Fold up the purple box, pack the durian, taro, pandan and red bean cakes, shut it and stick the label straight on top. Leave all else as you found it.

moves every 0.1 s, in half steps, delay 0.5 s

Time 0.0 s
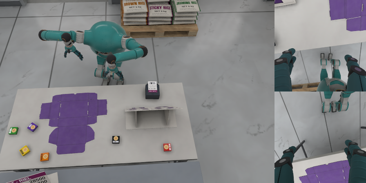C559 R367857544500600500599500487126t500425646i512574647m488574647e307826578 L456861496499600500401499513126t500575645i512426647m488426647e516826537

hold
R500496500 L500496500
R501486501e501502489 L500486500e499502493
R500474503e501498483 L500472503e499500490
R500466500e502488485 L501464501e498488491
R500456500e505480485 L500456500499500499500e495480494
R501448501e508476485 L500448500e490474495
R500454500e506474489 L500452500500500500500e493472498
R500460500499500501500e504470496 L500460500e494470500
R500460500e503464503 L500460500e496470501
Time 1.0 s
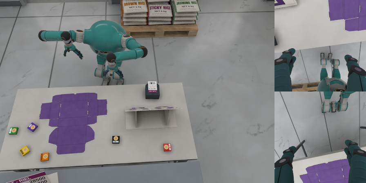C559 R367852545500600500599500487126t500425646i512574647m488574647e307825576 L456857497499600499401499513126t500575645i512426647m488426647e515825536

R500458500e503460506 L500458500e494470500
R500458500e503458506 L500458500e494468500
R500458500e503458506 L500458500e496466501
R500458500e503458506 L500458500e497464503
R500456500e501456507 L500454500e494462503
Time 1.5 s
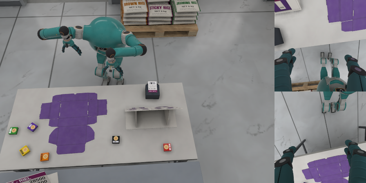C559 R367840545500600499599500487126t500425646i512574647m488574647e308818573 L456844497499600499401499513126t500575645i512426647m488426647e513818535

R500456500e503458506 L500456500e496462504
R500458500e503458506 L500458500e496462504
R500458500e503458506 L500458500499500501500e496464504
R500458500e503458506 L500458500e497462506
R500458500e503458506 L500460500e495458507
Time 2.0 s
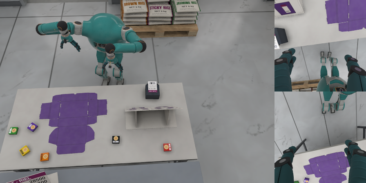C559 R367826545500600499599500487126t500425646i512574647m488574647e309804575 L456830497499600499401499513126t500575645i512426647m488426647e512807535

R500462500e501462504 L499464499e494460505
R499476499e498466507 L499476499501500499500e497466506
R500488497501500499500e498480504 L500490497e498480504
R500500497 L500502497
hold
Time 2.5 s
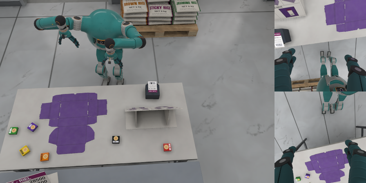C559 R367816545500600499599500487126t500425646i512574647m488574647e310794576 L456820497499600499401499513126t500575645i512426647m488426647e511798536

L500496500500500500500
hold
hold
hold
B501498501
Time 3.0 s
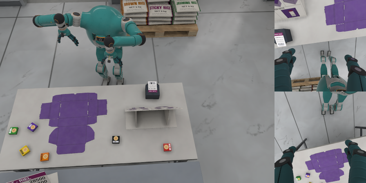C559 R367812544500600500599500487126t500425646i512574647m488574647e310788577 L456817496499600500401499513126t500575645i512426647m488426647e510792537

B502494503
B504490505
B506486506
B507483507
B508479509
B510476511
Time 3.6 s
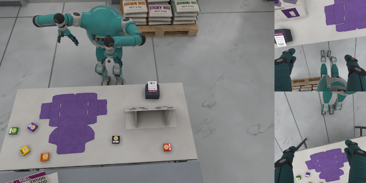C559 R367812544500600500599500487126t500425646i512574647m488574647e310788577 L456816496499600500401499513126t500575645i512426647m488426647e510792537

B511474512
B512472513
B513469514
B514467515
B514465516
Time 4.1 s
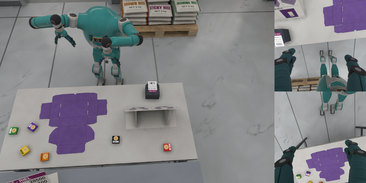C559 R361812540500600500599500490126t500425646i512574647m488574647e303788572 L451816495499600500401499510126t500575645i512426647m488426647e504792537

B515464517
B516463517
B516462517
B516462517
B516462518
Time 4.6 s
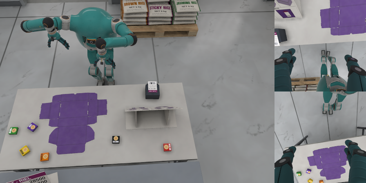C559 R349811532500600500600500495126t500425646i512574647m488574647e289788561 L441816491499600499400499505126t500575645i512426647m488426647e492792536

B516463518
B515464517
B515465516
B514466515
B513468514
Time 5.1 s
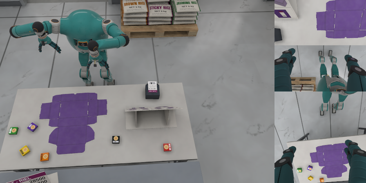C559 R334812521500600500600500502126t500425646i512574647m488574647e273788545 L429816486499600499400499499126t500575645i512426647m488426647e477792534

B512470514
B511473513
B510476511
B509479509
B507482508
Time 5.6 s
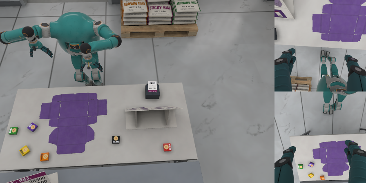C559 R321812509500600500600500508126t500425646i512574647m488574647e259788529 L418816480499600499400499492126t500575645i512426647m488426647e463792531

B506485507
B505489506
B503493504
B501496502
hold
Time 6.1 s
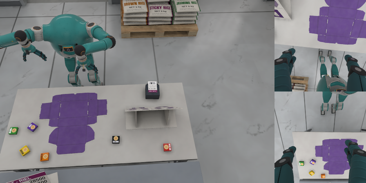C559 R311812499500600500599500513126t500425646i512574647m488574647e247788516 L409816475499600499401499487126t500575645i512426647m488426647e451792528

hold
hold
R501500499
hold
hold
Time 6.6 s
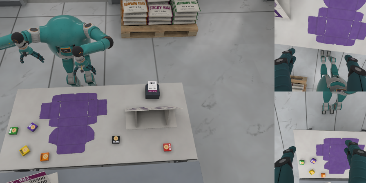C559 R309812496500600500599500514126t500425646i512574647m488574647e245788513 L407816474499600499401499486126t500575645i512426647m488426647e448792528

hold
hold
L497504500500500503500
L492508500500502506500
L487514498501504507500
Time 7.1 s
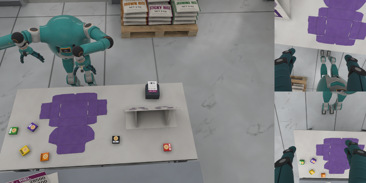C559 R309811496500600500599500514126t500425646i512574647m488574647e245788513 L407816474499600499401499486126t500575645i512426647m488426647e448792528

L482518498501504510500e504502502
L475522499501506516500e511506506
L469526501500506518500e511510503
L463532501502506523500e513516502
L459534502501506526500e517518507
L454534506503506530500e518516508
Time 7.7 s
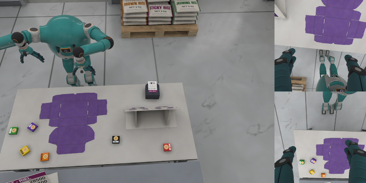C559 R309811496500600500599500514126t500425646i512574647m488574647e245788513 L404819474494600500401494488126t500575645i512426647m488426647e449793528

L451536509505504533500e515516505
L447530510505502536500e518518508
L444532513508500539500e521524508
L443530514508496541500e521526508
L441526512509490543500e525522515
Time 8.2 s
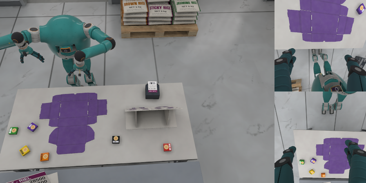C559 R309812496500600500599500514126t500425646i512574647m488574647e245788513 L395826474475597502403475493126t500575645i512426647m488426647e452796528

L444520513512486546500e525524515
L449516509513482547500e523526514
L455516503517476546500e525532515
L462512497520470546500e526528520
L472514487522464545500e526524523
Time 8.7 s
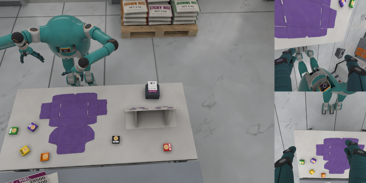C559 R309811496500600500599500514126t500425646i512574647m488574647e245788513 L379834478443582508418444490126t500575645i512426647m488426647e457801531

L483516478525456542500e523522522
L492518464530450540500e522524521
L500520446538442536500e514524512
L505526428546436534500e506526500
L510524413553432535500e495516491
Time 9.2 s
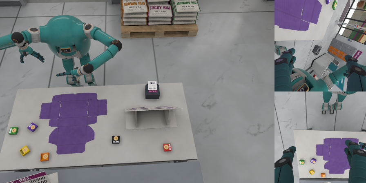C559 R309811496500600500599500514126t500425646i512574647m488574647e245788513 L365838478413549501453419464126t500575645i512426647m488426647e464808535

L518534403562430536500e485518481
L527536398565426536500
L538556401569424538500
L550558404567420539500
L566562409566416540500
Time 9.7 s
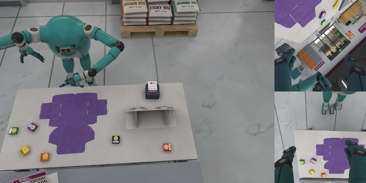C559 R309812496500600500599500514126t500425646i512574647m488574647e245788513 L365843463409524465511433426126t500575645i512426647m488426647e468814538

L580560415563410543500
L587554427559406544500e463502468
L592550441556404547500e459496467
L590544459550402547500e461498468
L582544480546404542500e459498470
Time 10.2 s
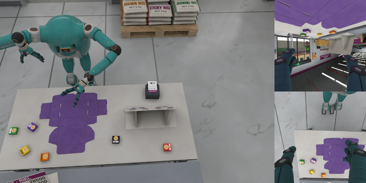C559 R309811496500600500599500514126t500425646i512574647m488574647e245788513 L376857435441532426578498437126t500575645i512426647m488426647e462818532

L572540500542406538500e459496472
L564532518538410533500e460496474
L556530533537418526500e464496478
L549522539537428520500e467494481
L544516543539440516500
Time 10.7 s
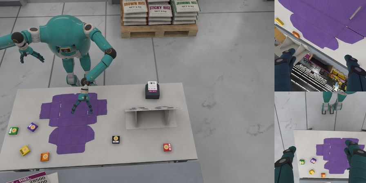C559 R309812496500600500599500514126t500425646i512574647m488574647e245788513 L401873420493562422583548530126t500575645i512426647m488426647e453820524

L540508545537456515500
L532500541536470516500
L526498538533480516500
L518496535529486517500
L511492530525490518500e494494497
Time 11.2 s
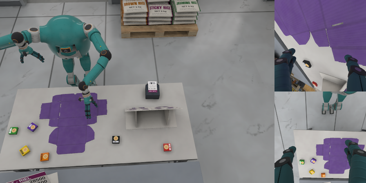C559 R309811496500600500599500514126t500425646i512574647m488574647e245788513 L418882428523587457521539590126t500575645i512426647m488426647e443818518

L507492526520494517500
L503490521516496515500
L502494520515498514500
L501492513511498512500
L500494508508498509500
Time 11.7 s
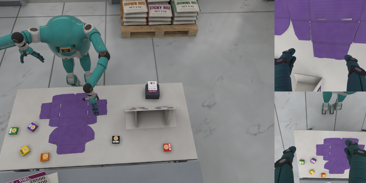C559 R309811496500600500599500514126t500425646i512574647m488574647e245788513 L425882440514599491495510599126t500575645i512426647m488426647e440819516

L500496506505500506500
L500498503503500503500
hold
hold
R507528466501526501500e500494503
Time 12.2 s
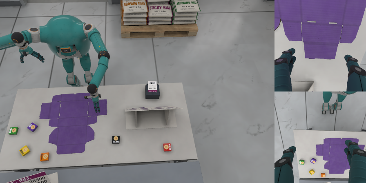C559 R309811496500600500599500514126t500425646i512574647m488574647e245788513 L425880446501600506491494599126t500575645i512426647m488426647e440819516

R514554431501554501500e507488502
R514564417501564501500e515500489
R514564417501564501500e522514477
R513566419501562501500e527518473
R513566419500564503500
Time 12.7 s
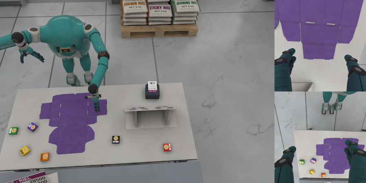C559 R309812496500600500599500512126t500425646i512574647m488574647e245788513 L425879446499600507491493599126t500575645i512426647m488426647e439819516

R514566420500564503500
R514566420500564503500
R514564420501564501500
R514564420501562501500
R514570423500558503500
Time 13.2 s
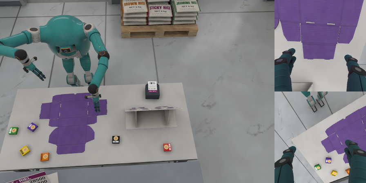C559 R312830474499600503589503455126t500425646i512574647m488574647e250789509 L425879446499600507491493599126t500575645i512426647m488426647e439819516

R514578428500556503500e550534474
R511592444500546503500e541538479
R509604457499534501500e529558479
R506610462500528500500e528562483
R505606466500526500500
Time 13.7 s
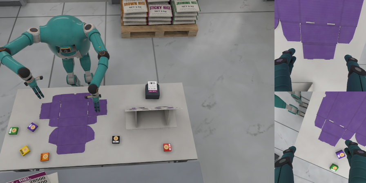C559 R316847452499600506549506413126t500425646i512574647m488574647e262797500 L425879446499600507491493599126t500575645i512426647m488426647e439819516

R504560478497516500500 L500498500
R500524494499506501500
hold
hold
R496530493 L507530493
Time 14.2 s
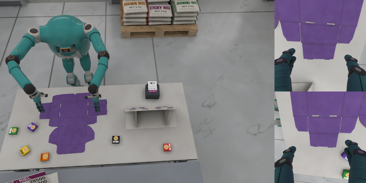C559 R319877438500600508511508401126t500425646i512574647m488574647e275813493 L425879446499600507491493599126t500575645i512426647m488426647e439819516

R489558485 L515560487
R487572482 L515572484
R490566482 L515562484
R493554490 L510548491499500499500
R496540496 L503534497
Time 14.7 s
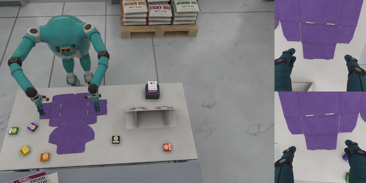C559 R319880437499600507509507401126t500425646i512574647m488574647e276814493 L425880446499600507491493599126t500575645i512426647m488426647e439819516

R499530499 L500526500
R500526500 L500524500
R500516500 L500514500
hold
hold
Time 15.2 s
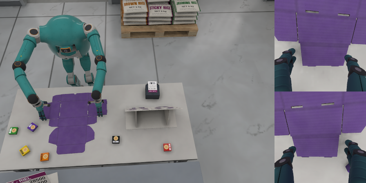C559 R316897433499600507509507401126t500425646i512574647m488574647e279824492 L429896443499600507491493599126t500575645i512426647m488426647e432828513

hold
L500506500
L500510500
hold
hold
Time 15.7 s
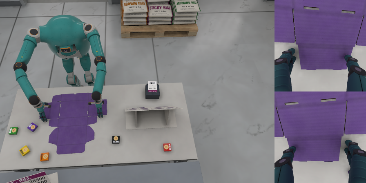C559 R316901433499600506509506401126t500425646i512574647m488574647e280827492 L429900443500600506491494599126t500575645i512426646m488426647e431831513

hold
R508506509 L490506509
R516508521 L479506522e531490510
R511506536e470488503 L475504536
R499504550503500500500i500497501m500497501e454482506 L479502548
R490504560i500496502m500496502 L483502559504502502500i500504502m500503502
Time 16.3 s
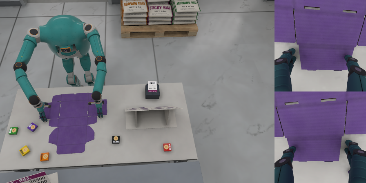C559 R316901433499600506509506401126t500425646i512574646m488574646e280827492 L429900442500600505491495599126t500575645i512426647m488426647e432831513

R485504567i500494502m500495502 L482502564i500505502m500504502
R482504573i500494502m500495502 L481502571m500505502
R480506577i500494503m500494502 L480504577i500505502
R482506578i500494503 L482504576i500505502m500505502e542484532
R482506578m500494503e454484520 L482504576i500505502
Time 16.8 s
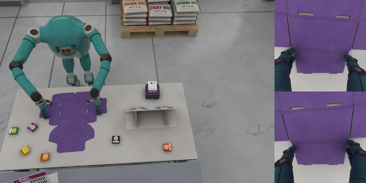C559 R317902441499600505508505400126t500425646i512577645m488577645e273825493 L424900450500600505491495599126t500575645i512423645m488423645e443828517

R480506580506502500500i500493503 L482502578504502502500i500506502
R480506580i500492503m500494503 L480504580m500505501
R479508581 L480504577i500505502
R480508580m500493503 L481504574
R484508569i500492502 L484504566
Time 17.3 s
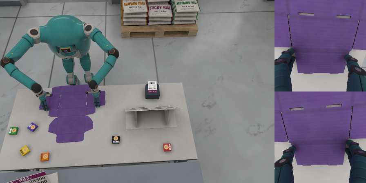C559 R313902461500600505508505400126t500425645i512577646m488576646e256821498 L420900469500600505492495600126t500575645i512424646m488425646e457824527

R486504553m500492502 L489500550
R487488528 L497484524m500503502
R488468505m500493502e495474507 L507464502
R494442497i500498501m500498501e498466507 L504442496i500500501m500499500
R503428503i500504499m500504499 L499428501i500497499m500497499
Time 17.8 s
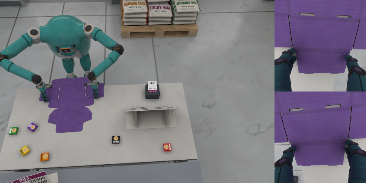C559 R308901482500600504508504400126t500425646i512575646m488576646e243817505 L415900490500600504492496600126t500575645i512426647m488427646e467821537

R505424509i500505499m500505498 L493424507
R505428509 L493430507
R504456504i500502499 L497456503e500478503
Re503492500 Le496484498
Ri500501500
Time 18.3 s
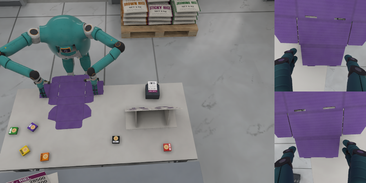C559 R306890485500600507508507401126t500425646i512569648m488570648e240811508 L415888493500600506492494600126t500575646i512428648m488428647e469816540

Ri500501500
hold
R500500500
R500500497499500496500t500505500i500495500m500495500 L485502508500512500500t500491500i500508500m500508500
R498500491498498489500 L462508521497534500500t500488500i500511500m500512500
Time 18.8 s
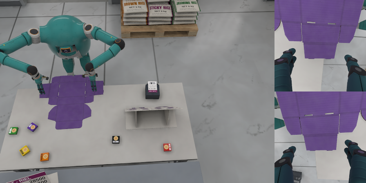C559 R307880486500600507508507401126t500425645i512573647m488573646e240807509 L414878494500600506492494600126t500575645i512427647m488427647e469811541

R494500487498496486500t500505500i500496500m500495500 L445512531494548497500t500489499i500510499m500510499
R494502487498496483500t500504500i500496500m500495500 L440514532493552498500t500492499i500510499m500510499
R495502486498496483500t500504500i500496500m500495500 L440514532494552500500t500493500i500510500m500511500
R495500486498496483500i500496500m500495500 L443514532494552500500t500494500i500511500m500512500
R496500487497496481500t500503500i500496500m500496500 L443514532493552498500t500494500i500512500m500512500
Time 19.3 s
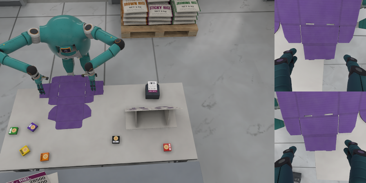C559 R307880486502600507508507401126t500428646i512571647m488570647e239807510 L412879495500600506500494600121t500570646i512432648m488432647e469810540

R495500486497496481500t500503500i500496500m500496500 L442514534494552497500t500493500i500511500m500511500
R495502486498496483500t500503500i500496500m500496500 L442512534496550498500t500493500i500511500m500512500
R495502486498496483500t500503500i500497500m500496500 L443512532494550500500t500492500i500512500m500512500e459504467
R495500486497494481500t500503500i500497500m500495500 L443514532494552500500t500491500i500505500m500505500
R494500487497496481500t500503500i500496500m500495500 L442514534494552500500t500491500i500505500m500504500
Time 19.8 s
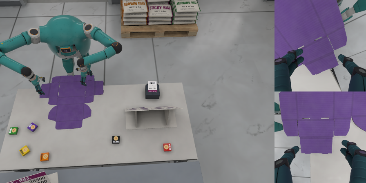C559 R306880481519598505513502401111t500434646i512564647m488562647e232808516 L394883505503600498552500586088t500556645i512450647m488451647e462814532

R496502487498496483500t500503500m500495500 L442514534496552498500t500491500i500503500
R495502486498496483500t500503500i500496500m500495500 L443512532494552497500t500499500m500503500
R495500486498496483500t500503500i500496500m500495500 L446514533493550498500t500490499i500510499m500510499
R496500487498496483500t500504500i500496500m500495500 L449516530494546500500t500498500i500501500m500501500
R496502487498496483500t500504500i500496500m500495500 L461522522497534500500t500489499i500507499m500506499
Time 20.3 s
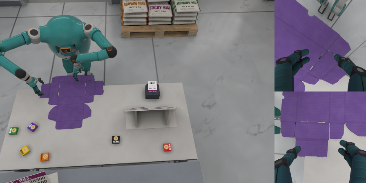C559 R305880478534594504517498401101t500439646i512559647m488556647e228809520 L380886513503600492583502555065t500545646i512463647m488464647e454815525

R495502486495496483500t500504500i500496500m500495500 L482532510t500499500i500497500m500496500
R495502486495496483500t500504500i500496500m500495500 L497540503500504500500t500501500i500497500
R496500487498494483500t500504500i500496500m500495500 L501540499
R497500484498494483500t500504500i500496500m500495500 L501540501494500500500e496522498
R496502487498496483500t500504500i500496500m500495500 L500542503486498499500e485526495
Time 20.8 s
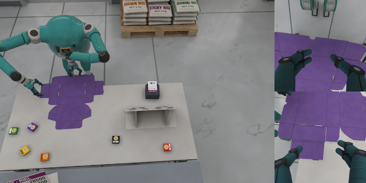C559 R304880474548588503520493402090t500444646i512553647m488549647e225811523 L365891521499599486599502512049t500536645i512469647m488469646e439819516

R496502487498496483500t500504500i500496500m500495500 L500538503480498499500
R495502486498496483500t500504500i500496500m500495500 L500532503483500499500
R495500486497496481500t500504500i500496500m500495500e500512497 L501528501486500499500
R496502487497496481500t500504500i500495500m500495500e502512496 L501526499486500499500
R498500486498496483500t500503500i500495500m500495500 L500518500489500499500
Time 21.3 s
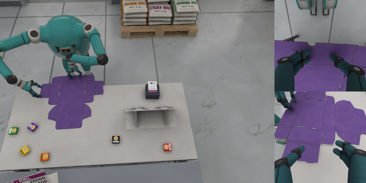C559 R303880470562579503523486404078t500450646i512548647m488542647e224814525 L364901522499598483600502508051t500535645i512467646m488466646e436826514

R497500484498496483500t500504500i500495500m500495500
R495504486498496483500t500505500i500495500m500495500 L500504500
R496502487498496483500i500495500m500495500
R495502486497496481500t500505500i500495500m500495500
R497502484497496481500t500505500i500495500m500495500e503534497
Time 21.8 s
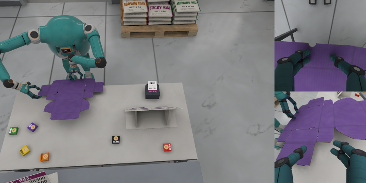C559 R303880466574567504524480405065t500456646i512541647m488535647e223818525 L364909522500595468600502508052t500535645i512467646m488466646e432834513

R497502484497496484500t500505500i500495500m500495500e506536495 Lm500499501
R496502487498496483500t500505500i500494500m500495500e507536493
R501512489498496486500t500506500i500494500m500495500e509538492
R508530488t500506500i500494500m500495500e513542491
R513538488t500506500i500494500m500495500e516542491
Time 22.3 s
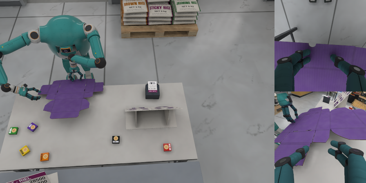C559 R302881462584554506524474406052t500462646i512534647m488527647e224824523 L364910522500594467600502508052t500535645i512467646m488466646e431835513

R515542489t500506500i500494500m500495500e516544491
R513544491t500506500i500494500m500495500e517546492
R512542489t500506500i500494500m500495500e519544494
R515538489t500506500i500494500m500495500e520542495
R522540494t500506500i500494500m500495500e522542494
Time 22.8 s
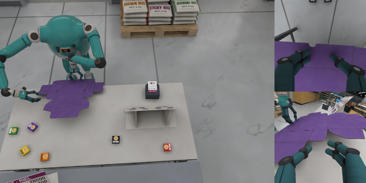C559 R302884459589545508523470408036t500470646i512526647m488520647e226834521 L364910522500594467600502508052t500535645i512467646m488466647e431835513

R536528495t500506500i500494500m500495500e522538494
R554516500t500506500i500494500m500495500e520528493 Lm500500499
R563508505500500497500t500506500i500494500m500494500
R566504505499498493500t500506500i500494500m500495500
R563508505496496487500t500506500i500494500
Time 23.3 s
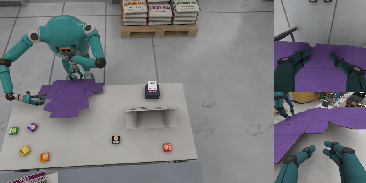C559 R306896456589545508523470408018t500480646i512517647m488513647e232847519 L364910522500594467600502508052t500535645i512467646m488466647e431835513

R562508503494492481500t500506500i500494500
R561510505494492478500t500503499i500497499m500497499
R562510503494492478500t500511495i500491496m500491496
R548508503495494483500t500517491i500486493m500486493 L500492500503500500500
R523504501t500524485i500481489m500481489 L500478500513500502500m500500501
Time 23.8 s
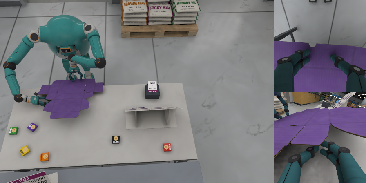C559 R322899456590542508523468408001t500489646i512509647m488506647e238855517 L364910522500594467600502508052t500535645i512467646m488466646e431835513

Rt500517490i500487493m500486493 L500462500520500501500
Rt500509495i500492496m500491496 L500450497523500501500
Rt500502499i500498499m500497499 L499448487511500503500
Rt500497501i500502501m500501501 L500450470493500504500
Rt500498500m500501500 L503456452473498503500
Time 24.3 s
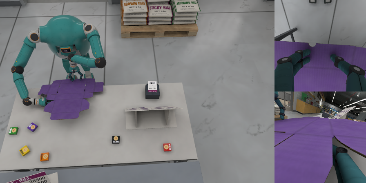C559 R337901457596526513523459411000t500496644i512502645m488502645e250866514 L364908522500595469600502508052t500535645i512467646m488466646e431835513

L503462438457496503500e497472500
L504474432452496503500
L505484428448496501500
Rt500507497i500495498m500494498 L508500428446496503500
Rt500514492i500489494m500488494 L512516427446496503500
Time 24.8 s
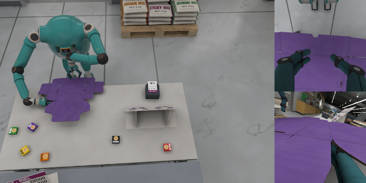C559 R337901457596526513523459411000t500495644i512503646m488502646e250866514 L364895518498597474600504508052t500535645i512467646m488465647e436824514

Rt500520488i500485491m500484491 L510526442459496502500
Rt500520488i500484491m500482490 L504532472477498502500e487534498
Ri500484491 L502534493489498499500
Rt500518489 L500534500
L500536500497500500500
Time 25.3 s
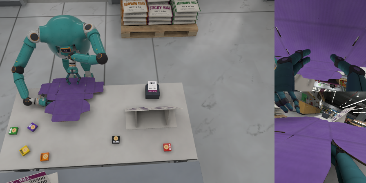C559 R337901457596526513523459411000t500496643i512502646m488503646e250866514 L366890498497574433599512508052t500535645i512467646m488465647e436823514

L500542503499500501500t500500501
Rt500515491i500487493m500484492 L498542504
Rt500509495i500491496m500489495 L500536506
Rt500516489i500486492m500483490
Rt500517488i500484491m500482490 Li500499501
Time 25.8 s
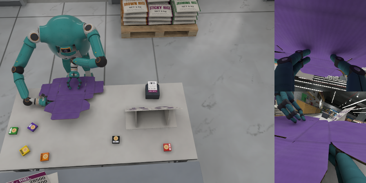C559 R337901457596526513523459411000t500500642i512501644m488502645e250866514 L367897491499561421599513508052t500535645i512467646m488465647e433832514

Rt500518489
R500498500490496504500 Li500499501
R500492500470490508500 Lt500501502
R500484500457482509500m500482490
R500502497509504498500 L500502497500500500500i500498501
hold
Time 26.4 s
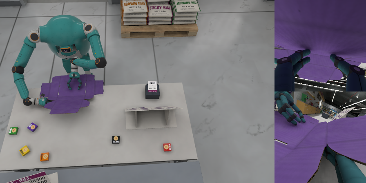C559 R336901457596525513522459411000t500500642i512501645m488503646e251866514 L367899491499558419599512508052t500535645i512466646m488465647e432836514

R501504499511504498500
Lt500501500
L501506499
L501510499503500503500i500501500
L501520501507500505500t500501500
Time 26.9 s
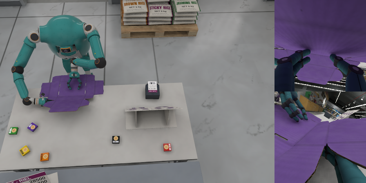C559 R336901457596527513524454415000t500500642i512501645m488501645e250866514 L367899491500558418599511508052t500535646i512466647m488465647e431836513

R503500500494500503500 L503530503511502506500
R503494506478496506500 L503530503t500501500
R502486509463488509500 L501530504t500501500
R501478507459476508500e491474487 Li500501499
R503476506460468506500e508472476
R504476507459466505500e512474478
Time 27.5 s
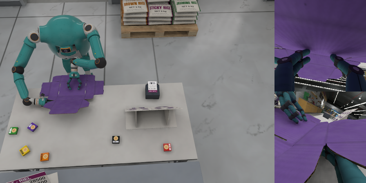C559 R336901457595527514525455414000t500500642i512501645m488501645e250866514 L367899491500558419599512508053t500535646i512465647m488465647e432836514

R505476509459466505500e508476482 Lt500502501
R504478513459466505500e504476483
R504480513459466505500 Lt500502502
R505482514457466503500
R505484517457466501500
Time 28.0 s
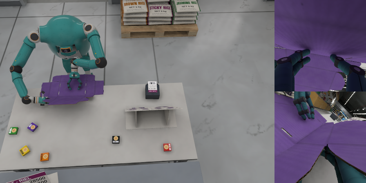C559 R336898459591537519540434436000t500500642i512501645m488501645e249862512 L367899491499559419599512508052t500535645i512465646m488465647e433836514

R505486517459466499500
R506488519459468499500 Li500502501
R509490522459468502500
R513494526459468505500t500511493i500490495m500489494 Lt500503502
R518498535459470505500t500505497i500495498m500494497 L501530504508500506500
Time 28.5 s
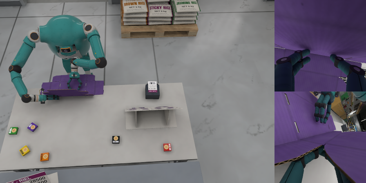C559 R336893463582550530556419481000t500500642i512501645m488501645e251857509 L367899491499559419599512508052t500535645i512465646m488465647e432836514

R522504539461472505500t500499499i500499500m500499499e486486502
R517510536471480504500t500495501i500504502m500502501
R513510529480490502500m500502501
R508510517 Lt500503501i500501500
R503506506
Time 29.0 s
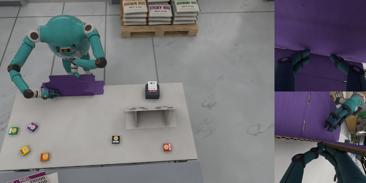C559 R338890469571563531556422530000t500500642i512500645m488501645e250854508 L367899491499559419599512508052t500535646i512466647m488465647e432836514

Lt500503500i500501499
Rt500498500i500504501
hold
Re507524507
Rt500498501i500505502e514544512
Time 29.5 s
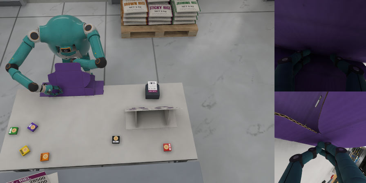C559 R341891477565572525551434555000t500495643i512501645m488502646e246852509 L367899491499559419599512508052t500535646i512466647m488465647e432836514

Re518550514
R501504501t500498501e522550515
R501504501e525550515
Rt500498501e525544513 Lt500502502i500502501
hold
Rt500497501
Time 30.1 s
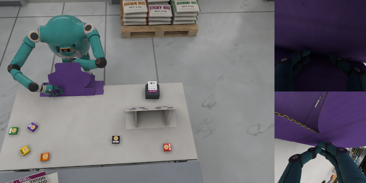C559 R341891477565572525551434555000t500494642i512501644m488503646e249859511 L367899491499559419599512508053t500535645i512466646m488465647e432836514

hold
Rm500499500
hold
Lt500503501i500501500
hold
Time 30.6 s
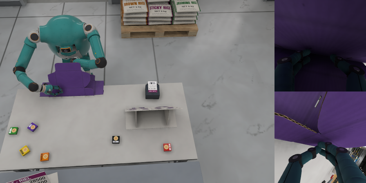C559 R341891477565572525551434555000t500493643i512502644m488503646e253867513 L367899491499559419599512508052t500535646i512466647m488465647e432836514

hold
Rt500500501
Rt500500501i500504502
Rt500501500
R500504497503500500500m500499499
R496502490508502500500
R494498481516508499500i500503502
R489494467526516499500 Li500501499
R484496458533524497500i500500501
R484500461536530495500t500506498i500495498m500494498
R485506468537534493500t500515492i500487493m500487494
R484512474537532496500
R486514475538530498500t500507497i500494498m500494497 L503530503514502506500t500503500
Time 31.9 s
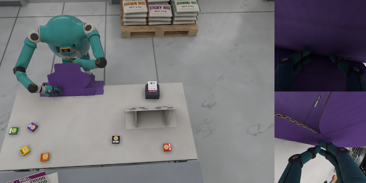C559 R341891475566570528552431550000t500493643i512504646m488502646e254867512 L367899491499559419599512508052t500535646i512466647m488465647e432836514

R486516478540530499500t500499500i500500501m500499499 L503528500527502506500
R484518479538530501500t500497501i500502501m500501500 L503528497539504505500
R477522480538530501500m500501500 L503528497547504504500t500503501i500501501e532460509
R467526481535532500500 L503528497547504504500
R452528479530532500500 L503528497545506502500t500503502
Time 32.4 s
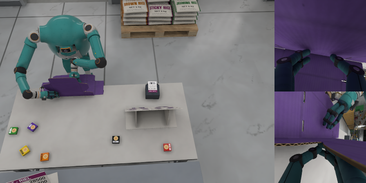C559 R336891466576557530557419510000t500496642i512502645m488500645e256867512 L367899491500559419599512508052t500535646i512466646m488465647e432836514

R443526479518530500500 L503530497547506501500
R442516480499522499500m500499500 L503530497545504500500i500501501
R450508483484512501500i500499500 L503530497543504499500t500503502
R472504490487504501500 L504532499538504501500
L504532499534504502500t500503502
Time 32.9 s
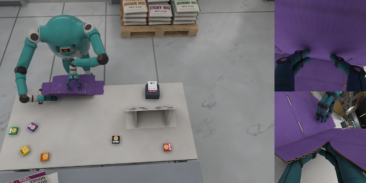C559 R331896461585547525553423464000t500494643i512503646m488502646e254870515 L367899489498580439599509509052t500535644i512466646m488465647e437825515

L504532499531502502500
R500504497 L503532500527502500500i500501501
Lt500504502
Rt500500501i500499500 L504530504506502503500
L505530506
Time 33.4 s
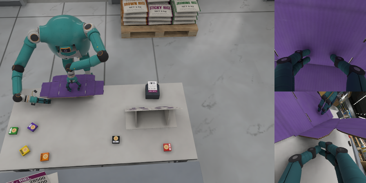C559 R317899457588546510545423455000t500494643i512503646m488502646e246872522 L367899488499596472599504510052t500535645i512466646m488465647e437818515

hold
R500502503 Li500501501
R492500524
R488496546
R496486558499496499500
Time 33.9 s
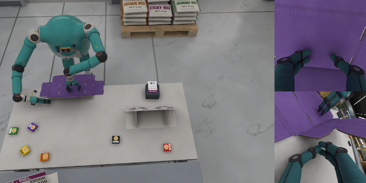C559 R317899457588546510546423455000t500494643i512503646m488502646e246872522 L367899487500599489600501509052t500535646i512466646m488465647e435818514

R510478561497490497500
R528478555492486497500t500501500 Li500500501
R546482548482486498500i500499499
R555488537472486501500e497506508 Lt500504501
R558494534464488505500
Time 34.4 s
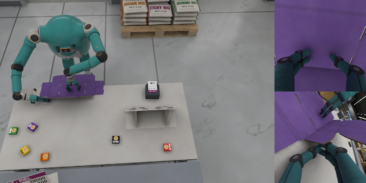C559 R316898462588546510546423455000t500494644i512503646m488502646e242873526 L367899487500599489600501509052t500535646i512466647m488465647e436818514

R558498531463490512500
R554504524465494515500
R554514500472502514500 Lt500503501
R551524479481508512500
R543524472490510509500
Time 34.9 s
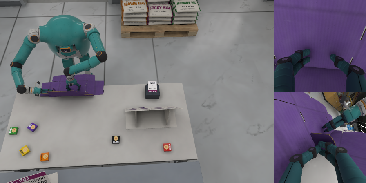C559 R326893478587548513550417476000t500494644i512503646m488502646e238875533 L367899487499599489600502509052t500535646i512466647m488465647e436818514

R530518476494510505500
R515510487
Li500499501
hold
R494500503501498499500
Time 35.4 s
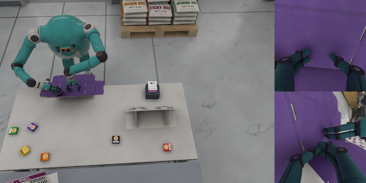C559 R340896479580560499560420497000t500494644i512503646m488502646e242876529 L367899487499599489600502509052t500535645i512466647m488465647e436818514

R478490514506492497500
R455482519513490491500
R430480506525496483500
R414482500530504476500
R411488524520516474500 Lt500503502
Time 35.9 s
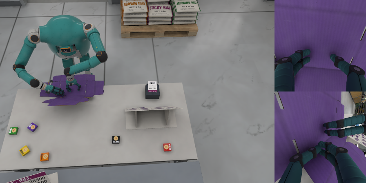C559 R343897477579561495561421496000t500494644i512503646m488502646e243876528 L367899487499599489600502509052t500535645i512466647m488465647e436818514

R416496556508524476500
R424498580498526480500
R433498590494524481500 Lt500503501
R442502598492524483500
R458506603491524484500
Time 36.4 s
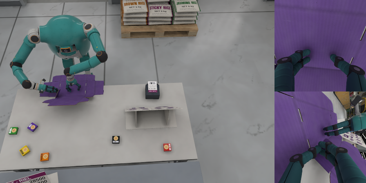C559 R328893480586551506552416485000t500494644i512503646m488503646e236875535 L367899487499599489600502509052t500535645i512466647m488465647e436818514

R479512608491522484500
R496518612494520484500 Lt500502501
R503520613495520486500
R507522612494520487500
R514532603494518487500
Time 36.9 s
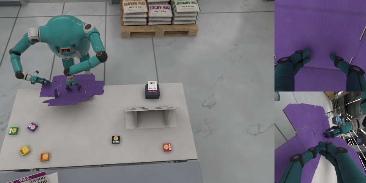C559 R309891501593534485530408477000t500494644i512503646m488503646e222876576 L367899487499599489600502509052t500535645i512466647m488465647e436818514

R527550584495514488500 Li500499500
R544572546
R560586510e540536494
R570584485 Lt500503502i500500501
R573568467
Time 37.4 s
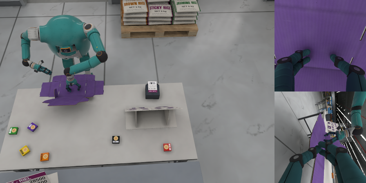C559 R307895534590518461511403480000t500494644i512503646m488503646e244872632 L367899487499599489600502509052t500535645i512466647m488465647e436818514

R572542446
R569522433
R559512437 L503530506
R545508451
R524504473 Li500500501
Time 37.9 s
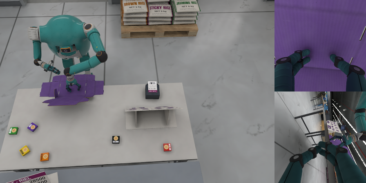C559 R319913541589513457506402482000t500494644i512503646m488503646e257878634 L367899487500599489600501509052t500534645i512465646m488465647e436818514

hold
Lt500504501
hold
Li500500501
hold
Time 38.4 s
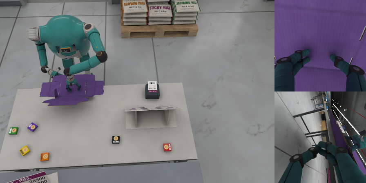C559 R336920527589514457506402482000t500494644i512503646m488503646e262892619 L367899487500599489600501509052t500535645i512465646m488465647e436818514

R500502497 Lt500503502
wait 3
R502502496 L506530503
R505502493500498500500 L508530500503500503500 B498500498
R508500488 L513530496 B495500495
R511500485500498500500 L520530493501498501500 B492499493
R514502479500496500500 L523530490t500503501 B491499492
R515502475500496500500 L525530486503498503500 B489499491
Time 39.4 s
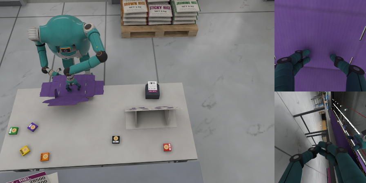C559 R336920526589514457506402481000t500494644i512503646m488503646e263893619 L367899487500599489600501509052t500535646i512466646m488465647e436818514

R518500473501496501500 L528530483503496503500e517510507 B488500489
R520500471501494501500 L531530483501496501500 B486500487
R520502468500494500500 L534530481501496501500i500500502 B485499487
R520502468500496500500 L534530481501494501500 B485499487
R522500467500496500500 L534530481501494501500 B485499486
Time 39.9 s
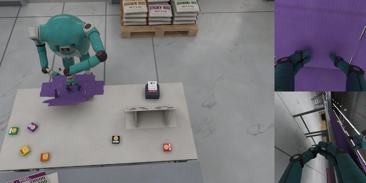C559 R337920525589514457506402482000t500494644i512503646m488503646e262895618 L367899487500599489600501509052t500535646i512466646m488465647e435818516

R523500466500494500500 L535530479 B485499486
R522500467501494501500 L534530481501496501500 B485499486
R519502470501494501500 L531532480503494500500 B486499487
R518500473 L528532483503496500500i500499501 B487499488
R517502474500496500500 L528532486501496501500 B488499490
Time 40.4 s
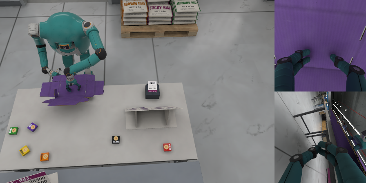C559 R337920525589514457506402482000t500494644i512503646m488503646e262900619 L367899487499599489600502509052t500535645i512466647m488465647e433818521

R514502477 L525532489 B490500491
R511502482500498500500 L520532493503498500500t500501501i500498501 B492500493
R508500488 L514532495503498500500 B494500495
R505500490 L510532499 B497499497
Li500498501
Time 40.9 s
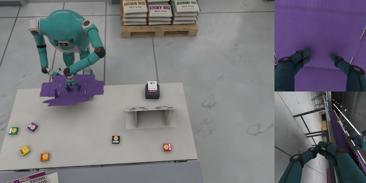C559 R336920526589514457507402482000t500494644i512503646m488503646e262903620 L366899487499599490600502509053t500536646i512467647m488465647e431818525

R502502496503498500500
Li500497501
R500502497500500500500
Lt500501501
L504530504i500497501
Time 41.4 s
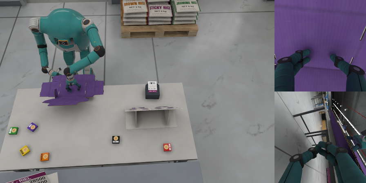C559 R336920526589514456506402482000t500494644i512503646m488503646e262904621 L366899488499599489600502509052t500535646i512467647m488465647e430818528

hold
Lt500501501
Li500497501
Lt500501501
R500498497 L501504499500500500500
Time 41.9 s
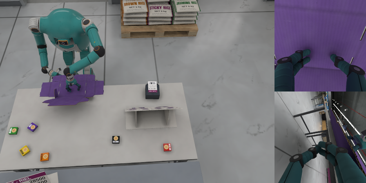C559 R336920525589514457506402482000t500494644i512503646m488503646e262904620 L366899488499599489600501509052t500535645i512466646m488465647e430818528

R499476499 L503514500i500497501
R499450501500498500500 L503524503500502503500
R504444510496496504500 L504526507
R509444513491496508500 L503528506t500499500
R512444513484498512500 Lt500499500
R512446513479496519500 Lt500499500
R507448493479494522500e490502471 Li500499501
R503452470483494523500e494506443
R503456452499496523500e500506416
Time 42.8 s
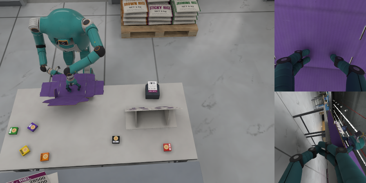C559 R336912526590515458508402483000t500494644i512503646m488501646e259904620 L367899488500599489600501508053t500536646i512465646m488465647e430818528

R501464445517498522500 Li500499502
R503474446527502518500m500501500
R503486449530506519500t500500499 Li500500502
R501494448530506519500 Lt500498501
R501500448527504518500
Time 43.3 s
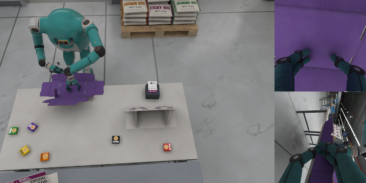C559 R339897527588522459524403500000t500494644i512503646m488501646e256904615 L367899488499599489600502508054t500536645i512465646m488465647e430819528

R498504453523500517500m500502501
R498508462518498514500
R499508474511498509500
Li500501501
hold
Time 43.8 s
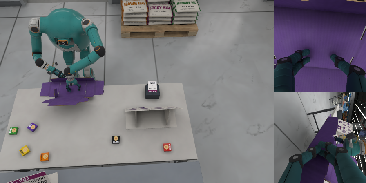C559 R339891515582545465540411479000t500493644i512503646m488500645e258902589 L367899487499599489600502508054t500536645i512465647m488465647e430819528

R499506493
Rm500501500 Lt500498501
hold
hold
hold
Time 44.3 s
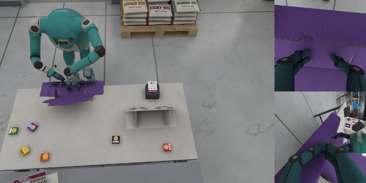C559 R339892508578557473549419468000t500493643i512503646m488501646e259898576 L367899487499599489600502509053t500536646i512465647m488465647e430819528

Lt500497500i500502501
Rt500501500
hold
R499506496500502500500
R498502513490504492500e503518543
R498500534478504482500
R495506551469500477500m500499500 Li500503500
R486514556466502477500
R466524555483516481500t500501500
R445530550501526486500
R430530530496516493500
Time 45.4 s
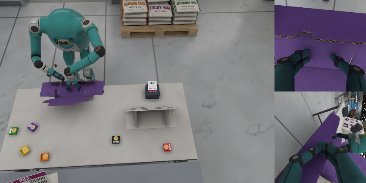C559 R339891511579552469545415472000t500494643i512503646m488503646e259900579 L367899487499599489600502509053t500536646i512465647m488465647e430819528

R423528510483498502500e441470554
R428524498477488504500 Li500504501
R441520494478486506500
R466512495487492504500 Lt500496500
hold
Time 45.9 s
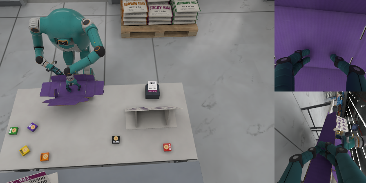C559 R330895525581532451528405484000t500494644i512503646m488502646e256904614 L367899487499599489600502509053t500536646i512465646m488465647e430819528

R500502497 Li500504501
hold
R500500494500498500500
R496492477503494503500 Li500505501
R489484458508488503500
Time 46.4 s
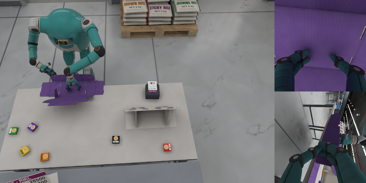C559 R316900526584528453532405502000t500494644i512503646m488502646e242897621 L367899487499599489600502509053t500536646i512465647m488465647e430818528

R494480449520482498500 Li500505500
R501480448529478496500
R511480452534480502500 Li500505500
R519482459535482509500 Lt500495500
R526486457535482515500
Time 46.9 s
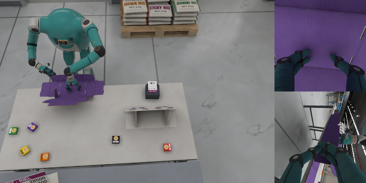C559 R315898523585529456533406501000t500494644i512503646m488502646e241896618 L367899487499599489600502509053t500536645i512465647m488465647e430819528

R531490453533482519500 Li500506500
R535496447526480523500
R543500446520476525500
R557504465511472525500
R567508491506470522500 Lt500494500
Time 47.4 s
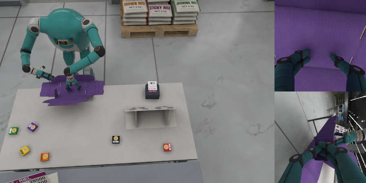C559 R317894511590540482537409481000t500494644i512503646m488502646e235891589 L367899487499599489600502509053t500536645i512465646m488465647e430818528

R561516517500476521500
R551518532496484522500
R539516535496490520500
R527512527496494514500
R515508514497496508500 Li500507501
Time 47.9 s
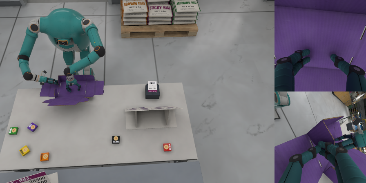C559 R329894500580559511560424475000t500494644i512502646m488502646e244880557 L367899487499599489600502509053t500536645i512465646m488465647e430818528

R506504503500498503500 Lt500494500
hold
R499502496501502499500 Li500507500
R485496481503504492500
R465488464504510483500 Lt500493500
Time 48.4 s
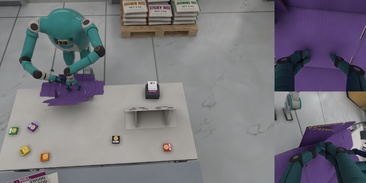C559 R340898508567572519574434485000t500494644i512503646m488502646e252877549 L367899487499599489600502509053t500536645i512465646m488465647e430818528

R438482461500516476500
R421482466499522474500
R422484470512528481500 Li500508500
R433484474533530489500
R450486475547530495500
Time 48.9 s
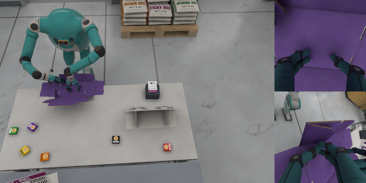C559 R337896505572567517570431482000t500494644i512503646m488502646e250877550 L367899487499599489600502509053t500536646i512465647m488465647e430818528

R460488474552526499500
R463490474555524499500
R467490476557524500500
R474492475557524500500 Lt500493499
R479494473555524501500
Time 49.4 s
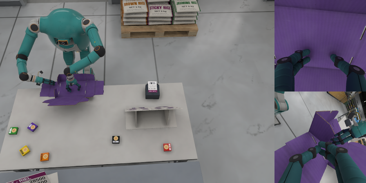C559 R319891498583555508552427457000t500494644i512503646m488502646e241878558 L367899487499599489600502509053t500536646i512465647m488465647e430818528

R481496476552522501500 Li500509499
R483494478548520500500
R485496481540518499500 Lt500493500
R489498485533514500500
R493500490518508500500 Lt500494500
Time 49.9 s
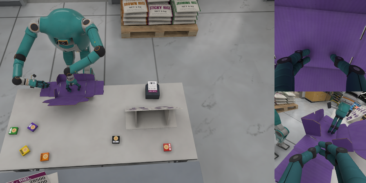C559 R310888492587547515536461415000t500494644i512503646m488502646e240873553 L367899487499599489600502509053t500535646i512465647m488465647e430818528

hold
Li500507500
hold
Lt500495500
Rt500489504i500513505m500513505
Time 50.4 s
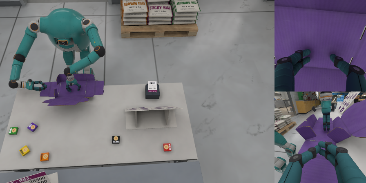C559 R306886487590541518521496402000t500494644i512503646m488502646e242870549 L367899487499599489600502508051t500534645i512467646m488465647e430818528

Rt500456507i500547507m500547507
Rt500427497i500572498m500576496 Li500506501
Rt500423481i500577483m500578482
Rt500448478i500550481 Lt500496501
Rt500472482i500527485m500526486
Rt500488490i500516488m500515489 Lt500496500
Li500505500
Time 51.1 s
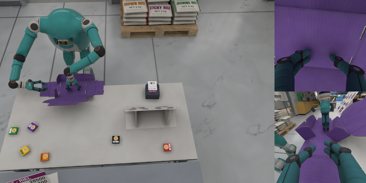C559 R306886487590540517520497402046t500467651i512531654m488530654e242870549 L367899487499599489600502508051t500534645i512467646m488465647e430818528

hold
Li500504501
R501504499
R510518499506502500500 Lt500496500
R520534498510504499500 Li500503500
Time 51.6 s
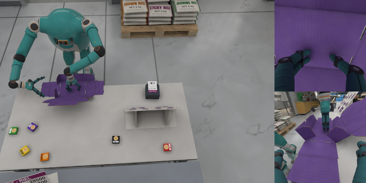C559 R306887487590540517520497402126t500400629i512598632m488599632e242870549 L367899487499599489600502508051t500535646i512467647m488465647e430818528

R524542497511504498500
R524542494511504498500
R530534492510500499500 Lt500497500i500503500
R536524489506496500500
R543516488503494500500 Li500502501
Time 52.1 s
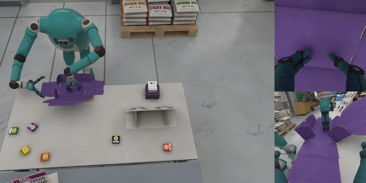C559 R308889487590540517519499402126t500398625i512602629m488602629e242871549 L367899487499599489600502508051t500535646i512467647m488465647e430818528

R544512490500492500500
R544510492
R545508497497496500500 Lt500498500
R544506504497494500500 Li500502501
R538504509493496501500 Lt500498501
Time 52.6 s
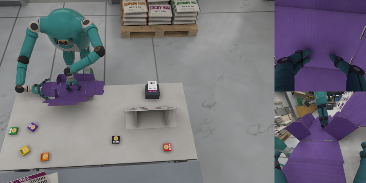C559 R316898486591537521520507402126t500398626i512602629m488602629e250873547 L367899487499599489600502508051t500534645i512467646m488465647e430818528

R521504524489502502500 L503526506
R505504539484506503500 Li500501502
R504506534483512502500
R511506525484516503500
R518506514490520501500 Li500500501
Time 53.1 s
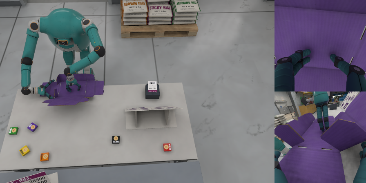C559 R328899485589537525525505403126t500398626i512602629m488602629e259873542 L367899487499599489600502508051t500535645i512467646m488465647e430819528

R520502504496522498500e481520533
R517490498506518500500 Lt500499501i500499501
R510476496514512501500 Lt500499501
R506466492513504499500 Lt500499500
R503464492510498499500
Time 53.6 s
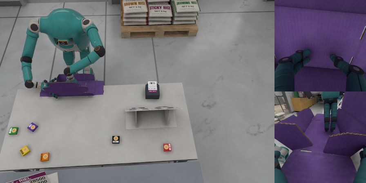C559 R331900493590543510515491401126t500398626i512603628m488602629e251881554 L367899487499599489600502508051t500535646i512467647m488465647e430818528

R502478493 Li500498501
hold
Li500498501
hold
Rm500495503 Lt500500501i500498501
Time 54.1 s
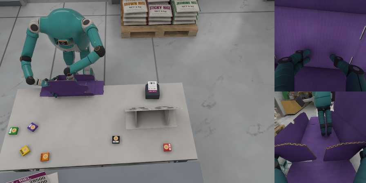C559 R334895492591542502503498400126t500397625i512602629m488602629e248882557 L367899487499599489600502508051t500535646i512467647m488465647e430819528

Rm500487508
Rm500487508 Li500498501
Rm500488508 Li500497501
R500500497501500501500t500504503i500497502m500500499
Rt500512509i500491507m500494503 Lt500501501
R501502499t500520513i500485510m500487506
Rt500520512i500485510m500484508
Rt500519510i500483509m500481509
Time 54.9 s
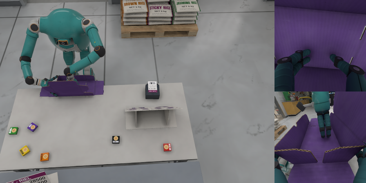C559 R334893492591542503504500400126t500397625i512602629m488593635e248881555 L367899487499599489600502508051t500534645i512467646m488465647e430819528

Rt500519509i500484506m500478509 Li500496501
Rt500519509m500478509 Lt500502501
Ri500489505m500478509
Ri500491504m500477508
Li500496502
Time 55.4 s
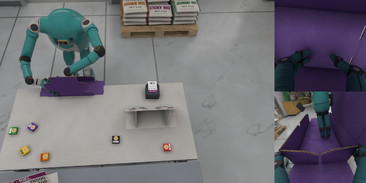C559 R334892492591542503504500400126t500412635i512589637m488584639e248881555 L367899487500599489600501508051t500534645i512467646m488465647e430819528

Le507534502
Le512558505
Rt500519509i500492504m500476509 Lt500502501i500495502e515568508
Le511570509
Li500494502e507570510
Le504570513
Le501572513
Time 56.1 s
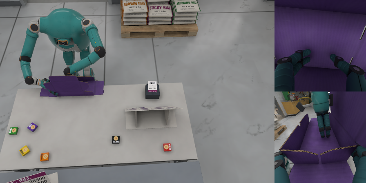C559 R334892492591542503503500400126t500411635i512584639m488583640e248881555 L367899487499599489600501508052t500535646i512467646m488465647e431820528

Rt500518509m500475509 Lt500503500e496572514
L501526504i500494501e493572517
L503526503501500499500i500493501e489572518
R506506500m500474509 L504518504t500496501i500503501m500506500e491550514
R506508500t500518508i500493503 L504494504i500504501e498512504
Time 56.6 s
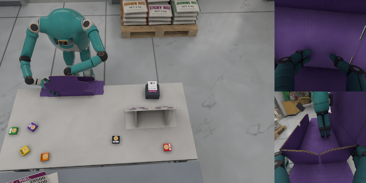C559 R334892492590542503503500400126t500411635i512584639m488583640e248880555 L367899488499599489600502508051t500535646i512467647m488465647e433835530

R506510500 L503466503500500500500t500496500e502484496
R503512500 L500436500t500494500i500506500m500506500
R501514501 L501422499493500498500t500494500i500506500m500506500
Rt500517508i500494503m500473509 L505422493482502498500t500495500i500506500m500506500
L506424489473504497500t500494500i500506500m500506500
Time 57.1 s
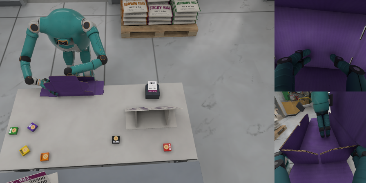C559 R334892492591542503504500400126t500410635i512584639m488582641e248881555 L367899488499599490600502508049t500534646i512467647m488468647e431850533

L511426488470504497500t500494500i500506500m500506500
L508428482470504497500t500494500i500506500m500506500
L507438469475504496500t500494500i500506500m500506500
L507452454482502498500t500494500i500506500m500506500
L507472439492500500500t500494500i500506500m500506500
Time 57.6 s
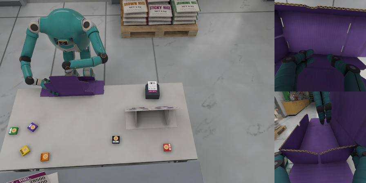C559 R334892491591542503504500400126t500410635i512583639m488582641e248881554 L368881487500598480600502507033t500526646i512476647m488476647e433843532

Ri500495503m500472509 L506486435t500494500i500506500m500506500
L503494444499500499500t500494499i500506499m500507499
L502496458t500494500i500507500m500506500
L501500477t500495500i500506500m500506500
L510504499500500506500t500495500i500505500
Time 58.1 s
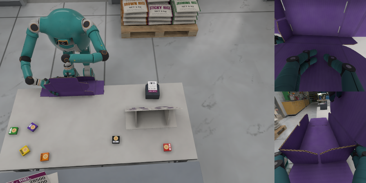C559 R334892491591542503503500400126t500410635i512583639m488582641e248881554 L370864478501591458600500504015t500516646i512484647m488485647e436834531

Rt500516508m500470509 L534512526499500517500t500493497i500507497m500507497
L560518551500500527500t500483491i500514493m500514493
L577522568500500535500t500476485i500520489m500520489
L584524572498500540500t500482489i500515492m500515492e627538614
L585526574499500541500t500489494i500509496m500509496
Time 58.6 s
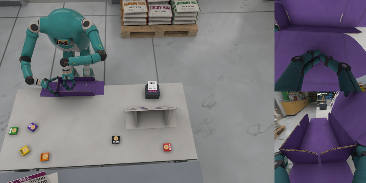C559 R335892491591542502503500400126t500410635i512584639m488582641e248881555 L370862468501591458600500504000t500508646i512493647m488493647e431832529

L578526569502502541500t500496498i500504499m500504499
Rt500516508i500495502m500469509 L568530557504502540500t500502501i500499501m500499501e585470633
L561536547505502541500t500502500i500499500m500499500e565442620
L557536540506504543500e544452603
L556538536506502543500e527494586
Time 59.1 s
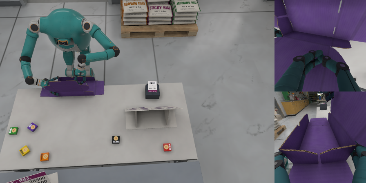C559 R335892491591542503503500400126t500410635i512584639m488582641e248881555 L388867483475586457595530504000t500502643i512498645m488498645e457839547

L558540534506502543500e516534577
L557546540506502546500
Rt500515508i500497502m500468510 L561554553504500550500
L553560571500498551500
L518556589489488539500
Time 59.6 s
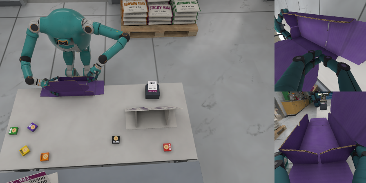C559 R335892491591542503503499400126t500410635i512583639m488581641e249881554 L406875497443572460577564504000t500505644i512497646m488496646e478832581

L478546595482480525500t500499500e462572640
L447532572482480513500e463548609
L430524542488486508500e470534562
L428514513m500501500
L442506498i500501500
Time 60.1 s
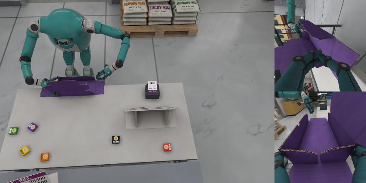C559 R335892491591542503503499400126t500409634i512583640m488581642e248881554 L420888512418541460542591506000t500505644i512496646m488496646e478852605

Ri500498501m500468509 L468502494
L490500498500500500500
hold
hold
L510502481510506502500
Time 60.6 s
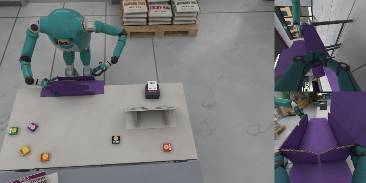C559 R334892491591542503503499400126t500409634i512583640m488581642e248881554 L405895524421528446532595501000t500505644i512496646m488496646e470865628

L518504463518514502500
L511504452527520503500
L500502449535522503500
Ri500499500m500467509 L490500450541520498500e517462385
L481500452540518491500e509458387
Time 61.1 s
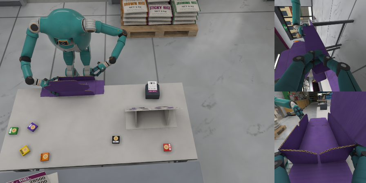C559 R335892491591542503503499400126t500409634i512583640m488581642e248881554 L403895524420528447532595502000t500505644i512497646m488497646e470865626

L472504448532518485500e493472388
L465508443525518480500
L466508450518516481500
L472504460512512486500
L481502476506506492500
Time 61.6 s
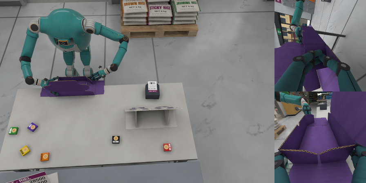C559 R335892491591542503503499400126t500409634i512583639m488581642e248881555 L403895512412540473534591524000t500505644i512497646m488497646e475860601

L492500494
L508496517500500500500
L524490532i500498501
L551486524501496504500
L573484504504492510500t500499500
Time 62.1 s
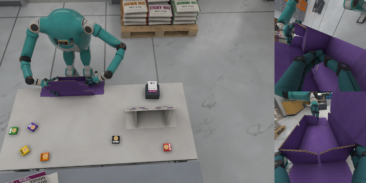C559 R334892491591542502503499400126t500409634i512583639m488581642e248881555 L395897500417555494551579534000t500506644i512499645m488497646e470856575

L586484479506488513500e508490512
L584484456506486513500e496498490
L563486430507486510500e480508456
L536490408510486505500e466510429
L518492398511488501500e454504410
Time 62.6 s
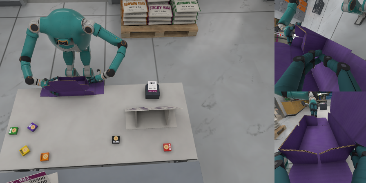C559 R334892491591542503503499400126t500409634i512583639m488581642e248881554 L403895505416554494549579536000t500505644i512497646m488497646e472853579

L507494397510490499500e443498404
L483496416508498500500
L456500440508510503500
Rt500517508m500465509 L439504466507518505500m500501500
L438508488506522503500
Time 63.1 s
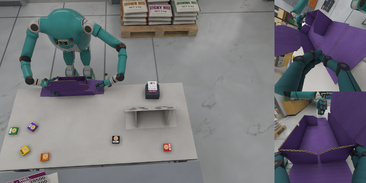C559 R334892491591542503503499400126t500409634i512583639m488581642e248881554 L420890484413547486536580549000t500505645i512497646m488497646e466854566

L472524511503514500500
L506534530500506500500
L510528547499504501500
L491516559499508501500
L470510559496512501500e541516552
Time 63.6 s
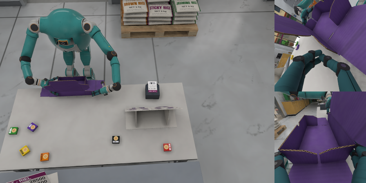C559 R334892491591542503503499400126t500409634i512583639m488580642e248881554 L409890471411545499539577551000t500505645i512497646m488497646e448853544

L459508553490512501500
L454504547484510501500
L453498540480508499500
L460496533482506498500
L470496524485504498500m500502499
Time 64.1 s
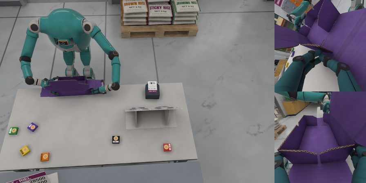C559 R335892492591542503504499400126t500409633i512583639m488580642e249881554 L408896482411545504541578547000t500505645i512496646m488497646e453858552

L482498513t500499499
L493500504499502501500
Lt500499499m500501500
Rt500518510
hold
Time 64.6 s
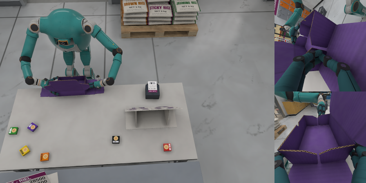C559 R334892492591542503504499400126t500409633i512583639m488580642e249881554 L396896494412547504546583531000t500505645i512498646m488497646e461861564

hold
Rt500517509i500487506m500471509 L515504481t500502500i500496501m500497500
L536502468500498500500t500516502i500482502m500483502
L553488482499488501500t500527502i500471502m500476502
Rt500517509i500491504m500473508 L563472505496478504500t500530500i500469500m500473500
L566468532493470507500t500521499i500478499m500476499e559474589
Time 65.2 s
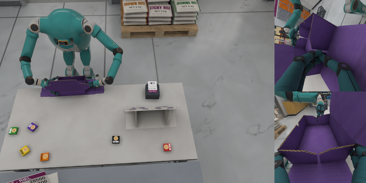C559 R334892492591542504504499400126t500408633i512583639m488580642e248881554 L395896495412547504546584529000t500506644i512498646m488498646e462861566

L564470550494468508500e562468611
Rt500517509i500490504m500475507 L558492564498472507500e549474612
L553516568502478509500t500501500e532486601
Ri500489504m500476507 L553526571502482509500m500499500e521492595
L553528571502482509500
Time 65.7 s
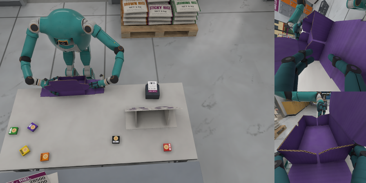C559 R334892491591542503504499400126t500407633i512579641m488579643e248881554 L409891493411544489539586533052t500536646i512466647m488469647e469858574

Ri500488505m500477507 L552528569504482507500e501516591
Rt500513507i500490504m500480506 L550532568504484507500t500506501
Rt500511507i500491504m500482506 L546532561504486507500t500511502
Rt500512507i500492503m500483505 L536528549504488504500t500514502
Rm500485505 L519512524503494503500t500503500
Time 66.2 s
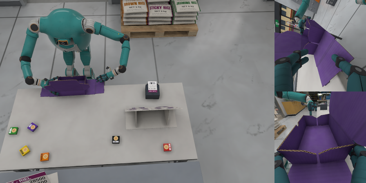C559 R334892491591542503504499400126t500407633i512579641m488579643e249881555 L425893511413538469524588540057t500535645i512461647m488461647e478853602

Rm500486505 L505504506501498501500t500499500
Rt500512507i500492504
Ri500491504m500486505
hold
Rt500514508i500486505m500484506
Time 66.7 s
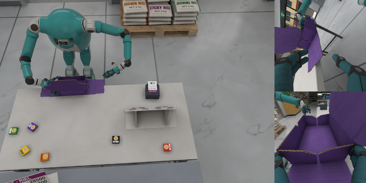C559 R334892491591542503504499400126t500406632i512579642m488578643e248881555 L435899525415535459515588545064t500542646i512461647m488461647e476856618

Rt500516509i500483506m500481506 L498516507489502499500
Rt500521512i500478508m500477508 L496540517467504500500
Rt500520511i500480507m500479507 L496558522453506499500
Rt500518511i500482507m500481507 L496564522450506499500e448580517
Rt500517510i500485506m500484506 L491574511463504501500e455568498
Rt500516509i500488505m500486505 L483586493484502501500
Rt500515509i500490504m500488504 L479576476496500498500
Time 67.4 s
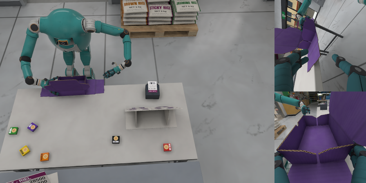C559 R334892491591542503504499400126t500406632i512578642m488579643e248881555 L435901526415532458515591539062t500540646i512461647m488461647e475858620

Rt500517510i500488505m500486505 L479540462
Rt500523513i500481507m500480507 L478516455
Rt500524513i500479507 L480504451
Ri500478507 L486488461
Rt500523512i500478507 L503464479503502497500
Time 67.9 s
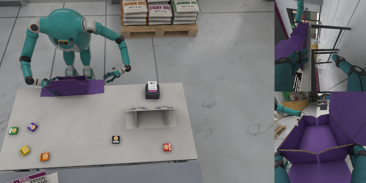C559 R334892491591542503504499400126t500406633i512579642m488579643e248881554 L432921528413517453515599508062t500540646i512461647m488461647e463878621

Ri500478507 L515448492e528466501
Ri500477507m500481506 L517444498503504497500e531462504
L514444498502504496500e528464504
Rt500519510i500479507m500484506 L507444496503504494500
Rt500515508i500487505m500489504 L500442494503506492500
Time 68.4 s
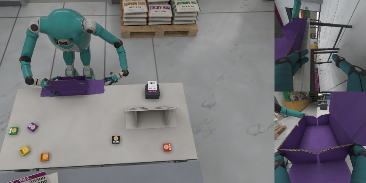C559 R334892491591542503504499400126t500406633i512578643m488579643e248881554 L427922517413518453515598508062t500540646i512461647m488461647e460883611

Rt500513508i500493504m500493503 L492442494505508490500
Rt500512507i500496502m500494502 L485444492508508488500
Rt500517510i500488505m500490504 L482444489508510485500e532444482
Rt500525512i500478507m500482506 L481444485508512482500e531438469
Rt500525513i500477508 L476446479508514476500e529434458
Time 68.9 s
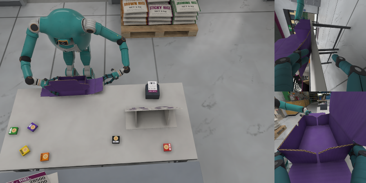C559 R334892491591542503503499400126t500406633i512578643m488579643e248881555 L430905516413524458522597510062t500540646i512462647m488461647e469871612

Rt500525512i500477507 L470450476508518474500i500498500e524430443
L466452474509522471500
Rt500524512i500477508 L463452471509526465500
L460456471509530462500
L456462475507526466500
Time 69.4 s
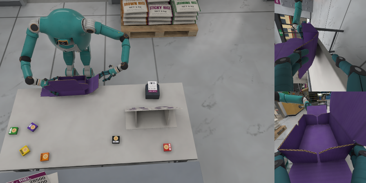C559 R334893492591542503503500400126t500407634i512580642m488580643e248881555 L426891514414539467536592514062t500540646i512462647m488461647e475859608

Ri500475508m500483506 L449472482504514475500
L440480487501504480500
L437484490502500482500
Rt500523512i500474508m500484506 L437492490501500480500
L437502490503500476500
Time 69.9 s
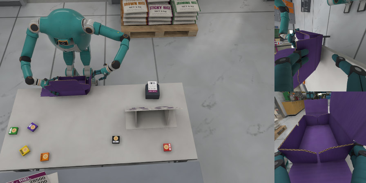C559 R334893492591542503504500400126t500407634i512579642m488580643e248881554 L416879507426566491566575508062t500540646i512461647m488461647e478841587

L439514493503500470500
Rt500523511i500473508m500485505 L444526494503500465500
L452540495504498456500i500498500
L463556495505498449500
L478550496505500458500
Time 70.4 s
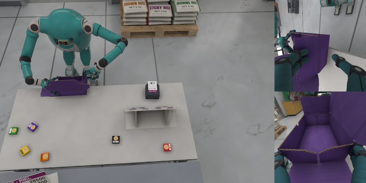C559 R334893492591542503504500400126t500407634i512579642m488579643e248881554 L400875504441580495580559506062t500540646i512461647m488461647e474838572

L492528500503500479500m500498500
Rt500523512i500472508m500486505 Li500501500
Lm500499501
Lm500500501
Rt500511507i500486505m500493503 L501510501500502497500t500495499i500505500m500505500
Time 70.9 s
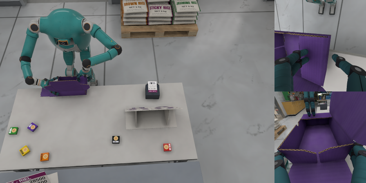C559 R334893491591542503503500400126t500406633i512579643m488579643e248881554 L388886503478598498597522508063t500540646i512460646m488461646e459841550

Rt500501500i500500501m500500501 L503516500497502494500m500505500
Rt500499500i500501500m500501500 L504522502498500491500t500495500i500505500m500505500
L504522502496500490500t500495500i500499500m500499500
Rt500501500 L503522503495502491500t500495500
Rm500499500 L501520501495502491500t500495500
Ri500497501 L504520502496500493500t500495500
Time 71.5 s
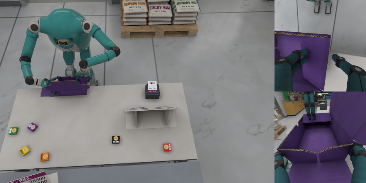C559 R334893491591542503503500400126t500405632i512579642m488580643e248881554 L388887503481598497598519508060t500538645i512461646m488461647e458841549

Rt500501501 L504514502495500494500t500495500
L506512503493500495500t500495500
Ri500497501 L506512503494500497500t500495500
Rt500502501i500496501m500499500 L506512503496500496500t500495500
Rt500502502 L506510503496500496500t500495500
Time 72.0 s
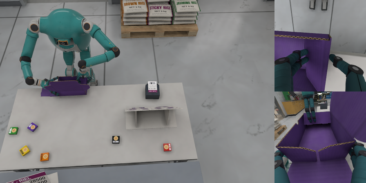C559 R334894492590542503504500400126t500404631i512582642m488581642e249881555 L388892503489599493599512507054t500531645i512460646m488461646e457843549

Rm500499500 L506510503496500496500t500495500
Rm500499500 L506510503493498495500t500495500
Rt500503502i500497502 L506510503494498497500t500495500
Rm500499500 L507508505494500497500t500496499i500504500m500504500
Rt500503502 L507508505493502498500t500487494i500514499m500514498
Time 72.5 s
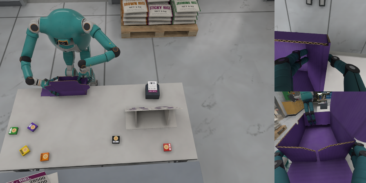C559 R334894492590542503504500400126t500404631i512580642m488581642e249881555 L390895504493599488599508506047t500524645i512460646m488460646e458843550

Rt500503502 L506508503493500498500t500478488i500522496m500522496
Rm500499501 L504508502494500503500t500477487i500522495m500521495
Rt500504502 L501502501497502508500t500478489i500519496m500518496
Ri500496502 L499498499499504514500t500482492m500513497
L497498497498504515500t500485494i500510498m500511498
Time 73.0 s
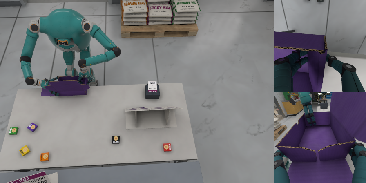C559 R334894492590542504504500400126t500404632i512580642m488580642e249881555 L391897504496598483600505507040t500517645i512460646m488461646e459844551

Rt500502501i500502499m500502499 L499498499498504515500t500484493i500512497m500513497
Rt500504502i500501500m500500501 L497498500498504515500t500483492i500513496m500515495e513490518
Rt500506505i500497502m500496502 L496498498499502511500t500483491i500515495m500516494
Rt500509506i500489505m500490504 Lt500483491i500517494m500518493
Rt500509506i500487506m500489505
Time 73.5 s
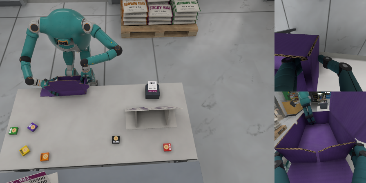C559 R334894492590543504504500400126t500404631i512581641m488581642e248881555 L393899505492597479599510506004t500501639i512480644m488480644e463844555

Rt500508505i500492504m500492504
Rt500506504i500494503m500494503
Rt500503502i500497501m500497501 Lt500488494i500514495m500515495
Rt500501500i500499500m500499500 Lt500492496i500511496m500512496
Rt500499499i500501499m500501499 Lt500494498i500509497m500510497
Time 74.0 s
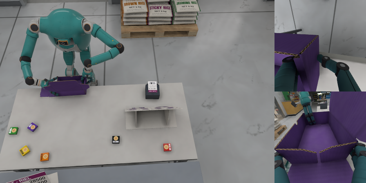C559 R334894492590542503504500400126t500406632i512583641m488582642e248881555 L393899505482596479598519504003t500499641i512479645m488479645e466842560

Rt500497497i500502498m500502498 Lt500496498i500508497m500509497
Rt500496497i500503498m500503498 Lt500497499i500507498m500508497
Rt500495496i500514492m500514492 Lt500497499i500506498m500507497
Ri500518489m500517489 L499498499499500501500t500498500m500506498
Rt500497498i500514491m500514491 Lt500496500m500507498
Ri500506496 Lt500496499
Rt500499499i500501499m500503498
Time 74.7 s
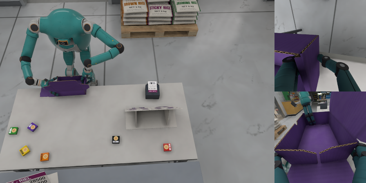C559 R334894492590542503504500400126t500403629i512586638m488584640e249881555 L393899505481596479598520504004t500500642i512478645m488479646e466842559

R492498500
R479494500500498500500 Lm500508498
R467492500500496500500 Lt500496499
R460490501
R460488501500496500500
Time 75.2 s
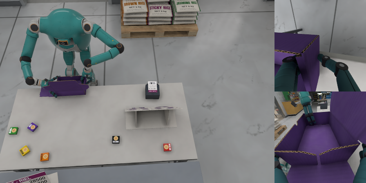C559 R334894492590542504504500400126t500399626i512603628m488602629e249881555 L393898505481596478598520503005t500501643i512478646m488479646e466842560

R463490501
R473492500
R487498501
hold
hold
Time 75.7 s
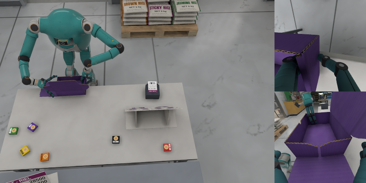C559 R327892492590543505506500400126t500399626i512602629m488602629e245880555 L393898505481596478598520503005t500501644i512478646m488479646e466842560

hold
hold
hold
R501500501
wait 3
R487488512490496501500t500508508i500490506m500490506
R473476527480492502500t500512510i500487508m500487508
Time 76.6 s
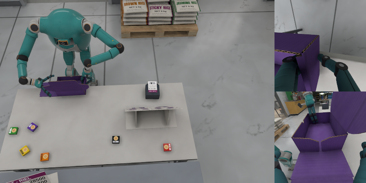C559 R322891492590543506507500400126t500399626i512602629m488602629e243878556 L393898505481596478598520503005t500501644i512478646m488479646e466842560

R466468534474490501500t500512510i500487509m500488508
R464468535472488501500t500514510i500488508m500489507
R467466535470488503500t500512508i500487508m500488507
R478464533470488503500t500513508i500487508m500486508
R506464527470490500500t500511505i500488506m500489507
R530464519472492499500t500509503i500489503m500490504
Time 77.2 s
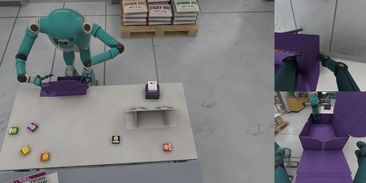C559 R319887496590544505511491401126t500407634i512592635m488592635e239878559 L393898505481596478598520503005t500501644i512478646m488479646e466842560

R545466514473492497500t500507501i500489501m500489502
R552468513473492497500i500487500m500488500
R552470510475494499500t500503500i500488500m500488500
R553468508475494499500t500508500i500488500m500489500
R554472506473492497500t500510500i500488500m500488500
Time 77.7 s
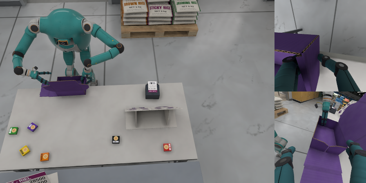C559 R315878505588547501521463409126t500425645i512574646m488576645e231877565 L393898505481596478598520503005t500501644i512478645m488479646e466842560

R556478503472490499500t500509499i500488500m500488500
R558486499472488499500t500508499i500488500m500488500
R560492492472488499500t500508500i500488500m500488500
R560496489470488500500t500509500i500488500m500488500
R560498489470486500500t500510500i500488500m500488500
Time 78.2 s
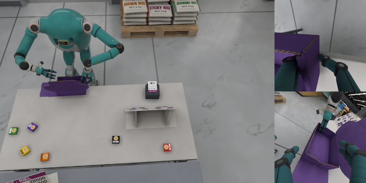C559 R329869507589545496526442423103t500435646i512555647m488557647e236877561 L393898505481596478598520503005t500501644i512478645m488479646e466842560

R560498489472486501500t500510500i500488500m500488500
R560498489472486501500t500510500i500494500m500488500
R560498489470486500500t500510500i500495500m500495500
R559500488472488501500t500512500i500496500m500495500
R559500485474490501500t500512500
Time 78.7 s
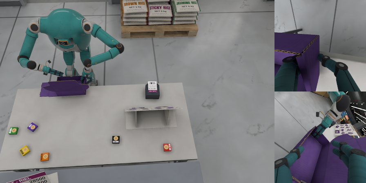C559 R346866506590543494533423446072t500449646i512537647m488539647e245878554 L393898505481596478598520503005t500501644i512478645m488479646e466842560

R558500480476490500500t500501500
R558504480477490499500t500504499i500495499m500495499
R558504480479490500500t500501500i500499500m500499500
R556504479479490500500t500507499i500497499m500497499
R556504479479492500500t500503500i500502500m500502500
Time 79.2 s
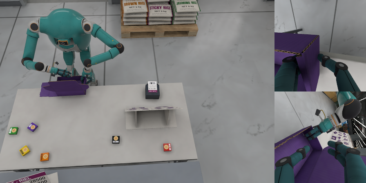C559 R362865502590543494540412473044t500466646i512527647m488527647e257877546 L393898505481596478598520503005t500501644i512478646m488479646e466842560

R558506480482494500500i500499500m500499500
R558512483486494499500t500501501i500502501m500502501
R555516483492496500500
R553520484t500501500
R549520488i500501500m500501500
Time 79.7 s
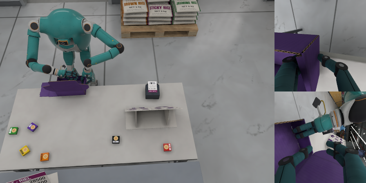C559 R378866496591541494541409496034t500472645i512523646m488523646e270874540 L393898505481596478598520503005t500501644i512478645m488479646e466842560

R543518491
R533514492
R523510493
R513506496
R504502499
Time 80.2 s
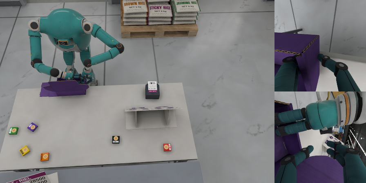C559 R393870491591541495541409506034t500474646i512525647m488525647e283871537 L393898505481596478598520503005t500501644i512478645m488479646e466842560

hold
hold
R496512501500498500500
R491524502
R491524502 Lm500509496
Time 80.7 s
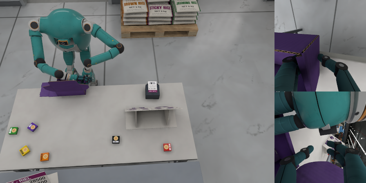C559 R400873490591541494541409506034t500474645i512525647m488525647e291870537 L393898505481596478598520503005t500501644i512478645m488479646e466842560

R496520501
R499524501t500496501
R500528500t500493502
Rt500490502
R500524500t500487502
Rt500485503
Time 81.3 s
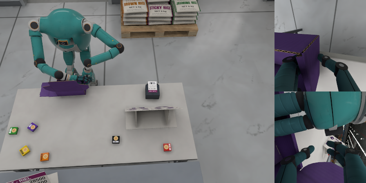C559 R399876490591540495541409506031t500477645i512525647m488525647e290871538 L393898505481596478598520503005t500501644i512478646m488479646e466842560

Rt500483503
Rt500482503
Rt500481502
Rt500481502 Lt500496498i500505499m500507498
Rt500481502 Lt500498499i500502499m500503499
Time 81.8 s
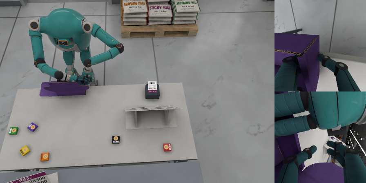C559 R399877490591541495541409507026t500482644i512525647m488525647e290871538 L393898505481596478598520503005t500501644i512479645m488479646e466842560

Rt500481502 Lt500501500i500499500m500499500
Lt500502500i500498500m500498500
Rt500481501 Lt500503500i500497500m500497500
Lt500504500i500496500m500496500
Rt500482501 Lt500514500i500493500m500493500
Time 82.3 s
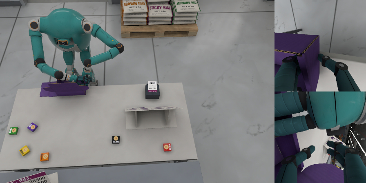C559 R399876490591541494542409507031t500477645i512525647m488525647e290871537 L392898505481596478598520503005t500501644i512478646m488479646e466842560

Lt500518501i500496501m500496501
Li500499501m500500501
Li500503500m500503500
Lt500503500i500505500m500505500
R497518500 Li500506500m500505500
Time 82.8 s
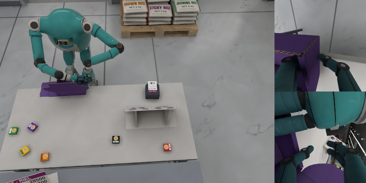C559 R399876490591541494542409507035t500473645i512525647m488525647e290871537 L392898505481596478598520503012t500505644i512475646m488475646e466843560

R497506500
R497492500t500485501
R496482501
R497484500t500494500
Rt500506500
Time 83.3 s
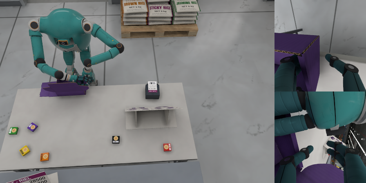C559 R399876490591541494542409507035t500473645i512525647m488525647e290871537 L392898505481596478598520503031t500522645i512474646m488474647e466842560

R500498500t500513499
Rt500513499
R500500500
hold
Rt500502500
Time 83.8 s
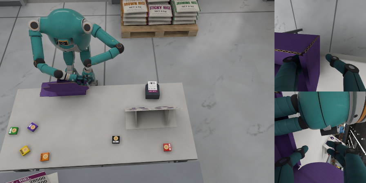C559 R399873490591541495542409506050t500458647i512525647m488525647e290870537 L392898505481596478598520503028t500523645i512477647m488477647e466842560

hold
L500502500
hold
hold
R474490504t500499500i500501500m500501500 L501502501t500502500i500499500m500499500
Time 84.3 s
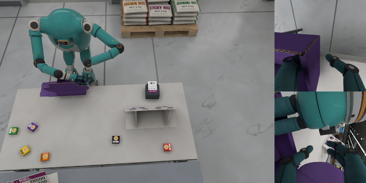C559 R399873490591541495541409506035t500473646i512525647m488525647e290870537 L392898505481596478598520503028t500523645i512478647m488477647e466842560

R446480508t500490500i500510500m500510500 L501498501t500511500i500490500m500490500
R419470511t500487500i500513500m500513500 L499474501498498491500t500512500i500488500m500489500
R403464515500502500500t500489500i500511500 L497446500495496483500i500491500
R390466515501504499500 L494424500494496478500
R383478517506506497500m500503500 L492416497496496477500
R377492516510510496500 L471430483502496482500
R377504516514514495500 L446456467506496489500
R377512516517516495500 L430478455510498496500
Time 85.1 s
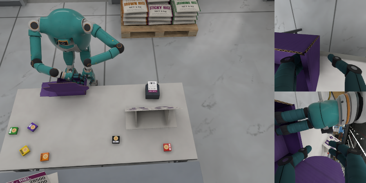C559 R385867492591541494541409506054t500464646i512535647m488535647e275872538 L393894505485596477599516504047t500533645i512469647m488469647e465840557

R379512518514516495500 L425494449513500502500
R379512518514516495500 L427512452514500504500
R379514518514516495500 L438532461511500503500
R380524519514516495500 L466558477
R384536521514516495500 L489582494
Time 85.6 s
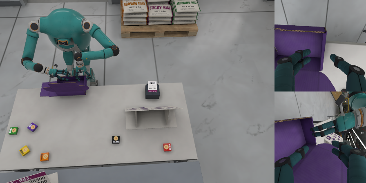C559 R356864497591539489539408497061t500460646i512538647m488539647e254876546 L387878501500597476600502507051t500535645i512466647m488466647e454836544

R397554523513514494500 L500584500
R407570525513510494500 L500574500
R409582525513510494500 L500558500500500500500
R415582525512510495500 L500542500
R424576523509508495500 L503526500
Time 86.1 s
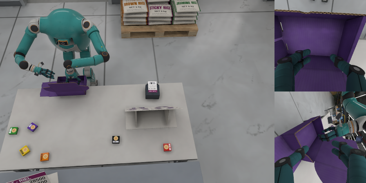C559 R323868502590538480533408478061t500460646i512538647m488539647e231879568 L370884491499599487600502507052t500535645i512466647m488466647e436840533

R434570519509506495500
R445558514507506496500 L503526500t500499501i500499501
R458544511507506499500
R477526504 Li500498502
R493508498
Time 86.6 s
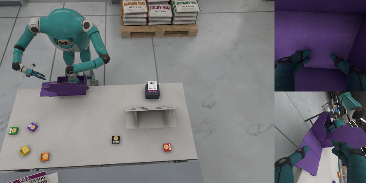C559 R297886509590535474525410464061t500460646i512538647m488539647e224883593 L369899491499599486600503507052t500536645i512467646m488466647e436848535

R500500497500500500500 Lt500499502
hold
R501504499497500500500 Li500497502
R503526506479496497500 Lt500499501
R505552514459492494500
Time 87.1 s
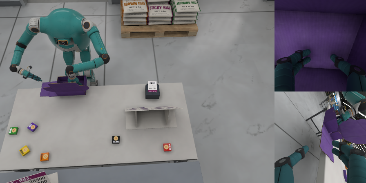C559 R283900514589534471520412458061t500460646i512538647m488539647e224885604 L369899491499599486600502508052t500536645i512467646m488466647e436848535

R509562519452492492500
R511566515455494492500
R517578501472496496500
R523584484 Li500496502
R530560470
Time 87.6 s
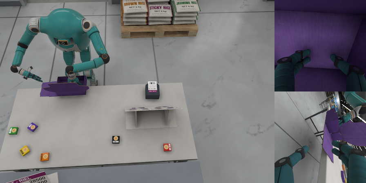C559 R283904515590530469520407468061t500460646i512538647m488539647e226887605 L369899491499599486600502508052t500535646i512467646m488466647e436848535

R532526461
R529508455
R526498455 Li500495502
R512478468501498501500
R494458484503496503500
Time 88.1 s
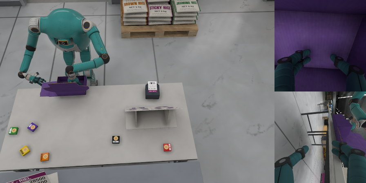C559 R288924515593517467516401494061t500460646i512538647m488539647e242898605 L369899491499599486600502508052t500535646i512467646m488466647e436848535

R483446491501498504500 Lt500499500
R483444493501498504500
R489444494503496506500 Li500494502
R495444491504494507500i500501500
R503442492504492510500
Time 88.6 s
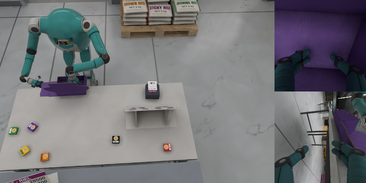C559 R293922506593518468517402494061t500460646i512538647m488539647e244899597 L369899491499599486600502507052t500535646i512467647m488466647e436848535

R512442492504492513500
R517444492503492516500e466468468
R520444490505490517500
R523446484505486520500i500502500 Li500493502
R528450480504484526500
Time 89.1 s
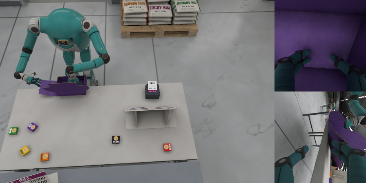C559 R290906505593524472523403493061t500460646i512538647m488539647e237894595 L369899491498599486600503507052t500535645i512467646m488466647e436848535

R537450478504480531500
R539454478504476534500
R544454477502472536500
R548458478501470537500
R553466484500480533500 Lt500499501
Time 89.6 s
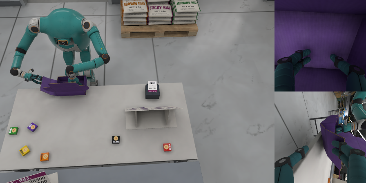C559 R296891503590541483540409493061t500460646i512538647m488539647e228885585 L369899491498599486600503507052t500535645i512467646m488466647e436848535

R558478493500492524500i500502500 Li500492502
R564484499499498520500
R564488499499500520500 Lt500499501
R564496499499500523500
R564508499499500528500i500501500
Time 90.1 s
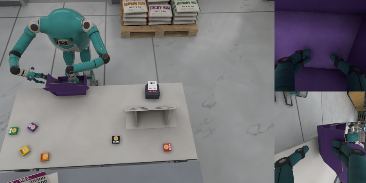C559 R307879498573568504568427504061t500460646i512539647m488539647e230868558 L369899491498599486600503507052t500535645i512467646m488466647e436848535

R559520500498500534500
R554532503497500538500i500502500m500501500
R542548502496500547500
R530558500496500552500
R516540497497500535500i500499500m500503500 Li500492502
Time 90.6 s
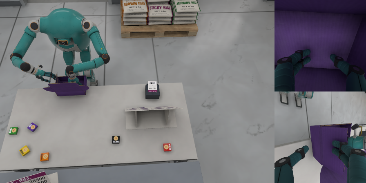C559 R324876498557582504582443506062t500460646i512539647m488539647e241861543 L369899491499599486600502507051t500535646i512466646m488466647e436848535

R504516496
Lt500500501
hold
hold
R500512500497500503500t500504500i500496500m500496500 Lt500501501
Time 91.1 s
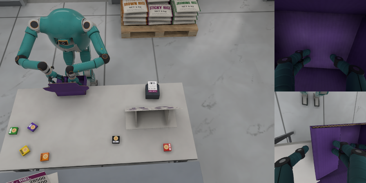C559 R334887499521598502598479508062t500460646i512540647m488538646e259854531 L370899491499599486600502507051t500534646i512466647m488466647e436848535

R500518500494500505500t500505500i500495500m500495500 Lt500501500
R499520499494500508500t500505500i500495500m500495500
R499522499494500508500t500505500i500501500m500495500
R497522500494500508500t500505500m500500501
R497522500494500508500t500505500m500501500 Li500491502
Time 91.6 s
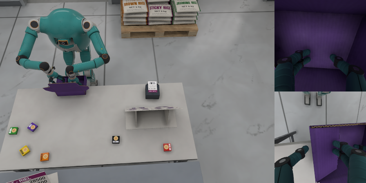C559 R334888499519598501598481508062t500460646i512540646m488540646e261853530 L370899491499599486600502507051t500534646i512466647m488466647e436848535

R497518500494500505500t500505500
R496514498496500504500t500506500
R493514498496502504500t500506500 Lt500501501
R493514498496502504500t500506500
R494512500494500503500t500506500
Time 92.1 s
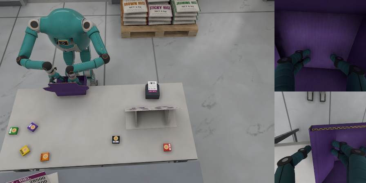C559 R334893499512599494599488508052t500468646i512539646m488536647e261854530 L369899491498599486600503507052t500535645i512466646m488466647e436848535

R494512500493500504500t500506500
R494512500494500505500t500506500
R494512500496500504500t500501499i500499500 Li500491501
R493512498496500501500t500504498i500494500m500495500
R493510498494500500500t500505498m500494500
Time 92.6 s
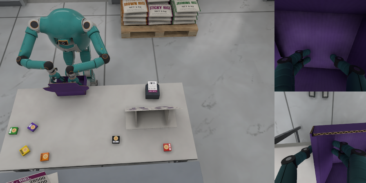C559 R333896500509599489599492508045t500477646i512540646m488537646e260855531 L369899491498599486600503507051t500535645i512466646m488466647e436848535

R493510498493500501500 Li500491502
R493510498494500500500i500496500 Lt500502502
R493508498497500494500t500504499i500495499m500495499
R494504497499498490500t500504499i500495499m500495499
R497502497501496489500t500505499i500494499m500494499
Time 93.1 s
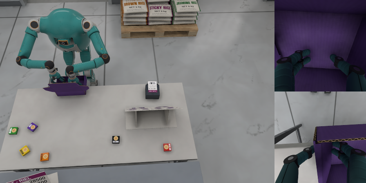C559 R331898500507598483599494509037t500483645i512538646m488536646e259856532 L370899491499599486600502507051t500535645i512466646m488466647e436848535

R499502496500498492500t500505499i500494500m500493500
R500502497t500505498i500494499m500493499
Rt500506498i500493499m500492499
Rt500507497i500492499m500492498 L500502497500500500500t500503501
Rt500508497i500492499m500491498
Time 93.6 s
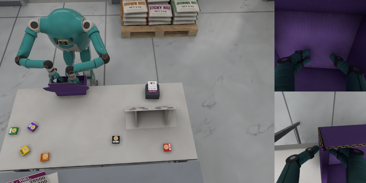C559 R330899500512597480599490510027t500489643i512534646m488532646e255858534 L370899491499599486600502508051t500534646i512466646m488466647e436848535

Rt500509496i500491498m500491498 Lt500501500
Rt500510496m500490498 Lt500499499i500498501
Rt500511495i500490498 Li500499500
Rt500512495m500489498 Lt500499499i500500499
R500502500500500497500 Li500501500
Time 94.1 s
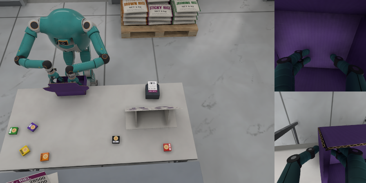C559 R330899500515597480599487510023t500490643i512531646m488530646e253859535 L370899490500599486600501507055t500536647i512461648m488466647e436848534

R499504499502498496500t500513494i500488498m500487497 Li500502500
R499504499503496492500t500514494 Li500503500
R499504499502496487500t500515493i500486497m500486496 Li500503500
Rm500485497 Li500504500
R500502500499500496500t500515492i500485496m500484496 Li500505500
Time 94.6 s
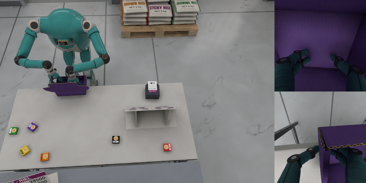C559 R330899500515597480599487510022t500490643i512530646m488529646e253859535 L369899490499599486600502507055t500535646i512461647m488466647e436848535

hold
Rt500516492i500484496m500482495 Li500505499
Rt500517492i500484496 Li500505499
Rt500517491i500484496m500483495
Rt500518490i500484495m500482494
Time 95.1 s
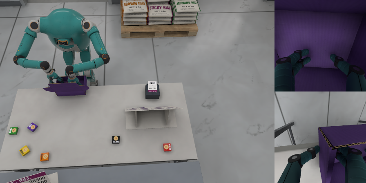C559 R329899500522596481597480512020t500492643i512530646m488529646e250860537 L369899490499599486600502508054t500535646i512463647m488466647e436848535

Rt500519489i500484495m500482494
Li500501500
Rt500517490i500487496m500484495
Ri500486496m500484495 Li500499501
Rt500517490m500483494 Li500498501
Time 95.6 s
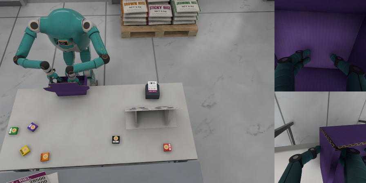C559 R329899500523596481597480512011t500496642i512524645m488523645e249860538 L370899490499599486600502508051t500535646i512468646m488466647e436848535

Rt500518489i500484495m500482494
Li500497501
hold
Rt500519488i500484494m500481493 Li500496501
R500500500501500499500
R500500500502498496500 Li500495501
R500500500502498490500
R500500500501498489500 Li500494501
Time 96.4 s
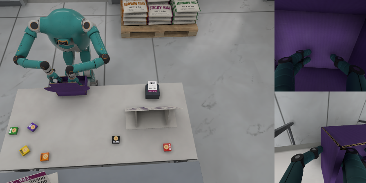C559 R329900500523596481597480512003t500500641i512520645m488520645e249860538 L370899490499599486600502508051t500535646i512469646m488466647e436848535

R500500500501498489500
Li500494501
R500500500
hold
hold
Rt500516491i500485495m500482493 L500474500t500495500i500503501m500505500
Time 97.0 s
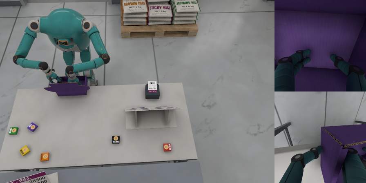C559 R329900500528594482596474513003t500500641i512520645m488520645e247861540 L370899490499599486600502508051t500535646i512468647m488466647e436848535

Rt500512494i500489496m500486495 L500444500i500505500
Rt500509496i500491497m500488496 L503416503t500495500i500506499m500505500
Rt500507497i500492498m500489497 L504404502500500503500t500495500i500506499m500505500
Rt500506498i500493498m500490497 L492412488499502520500t500497499i500503499m500503499
R500502497t500505498i500494498m500491497 L476432470498502540500t500494498i500505499m500505498
R503502479t500504498m500492497 L460458455497502554500t500498500i500501500m500502500
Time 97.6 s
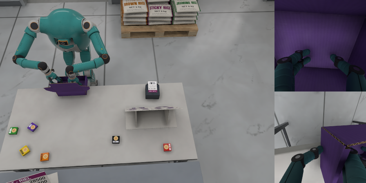C559 R329900500531593482595471514003t500500641i512521645m488520646e246862540 L370897490499599486600502507051t500534646i512465647m488467647e436847534

R504500459i500495498 L452476446495502561500t500496500i500503500m500504500
R504500451m500492497 L446486443494502565500t500501501i500500501m500499501
R504500451t500503499i500496498 L446488443494502565500
R504500451i500496499 L446488443494502565500
R504500451 L446488443494500565500
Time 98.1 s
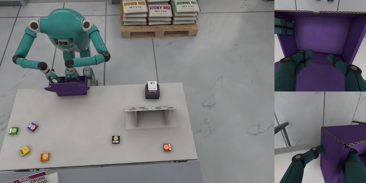C559 R329900499531594482595471514004t500500643i512521646m488521646e247861540 L366874486479597485597522506034t500526644i512474646m488475646e439841534

R504500451t500504499m500491497 L441496443494500559500
R503500449i500495499 L434504444495500551500
R504500451 L429514454496500531500
R502500455 L434524465
R503500473 L443522476
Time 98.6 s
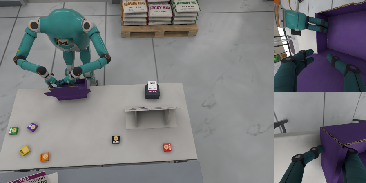C559 R330900487531594483595471514005t500499643i512521645m488521646e251859536 L351869473432571483572570503034t500526645i512474647m488475647e437853537

L458518484
L478510490
hold
hold
hold
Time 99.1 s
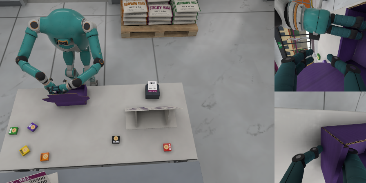C559 R331900474531594483595471514005t500499643i512522646m488521646e258856532 L333870460411541482542591500035t500526645i512474647m488475647e420863535

hold
hold
L500498500
hold
hold
hold
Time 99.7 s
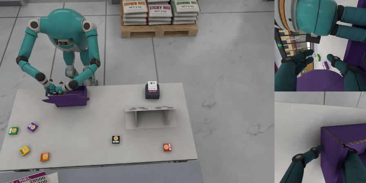C559 R331900473531594482595472513005t500499643i512522646m488521646e259856532 L327873457411541481542591500035t500526645i512474647m488475647e414862533

L504512499500498500500
L508524500500496500500
L506524500
L501518501
L500518500
L500522500t500503501
Lt500506502
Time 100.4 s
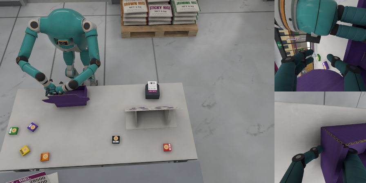C559 R331900473531594482595472513005t500499643i512522646m488521646e259856532 L328873457411541481542591500035t500526645i512474647m488475647e414863534

Lt500509502
Lt500511502
Lt500512502
L497518500t500513502
L497522500t500514502
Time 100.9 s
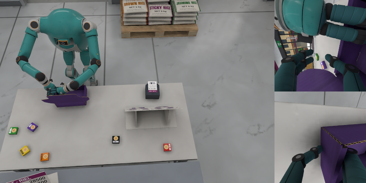C559 R331900473530594482595472513005t500499643i512521646m488521646e259856532 L329877457411541479542591500029t500520644i512474647m488475647e415865535

L500526500t500515502
L500528500t500516502
Lt500517503
Lt500518503
Lt500520503
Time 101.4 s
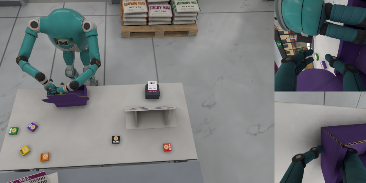C559 R331900473530594482595472513005t500499643i512521646m488521646e259856532 L328877457411541479542591500030t500521644i512474647m488475647e415865535

hold
Lt500521502
Ri500496499m500493498 Lt500521502
Rt500501499i500498499m500497499 Lt500521502
Rt500499500i500501500m500501500 Lt500521502
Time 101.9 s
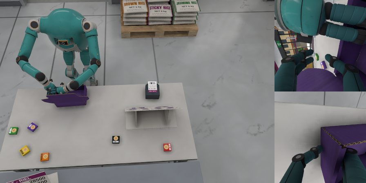C559 R331900473530594482595472513005t500499643i512521646m488521646e259856532 L328877457411541479542591500030t500521644i512474647m488475647e415865535

Rt500498500i500502500m500502500
Rt500497500i500503500m500503500 Lt500521502
Rt500496500i500504500m500504500 Lt500520501
R499502496t500483501i500506500m500506500 Lt500520501
Rt500483501i500503500m500503500
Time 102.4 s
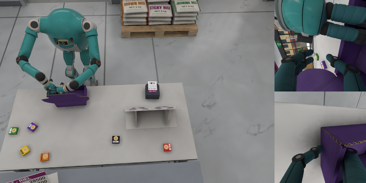C559 R331900473530594482595472513006t500499643i512521646m488521646e259856532 L328876457412542479543590500033t500525645i512474647m488475647e415864535

Rt500487501i500499500m500499500
Rt500494501i500496500m500496500
Ri500495500m500495500 L500530500
Rt500498500 L500518500
Rt500498500 L500502500
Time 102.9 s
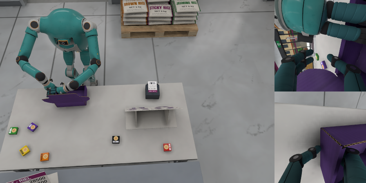C559 R331899473531593482595471514018t500491644i512526646m488526646e259856532 L328876457412542479543590500035t500527646i512474647m488475647e415864535

L501488499t500517501e507494499
Rt500497501 L503478500t500512501e510490496
Ri500499500 L503482500t500505500e507492499
L500492500500500503500t500493500
Lt500485499
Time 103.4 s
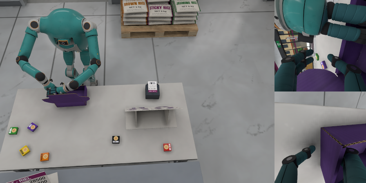C559 R331899473531593482595471514027t500479645i512523646m488523647e259856532 L328875457412542479543590500039t500531646i512474647m488475647e415864534

Rt500498501 L499502501t500485499
hold
Rt500494501i500503500m500503500 L501500501
Rt500484500i500512500m500512500 L519494510
R500502500t500472499i500520500m500520500 L540486521
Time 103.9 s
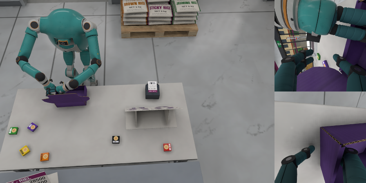C559 R331899473531593482595472513029t500477645i512523646m488523647e259856532 L329872457411541479542591501050t500542647i512474647m488475647e416862534

R500486500498500507500t500462497i500525500m500525500 L561476532500498497500
R500468500495502515500t500460495i500522500m500522500 L576472539500498494500
R503446500493504522500t500477497 L588474541501498480500
R504432502492506526500t500500501 L594482542501496462500
R506426503492506526500t500511504 L590490537501496448500
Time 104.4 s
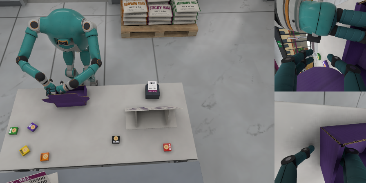C559 R331899473531593482595471514035t500474645i512526647m488526647e259856532 L330871458411541479542591501036t500527646i512474647m488475647e418863534

R499430501492504526500t500511503 L585498531502496439500
R461456495495502518500i500501500 L581502527501494435500
R418488490 L581504527501494435500
R393504486 L579504525502494434500
R392504487501498499500 L578504527503494435500
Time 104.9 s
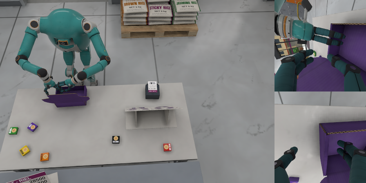C559 R331888472516596477598487512104t500433643i512554647m488554647e263848528 L352865468419554476555583502036t500527646i512474647m488475647e438859540

R394504487 L574504525502494439500
R393506486500498500500 L568504528501496445500
R393504486 L550502552500500465500e523472514
R393504486500498500500 L531502580499506487500
R394502487e441484537 L523502592501510499500
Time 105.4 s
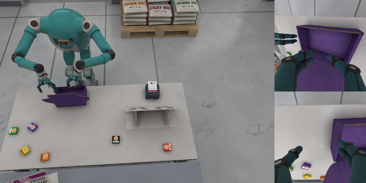C559 R316879471502596473599500510094t500443645i512555647m488554647e256841528 L376866476466590473593537506036t500527646i512474647m488475647e448840540

R393504489500498500500 L519502587503510500500
R392506487 L515502570503508500500
R393506486 L510502553501506501500
R393504486500498500500 L506500530501504501500
R392504487 L502500511
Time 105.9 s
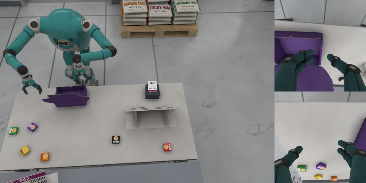C559 R287880467503596473599500512094t500443645i512555647m488554647e237840537 L393867488503596472600499508036t500527646i512474647m488475647e453831543

R393504486
R393504486500500500500
R394504487500498500500
R396504489
R400504488
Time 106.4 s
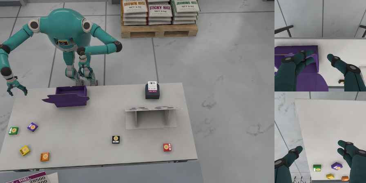C559 R257881464504596473599500514094t500443645i512555647m488554647e225837546 L397867505501596472600500501036t500527646i512474647m488475647e463829552

R409502488
R426502489499498501500
R444502491
R468502497500500500500
hold
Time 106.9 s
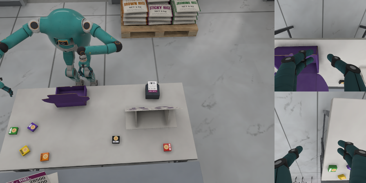C559 R228882461505596473599499515094t500443645i512555647m488554647e221835550 L397867506501596473600500501036t500527646i512474647m488475647e463829552

hold
R500500500
hold
B504497506
B513492518
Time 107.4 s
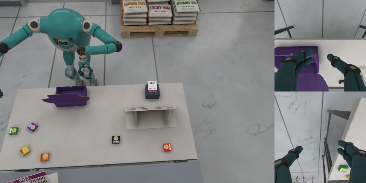C559 R210882458505596473599499516094t500443645i512555647m488554647e224833546 L397867506501596473600500501036t500527646i512474647m488475647e463829552

B523485532
B532480544
B539476554
B545472562
B549470567
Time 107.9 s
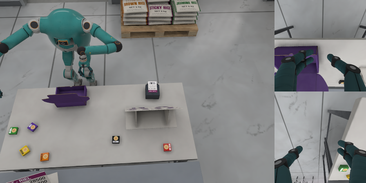C559 R211881456505596473598500517094t500443645i512555647m488554647e225833541 L398867506501596472600500502036t500527646i512474647m488475647e463829553

B550470570
B550470570
B549471567
B545473562
B538477553
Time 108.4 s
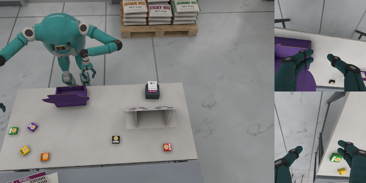C559 R231882418510596474594500534094t500443645i512555647m488554647e229833507 L406867499505596473598500519036t500527646i512474647m488475647e463829556

B531481544
B522486532
B512492518
hold
hold
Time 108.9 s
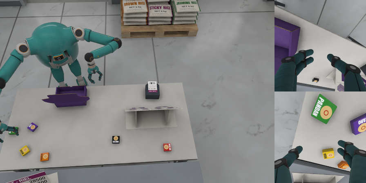C559 R272883368516596478582499557094t500443645i512555647m488554647e248832454 L422867491512596475590500543036t500527646i512474647m488475647e461829562

hold
hold
hold
hold
hold
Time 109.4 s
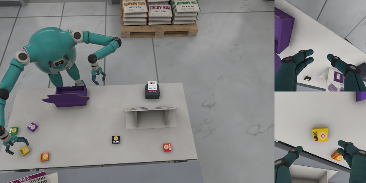C559 R293883352518596480576500565094t500443645i512555647m488554647e260832435 L428867489515596477585500552036t500527646i512474647m488475647e461829564

R503520497500498500500t500502500i500498500m500498500
R505542493500494500500t500509500i500496500m500496500
R506554495500494500500t500504500i500496500m500496500
R504554496499496501500t500503500i500495500m500496500
R501552499t500501500i500495500m500496500
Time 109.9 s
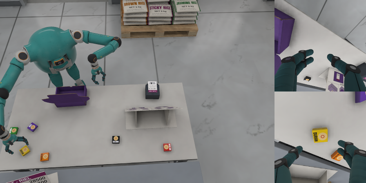C559 R292882353518596479576500565094t500443645i512555647m488554647e260833436 L428867490515596477585500552036t500527646i512474647m488475647e461829564

R501548499i500495500m500496500
R501540499t500502500i500497500m500497500
R500528500t500503500m500498500
R500514500t500505500i500496500m500496500
R500512500500500500500t500512500i500489500m500490500
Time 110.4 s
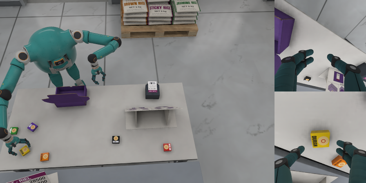C559 R293893352518596480574500567085t500449646i512551647m488551647e263837435 L428867490515596477585500552036t500527646i512474647m488475647e461829564

Rt500516499i500486500m500486499
Rt500497500i500501501m500503500
hold
R496510498t500499500i500495501m500500501
R497504500t500499500m500500499
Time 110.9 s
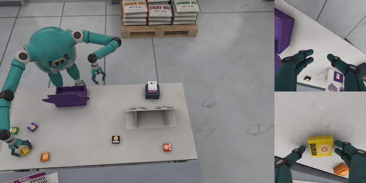C559 R293900352519596480574500568077t500452646i512546646m488546647e265840436 L428867490515596477585500552036t500527646i512474647m488475647e461829564

R497498500m500501500
hold
R499498499i500495500m500502500
Ri500495500
Ri500495500
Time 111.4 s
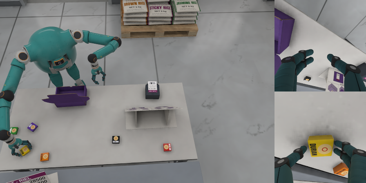C559 R294900352520596480574499568071t500456646i512545646m488543647e265840435 L428867490515596477585500552036t500527646i512474647m488475647e461829564

Ri500495500
R500500500i500495500
Ri500495500
Ri500495500
Ri500495500
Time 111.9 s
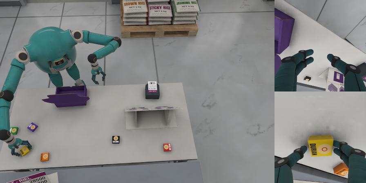C559 R293900352519596480574500568068t500456646i512538647m488544647e265840436 L428867490515596477585500552036t500527646i512474647m488475647e461829564

Ri500495500
Ri500494500
Ri500498500
Rt500506500i500497499m500496500
Rt500512499i500494498m500492500
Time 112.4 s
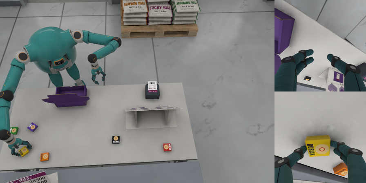C559 R293900352519596480574500568065t500456646i512531647m488544647e264840436 L428867490515596477585500552036t500527646i512474647m488475647e461829564

Rt500515498i500490497m500489499
Ri500489497
R500498500t500514498i500483496m500492499
R500480500i500482496m500494499
R500458500t500514498i500481496
R500438500
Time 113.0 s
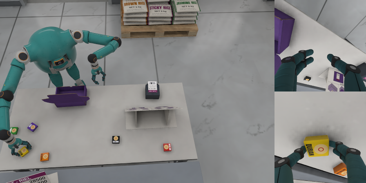C559 R293900351519596480574500568060t500458646i512529647m488541647e264840436 L428867490515596477585500552036t500527646i512474647m488475647e461829564

R501430501
R500432500
R500438500
R500448500
R500460500
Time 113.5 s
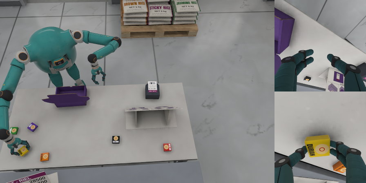C559 R293896351519596480574500568053t500460645i512530647m488532646e263839435 L428867490515596477585500552036t500527646i512474647m488475647e461829564

R500478500
hold
R500500500
hold
hold
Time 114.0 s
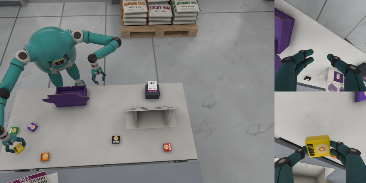C559 R293878351519596479574500568053t500460645i512529647m488532646e262831435 L428867490515596477585500552036t500527646i512474647m488475647e461829564

B498504496
B495510489
B493518481
B490524474
B488528469
B487532466
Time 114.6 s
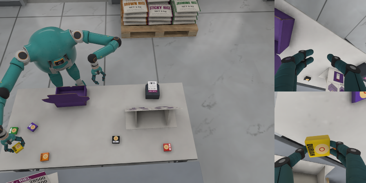C559 R293875352519596480574500568053t500460645i512529647m488532646e263829434 L428867490515596477585500552036t500527646i512474647m488475647e461829564

B487534464
B487533464
B487531466
B488528470
B491523475
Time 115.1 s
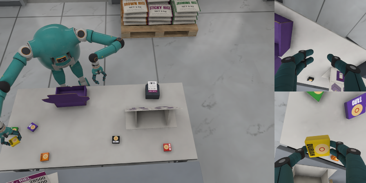C559 R282876365517596478580500561053t500460645i512529647m488532646e260829448 L429867491513596476590499544036t500527646i512474647m488475647e467829562

B493518480
B496511488
hold
hold
hold
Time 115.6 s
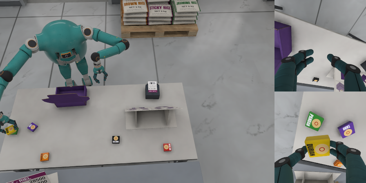C559 R269875386514596476587500550053t500460645i512529647m488532646e257829472 L431867492509596474595500533036t500527646i512474647m488475647e478829557

hold
hold
R514498522500502500500
R527500545500504500500
R539500567500506500500
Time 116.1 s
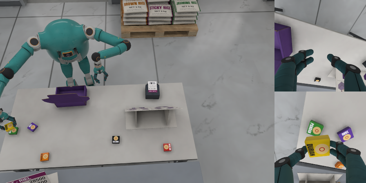C559 R266876391513596476588500547053t500460645i512529647m488532646e257829479 L431867492509596474595500530036t500527646i512474647m488475647e481829556

R550498579500508500500
R554498586500508500500
R555498588501508499500
R554498586501508499500
R555498585501508499500
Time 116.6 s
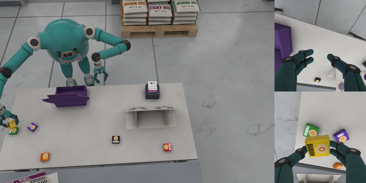C559 R270876397512596475589500546053t500460645i512529647m488532646e251832482 L431867492508596474595500530036t500527646i512474647m488475647e481829556

R556498587501508499500
R556498587501508499500
R554498586501508499500e488488511
R556498587501508499500
R558498585503508500500
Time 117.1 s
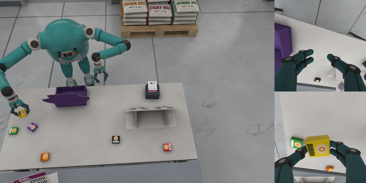C559 R285875421510596474592501539053t500460645i512529647m488532646e236832494 L431867492508596474595500530036t500527646i512474647m488475647e481829556

R561498583503508500500
R570500569500508500500
R582500555500508500500
R594500536501508499500
R599498521503508500500e592512438
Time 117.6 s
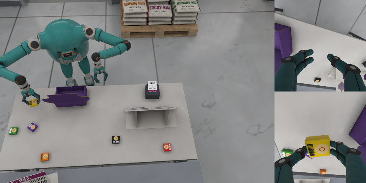C559 R301875445509596473595500531053t500460645i512529647m488532646e232830497 L431867492508596474595500530036t500527646i512474647m488475647e481829555

R603498512501506501500e599488440
R602498508500506500500e596472448
R603500510500508500500e597476456
R603498510499508499500e602476464
R603500510499508499500e602480473
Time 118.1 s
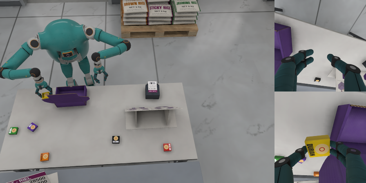C559 R323875460507596473597500524053t500460645i512529647m488532646e245838487 L431867492509596474595499530036t500527646i512474647m488475647e481829555

R599498508500508500500e602486481
R593498508501506499500i500480495e595478489
R583500509500506497500e582476496
R568498506499504499500
R551500505500504500500
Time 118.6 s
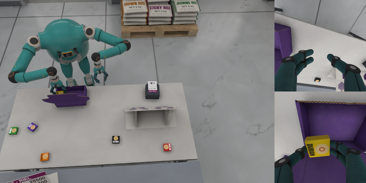C559 R351875462504596473599501517053t500460645i512529647m488532646e273832473 L431867492509596474595499530036t500527646i512474647m488475647e481829555

R530498503
hold
hold
R499500499499500499500
hold
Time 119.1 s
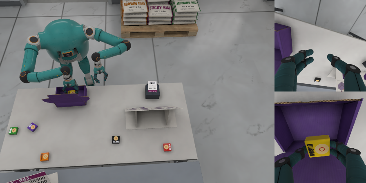C559 R373875464502596473599501511053t500460645i512529647m488532646e298827470 L431867492509596474595500530036t500527646i512474647m488475647e481829556

hold
hold
hold
hold
hold
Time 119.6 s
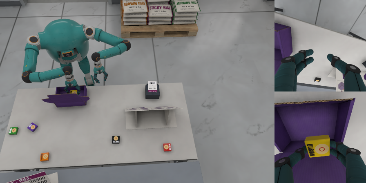C559 R376875464503596473600500510053t500460645i512529647m488532646e301827471 L431867492508596474595500530036t500527646i512474647m488475647e481829556

hold
R500524492
R501552486
R501566486
R501568489
R500568494
R501564499
R501550499
R500536500
R500518500
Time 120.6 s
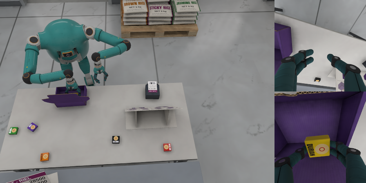C559 R376886461503596473600500510053t500460645i512529647m488532646e301834471 L431867492508596474595500530036t500527646i512474647m488475647e481829556

hold
R499504501i500483496m500497500
hold
Rt500511499i500487497
Rt500504500i500495499m500499500
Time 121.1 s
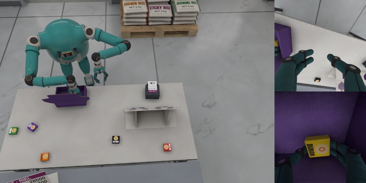C559 R376899461503596473600500510053t500460645i512529647m488532646e301841472 L431867492508596474595500530036t500527646i512474647m488475647e481829556

Rt500499500i500501500m500501500
Rt500498500i500502500m500503500
Rt500497500i500504501m500504500
Rt500497500i500505501m500505500
Rt500489500i500522500m500513500
Rt500483500i500533499m500519501
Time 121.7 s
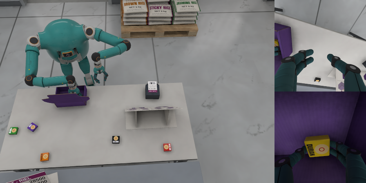C559 R376899461503596473600499510054t500459646i512529647m488532646e300841472 L431867492508596474595500530036t500527646i512474647m488475647e481829556

Rt500489499i500535497
Rt500497500i500528496m500510500
Ri500516496
Ri500507498
Ri500497501
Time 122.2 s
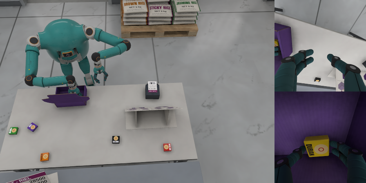C559 R376899461503596473600499510072t500450646i512537647m488541646e300841472 L431867492509596474595500530036t500527646i512474647m488475647e481829556

Ri500492502
R500496500i500489503
R500478503i500490502
R500454506i500493501e500470494
R500432508
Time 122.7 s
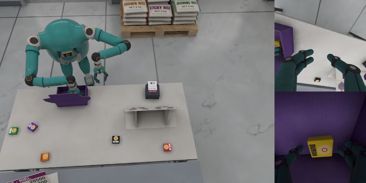C559 R376900461503596473600500510101t500444646i512569643m488555647e300841472 L431867492508596474595500530036t500527646i512474647m488475647e481829556

R498420510i500498500
R499416511
R492422510
R456452502500506500500
R414482494500512500500
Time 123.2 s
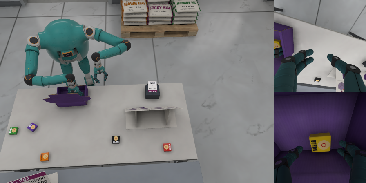C559 R376893462503596472600500510095t500444646i512557646m488555647e300838472 L431867492509596474595500530036t500527646i512474647m488475647e481829556

R394500490501514501500
R390502489501514501500e399492507
R394502490500514500500e397488514
R394500490500514500500
R391500490501514501500
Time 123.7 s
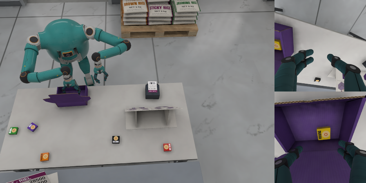C559 R369875463502596472600500507094t500444646i512556646m488555647e297828470 L431867492508596474595500530036t500527646i512474647m488475647e481829556

R391500490501514501500
R391500490500516500500
R394502490500516500500
R394502490501514501500
R396500486501514501500
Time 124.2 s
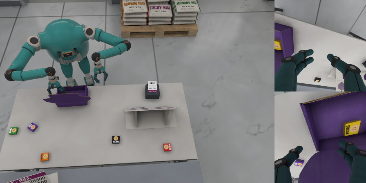C559 R336875461498596472600500492094t500444646i512556646m488555647e264826476 L431867492508596474595500530036t500527646i512474647m488475647e481829556

R404502468500516500500
R421506445500516500500
R453510418500516500500e496496504
R484510399500516500500
R500510392500514500500
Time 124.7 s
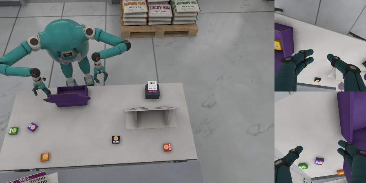C559 R310875458494596473598500480094t500444646i512556646m488555647e243821488 L431867492508596474596500530036t500527646i512474647m488475647e481829556

R506512393500514500500
R506512393499514501500
R505512395499514501500
R507512403499512501500
R506510408499512501500
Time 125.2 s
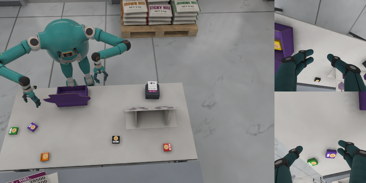C559 R296877438491596475594500465094t500444646i512556646m488555647e236818493 L431867492509596474595500530036t500527646i512474647m488475647e481829556

R507506424497510500500
R506504444497506500500
R503504470
R502502490499502501500
hold
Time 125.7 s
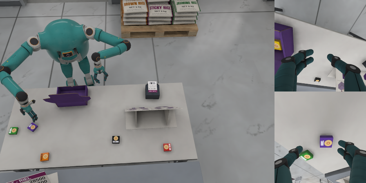C559 R296881410487596477589500454094t500444646i512556646m488555647e253826481 L431867492509596474595500530036t500527646i512474647m488475647e481829555

hold
hold
R500500500
R500510500t500504500i500494501m500495500
R500530500500498500500
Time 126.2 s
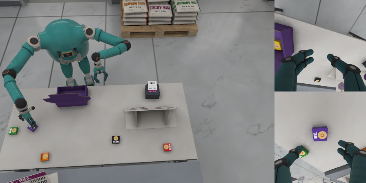C559 R296882400486596477586500450094t500444646i512556646m488555647e264828476 L431867492509596474595500530036t500527646i512474647m488475647e481829556

R499548501t500504500i500495500m500495500e497514503
R500554500500498500500i500496500m500495500
R500552500t500502500i500496500m500496500
R500554500t500502500m500497500
R499544499t500503500
R500534500t500501500i500500499
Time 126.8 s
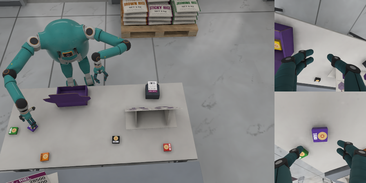C559 R296885400486596476587500450088t500446646i512552647m488552647e264829476 L431867492508596474595500530036t500527646i512474647m488475647e481829556

R500522500t500503500i500497500m500496500
Ri500499500m500499500
R499508501t500505500i500497501m500497500
Rt500501500i500500501m500501500
hold
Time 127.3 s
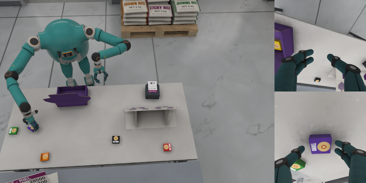C559 R296899400486596477587500451080t500450646i512547647m488547647e265835476 L431867492508596474595500530036t500527646i512474647m488475647e481829556

R499504501t500503500i500494501m500495500
R499498501i500495500m500495500
R499496501t500504500i500495500m500495500
Rt500504500i500495500m500495500
Rt500504500i500495500m500495500
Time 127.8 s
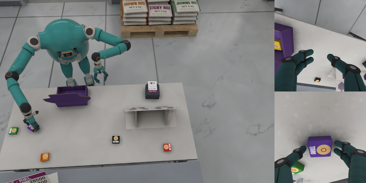C559 R296901400487596476587499451074t500454646i512546646m488545647e265836476 L431867492508596474595500530036t500527646i512474647m488475647e481829556

Rt500505500i500495500m500495500
Rt500505500i500495500m500495500
Rt500505500i500495500m500495500
Rt500501500i500495500m500499500
Ri500499500
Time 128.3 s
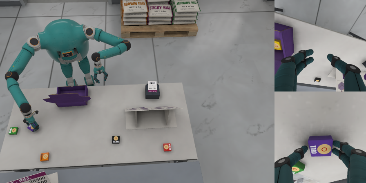C559 R296900400486596476587500451064t500458646i512540647m488538647e264836476 L431867492508596474595500530036t500527646i512474647m488475647e481829556

Rt500506498i500497499m500496499
R500486500t500512498i500493499m500492499
R500458500t500515497i500490498m500489498
R501428501
R501408504500498500500i500489498m500488498
R502410523500496500500
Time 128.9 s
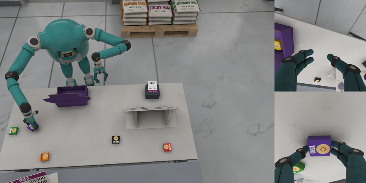C559 R296900400486596476587500451056t500462646i512535647m488535647e265836476 L431867492508596474595500530036t500527646i512474647m488475647e481829556

R506428554500492500500e452460519
R507454583500486500500e438466529
R508480598500484500500
R509496602501484499500
R511504605503484500500
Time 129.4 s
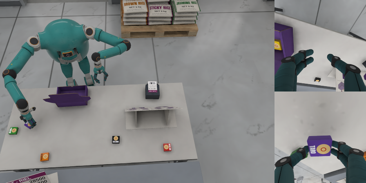C559 R297883401487596476588500452053t500464645i512534646m488534647e263830476 L431867492508596474595500530036t500527646i512474647m488475647e481829556

R511500605501484501500
R510500607503484500500
R516500604501482499500
R525502599501482499500
R547502585503482500500e506496495
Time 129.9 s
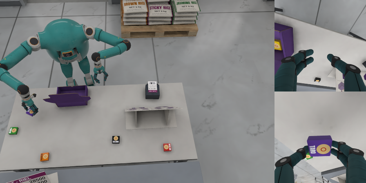C559 R299875425490596474593500464053t500464645i512534646m488534647e247822484 L431867492508596474595500530036t500527646i512474647m488475647e481829556

R575500556503480500500e539512465
R597500533503480500500e568528444
R604500517500482500500e588532439
R606502510500484500500e592528444
R607500508501484499500
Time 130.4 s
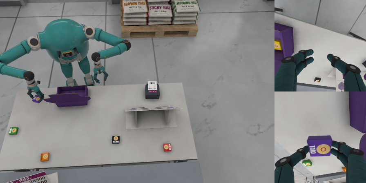C559 R304875453494596472598500479053t500464645i512534646m488534647e237818493 L431867492508596474595500530036t500527646i512474647m488475647e481829556

R603500510500482500500
R593500508500484500500
R579498507500488500500
R563498505500490500500
R544500504500492500500
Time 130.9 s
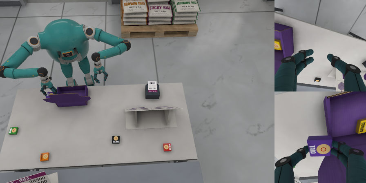C559 R331875460499596472600500497053t500464645i512534646m488534647e255824480 L431867492509596474595500530036t500527646i512474647m488475647e481829556

R518500502
hold
R500500500499500499500
R500500500
hold
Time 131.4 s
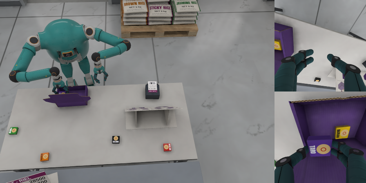C559 R353875462502596473600501509053t500464645i512534646m488534647e278828472 L431867492509596474595500530036t500527646i512474647m488475647e481829556

R503514497
R507536493
R510556491
R509566492500502500500
R506568495
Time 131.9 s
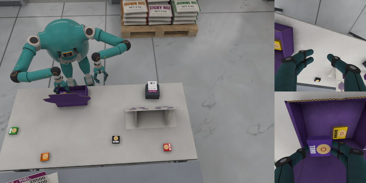C559 R354875462502596472600500510053t500464645i512534646m488534647e280828471 L431867492508596474595500530036t500527646i512474647m488475647e481829556

R501566499
R500554500
R500542500
R500526500
hold
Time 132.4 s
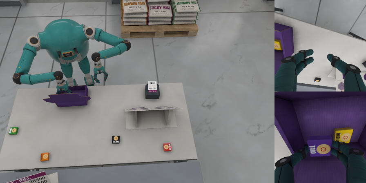C559 R356888460502596473600500509053t500464645i512534646m488534647e281834472 L431867492509596474595500530036t500527646i512474647m488475647e481829556

hold
hold
R500500500t500510498i500492499m500491498
Rt500504500i500497500m500497500
Rt500499500i500501500m500501500
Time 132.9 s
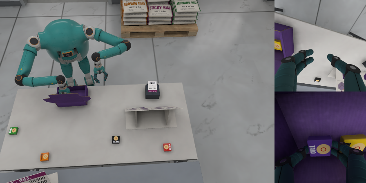C559 R356899460502596473600500509053t500464645i512534646m488534647e281841473 L431867492508596474595500530036t500527646i512474647m488475647e481829556

Rt500498500i500502500m500502500
Rt500497500i500503500m500503500
Rt500496500i500504500m500504500
Rt500489500i500513500m500512500
Rt500484500i500518500m500518500
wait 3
Rt500498500
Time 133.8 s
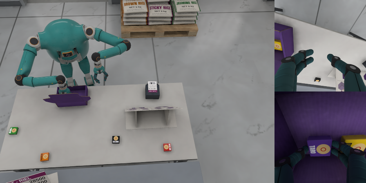C559 R356899460502596473600500509060t500460646i512537646m488537647e281841473 L431867492508596474595500530036t500527646i512474647m488475647e481829556

hold
hold
Rt500499499
hold
R500496500
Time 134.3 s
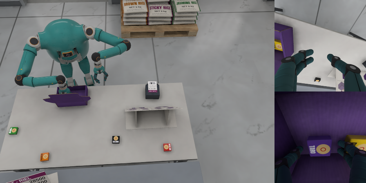C559 R357899460502596473600500509092t500445646i512554647m488554647e281841473 L431867492508596474595500530036t500527646i512474647m488475647e481829556

R500478503e499482496
R500454506
R500434508
R499420511t500501501
R499414511
R492420510
R457452501
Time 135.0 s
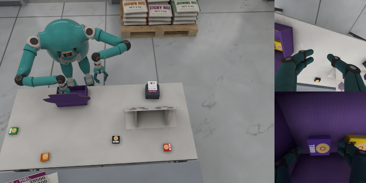C559 R357897460502596473600500509094t500443645i512555646m488555647e281840473 L431867492508596474595500530036t500527646i512474647m488475647e481829556

R418486493
R399500489
R399500489e395478536
R399500489500502500500
R399500489
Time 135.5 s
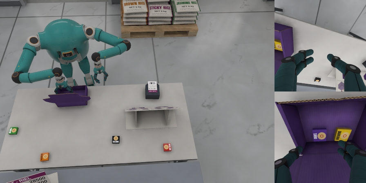C559 R356876463502596472600500509094t500444646i512555646m488555647e281829471 L431867492508596474595500530036t500527646i512474647m488475647e481829556

R396502486
R398502482501502501500
R407502468
R413504449
R426508432
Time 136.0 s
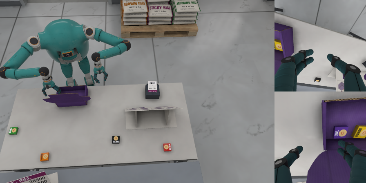C559 R330874460503596472600500509093t500444646i512555646m488555647e255824480 L431867492508596474595500530036t500527646i512474647m488475647e481829556

R436508420500502500500
R441508416
R444508416
R444508416e508506490
R444510416499502499500e511506488
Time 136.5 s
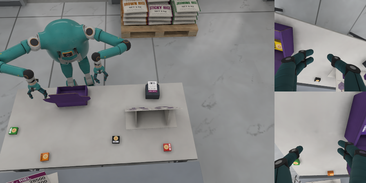C559 R304875453502596473600501508093t500444646i512555646m488555647e234816496 L431867492508596474595500530036t500527646i512474647m488475647e481829556

R444508416
R442508418
R445510418
R446508416
R449508422
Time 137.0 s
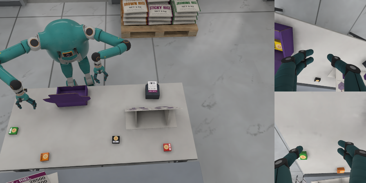C559 R287877430501596473600500507093t500444646i512555646m488555647e233816497 L431867492509596474595500530036t500527646i512474647m488475647e481829556

R454506431499502501500
R462506443
R472504457
R487502477
R496500493
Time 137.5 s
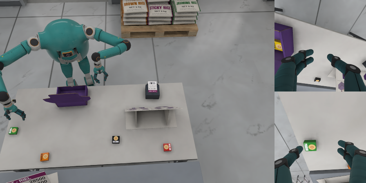C559 R271880407502596473600499506093t500444646i512555646m488555647e239822491 L431867492509596474595500530036t500527646i512474647m488475647e481829556

hold
hold
R496522496t500504500i500495500m500496500
R495542491m500495500
R495554491t500504500i500495500m500495500
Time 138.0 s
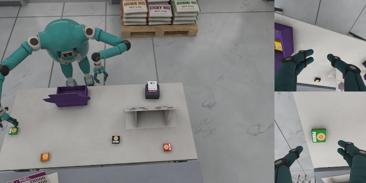C559 R262881394502596473600500505093t500444646i512555646m488555647e249826483 L431867492509596474595500530036t500527646i512474647m488475647e481829556

R496554493500502500500i500494500m500495500
R497552497t500502500m500496500
R499550499t500502500i500497500m500497500
R500540500t500503500
R500530500t500499500i500499500
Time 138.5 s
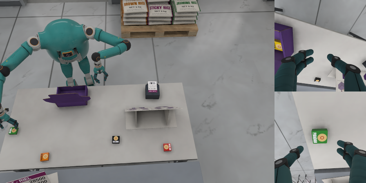C559 R261887392501596472600500505087t500447646i512551646m488551647e251829482 L431867492508596474595500530036t500527646i512474647m488475647e481829556

R501514499t500503500i500496500m500496500
Ri500500501m500499500
Rt500505500i500497501m500497500
Rt500501500i500501501m500501500
Rt500502500i500496500m500496500
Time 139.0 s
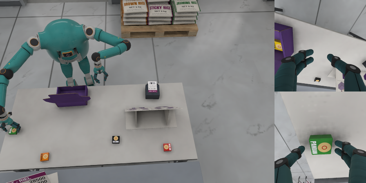C559 R260899392501596473600500504079t500450646i512546646m488547647e253835482 L431867492508596474595500530036t500527646i512474647m488475647e481829556

R499500501t500503500i500495500m500495500
R499496501t500504500
Rt500504500i500495500m500495500
Rt500504500i500495500m500495500
Rt500504500i500495500m500495500
Rt500505500i500495500m500495500
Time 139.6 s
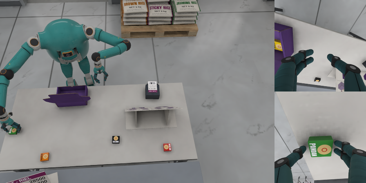C559 R260900392502596472600499504074t500454646i512545647m488544647e253835481 L431867492508596474595500530036t500527646i512474647m488475647e481829556

Rt500505500i500495500m500495500
Rt500505500i500495500m500495500
Rt500502500i500499500m500499500
Rt500507498i500495499m500495499
R500494500t500513497i500492498m500491498
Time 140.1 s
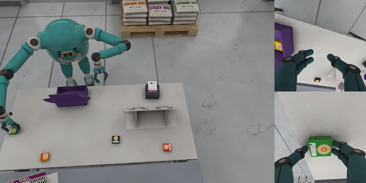C559 R260900392501596472600500504060t500460646i512537647m488537647e253835482 L431867492508596474595500530036t500527646i512474647m488475647e481829556

R500472500t500514497i500490498m500490498
R500442500t500514497i500489498m500489498e492466500
R501416501e489454502
R507406510
R524418532
R540440556
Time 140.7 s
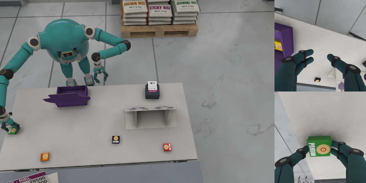C559 R260897392501596472600500504053t500464645i512534646m488534647e252834482 L431867492508596474595500530036t500527646i512474647m488475647e481829556

R553470574
R559490584501498499500
R562500587
R562500587
R563502585e479478522
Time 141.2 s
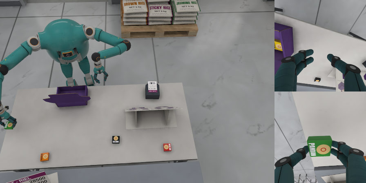C559 R265876398501596472600500504053t500464645i512534646m488534647e244823486 L431867492508596474595500530036t500527646i512474647m488475647e481829556

R565502587
R565500587503498500500
R563496585500498500500
R563500585
R563500585
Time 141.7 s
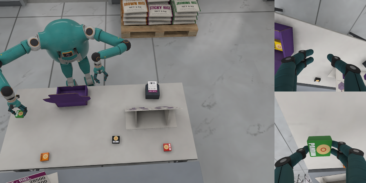C559 R280875419501596472600500505053t500464645i512534646m488534647e235818494 L431867492508596474595500530036t500527646i512474647m488475647e481829556

R563500585
R563500585503498500500
R568500581
R574500576
R585500561500498500500e565526444
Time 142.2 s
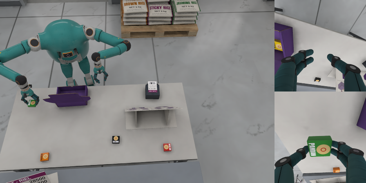C559 R298875443501596472600500506053t500464645i512534646m488534647e233815497 L431867492509596474595500530036t500527646i512474647m488475647e481830555

R594500547e588528437
R601500538
R603502531
R605498527500498500500
R603500525e615498466
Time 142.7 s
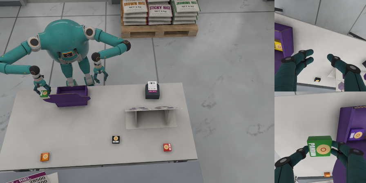C559 R317875465502596472600500507053t500464645i512534646m488534647e240819490 L431867492509596474595500530036t500527646i512474647m488475647e481830555

R603500528e613482476
R602498527e610484485
R595500525501498499500e602476494
R585500523e589476500
R571498519499498499500
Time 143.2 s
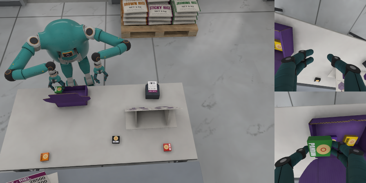C559 R345875474502596473600500508053t500464645i512534646m488534647e269827474 L431867492509596474595499530036t500527646i512474647m488475647e481829555

R552500515
R528498507
hold
R500500500
hold
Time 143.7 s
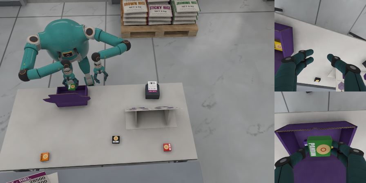C559 R372875481502596473600500509053t500464645i512534646m488534647e302821470 L431867492509596474595500530036t500527646i512474647m488475647e481829555

R501504499
R502524490
R501548483
R501564483500498500500
R501568486
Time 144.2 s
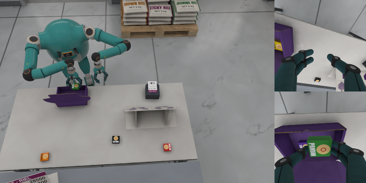C559 R376875482502596473600500509053t500464645i512534646m488534647e306821471 L431867492509596474595500530036t500527646i512474647m488475647e481829555

R500568492
R500562497
R501550501
R499536501
R500518500
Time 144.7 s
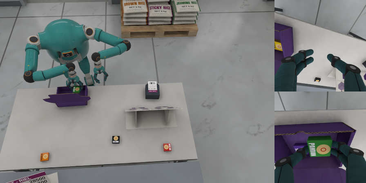C559 R376886479503596473599500510053t500464645i512534646m488534647e305827471 L431867492508596474595500530036t500527646i512474647m488475647e481829555

hold
hold
Rt500510499i500492499m500491499 L525496501t500503500i500497500m500496500
Rt500503500i500497500m500497500 L554492503t500512500i500488500m500488500
Rt500499500i500501500m500501500 L571490504t500520500i500480500m500480500
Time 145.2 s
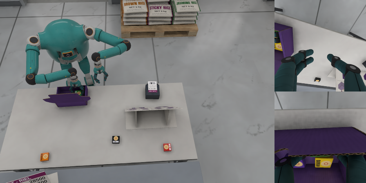C559 R376899479503596473599500510053t500464645i512534646m488534647e305836472 L431867492508596474595500530036t500527646i512474647m488475647e481829555

R500498500t500498500i500502500m500502500 L576490504t500525500i500475500m500475500
R500478503t500497500i500504500m500504500 L576490504t500518499
R500454506t500496500i500504500m500504500e503466497 L576488504t500510499i500489499
R500432508t500491500i500510500m500510500 L576488504
R498418510t500493500m500509500 L576488504m500498500
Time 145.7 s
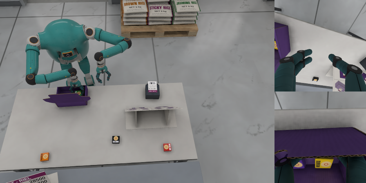C559 R377899479503596473599500510054t500463646i512534646m488534647e304836472 L439866492508596474595500530050t500534646i512468647m488468647e483827560

R494414511501498501500t500496500 L576490504
R490412507501496501500 L576488504
R479414500500490500500 L576490504
R468418497500484500500 L573490504
R462428494501482501500 L562490503
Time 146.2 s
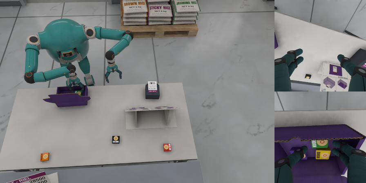C559 R376886480503596472599500510072t500454646i512544646m488543647e305827471 L462862493508596474595500530093t500556645i512445647m488446647e486819577

R465438494501482501500 L551490503
R473450494500486500500 L531496502
R479460495500488500500
R487478498
hold
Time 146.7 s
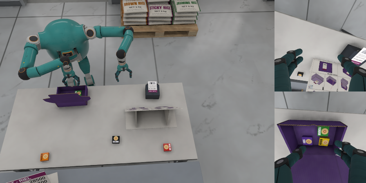C559 R371865480506596473598500519075t500453646i512546646m488546647e300817470 L480860494508596474595501530094t500556645i512445646m488445647e486816582

hold
hold
hold
hold
L499500499
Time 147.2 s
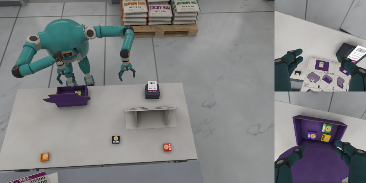C559 R365854479508596474596500530075t500453646i512546646m488546647e291811471 L486859494508596474595500530094t500556645i512445646m488445647e486815584

hold
hold
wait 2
B500501500
B500503500
L500500500 B500505499
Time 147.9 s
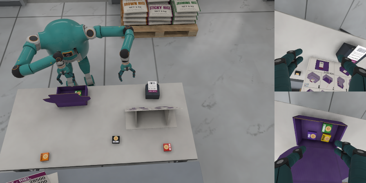C559 R365854479508596474596500529075t500453646i512546646m488546647e291811471 L486859494508596474595500530094t500556645i512445646m488445647e486815583

B500506499
B500507499
B501509499
B501511498
B500512498
B500514498
B500515498
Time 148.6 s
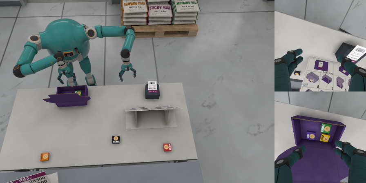C559 R367854480508596474596500529075t500453646i512546646m488546647e293811471 L487859495508596474596500530094t500556645i512445646m488445647e488815584

B500517498
B500518498
B501519497
B501521497
B500522497
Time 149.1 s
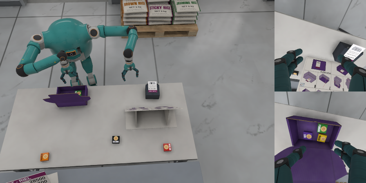C559 R372854481508596474596500529075t500453646i512546646m488546647e298811473 L493859495508596474596500529094t500556645i512445646m488445647e494815584

B500523497
B501525496
B501526496
B500527496
B500528496
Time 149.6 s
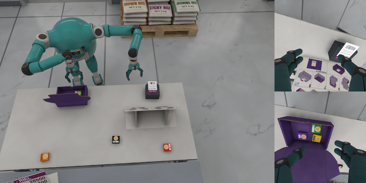C559 R382854484508596474596500528075t500453646i512546646m488546647e307811477 L502859496507596474596500528094t500556645i512445646m488445647e504815586

B501529496
B501531496
B501532496
B501532496
B500533495
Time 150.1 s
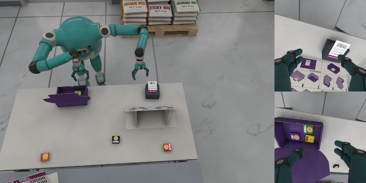C559 R394854487507596474596500526075t500453646i512546646m488546647e318811481 L515859498507596474596500527094t500556645i512445646m488445647e517815587

B500534495
B501535495
B501536495
B501537495
B501537495
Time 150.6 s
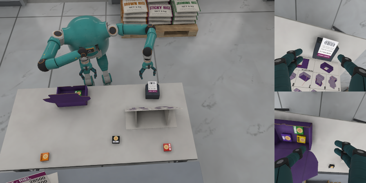C559 R409854491507596473597500525075t500453646i512546646m488546647e333811486 L530859500507596474597500525094t500556645i512445646m488445647e533815589

B501537495
B501538495
B501539495
B501540494
B501539494
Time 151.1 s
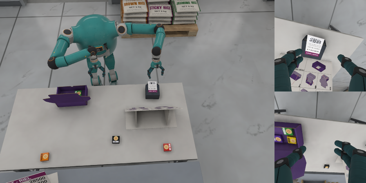C559 R426854495506596473597500523075t500453646i512546646m488546647e350811491 L547859502506596473597500523094t500556645i512445646m488445647e552815591

B500540494
B500540494
B501541494
B501540495
B501540495
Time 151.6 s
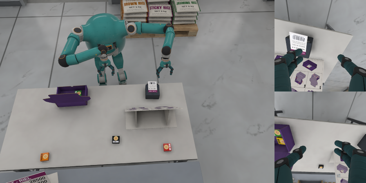C559 R445854499506596473598500521075t500453646i512546646m488546647e369811497 L566859503505596473598500521094t500556645i512445646m488445647e573815592

B501541494
B501541494
B501541494
B501540495
B501540495
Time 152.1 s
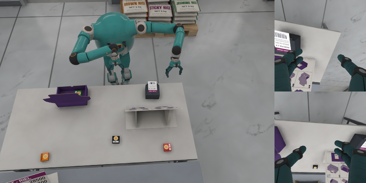C559 R466854503505596473598500518075t500453646i512546646m488546647e392811503 L587859505505596473598500519094t500556645i512445646m488445647e598815593

B501540494
B501540494
B501539495
B501538495
B501538494
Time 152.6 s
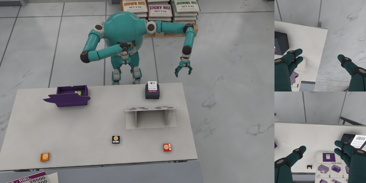C559 R484854506505596473599500517075t500453646i512546646m488546647e408811507 L605859505504596473599500517094t500556645i512445646m488445647e616815593

B501538494
B500538495
B500537495
B501536495
B501535495
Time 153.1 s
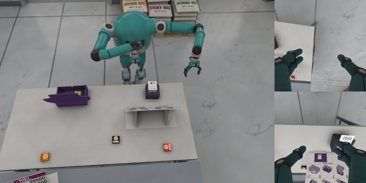C559 R505854509504596473599500514075t500453646i512546646m488546647e431811513 L626859505504596473599500514094t500556645i512445646m488445647e641815593

B501534495
B501533496
B501532496
B500531496
B500531495
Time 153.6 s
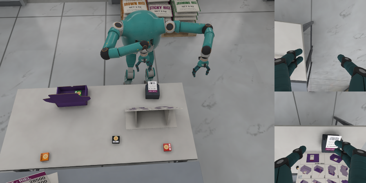C559 R523854512503596473599500512075t500453646i512546646m488546647e449811517 L644859505503596473599500513094t500556645i512445646m488445647e660815593

B501530496
B501528496
B501526496
B500526496
B500525497
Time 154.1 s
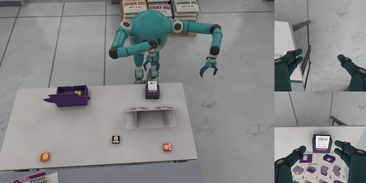C559 R537854513503596473599500511075t500453646i512546646m488546647e461811519 L658859505503596473599500511094t500556645i512445646m488445647e674815593

B500524497
B501522497
B501520497
B500519497
B500518497
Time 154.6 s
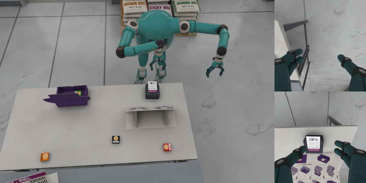C559 R550854515503596473600500509075t500453646i512546646m488546647e475811521 L671859504502596473600500509094t500556645i512445646m488445647e689815592

B500517498
B500515498
B501513498
B501512498
B500511499
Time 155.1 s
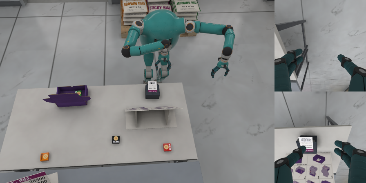C559 R561854515502596473600500508075t500453646i512546646m488546647e486811523 L681859504502596473600500508094t500556645i512445646m488445647e701815591

B500509499
B500508499
B500506499
B500504499
B500503500
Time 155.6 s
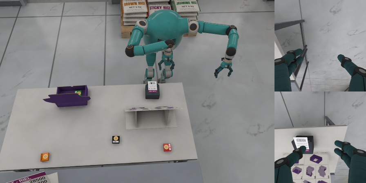C559 R567854516502596473600500507075t500453646i512546646m488546647e493811524 L688859503502596473600500508094t500556645i512445646m488445647e708815590

hold
B500501499
B500502498
B501504496
B501505495
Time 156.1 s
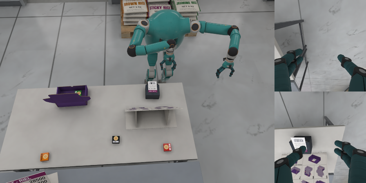C559 R571854516502596473600500507075t500453646i512546646m488546647e497811525 L691859503502596473600500507094t500556645i512445646m488445647e712815590

R501500499 B501507493
B501509491
B501511489
B502512488
B502513487
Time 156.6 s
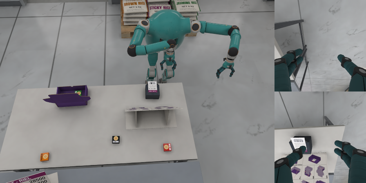C559 R571854516502596473600500506075t500453646i512546646m488546647e497811525 L691859502502596473600500507094t500556645i512445646m488445647e713815589

B502515485
B502517483
B503518481
B503519480
B503521479
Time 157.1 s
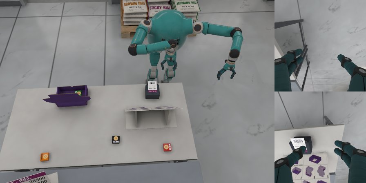C559 R572854516501596472600500502075t500453646i512546646m488546647e499811528 L692859498501596473600500503094t500556645i512445646m488445647e717815584

B503523478
B503524476
B504525474
B504527473
B504528472
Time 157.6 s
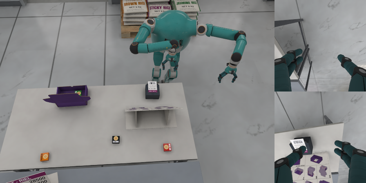C559 R574854515499596473600500495075t500453646i512546646m488546647e502811532 L693859489499596473600500496094t500556645i512445646m488445647e723815573

B505529471
B505530470
B505532468
B505532467
B505533467
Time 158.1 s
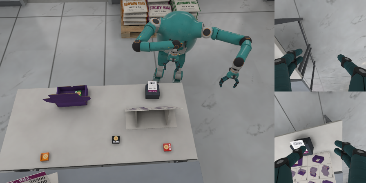C559 R578854514496596473599500486075t500453646i512546646m488546647e507811538 L693859476496596473599500486094t500556645i512445646m488445647e731815558

B505534466
B506535464
B506536463
B506537463
B506538462
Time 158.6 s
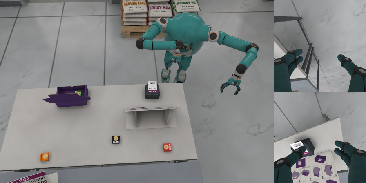C559 R582854513493596473597500474075t500453646i512546646m488546647e514811545 L691859461493596474597500474094t500556645i512445646m488445647e739815538

B506538461
B506538461
B506539461
B506539461
B507539460
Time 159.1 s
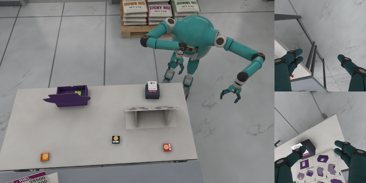C559 R586854510489596475591500459075t500453646i512546646m488546647e525811552 L686859442489596475591500460094t500556645i512445646m488445647e746815509

B507540460
B507541459
B506540459
B506540459
B507540460
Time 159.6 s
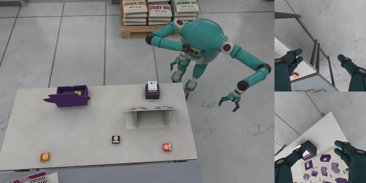C559 R590854507486596477585500447075t500453646i512546646m488546647e534811557 L680859426486596477585500448094t500556645i512445646m488445647e748815487

B507540460
B507540459
B506540459
B506540460
B506539461
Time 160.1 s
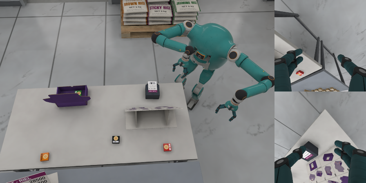C559 R593854504482596479576500435075t500453646i512546646m488546647e546811561 L670859409482596479576500435094t500556645i512445646m488445647e746815459

B506539461
B506539461
B506537462
B506537462
B506536463
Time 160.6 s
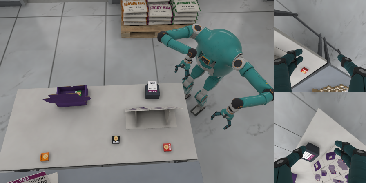C559 R596854499479596482565500424075t500453646i512546646m488546647e558811564 L657859394479596482565500424094t500556645i512445646m488445647e740815431

B506536464
B506535465
B505534466
B505533467
B505532468
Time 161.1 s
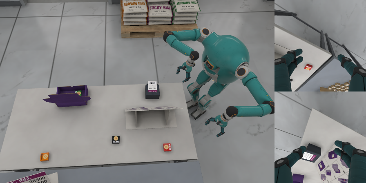C559 R598854495477596485553500415075t500453646i512546646m488546647e570811564 L643859382477596486553500415094t500556645i512445646m488445647e730815406

B505530469
B505529470
B504529471
B504528472
B504526474
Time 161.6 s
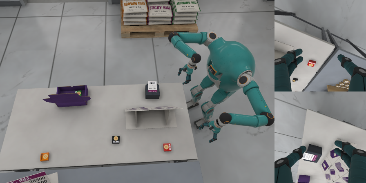C559 R599854490475596489541500409075t500453646i512546646m488546647e581811563 L629859373475596489541500409094t500556645i512445646m488445647e719815385

B504524476
B503523476
B503522477
B503521479
B503520481
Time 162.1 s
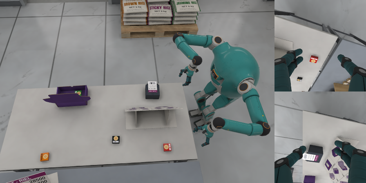C559 R600854486474596491531500405075t500453646i512546646m488546647e590811561 L616859366474596492531500405094t500556645i512445646m488445647e706815368

B503518483
B502516484
B502514485
B502513487
B501511489
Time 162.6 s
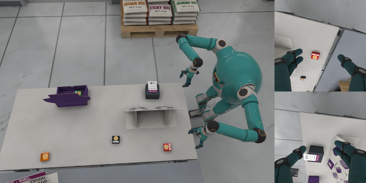C559 R600854484473596494522500403075t500453646i512546646m488546647e597811558 L606859363473596494523500403094t500556645i512445646m488445647e696815356

B501509490
B501508492
B501506494
B501505496
B500503497
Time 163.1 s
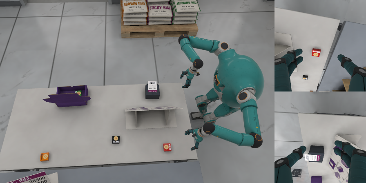C559 R600854482473596495517500401075t500453646i512546646m488546647e601811556 L599859360473596496517500401094t500556645i512445646m488445647e688815348

hold
hold
hold
hold
hold
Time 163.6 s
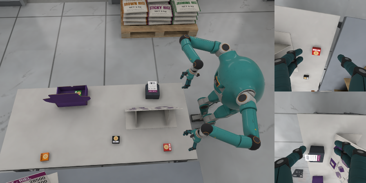C559 R600854481473596496514500401075t500453646i512546646m488546647e603811555 L596859360473596496515500401094t500556645i512445646m488445647e684815345

hold
hold
L477516502500502500500
L452536500500506500500
L432552502500508500500
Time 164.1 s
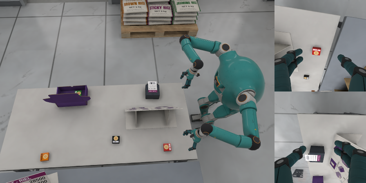C559 R600854481473596496514500401075t500453646i512546646m488546647e603811555 L596859360473596496514500401094t500556645i512445646m488445647e684815345

L422558503499508501500
L419558503499508501500
L423556502499508501500
L435548502499508501500
L448538501499506501500
L472520499
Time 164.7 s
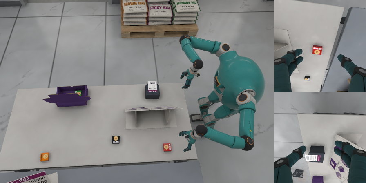C559 R600854481473596496514500401075t500453646i512546646m488546647e603811555 L587866360473596498511501401094t500556645i512445646m488445647e675823347

L492506500
L500500500
hold
hold
hold
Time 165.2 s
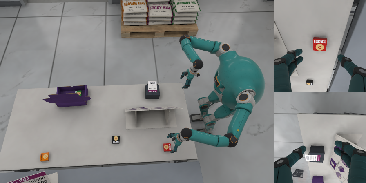C559 R600854481473596496514500401075t500453646i512546646m488546647e603811555 L567880361473596499503500400094t500556645i512445646m488445647e657834356

hold
L500500497
hold
hold
hold
L499522501t500494500i500505500m500504500
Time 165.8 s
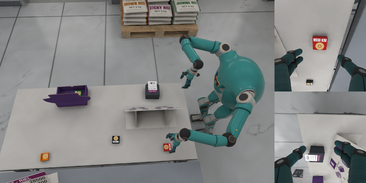C559 R600854481473596496514500401075t500453646i512546646m488546647e603811555 L567881361473596499503500400094t500556645i512445646m488445647e657834355

L497542503
L496554501500502500500i500505500m500504500
L496554501i500505500m500504500
L499554501i500505500m500504500
L499550501t500499500m500504500
L500540500t500497500
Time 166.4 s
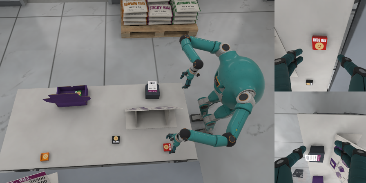C559 R600854481473596496514500401075t500453646i512546646m488546647e603811555 L567882361472596499503500400092t500555645i512446646m488446647e657835356

L500530500t500498500i500503500
L500516500t500492500i500507500m500506500
Lt500499501i500502501m500502500
Lt500501500i500499501m500499500
Lm500498500
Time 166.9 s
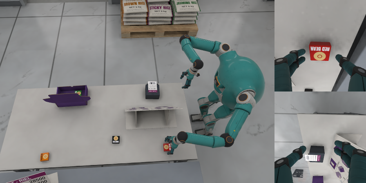C559 R600854481473596496514500401075t500453646i512546646m488546647e603811555 L566897361473596499503500400080t500550645i512453646m488452647e657842357

Lt500498500i500505501m500504500
L501502499t500496500
L501498499t500495500
Lt500496500i500505500m500505500
Lt500495500i500505500m500505500
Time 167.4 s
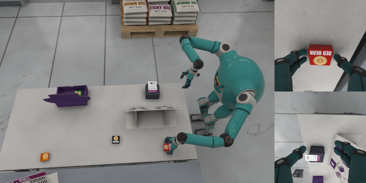C559 R600854481473596496514500401075t500453646i512546646m488546647e603811555 L566900361472596500502501400075t500547646i512455646m488455647e657843357

Lt500495500i500505500m500505500
Lt500495500i500505500m500505500
Lt500495500i500505500m500505500
Lt500495500i500505500m500505500
Lt500500499i500505500m500500499
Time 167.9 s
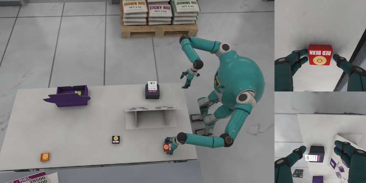C559 R600854481473596496514500401075t500453646i512546646m488546647e603811555 L566900361472596500503500400066t500542646i512458647m488460647e657843357

Lt500497499i500502499m500503499
L500494500t500491498i500505499m500507498
L500470500t500485497i500508498m500510498
L501442501i500510499m500511499e500468492
L510420505500498500500t500486498
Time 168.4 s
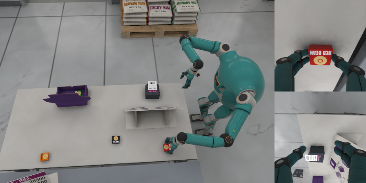C559 R600854481473596496514500401075t500453646i512546646m488546647e603811555 L566899361472596499503500400055t500537646i512464647m488465647e657843357

L524408508
L550418520500496500500m500511498
L574434528501494499500
L583444533501492499500
L587448534501492499500
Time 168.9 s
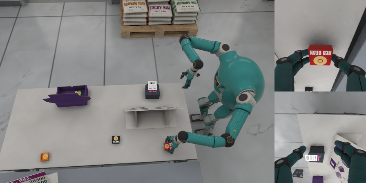C559 R600854481473596496514500401075t500453646i512546646m488546647e603811555 L566891361472596499503500400053t500536645i512465646m488466647e657840356

L580454533501492499500
L572458529501494499500
L560464524501494499500
L547472519
L525486510501498499500
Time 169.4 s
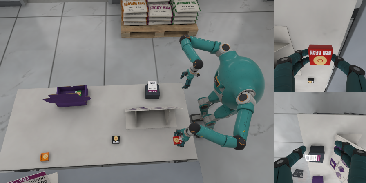C559 R600854481473596496514500401075t500453646i512546646m488546647e603811555 L586870368472596497509499400053t500535645i512465647m488466647e673826347

L507496502
hold
L500500500
hold
B500499501
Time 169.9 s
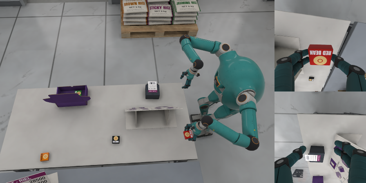C559 R600854481473596496514500401075t500453646i512546646m488546647e603811555 L600861374472596496514499401053t500535645i512465647m488466647e683817345

B499498502
B499496504
B499494506
B499492508
B498490509
B497489510
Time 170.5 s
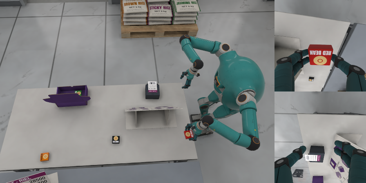C559 R600854481473596496514500401075t500453646i512546646m488546647e603811555 L601861374473596496514500401053t500535645i512465647m488466647e684816345

B497487512
B497486514
B497484516
B496483517
B496481519
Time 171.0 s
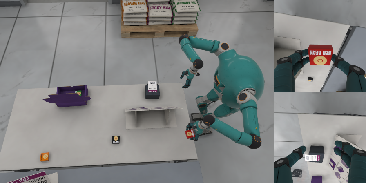C559 R600854482473596495517500401075t500453646i512546646m488546647e602811556 L603861375473596496516500401053t500535645i512465647m488466647e687816348

B496479520
B496478522
B495477523
B495475524
B495473525
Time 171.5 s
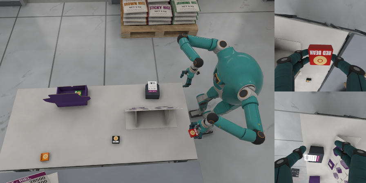C559 R601854484473596494522500402075t500453646i512546646m488546647e599811558 L610861378473596494522500402053t500535645i512465647m488466647e696816355

B495473527
B494472528
B494470529
B494469530
B494468531
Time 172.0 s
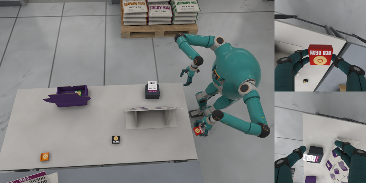C559 R602854487474596492530500405075t500453646i512546646m488546647e593811561 L620861382474596492530500405053t500535645i512465647m488466647e707816367

B493467532
B493466534
B493464535
B493463535
B493463536
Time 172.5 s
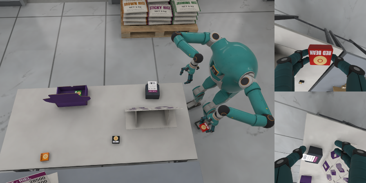C559 R603854492475596489540500409075t500453646i512546646m488546647e586811564 L632861389475596489540500408053t500535645i512465647m488466647e720816384

B493463536
B493462537
B493461538
B493460539
B492460539
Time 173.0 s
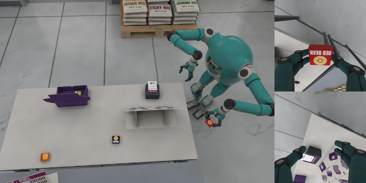C559 R603854498477596486552500415075t500453646i512546646m488546647e577811567 L646861400476596486552500414053t500535645i512465647m488466647e734816406

B492460539
B492460539
B493460539
B493459540
B492459540
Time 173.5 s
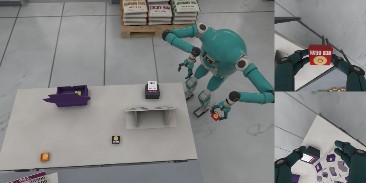C559 R603854504479596482564500423075t500453646i512546646m488546647e567811569 L659861413479596482564500423053t500535645i512465647m488466647e745816431

B492459540
B492459539
B493459539
B493459540
B492460539
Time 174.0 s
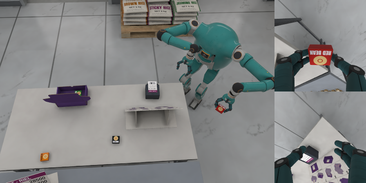C559 R601854510482596480575500433075t500453646i512546646m488546647e556811569 L670861429481596479574500433053t500535645i512465647m488466647e753816460

B492461538
B493461538
B493461538
B493461538
B493462537
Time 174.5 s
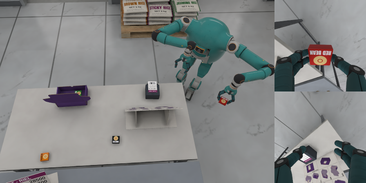C559 R599854516485596477584500446075t500453646i512546646m488546647e545811567 L679861446485596477584500445053t500535645i512465647m488466647e756816490

B493463536
B493464535
B493465534
B493466533
B493467532
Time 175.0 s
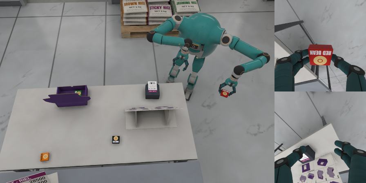C559 R595854521489596475591500458075t500453646i512546646m488546647e535811564 L686861464488596475591500458053t500535645i512465647m488466647e755816518

B494468532
B494469531
B494470529
B494471528
B495472527
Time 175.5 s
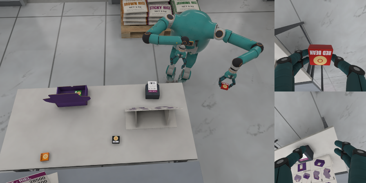C559 R592854526492596474596500471075t500453646i512546646m488546647e526811560 L689861481492596474596500471053t500535645i512465647m488466647e751816544

B495473526
Li500511498 B495475524
B495477523
B495479521
B496479520
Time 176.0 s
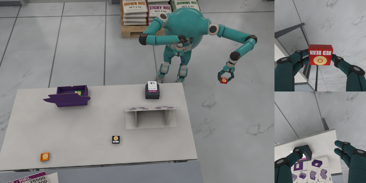C559 R588854529495596473598500482075t500453646i512546646m488546647e519811556 L690861496495596473598500482053t500535645i512465647m488466647e744816566

B496481518
B497483517
B497484516
B497485514
B497487512
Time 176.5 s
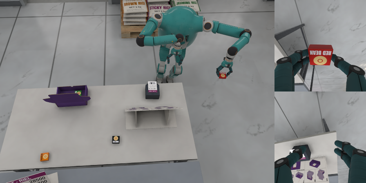C559 R585854532498596473600500491075t500453646i512546646m488546647e514811552 L690861508498596472600500491053t500535645i512465647m488466647e737816582

B497489511
B498491509
B499493507
B499494506
B499496504
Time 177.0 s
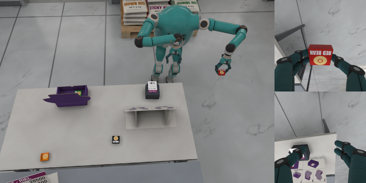C559 R583854533499596473600500498075t500453646i512546646m488546647e510811549 L689861516499596472600500497053t500535645i512465647m488466647e731816593

B499498502
hold
B500499500
B501497500
B501495501
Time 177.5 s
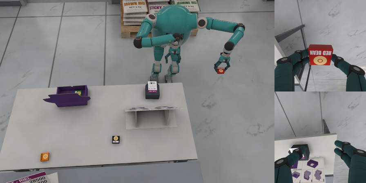C559 R582854534500596473600500501075t500453646i512546646m488546647e509811547 L688861520500596472600500501053t500535645i512465647m488466647e728816599

B501494501
B501493500
B501491500
B501490500
B501488500
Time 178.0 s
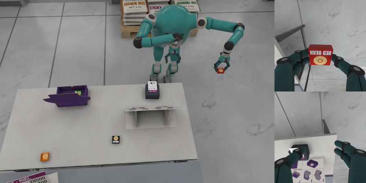C559 R582854534500596473600500501075t500453646i512546646m488546647e508811547 L688861520500596472600500501053t500535645i512465647m488466647e727816599

B502486501
B502485501
B502484501
B502483500
B502481500
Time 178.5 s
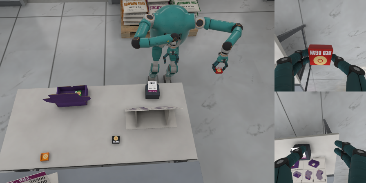C559 R577854533500596473600500501075t500453646i512546646m488546647e504811546 L683861520500596472600500501053t500535645i512465647m488466647e723816599

B503479501
B503478501
B503477501
B503476501
B503474501
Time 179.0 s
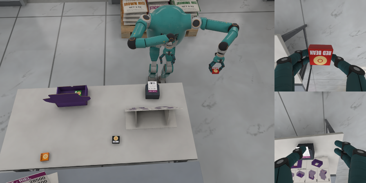C559 R569854532501596473600500502075t500453646i512546646m488546647e496811545 L675861519500596472600500501053t500535645i512465647m488466647e715816598

B504473501
B504472501
B504471501
B504470501
B504469501
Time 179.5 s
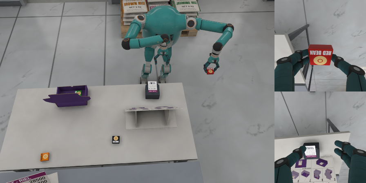C559 R557854530501596473600500502075t500453646i512546646m488546647e484811543 L663861518500596472600500502053t500535645i512465647m488466647e702816596

B504467501
B504466501
B504466501
B505465501
B505464501
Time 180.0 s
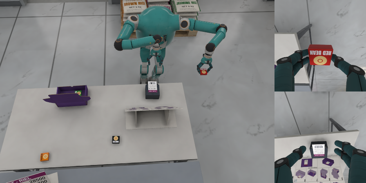C559 R542854528501596473600500502075t500453646i512546646m488546647e469811540 L648861516501596472600500502053t500535645i512465647m488466647e687816595

B505463502
B505463502
B505462501
B505462501
B505462501
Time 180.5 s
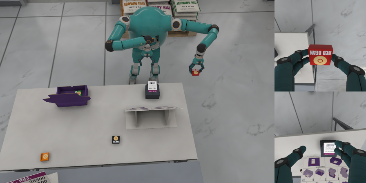C559 R524854525501596473600500503075t500453646i512546646m488546647e450811537 L630861513501596472600500502053t500535645i512465647m488466647e669816592

B505461501
B505460501
B505459502
B505460502
B505460502
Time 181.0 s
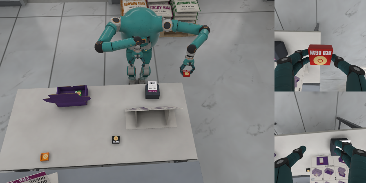C559 R504854522501596473600500503075t500453646i512546646m488546647e430811533 L610861510501596472600500503053t500535645i512465647m488466647e648816590

B506459501
B506459501
B505459501
B505459502
B505460502
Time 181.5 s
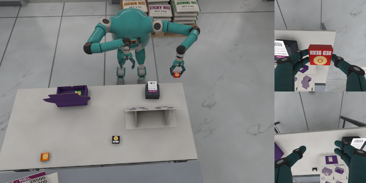C559 R482854518501596473600500504075t500453646i512546646m488546647e409811529 L589861507501596472600500504053t500535645i512465647m488466647e627816587

B505460501
B505460501
B506460501
B506460502
B505461502
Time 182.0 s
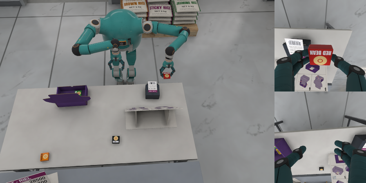C559 R461854514501596473600500504075t500453646i512546646m488546647e387811525 L567861504501596472600500504053t500535645i512465647m488466647e604816584

B505461501
B505462501
B505462501
B505463501
B504464501
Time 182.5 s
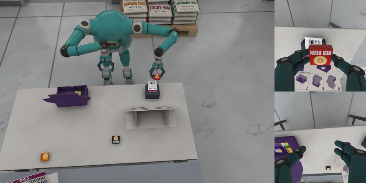C559 R439854510501596473600500505075t500453646i512546646m488546647e366811520 L546861501501596472600500505053t500535645i512465647m488466647e583816581

B504464502
B505465502
B505466501
B504467501
B504468501
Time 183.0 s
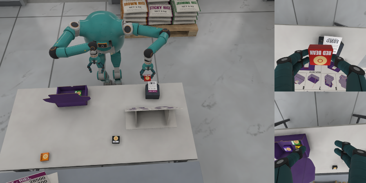C559 R419854506502596473600500505075t500453646i512546646m488546647e345811516 L525861497501596472600500505053t500535645i512465647m488466647e562816577

B504469501
B504470501
B504471501
B504473501
B503474501
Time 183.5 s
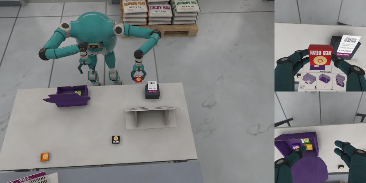C559 R401854503502596473600500506075t500453646i512546646m488546647e327811512 L507861494502596473600500506053t500535645i512465647m488466647e543816575

B503475501
B503476501
B503477501
B503478501
B503480500
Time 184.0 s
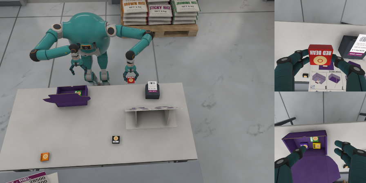C559 R385854500502596473600500506075t500453646i512546646m488546647e311811509 L491861492502596472600500506053t500535645i512465647m488466647e527816572

B502481500
B502483501
B502484501
B502486500
B502487500
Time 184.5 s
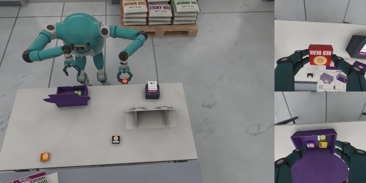C559 R372854497502596473600500507075t500453646i512546646m488546647e299811506 L479861490502596472600500506053t500535645i512465647m488466647e515816570

B502488501
B501490501
B501492500
B501493500
B501495500
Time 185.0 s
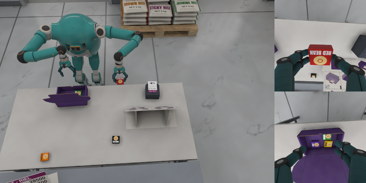C559 R363854495502596473600500507075t500453646i512546646m488546647e288811504 L469861488502596472600500506053t500535645i512465647m488466647e504816568

B500496500
hold
hold
hold
hold
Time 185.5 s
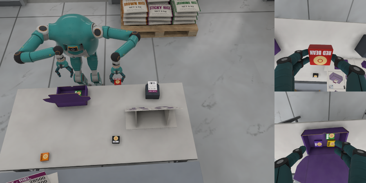C559 R358854494502596473600500507075t500453646i512546646m488546647e285811503 L465861487502596472600500507053t500535645i512465647m488466647e500816568

hold
hold
R489482485507512496500t500507500i500493500m500493500e485476508 L475502499
R479462468515526489500t500512500i500488500m500488500e471460515 L445506496
R467444452522538486500t500507500i500493500m500493500 L421510493
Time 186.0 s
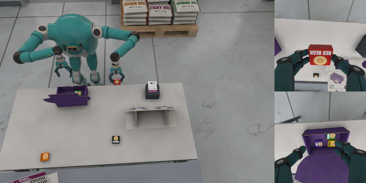C559 R357854494502596473600500507075t500453646i512546646m488546647e284811503 L464861487502596472600500507053t500535645i512465647m488466647e499816568

R462436446525544483500t500504500i500497500 L407512492500498500500
R459432443526548482500t500503500i500497500m500497500 L401512492
R461432441529550482500 L398510492
R459432440529550482500t500509498i500493499m500493499 L398512492
R459434443528548483500t500502500i500499500m500499500e492464512 L400512493
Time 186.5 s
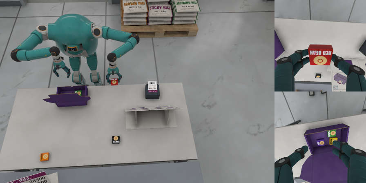C559 R354849490504598480600495493060t500461646i512538646m488538647e281806505 L456862486502596472600500507053t500536645i512465647m488466647e498819564

R458444441526548482500t500506499i500495500m500495499e497466511 L400512493e440520427
R458460441525548483500t500497501i500500501m500501501e501486504 L400510493500498503500e440498433
R456494440528548483500m500501500e500508497 L398512492e434492436
R458522438528550483500 L398512492e431486438
R457548437526550482500t500499500i500501500 L400512490e427490442
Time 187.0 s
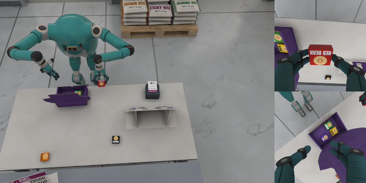C559 R344830474516599502584487447048t500468645i512533646m488533646e275802508 L429866484503596472600499508053t500536645i512465647m488466647e488830543

R457560437526550482500 L398510492e419500446
R455564438528548483500 L400510493e416494452
R456564440525548483500 L400510493500498500500e416482457
R460562444523544484500 L401512492e411490464
R466552450522540486500 L401512492e409500471
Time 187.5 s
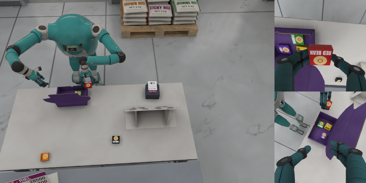C559 R332827458537592515549495413049t500466646i512532647m488533646e275800508 L401869482503596472600500509053t500536645i512465647m488466647e471831525

R472542457518532490500 L408512494
R478534469513526491500 L420510494
R488518484507514496500 L434506495
L448504496
L472502499
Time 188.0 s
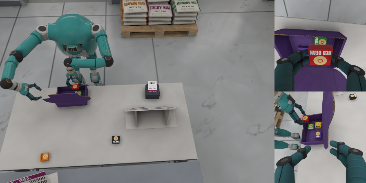C559 R321844442559579516507514401050t500466645i512533647m488533646e276811505 L373872481503596473600499510053t500536645i512465647m488466647e447828512

hold
hold
L500500500
L499504499
L500524492
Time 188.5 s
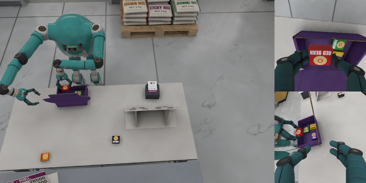C559 R317849436565575513493523403050t500466645i512533647m488533646e284814503 L355874479503596473600499510053t500536645i512465647m488466647e427829508

L502548485
L504562486500502500500
L502568490
L500566494
L499560499
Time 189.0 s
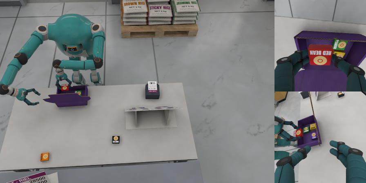C559 R317849436565575513493523403050t500466645i512533647m488533646e284814503 L354875479503596472600500509053t500536645i512465647m488466647e426829508

L500550500
L500536500
L501518501
hold
hold
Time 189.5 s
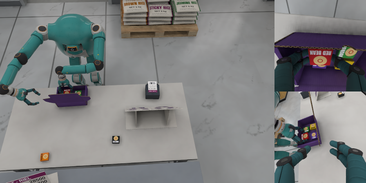C559 R317849436565575513493523403050t500466645i512533647m488533646e284814503 L355892476503596473600500509053t500536645i512465647m488466647e426838510

L500502500
Lt500490498i500508498m500508499
Lt500497500i500503500m500503500
Lt500501500i500499500m500499500
Lt500502500i500498500m500498500
Lt500503500i500497500m500497500
Lt500504500i500495500m500496500
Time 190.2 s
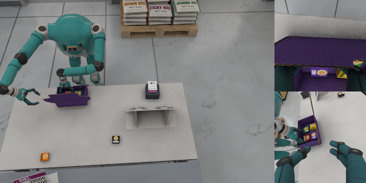C559 R317849436565575513493523403050t500466645i512533647m488533646e284814503 L355899476503596472600500508054t500536646i512465646m488465647e426842511

Lt500507500i500490500m500492500
Li500489500
Li500490500
Li500493500
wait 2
L500498500i500499501
L500478503i500500501e502482496
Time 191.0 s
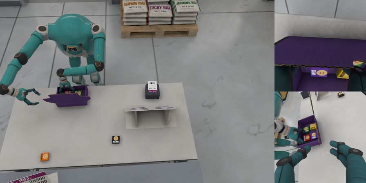C559 R317849436565575513493523403050t500466645i512533647m488533646e284814503 L355899476502596473600500509069t500544646i512457646m488458647e426842511

L500454506i500503501
L498432507i500504500
L500420508i500504500
L500414508
L507418510501496501500
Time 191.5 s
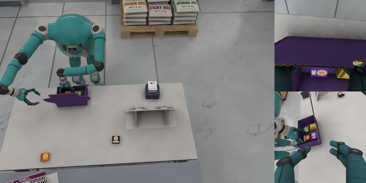C559 R317849436565575513493523403050t500466645i512533647m488533646e284814503 L355898476503596473600500509074t500545645i512451647m488456647e426842511

L541436509511480509500
L579454507518464517500
L599462505522456521500e597492518
L603462507524454521500e603474525
L602460508524454521500e602474532
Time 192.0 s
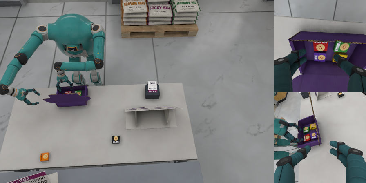C559 R317849436565575513493523403050t500466645i512533647m488533646e284814503 L355878479502596472600500509072t500545645i512455647m488456647e427833509

L600460507524454521500e594488539
L600462507524454521500e590496546
L602464505523454520500e584494551
L603464507523452520500
L600462507524454521500
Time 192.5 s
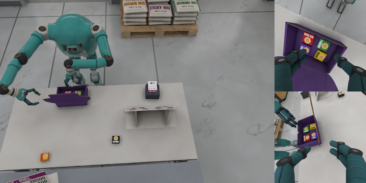C559 R317849436565575513493523403050t500466645i512533647m488533646e283814503 L380864481491599491587512548072t500545645i512456647m488456647e452826514

L594466496524452521500
L586470479524450521500
L564482448526450523500
L540492419524452524500
L521500401523454522500
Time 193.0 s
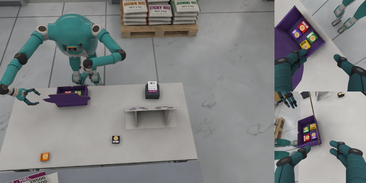C559 R317849436565575513493523403050t500466645i512533647m488533646e284814503 L404854483474597503558513581072t500545645i512456647m488456647e471825525

L512500397522454518500
L507502403520456517500
R500500500 L502502412519458518500
L494504433515466514500
L488502454511474509500
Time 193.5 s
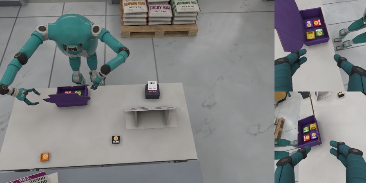C559 R317849436565575513493523403050t500466645i512533647m488533646e284814503 L422849467448585508509496599072t500545645i512456647m488456647e476825529

L490500474505484506500
hold
hold
hold
R512518505499502499500t500504500i500495500m500496500 L486516502t500496500i500504500m500504500
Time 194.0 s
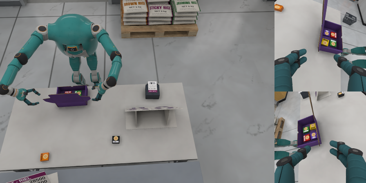C559 R317850436565575513493523403050t500466645i512533647m488533646e284814503 L422849447435576503479479595072t500545645i512456647m488456647e463823519

R526534511499504499500t500505500m500495500 L471534504t500488500i500511500m500512500
R530540513500504500500t500505500i500495500 L463540504t500488500i500511500e510524508
R533538513t500504500i500496500m500495500 L464536505t500488500i500512500m500512500
R532536512t500504499i500497499m500497500 L470534506t500499500i500502500m500501500
R526530508t500501500i500498500 L474528504t500494499i500505499m500505499
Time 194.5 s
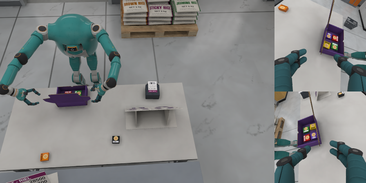C559 R318850436565575512493522403050t500466645i512533647m488533646e284814503 L420849445434575500475477594072t500545645i512456647m488456647e460823518

R515518505 L483516502t500498500i500502500m500502500
L493506501t500494499i500505499m500505499
Lt500498500i500503500m500503500
Lt500496499i500503499m500503499
Rt500504500i500495500m500496500 Lt500498500i500503500m500502500
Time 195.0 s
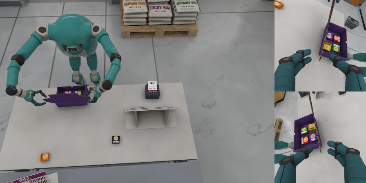C559 R326860440565575511491522403036t500473645i512526646m488527646e273822506 L411859447434575500475477594047t500532646i512468647m488468647e462829519

Rt500505500 Lt500496500i500505500m500504500
Rt500505500i500495500m500495500 Lt500497501
Rt500505500i500495500m500495500 Lt500497500i500504500m500504500
Rt500505500i500495500m500496500 Lt500496500i500505500m500504500
Rt500505500i500495500m500495500 Lt500496500m500504500
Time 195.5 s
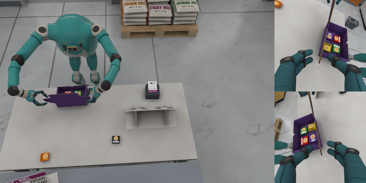C559 R327861440565575511491522403036t500473645i512526647m488526646e273824506 L410860447434575500475477594036t500526645i512473646m488473646e462831519

Rt500505500i500494500m500495500 Lt500496500i500504500m500504500
Rt500505500i500495500 Lt500496500i500504500m500504500
Rt500505500i500494500m500495500 Lt500496500i500504500m500504500
Rt500505500i500494500m500495500 Lt500496500i500504500m500504500
Rt500505500i500494500m500495500 Lt500496500i500505500m500504500
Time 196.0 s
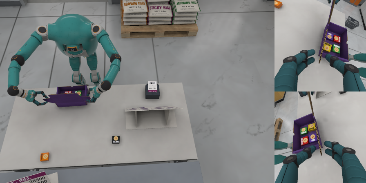C559 R327861440565575511491522403021t500481645i512518647m488519646e273824506 L410860447434575500475477594025t500521645i512479646m488479646e462831519

Rt500505500i500494500m500495500 Lt500496500m500504500
Rt500505500m500495500 Lt500496500i500505500m500504500
Rt500501500i500499499m500495500 Lt500496500i500505500m500504500
Rt500509496i500492496m500493497 Lt500496500i500505500m500504500
Rt500518490i500485492m500487493 Lt500501500i500505500m500504500
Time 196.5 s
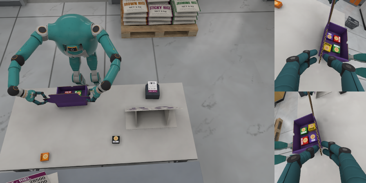C559 R327861440565575511491522403006t500488645i512510647m488512647e273824506 L410860447434575500475477594013t500515645i512485646m488484646e462831519

Rt500526484i500479489m500481489 Li500505500m500504500
Rt500524485 Lt500494498i500503499m500503499
Rm500482491 Lt500483493i500509495m500509496
Rt500524486 Lt500475487i500515491m500515492
Lt500476486i500518490m500517491
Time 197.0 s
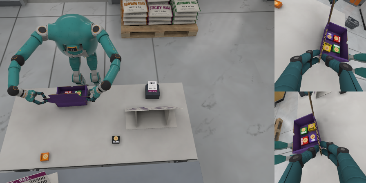C559 R327861440565575511491522403000t500491646i512506647m488509647e273824506 L410860447434575500475477594002t500510645i512492647m488490646e462831519

Lt500476486i500519490m500519491
hold
hold
hold
hold
hold
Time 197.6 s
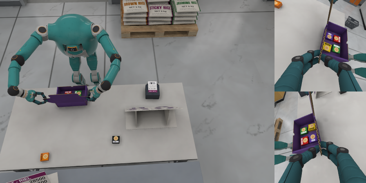C559 R328861440565575511491522403000t500493645i512505646m488508646e273824506 L410860447434575500475477594000t500507644i512495646m488492646e462831519

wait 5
R499500501500502500500 L501500501497498500500
R498500507494508500500 L500500508493492498500
R499498517490516501500 L498498518490484498500
R499500528483524502500 L494498529486476496500
R498500537480530502500e405486562 L492500536482470495500
R499502541480534502500 L491500541479466495500
R501504540479536500500 L489502542478466496500t500478487m500519490
R504504540482538500500i500481490m500481490 L487502539482464498500
R508506536486540499500 L483504534486462499500
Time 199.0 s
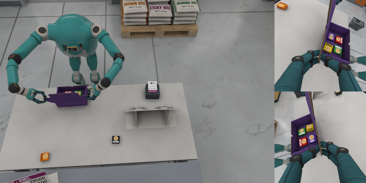C559 R327861442565576501482517403000t500493645i512505646m488508646e266824509 L410860449435576490466483593000t500507644i512495646m488492646e468833523

R512506532490542498500 L479504530490460501500
R515506529493544495500 L476504527493458504500
R517506525494544497500 L475504523494458505500
R519508524494542497500 L473504521496458504500
R522508521495542494500 L474504518494458503500
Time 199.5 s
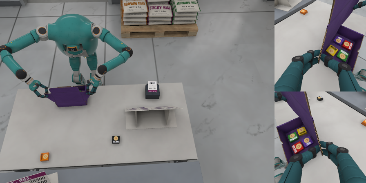C559 R328861452558574465451498413000t500493645i512505646m488509646e245819526 L408860459448574456437502578000t500507644i512495646m488491646e485832539

R525508518495544494500 L474504513493458504500e465524461
R525508513495544494500 L473504508494458505500e456526454
R526508511495542494500 L473504506494458505500
R526508511495542494500e556546449 L473506506494456505500e432550448
R526510508495542494500t500522486i500478489e566568448 L473506506494458505500e419568452
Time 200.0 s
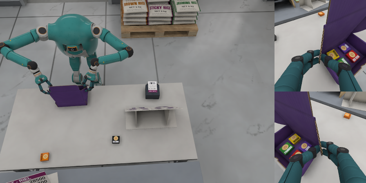C559 R331862459541569440421495439000t500493645i512506646m488509646e241815530 L403861465469569434412505547000t500507644i512494646m488492646e486833541

R528512510493542493500e579602453 L473508506493458507500e412572459
R526514514490542492500e588630466 L473510508490458507500e411566467
R517524519481530493500e568628495 L478520514480472502500e434568492
R507536526469514496500e534614523 L486530523466486498500e466578522
R501542528460504498500e506604543 L493538528461496495500i500521488e490584546
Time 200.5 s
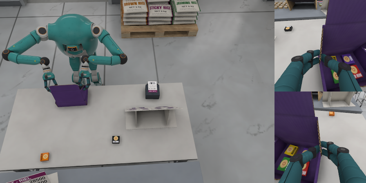C559 R336863463518563425403498475000t500493645i512507647m488508645e251824520 L397862468495563423400502508000t500507644i512494646m488493645e474842530

R499546525459500499500e493596558 L494538527458502492500e503582560
R497548521460496501500e484590569 L497540524458504492500e511576569
R496548517460494504500e479582575 L499540520459506491500e516570574
R495544512466494504500e481566571 L501534516467506490500e515556570
R497538511473496503500e485550562 L501528513474506492500e511542560
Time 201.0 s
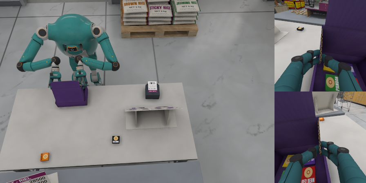C559 R340867468502546411400504500000t500493644i512507647m488508645e267853515 L393866473513546412402496483000t500507644i512493646m488493645e457861526

R498526504486498502500e492530536 L500518506485504495500e505524536
L499508501
R500510500500500503500
L499500499500500500500
hold
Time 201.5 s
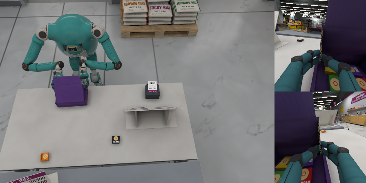C559 R339875474505511401400504495000t500493644i512507647m488507645e262875533 L393875478511512401401497488000t500507644i512493646m488493645e460881544

Lt500481489i500518491m500514493
Ri500477488m500483492 Lt500492497i500508497m500506498
Lt500501500i500499500m500499500
Lt500502500i500498500m500498500
Lt500503500i500498500m500497500
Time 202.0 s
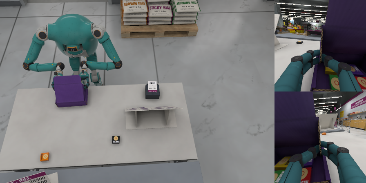C559 R339876474506506400400503494000t500493644i512507647m488507645e261879538 L393876479511507401401497489000t500507645i512493646m488492645e461884549

Lt500504500i500497500m500497500
Lt500511500i500489499m500489500
Lt500518500i500479499m500479500
Lt500518500i500478499m500476499
Li500488500m500488500
Lm500497500
Lm500502501
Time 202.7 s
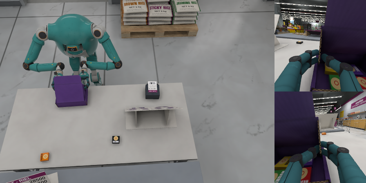C559 R339876474506506400400503494000t500493644i512507647m488508645e261879538 L393876479510507401401497489007t500512645i512488647m488487646e460884549

Li500501501
hold
L500500503m500501500
L497500521494500500500e493520525
L498500545489498499500e487544557
L515500562487498498500e500550589
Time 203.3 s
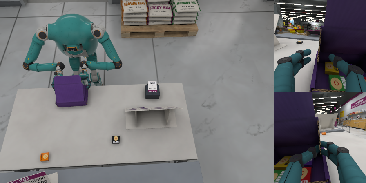C559 R339877474506506400400503494000t500493644i512507647m488508646e261879538 L393876478511507401401497489046t500532645i512468647m488468647e460884549

L541498563487498498500e521540613
L561490523506498500500e525520591
L568482471530498503500e513504542
L557476438544502501500e508486474
L539470430547506498500e507464418
Rt500525486i500480489m500486493 L523458442542514487500t500493500
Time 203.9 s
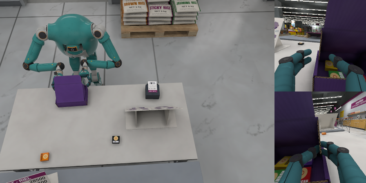C559 R339877474506506400400503494000t500493644i512507647m488508646e261879538 L394876487512501401401497488046t500532645i512469647m488469647e459891560

L507444466533530473500
L499436484525542464500t500499500
L496436490522546461500e551404440
L493436490522546461500e545398443
L493436490520546463500e534400451
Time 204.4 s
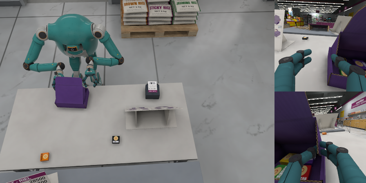C559 R339877474506506400400503494000t500491645i512504646m488506645e262879538 L409872480510527404401500490049t500535645i512469647m488469647e464890564

L493436490520546463500
L489438488520544463500
L467444487519544464500
L430458488519542467500
L404470486516536470500
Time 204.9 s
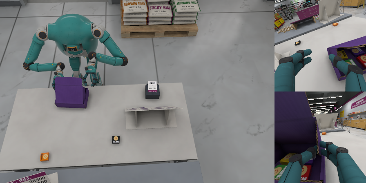C559 R339877474506506400400503494000t500491645i512505646m488506645e262879538 L409855474489550414409530529046t500532645i512469647m488469647e475867545

L396476486516534472500
L394478487514534474500e416424436
L396480489514532474500e419416449
L403480488513530475500e419418460
L413482487511526479500e424434472
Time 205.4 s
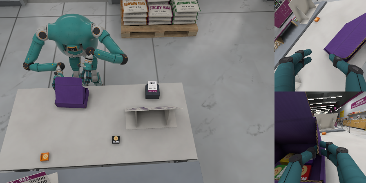C559 R339877474506506400400503494000t500491645i512505646m488506645e262879538 L400840472477570432444548568046t500532645i512469647m488469647e472843529

L428494498506518486500
Rt500526485 L440512511
L449526519
L449528521
L452532524
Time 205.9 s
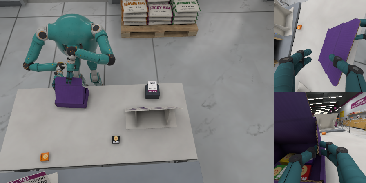C559 R339877474506506400400503494000t500491645i512505646m488506645e262879538 L372834469479584449481547586046t500532645i512469647m488469647e448823512

L459536529
L474544531
L489552529t500501500
L496558522t500503501
L498566510494500500500t500505502
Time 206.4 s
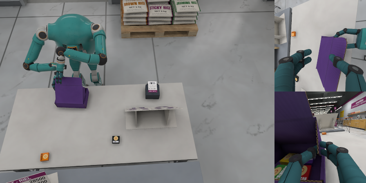C559 R339877474506506400400503494000t500491645i512505646m488506645e262879538 L355838472481586454491546589046t500532645i512469647m488469647e434820509

L502564496487500498500t500508502
L502556485480500496500t500508502e514526504
L505530490t500509502e513510502
L508494506503500500500t500509502
L518472511511500501500
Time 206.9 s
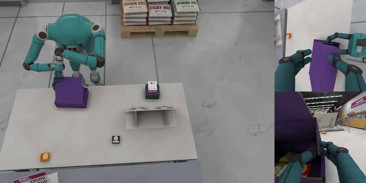C559 R339878474506507400400503494000t500492645i512505646m488506646e262879538 L349849480480586453491546588040t500527644i512469647m488469647e431827508

L531468507513500502500
L537474505510500502500t500501500
L535480500508500500500t500499500
L524488500t500498500
Lt500497499
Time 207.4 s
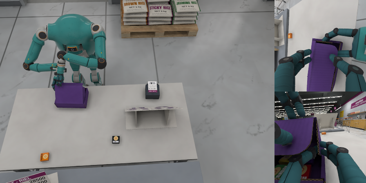C559 R339877474506506400400503494000t500492645i512505646m488506646e262879538 L350858479481582446492553584048t500534646i512469647m488469647e433831509

L503500500
Lt500498499
Lt500498500
hold
hold
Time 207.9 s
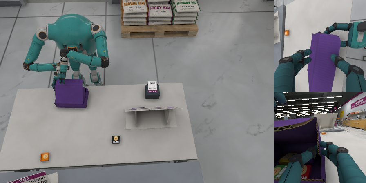C559 R339877474506507400400503494000t500492645i512505646m488506646e262879538 L358851481480586454491546589050t500536646i512469647m488469647e439829510

Rt500516492i500487494m500491496 Lt500499500
Rt500503499i500498499m500498499
Rt500499500i500501500m500501500
Rt500498500i500502500m500502500
Rt500497500i500503500m500503500
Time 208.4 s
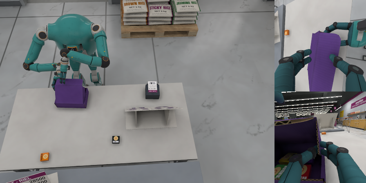C559 R339877474506507400400503494000t500492645i512505646m488506646e262879538 L358851481480586454491546589046t500532646i512469647m488469647e439829510

Rt500494500i500508500m500506500
Rt500486500i500516500m500515501
Rt500484500i500518500m500517501
Rm500513500
Lt500501500
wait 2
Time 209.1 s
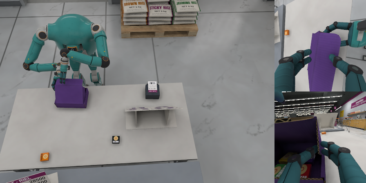C559 R339878474506507400400502494006t500487646i512510647m488511646e262879538 L358851481480586454491546589046t500532646i512469647m488469647e439829510

hold
hold
R498500510497500500500e498508513
R494500532493498498500e492528545
R482500551489496499500e479540578
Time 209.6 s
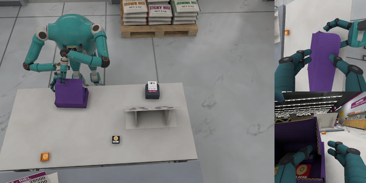C559 R339877474506507400400502494039t500471646i512528647m488527646e262879538 L358851481480586454491546589046t500532645i512469647m488469647e439829510

R455500557486498499500e458532603
R434496535494500500500e446512602 Lt500501500
R433488482518500502500e457490557
R446482441538500503500e477480502
R470482428545498502500e501482459
R485484427548494503500e519486437 Lt500501500
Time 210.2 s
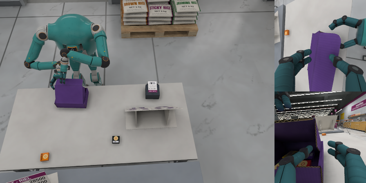C559 R336877482507501400400503493039t500471646i512528647m488528646e259884547 L358851481480586454491546589046t500532645i512469647m488469647e439829510

R494492430550486496500e522486440
R498500435550478490500e521486452
R499504439550472484500e512476451
R499506436551470481500e502456442
R499506433553468482500e502442434
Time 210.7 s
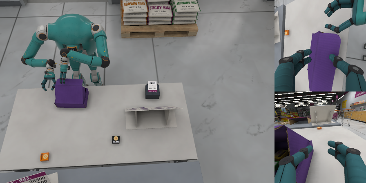C559 R322874472508526404400502492039t500471646i512528647m488528646e251882556 L358851481480586454491546589046t500532645i512469647m488469647e439828510

R499504433553468482500
R500506438551470481500
R504508445546472483500
R510510451542474484500
R527520465540476485500 Lt500500501
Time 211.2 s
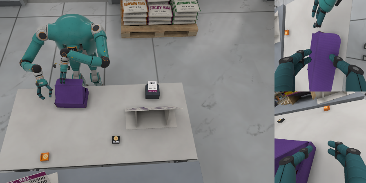C559 R321875454532564430405521475039t500471646i512528647m488528646e255876541 L358851481480586453491546589046t500532645i512469647m488469647e439829510

R548530478539476486500
R555532486535480488500
R549528491527484492500
R541524495520488495500
R540522496517490495500
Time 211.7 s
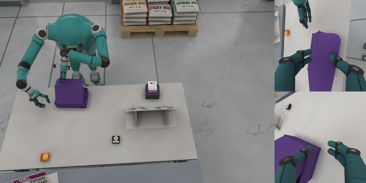C559 R324879439559578479421551467039t500471646i512528647m488528646e268859517 L358851481481586454491546589046t500532645i512469647m488469647e439828510

R544522498517490495500
R559522506513492496500
R576520515507496499500
R574520522
R562516525 Lt500500499
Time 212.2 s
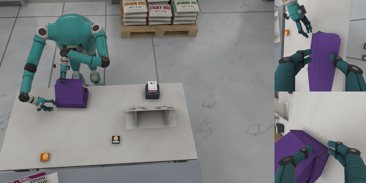C559 R337885437567574506431565470039t500471646i512528647m488528646e285851507 L358851481480586454491546589046t500532646i512469647m488469647e439828510

R545512524
R530508521
R516506515t500499500 Lt500501500
hold
hold
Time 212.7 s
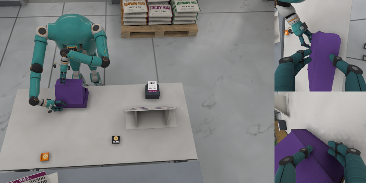C559 R354891441568571516434569472039t500471646i512528647m488528646e300848504 L358851481480586454491546589046t500532646i512469647m488469647e439828510

hold
Rt500499500 L508514503500502500500
L515526508500504500500
L515534505t500501501
L511538498500502500500
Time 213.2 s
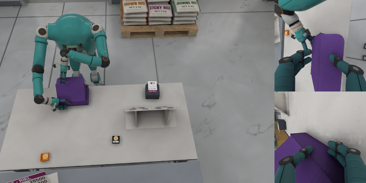C559 R360892445568571516434570472039t500471645i512528647m488528646e299855507 L358851481480586454491546589046t500532645i512469647m488469647e439828510

L508540490
L505542488
L504542486
L504540486
L502540487t500498500
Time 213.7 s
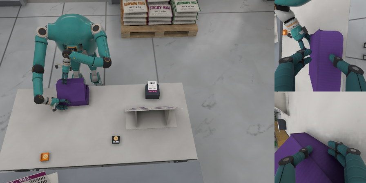C559 R360892445568571516434570472039t500471645i512528647m488528646e299855507 L360856482479586454493545589046t500532645i512469647m488469647e443832511

L503542492t500497500
L503540500t500496500
L501534507e506514503
Rt500499501 L500520506t500495500
Lt500496499
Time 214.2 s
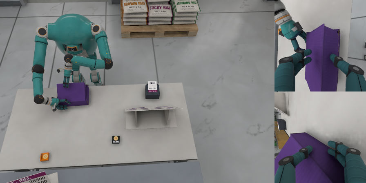C559 R360892445568571516434570472039t500471645i512528647m488528646e299855507 L361866479479587455493545589049t500535646i512469647m488469647e445838513

hold
Lt500496499m500502500
L500504497501500499500
L501514499508500500500t500495499m500503500
Rt500498500 L504522502518498502500
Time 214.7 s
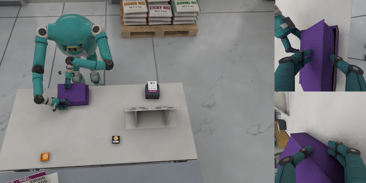C559 R360892444568571516434570472040t500471646i512528647m488528646e299855506 L361874481479586454493545589048t500533646i512469647m488468647e446842514

L506518503524498503500
L506512503528500501500t500496500i500501500m500502500
R501500501 L506508503530500503500t500495499i500504499m500504499
L506506503530498503500t500495499i500505499m500506499
L507506505530498503500t500495499i500505499
L505508506528500501500i500502500
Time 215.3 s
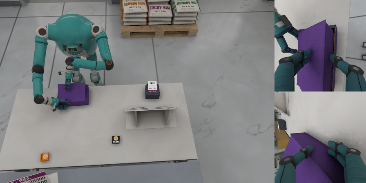C559 R360892444568571516434570472039t500471646i512528647m488528646e299855506 L361876481479589460493540592049t500533646i512469647m488466647e446843514

Rt500500499 L503512506530500500500t500498500m500506500
L501514504530500503500
L500516506524500503500t500504501i500495501m500503501
L501520504518500502500m500502500
L499514501511498501500i500496500
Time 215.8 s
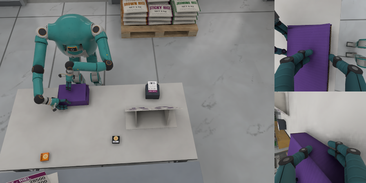C559 R360892445568571516434570472040t500470646i512528647m488528646e299855506 L362877483477596483492515598044t500530645i512473646m488465646e445843514

Lm500502500
Rt500500501
L500506503m500502501
hold
Rt500501500 Lm500503501e496514504
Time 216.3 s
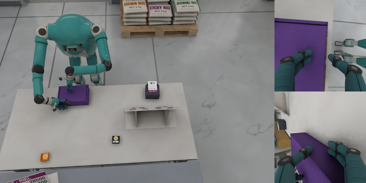C559 R360892445568571516434570472040t500470645i512528647m488528646e299855506 L363880485475597505493493600044t500530646i512471647m488468647e442845514

Le490528507
R499500499t500503500i500497500m500498500 Lt500497500i500502500m500504500e485532508
R491486490499498501500t500511500i500489500m500490500 L500486506t500494500i500505500m500506500
R481466476494494503500t500512500i500488500m500489500 L501460510e506470492
R464448481484484506500t500511500i500489500m500489500 L525442510494500500500t500495500i500505500m500505500e536444492
R449434495475472511500t500506498i500496499m500496499 L555444507487502498500i500501500m500502500e559454506
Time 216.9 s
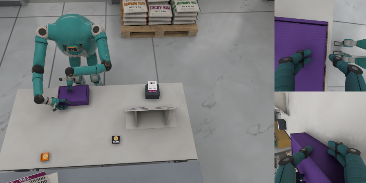C559 R360892445568571516434570472040t500470646i512528647m488528646e299855507 L363880484475597505492492599046t500531646i512469646m488468647e441846514

R440426505470466514500t500502500i500498500m500499500 L581462503482502498500t500492498i500505499m500506499e577476522
R437426511467464514500t500504499i500497499m500497499 L596486497479500497500t500499500i500501500m500501500
R431448519465462515500t500511496i500491497m500491498 L602500494478500496500t500501500i500502500m500501500
R424462526465460515500t500499500i500500501m500500501e427496515 L601498493476502495500
R419474530465460515500t500504498i500496499m500497499e413490519 L601498493476502495500
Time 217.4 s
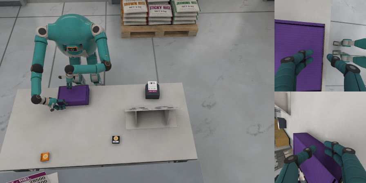C559 R356886441566574516434566464018t500482646i512517647m488518646e299849504 L365873486476597504492494599034t500526646i512474646m488474647e443843513

R419478533462460515500t500495502i500503501m500502501e405482526 L604498493475500496500t500501500
R422480533464460514500i500502501m500501501e406476533 L602498494478500496500
R419480533465460515500t500496502i500503501 L604498493478500496500
R423482531468462515500 L602500494476502495500e568494587
R433482528471466513500 L601498493475502496500
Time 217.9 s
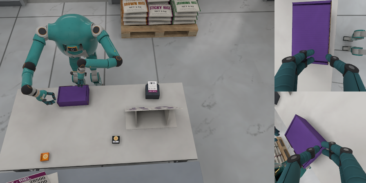C559 R337869445549587509446539425003t500491643i512510645m488511645e284844505 L390868484478596484493514599029t500523645i512477646m488477646e466840523

R444486521477472510500 L601498493475500496500
R457490518481478509500 L604498493476500495500
R474492510488486505500 L604498493478502496500
L601500493476500497500
L590500492478500496500
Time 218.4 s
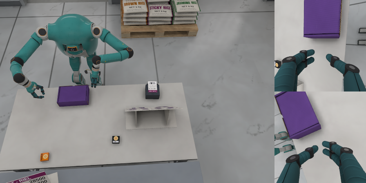C559 R315864454534594494476503403010t500486645i512513647m488514647e260840515 L419867482481591463495537593030t500524645i512477646m488477646e488837545

L571500495483500496500
L563500495485500498500e502452547
L566500492485502498500e505498547
Re500502500 L578500491482502498500e509544549
L591502493479500497500e508562554
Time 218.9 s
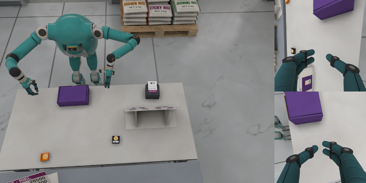C559 R305861458530594485494487401011t500486645i512513647m488514647e250838522 L447867479484580443496557582030t500524645i512477646m488477646e501826573

L599502494478500496500
L604498493476498495500
L605500491475498496500
L602500491475500496500
L604500490475500496500
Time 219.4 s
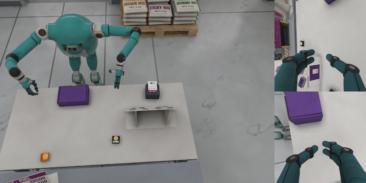C559 R305861458530594486493487401011t500486645i512513647m488514647e251838522 L467866477485570430499570571030t500524645i512477646m488477646e503821587

L602500491476500495500
L595500492479500495500
L583500493482500495500
L565500495483500496500
L545500497487500498500
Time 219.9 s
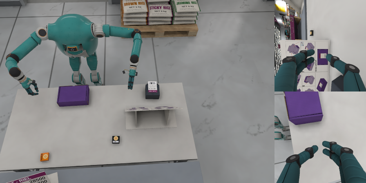C559 R305861458530594486493487401011t500486645i512513647m488514647e251838521 L495866474487553416501584554030t500524645i512477646m488477646e503838598

L523500498
L507500499499498499500
hold
hold
B497501502
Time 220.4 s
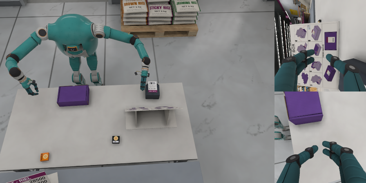C559 R305861458530594486493487401011t500486645i512513647m488514647e251838521 L519865472487536408504593536030t500524645i512477646m488477646e499854595

B487502512
L500498503 B471504526
B458505537
B452505541
B456505537
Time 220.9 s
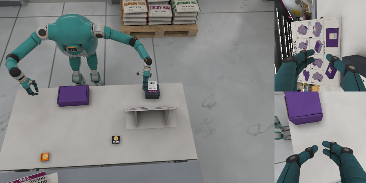C559 R305861458530594486493487401011t500486645i512514647m488514647e251838522 L522865472488534407504594534030t500524645i512477646m488477646e498856594

B468504527
B485502513
hold
hold
hold
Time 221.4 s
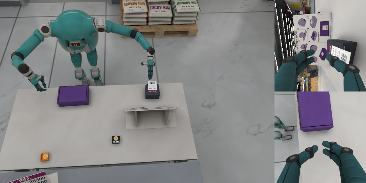C559 R321861470531594489504487401011t500486645i512514647m488514647e260838527 L535865506498534406501594534030t500524645i512477646m488477646e499856624

hold
hold
hold
hold
L500524492489500499500t500499500m500501500
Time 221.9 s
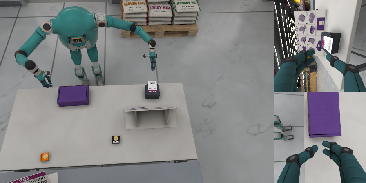C559 R328861476532594490508487401011t500486645i512514647m488514647e265838531 L540865522502534406499594534030t500524645i512477646m488477646e498856640

L502548485477502499500t500494498i500504499m500505499
L503562479472502501500t500497500i500501500m500502500
L501564475470502500500t500492498i500506499m500506499
L500566473470502500500t500500501i500500501m500501500
L500558467473502500500t500503501m500499501
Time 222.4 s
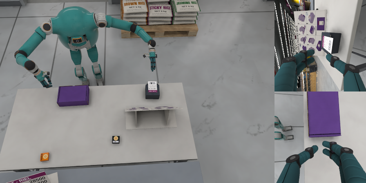C559 R328861476532594490508487401011t500486645i512514647m488514647e265838531 L540865522503534406499594534030t500524645i512477646m488477646e498856639

L499542457483502499500
L499524448490500498500
L501510453m500499500
L502504466
L501500483
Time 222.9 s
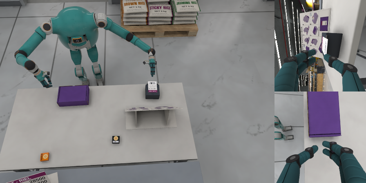C559 R328861476532594490508487401011t500486645i512514647m488514647e265838531 L540880516500509400499600509019t500518644i512481646m488482646e486878626

L500500494
hold
hold
Lt500496500i500504500m500505500
Lt500495500i500505500
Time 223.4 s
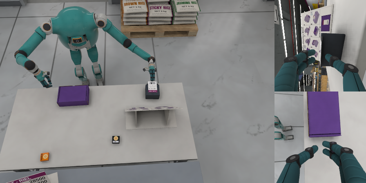C559 R328861476532594490508487401011t500486645i512514647m488514647e265838531 L540886504499500400500600500026t500522645i512479647m488479647e482880610

Lt500495500i500505500m500505500
Lt500495500i500505500m500506500
Lt500495500i500505500m500506500
Lt500495500i500505500m500506500
Lt500495500i500506500m500506500
Lt500495500i500506500m500506500
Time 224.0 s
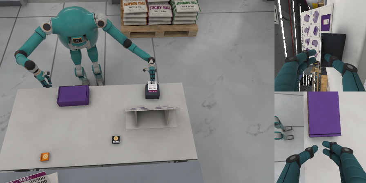C559 R328861476532594490508487401011t500486645i512514647m488514647e265838531 L540886504500500400500600500020t500519645i512482647m488482647e482880609

Lt500495500i500506500m500506500
Lt500495500i500505500
Lt500496498i500504498m500504498
Lt500492495i500506496m500507496
Lt500488493i500509495m500510494
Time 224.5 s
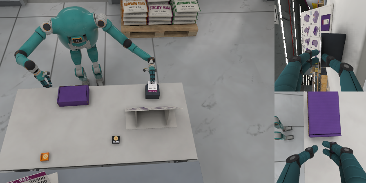C559 R328861476532594490508487401011t500486645i512514647m488514647e265838531 L540886504500500400500600500005t500512645i512489647m488490647e482880609

hold
Lm500510496
hold
hold
hold
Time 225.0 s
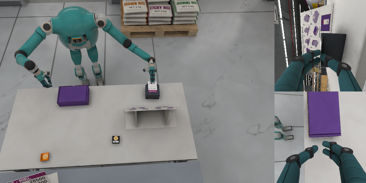C559 R328861476532594490508487401011t500486645i512514647m488514647e265838531 L540886503500500400500600500000t500508645i512494646m488495647e482880609

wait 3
L500494503503500500500
L501484504506500500500
L501468507511500501500
L499454511517500501500
L498444513518500500500e543458550
L498442513520500501500e546446548
L498442515520502501500
L491448514517502501500
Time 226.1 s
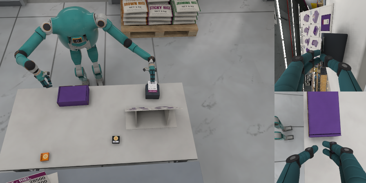C559 R328861476532594490508487401011t500486645i512514647m488514647e265838531 L540884504500503400500600503000t500507645i512494646m488495647e483879611

L462468502510500499500
L430488491
L409498482
L401498479500498500500
L396500480
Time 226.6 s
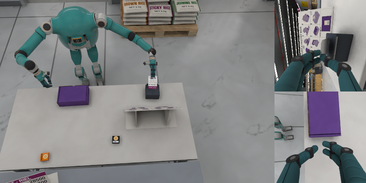C559 R328861476532594490508487401011t500486645i512514647m488514647e265838531 L539868508500523403500597523000t500507645i512494646m488495647e495865624

L392500482
L395500482
L399496481
L399496481499500501500
L399498481499498501500
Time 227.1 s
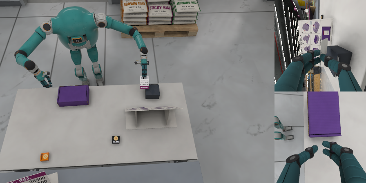C559 R328861476532594490508487401011t500486645i512514647m488514647e265838531 L516867504502525403501597525000t500507645i512494646m488495647e497860633

L399498481
L399498481500498500500
L399498481
L398498482500498500500
L399498481
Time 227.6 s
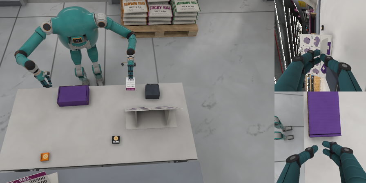C559 R328861476532594490508487401011t500486645i512514647m488514647e265838531 L490866500502524403500597524000t500507645i512494646m488495647e491872629

L399500481
L399500481500498500500
L399500481
L398498482
L398498482500498500500
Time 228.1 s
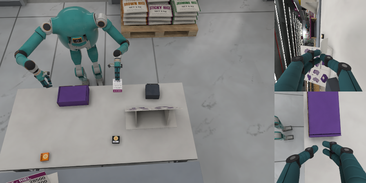C559 R328861476532594490508487401011t500486645i512514647m488514647e265838531 L462866495504524403499597524000t500507645i512494646m488495647e476888616

L398498479
L398500479
L398500479
L399500481500498500500e425498465
L398498482e427494466
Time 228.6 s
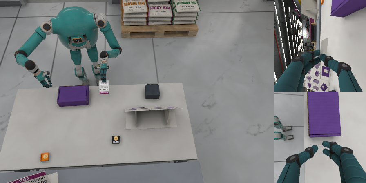C559 R328861476532594490508487401011t500486645i512514647m488514647e265838531 L434865489505524403499597524000t500507645i512494646m488495647e456896602

L399498481501498501500e427490469
L399500481e425486471
L400500482e429484475
L406500482500500500500e436482477
L417498483e443480479
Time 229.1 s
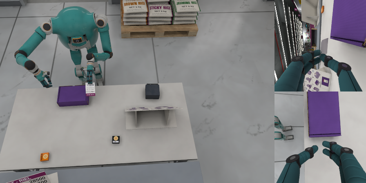C559 R328861476532594490508487401011t500486645i512514647m488514647e265838531 L405865484507524403499597524000t500507645i512494646m488495647e434898591

L431500486500498500500e453482483
L445500490
L471498494
L492500500
hold
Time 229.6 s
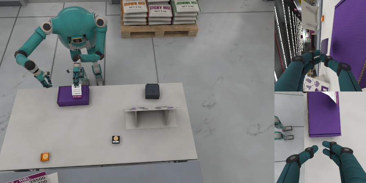C559 R328861476532594490508487401011t500486645i512514647m488514647e265838531 L378864479508525403498597524000t500507645i512494646m488495647e415894583

hold
R519506485 L500514497
R541514471 L502528496503502500500
R560520459 L503536500504502502500t500489495m500510495
R571524450 L501534504504500502500
R576526447 L498532510506500500500
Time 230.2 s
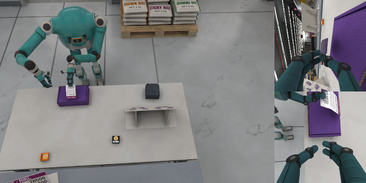C559 R328861476532594490508487401011t500486645i512514647m488514647e265838531 L369864478509525403498597524000t500507645i512494646m488495647e406891581

R578526449 L497532511507500499500
R581526462 L499528511508500500500
R583528479 L499522511511500501500
R580526496 L498512507
R569520508 L499504501
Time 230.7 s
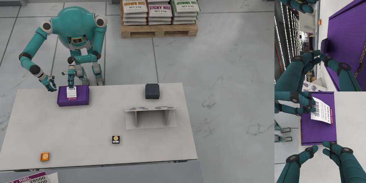C559 R340865468532594491508488401011t500486645i512514647m488514647e277839525 L369871478508527404497596527000t500507645i512494646m488495646e407893583

R555518510 L500502500501500501500
R542516508
R524516505
R507520502
R500524503
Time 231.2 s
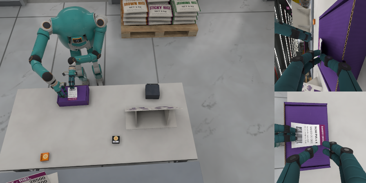C559 R362873459532594491509488401011t500486645i512514647m488514647e298839519 L369878480508534406497594534000t500507645i512494646m488495646e406894586

R499524501
R500524500
R501522501
R499518501
R499516501t500497501
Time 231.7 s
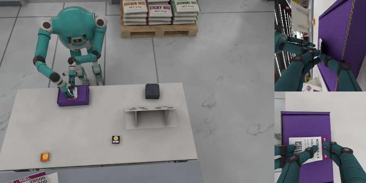C559 R371878461532594490508487401011t500486645i512514647m488514647e304843519 L369878480508535406497594534000t500507645i512494646m488495646e406894586

Rt500497502
Rt500496502
Lt500492496i500506497m500508496
R499514501t500495502 Lt500497499i500502499m500503499
Lt500501500i500499500m500499500
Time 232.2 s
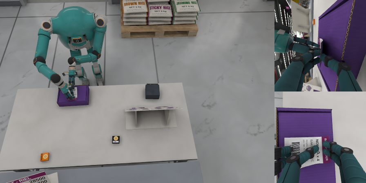C559 R371881461533594490508486401009t500488644i512514647m488514646e303844520 L369878480508535406497594534000t500507645i512495646m488495647e406894586

Rt500494503 L501498499t500502500i500498500m500498500
Lt500503500i500497500m500497500
Rt500493503 L500498500t500504500i500495500m500495500
Lt500512499i500487500m500486500
Rm500501501 Lt500514499
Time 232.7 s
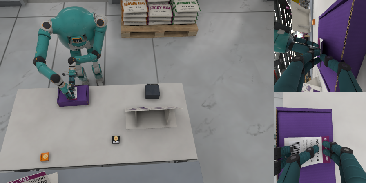C559 R372881461533594490508486401008t500488644i512514647m488513646e304844520 L369878481508535406497594534000t500508645i512494646m488494647e406894586

Rt500492502 Lt500513499
L500502500t500510500i500494501
Rt500491503 Li500494502
Li500493502
Rm500502502 Li500492502
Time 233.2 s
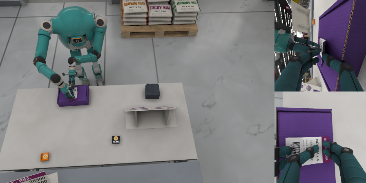C559 R371881461533594490508486401009t500487645i512514647m488513646e304844520 L369877480508534406497594534015t500518645i512486646m488485647e406894585

Rt500491503 L500506503i500491502
L501506507t500504501
R498514504t500491503m500503501 L500508508t500503501i500492502
L498508510t500502501i500493502
Rm500503501 L499506511t500502501
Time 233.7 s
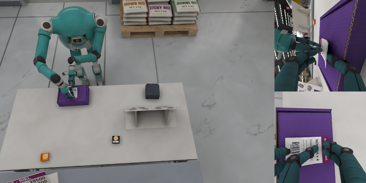C559 R371881461533594490508486401009t500487645i512514647m488512646e304844519 L369876480508534406497594534027t500525645i512483645m488479647e406894585

Rt500492502m500503501 L499506511t500502500
L499506511t500501500i500498501
L498504513i500503500
Rt500495501m500502500 L498504513t500500499i500505499
Rt500496501 L499504511t500499500e507504505
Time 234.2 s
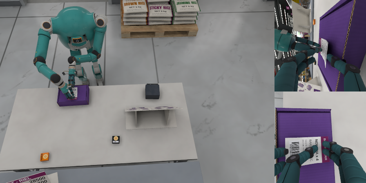C559 R371881461533594490508487401012t500484646i512514647m488513647e304844519 L369877482508534406497594534031t500526646i512476647m488479647e406895587

Rt500497501 L499500511t500498500i500503499
Rt500498501i500499500m500499500 L498498513t500497500
Rt500504499i500497499m500496499 L498500513t500497500
Rt500509497i500494498m500493498 L498500513
Rt500511496i500493497m500492497 L500500508
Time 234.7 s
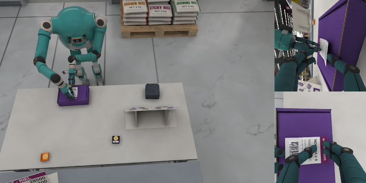C559 R372881461533594490508487401014t500482646i512514647m488514647e304844519 L368877485508534406497594534031t500526646i512476648m488479647e406896588

Rt500507497i500495498
Rt500496502i500505502m500501501
R497510503501500501500m500504502
Rt500494503m500505503 L500500503t500504500i500497500m500496500
Rm500505503 L504496526494500500500t500512500i500488500m500488500
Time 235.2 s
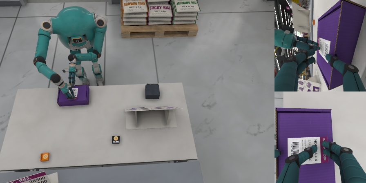C559 R372881461533594490508486401009t500486645i512511646m488513646e304844520 L368877489508534406497594534027t500522646i512479647m488479647e407897590

R499508501m500505503 L515492546489500499500t500516500i500484500m500484500
R497494511t500496502m500506504 L549494539489500499500m500487500
R496480522m500506503 L581496521490500498500e568522530
R495478539t500499500m500502501 L596498514493500498500e578516527
R496490555m500498499 L597498512493500498500e578512530
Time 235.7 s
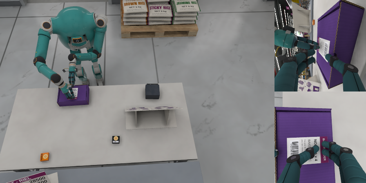C559 R372882461532594489509486401006t500488644i512512646m488511645e303845520 L368877489508534406497594534027t500523646i512478647m488478647e407897591

R494504559e463516509 L599496511493500498500e578510532
R493512552m500498499 L597498509494500500500e578504532
R496520531m500499499 L592498509493500501500e575500535
R498528513 L587498510492500500500e570496536
R501520504 L572498508e556494530
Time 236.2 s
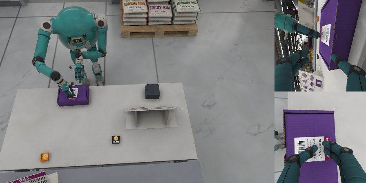C559 R371878466532594490508486401013t500485646i512513647m488516648e300845520 L384875497508526404498597526058t500538646i512463647m488463647e420903600

R501510501 L556498506497498500500e544494522
L531500502497498500500e525496513
Le507500505
hold
Rm500499501
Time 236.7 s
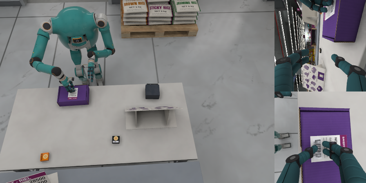C559 R370882477532594490508486401011t500485645i512513647m488513646e293850523 L409874500508519402498598519059t500538646i512463647m488462647e441903609

hold
hold
hold
hold
L500502497
Rt500500501
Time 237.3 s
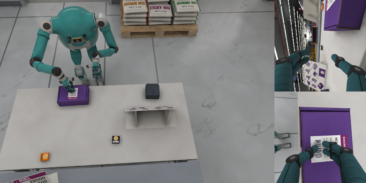C559 R370882477532594490508486401011t500485645i512513647m488514646e293850523 L417873501509517402498598517059t500538646i512463647m488462647e447902612

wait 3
R500484500t500496500i500504500m500503500
R496456501t500485500i500512500m500513500
R477430504t500479500i500520500m500521500
R453426510t500480500i500521500m500521500
R428440513
R413458517t500494499
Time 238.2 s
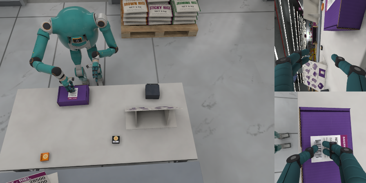C559 R370881478532594490508487401011t500486646i512513647m488514647e293850523 L417874501509517402498598517059t500538646i512463647m488462647e447902612

R407470519
R404470519e416472530
R404470519e409458536
R407470519
R411474518
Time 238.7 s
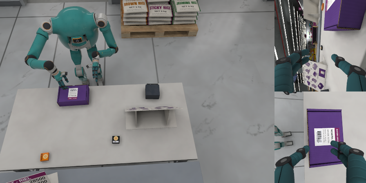C559 R358865480532594490508486401057t500462646i512536647m488537647e286843522 L417874500509517402498598517059t500538646i512463647m488462647e447902612

R423476516
R438482512
R451486509
R473492506
R491498502
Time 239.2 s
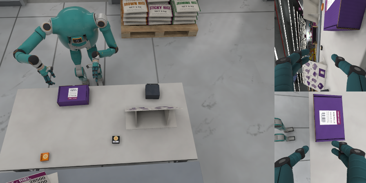C559 R329856486532594490508486401060t500461645i512538647m488538647e260835534 L417874500509517402498598517059t500538646i512463647m488462647e447903612

hold
hold
hold
hold
hold
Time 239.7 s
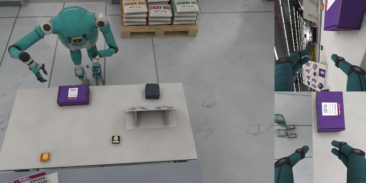C559 R319853489532594490509487401060t500461645i512538647m488538647e252832539 L417874501509517402498598517059t500538646i512463647m488462647e447903612

hold
hold
hold
hold
hold
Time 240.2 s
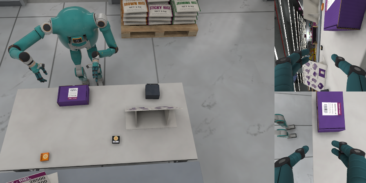C559 R319853488531594490509487401060t500461645i512538647m488538647e252832539 L417874500509517402498598517059t500538646i512463647m488462647e447903612

hold
hold
hold
hold
hold
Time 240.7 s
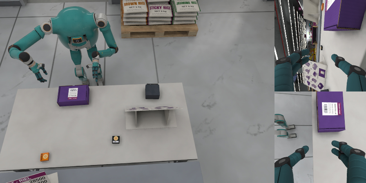C559 R319853488531594490509487401060t500461645i512538647m488538647e252832539 L417874500509517402498598517059t500538646i512463647m488462647e447903612

done
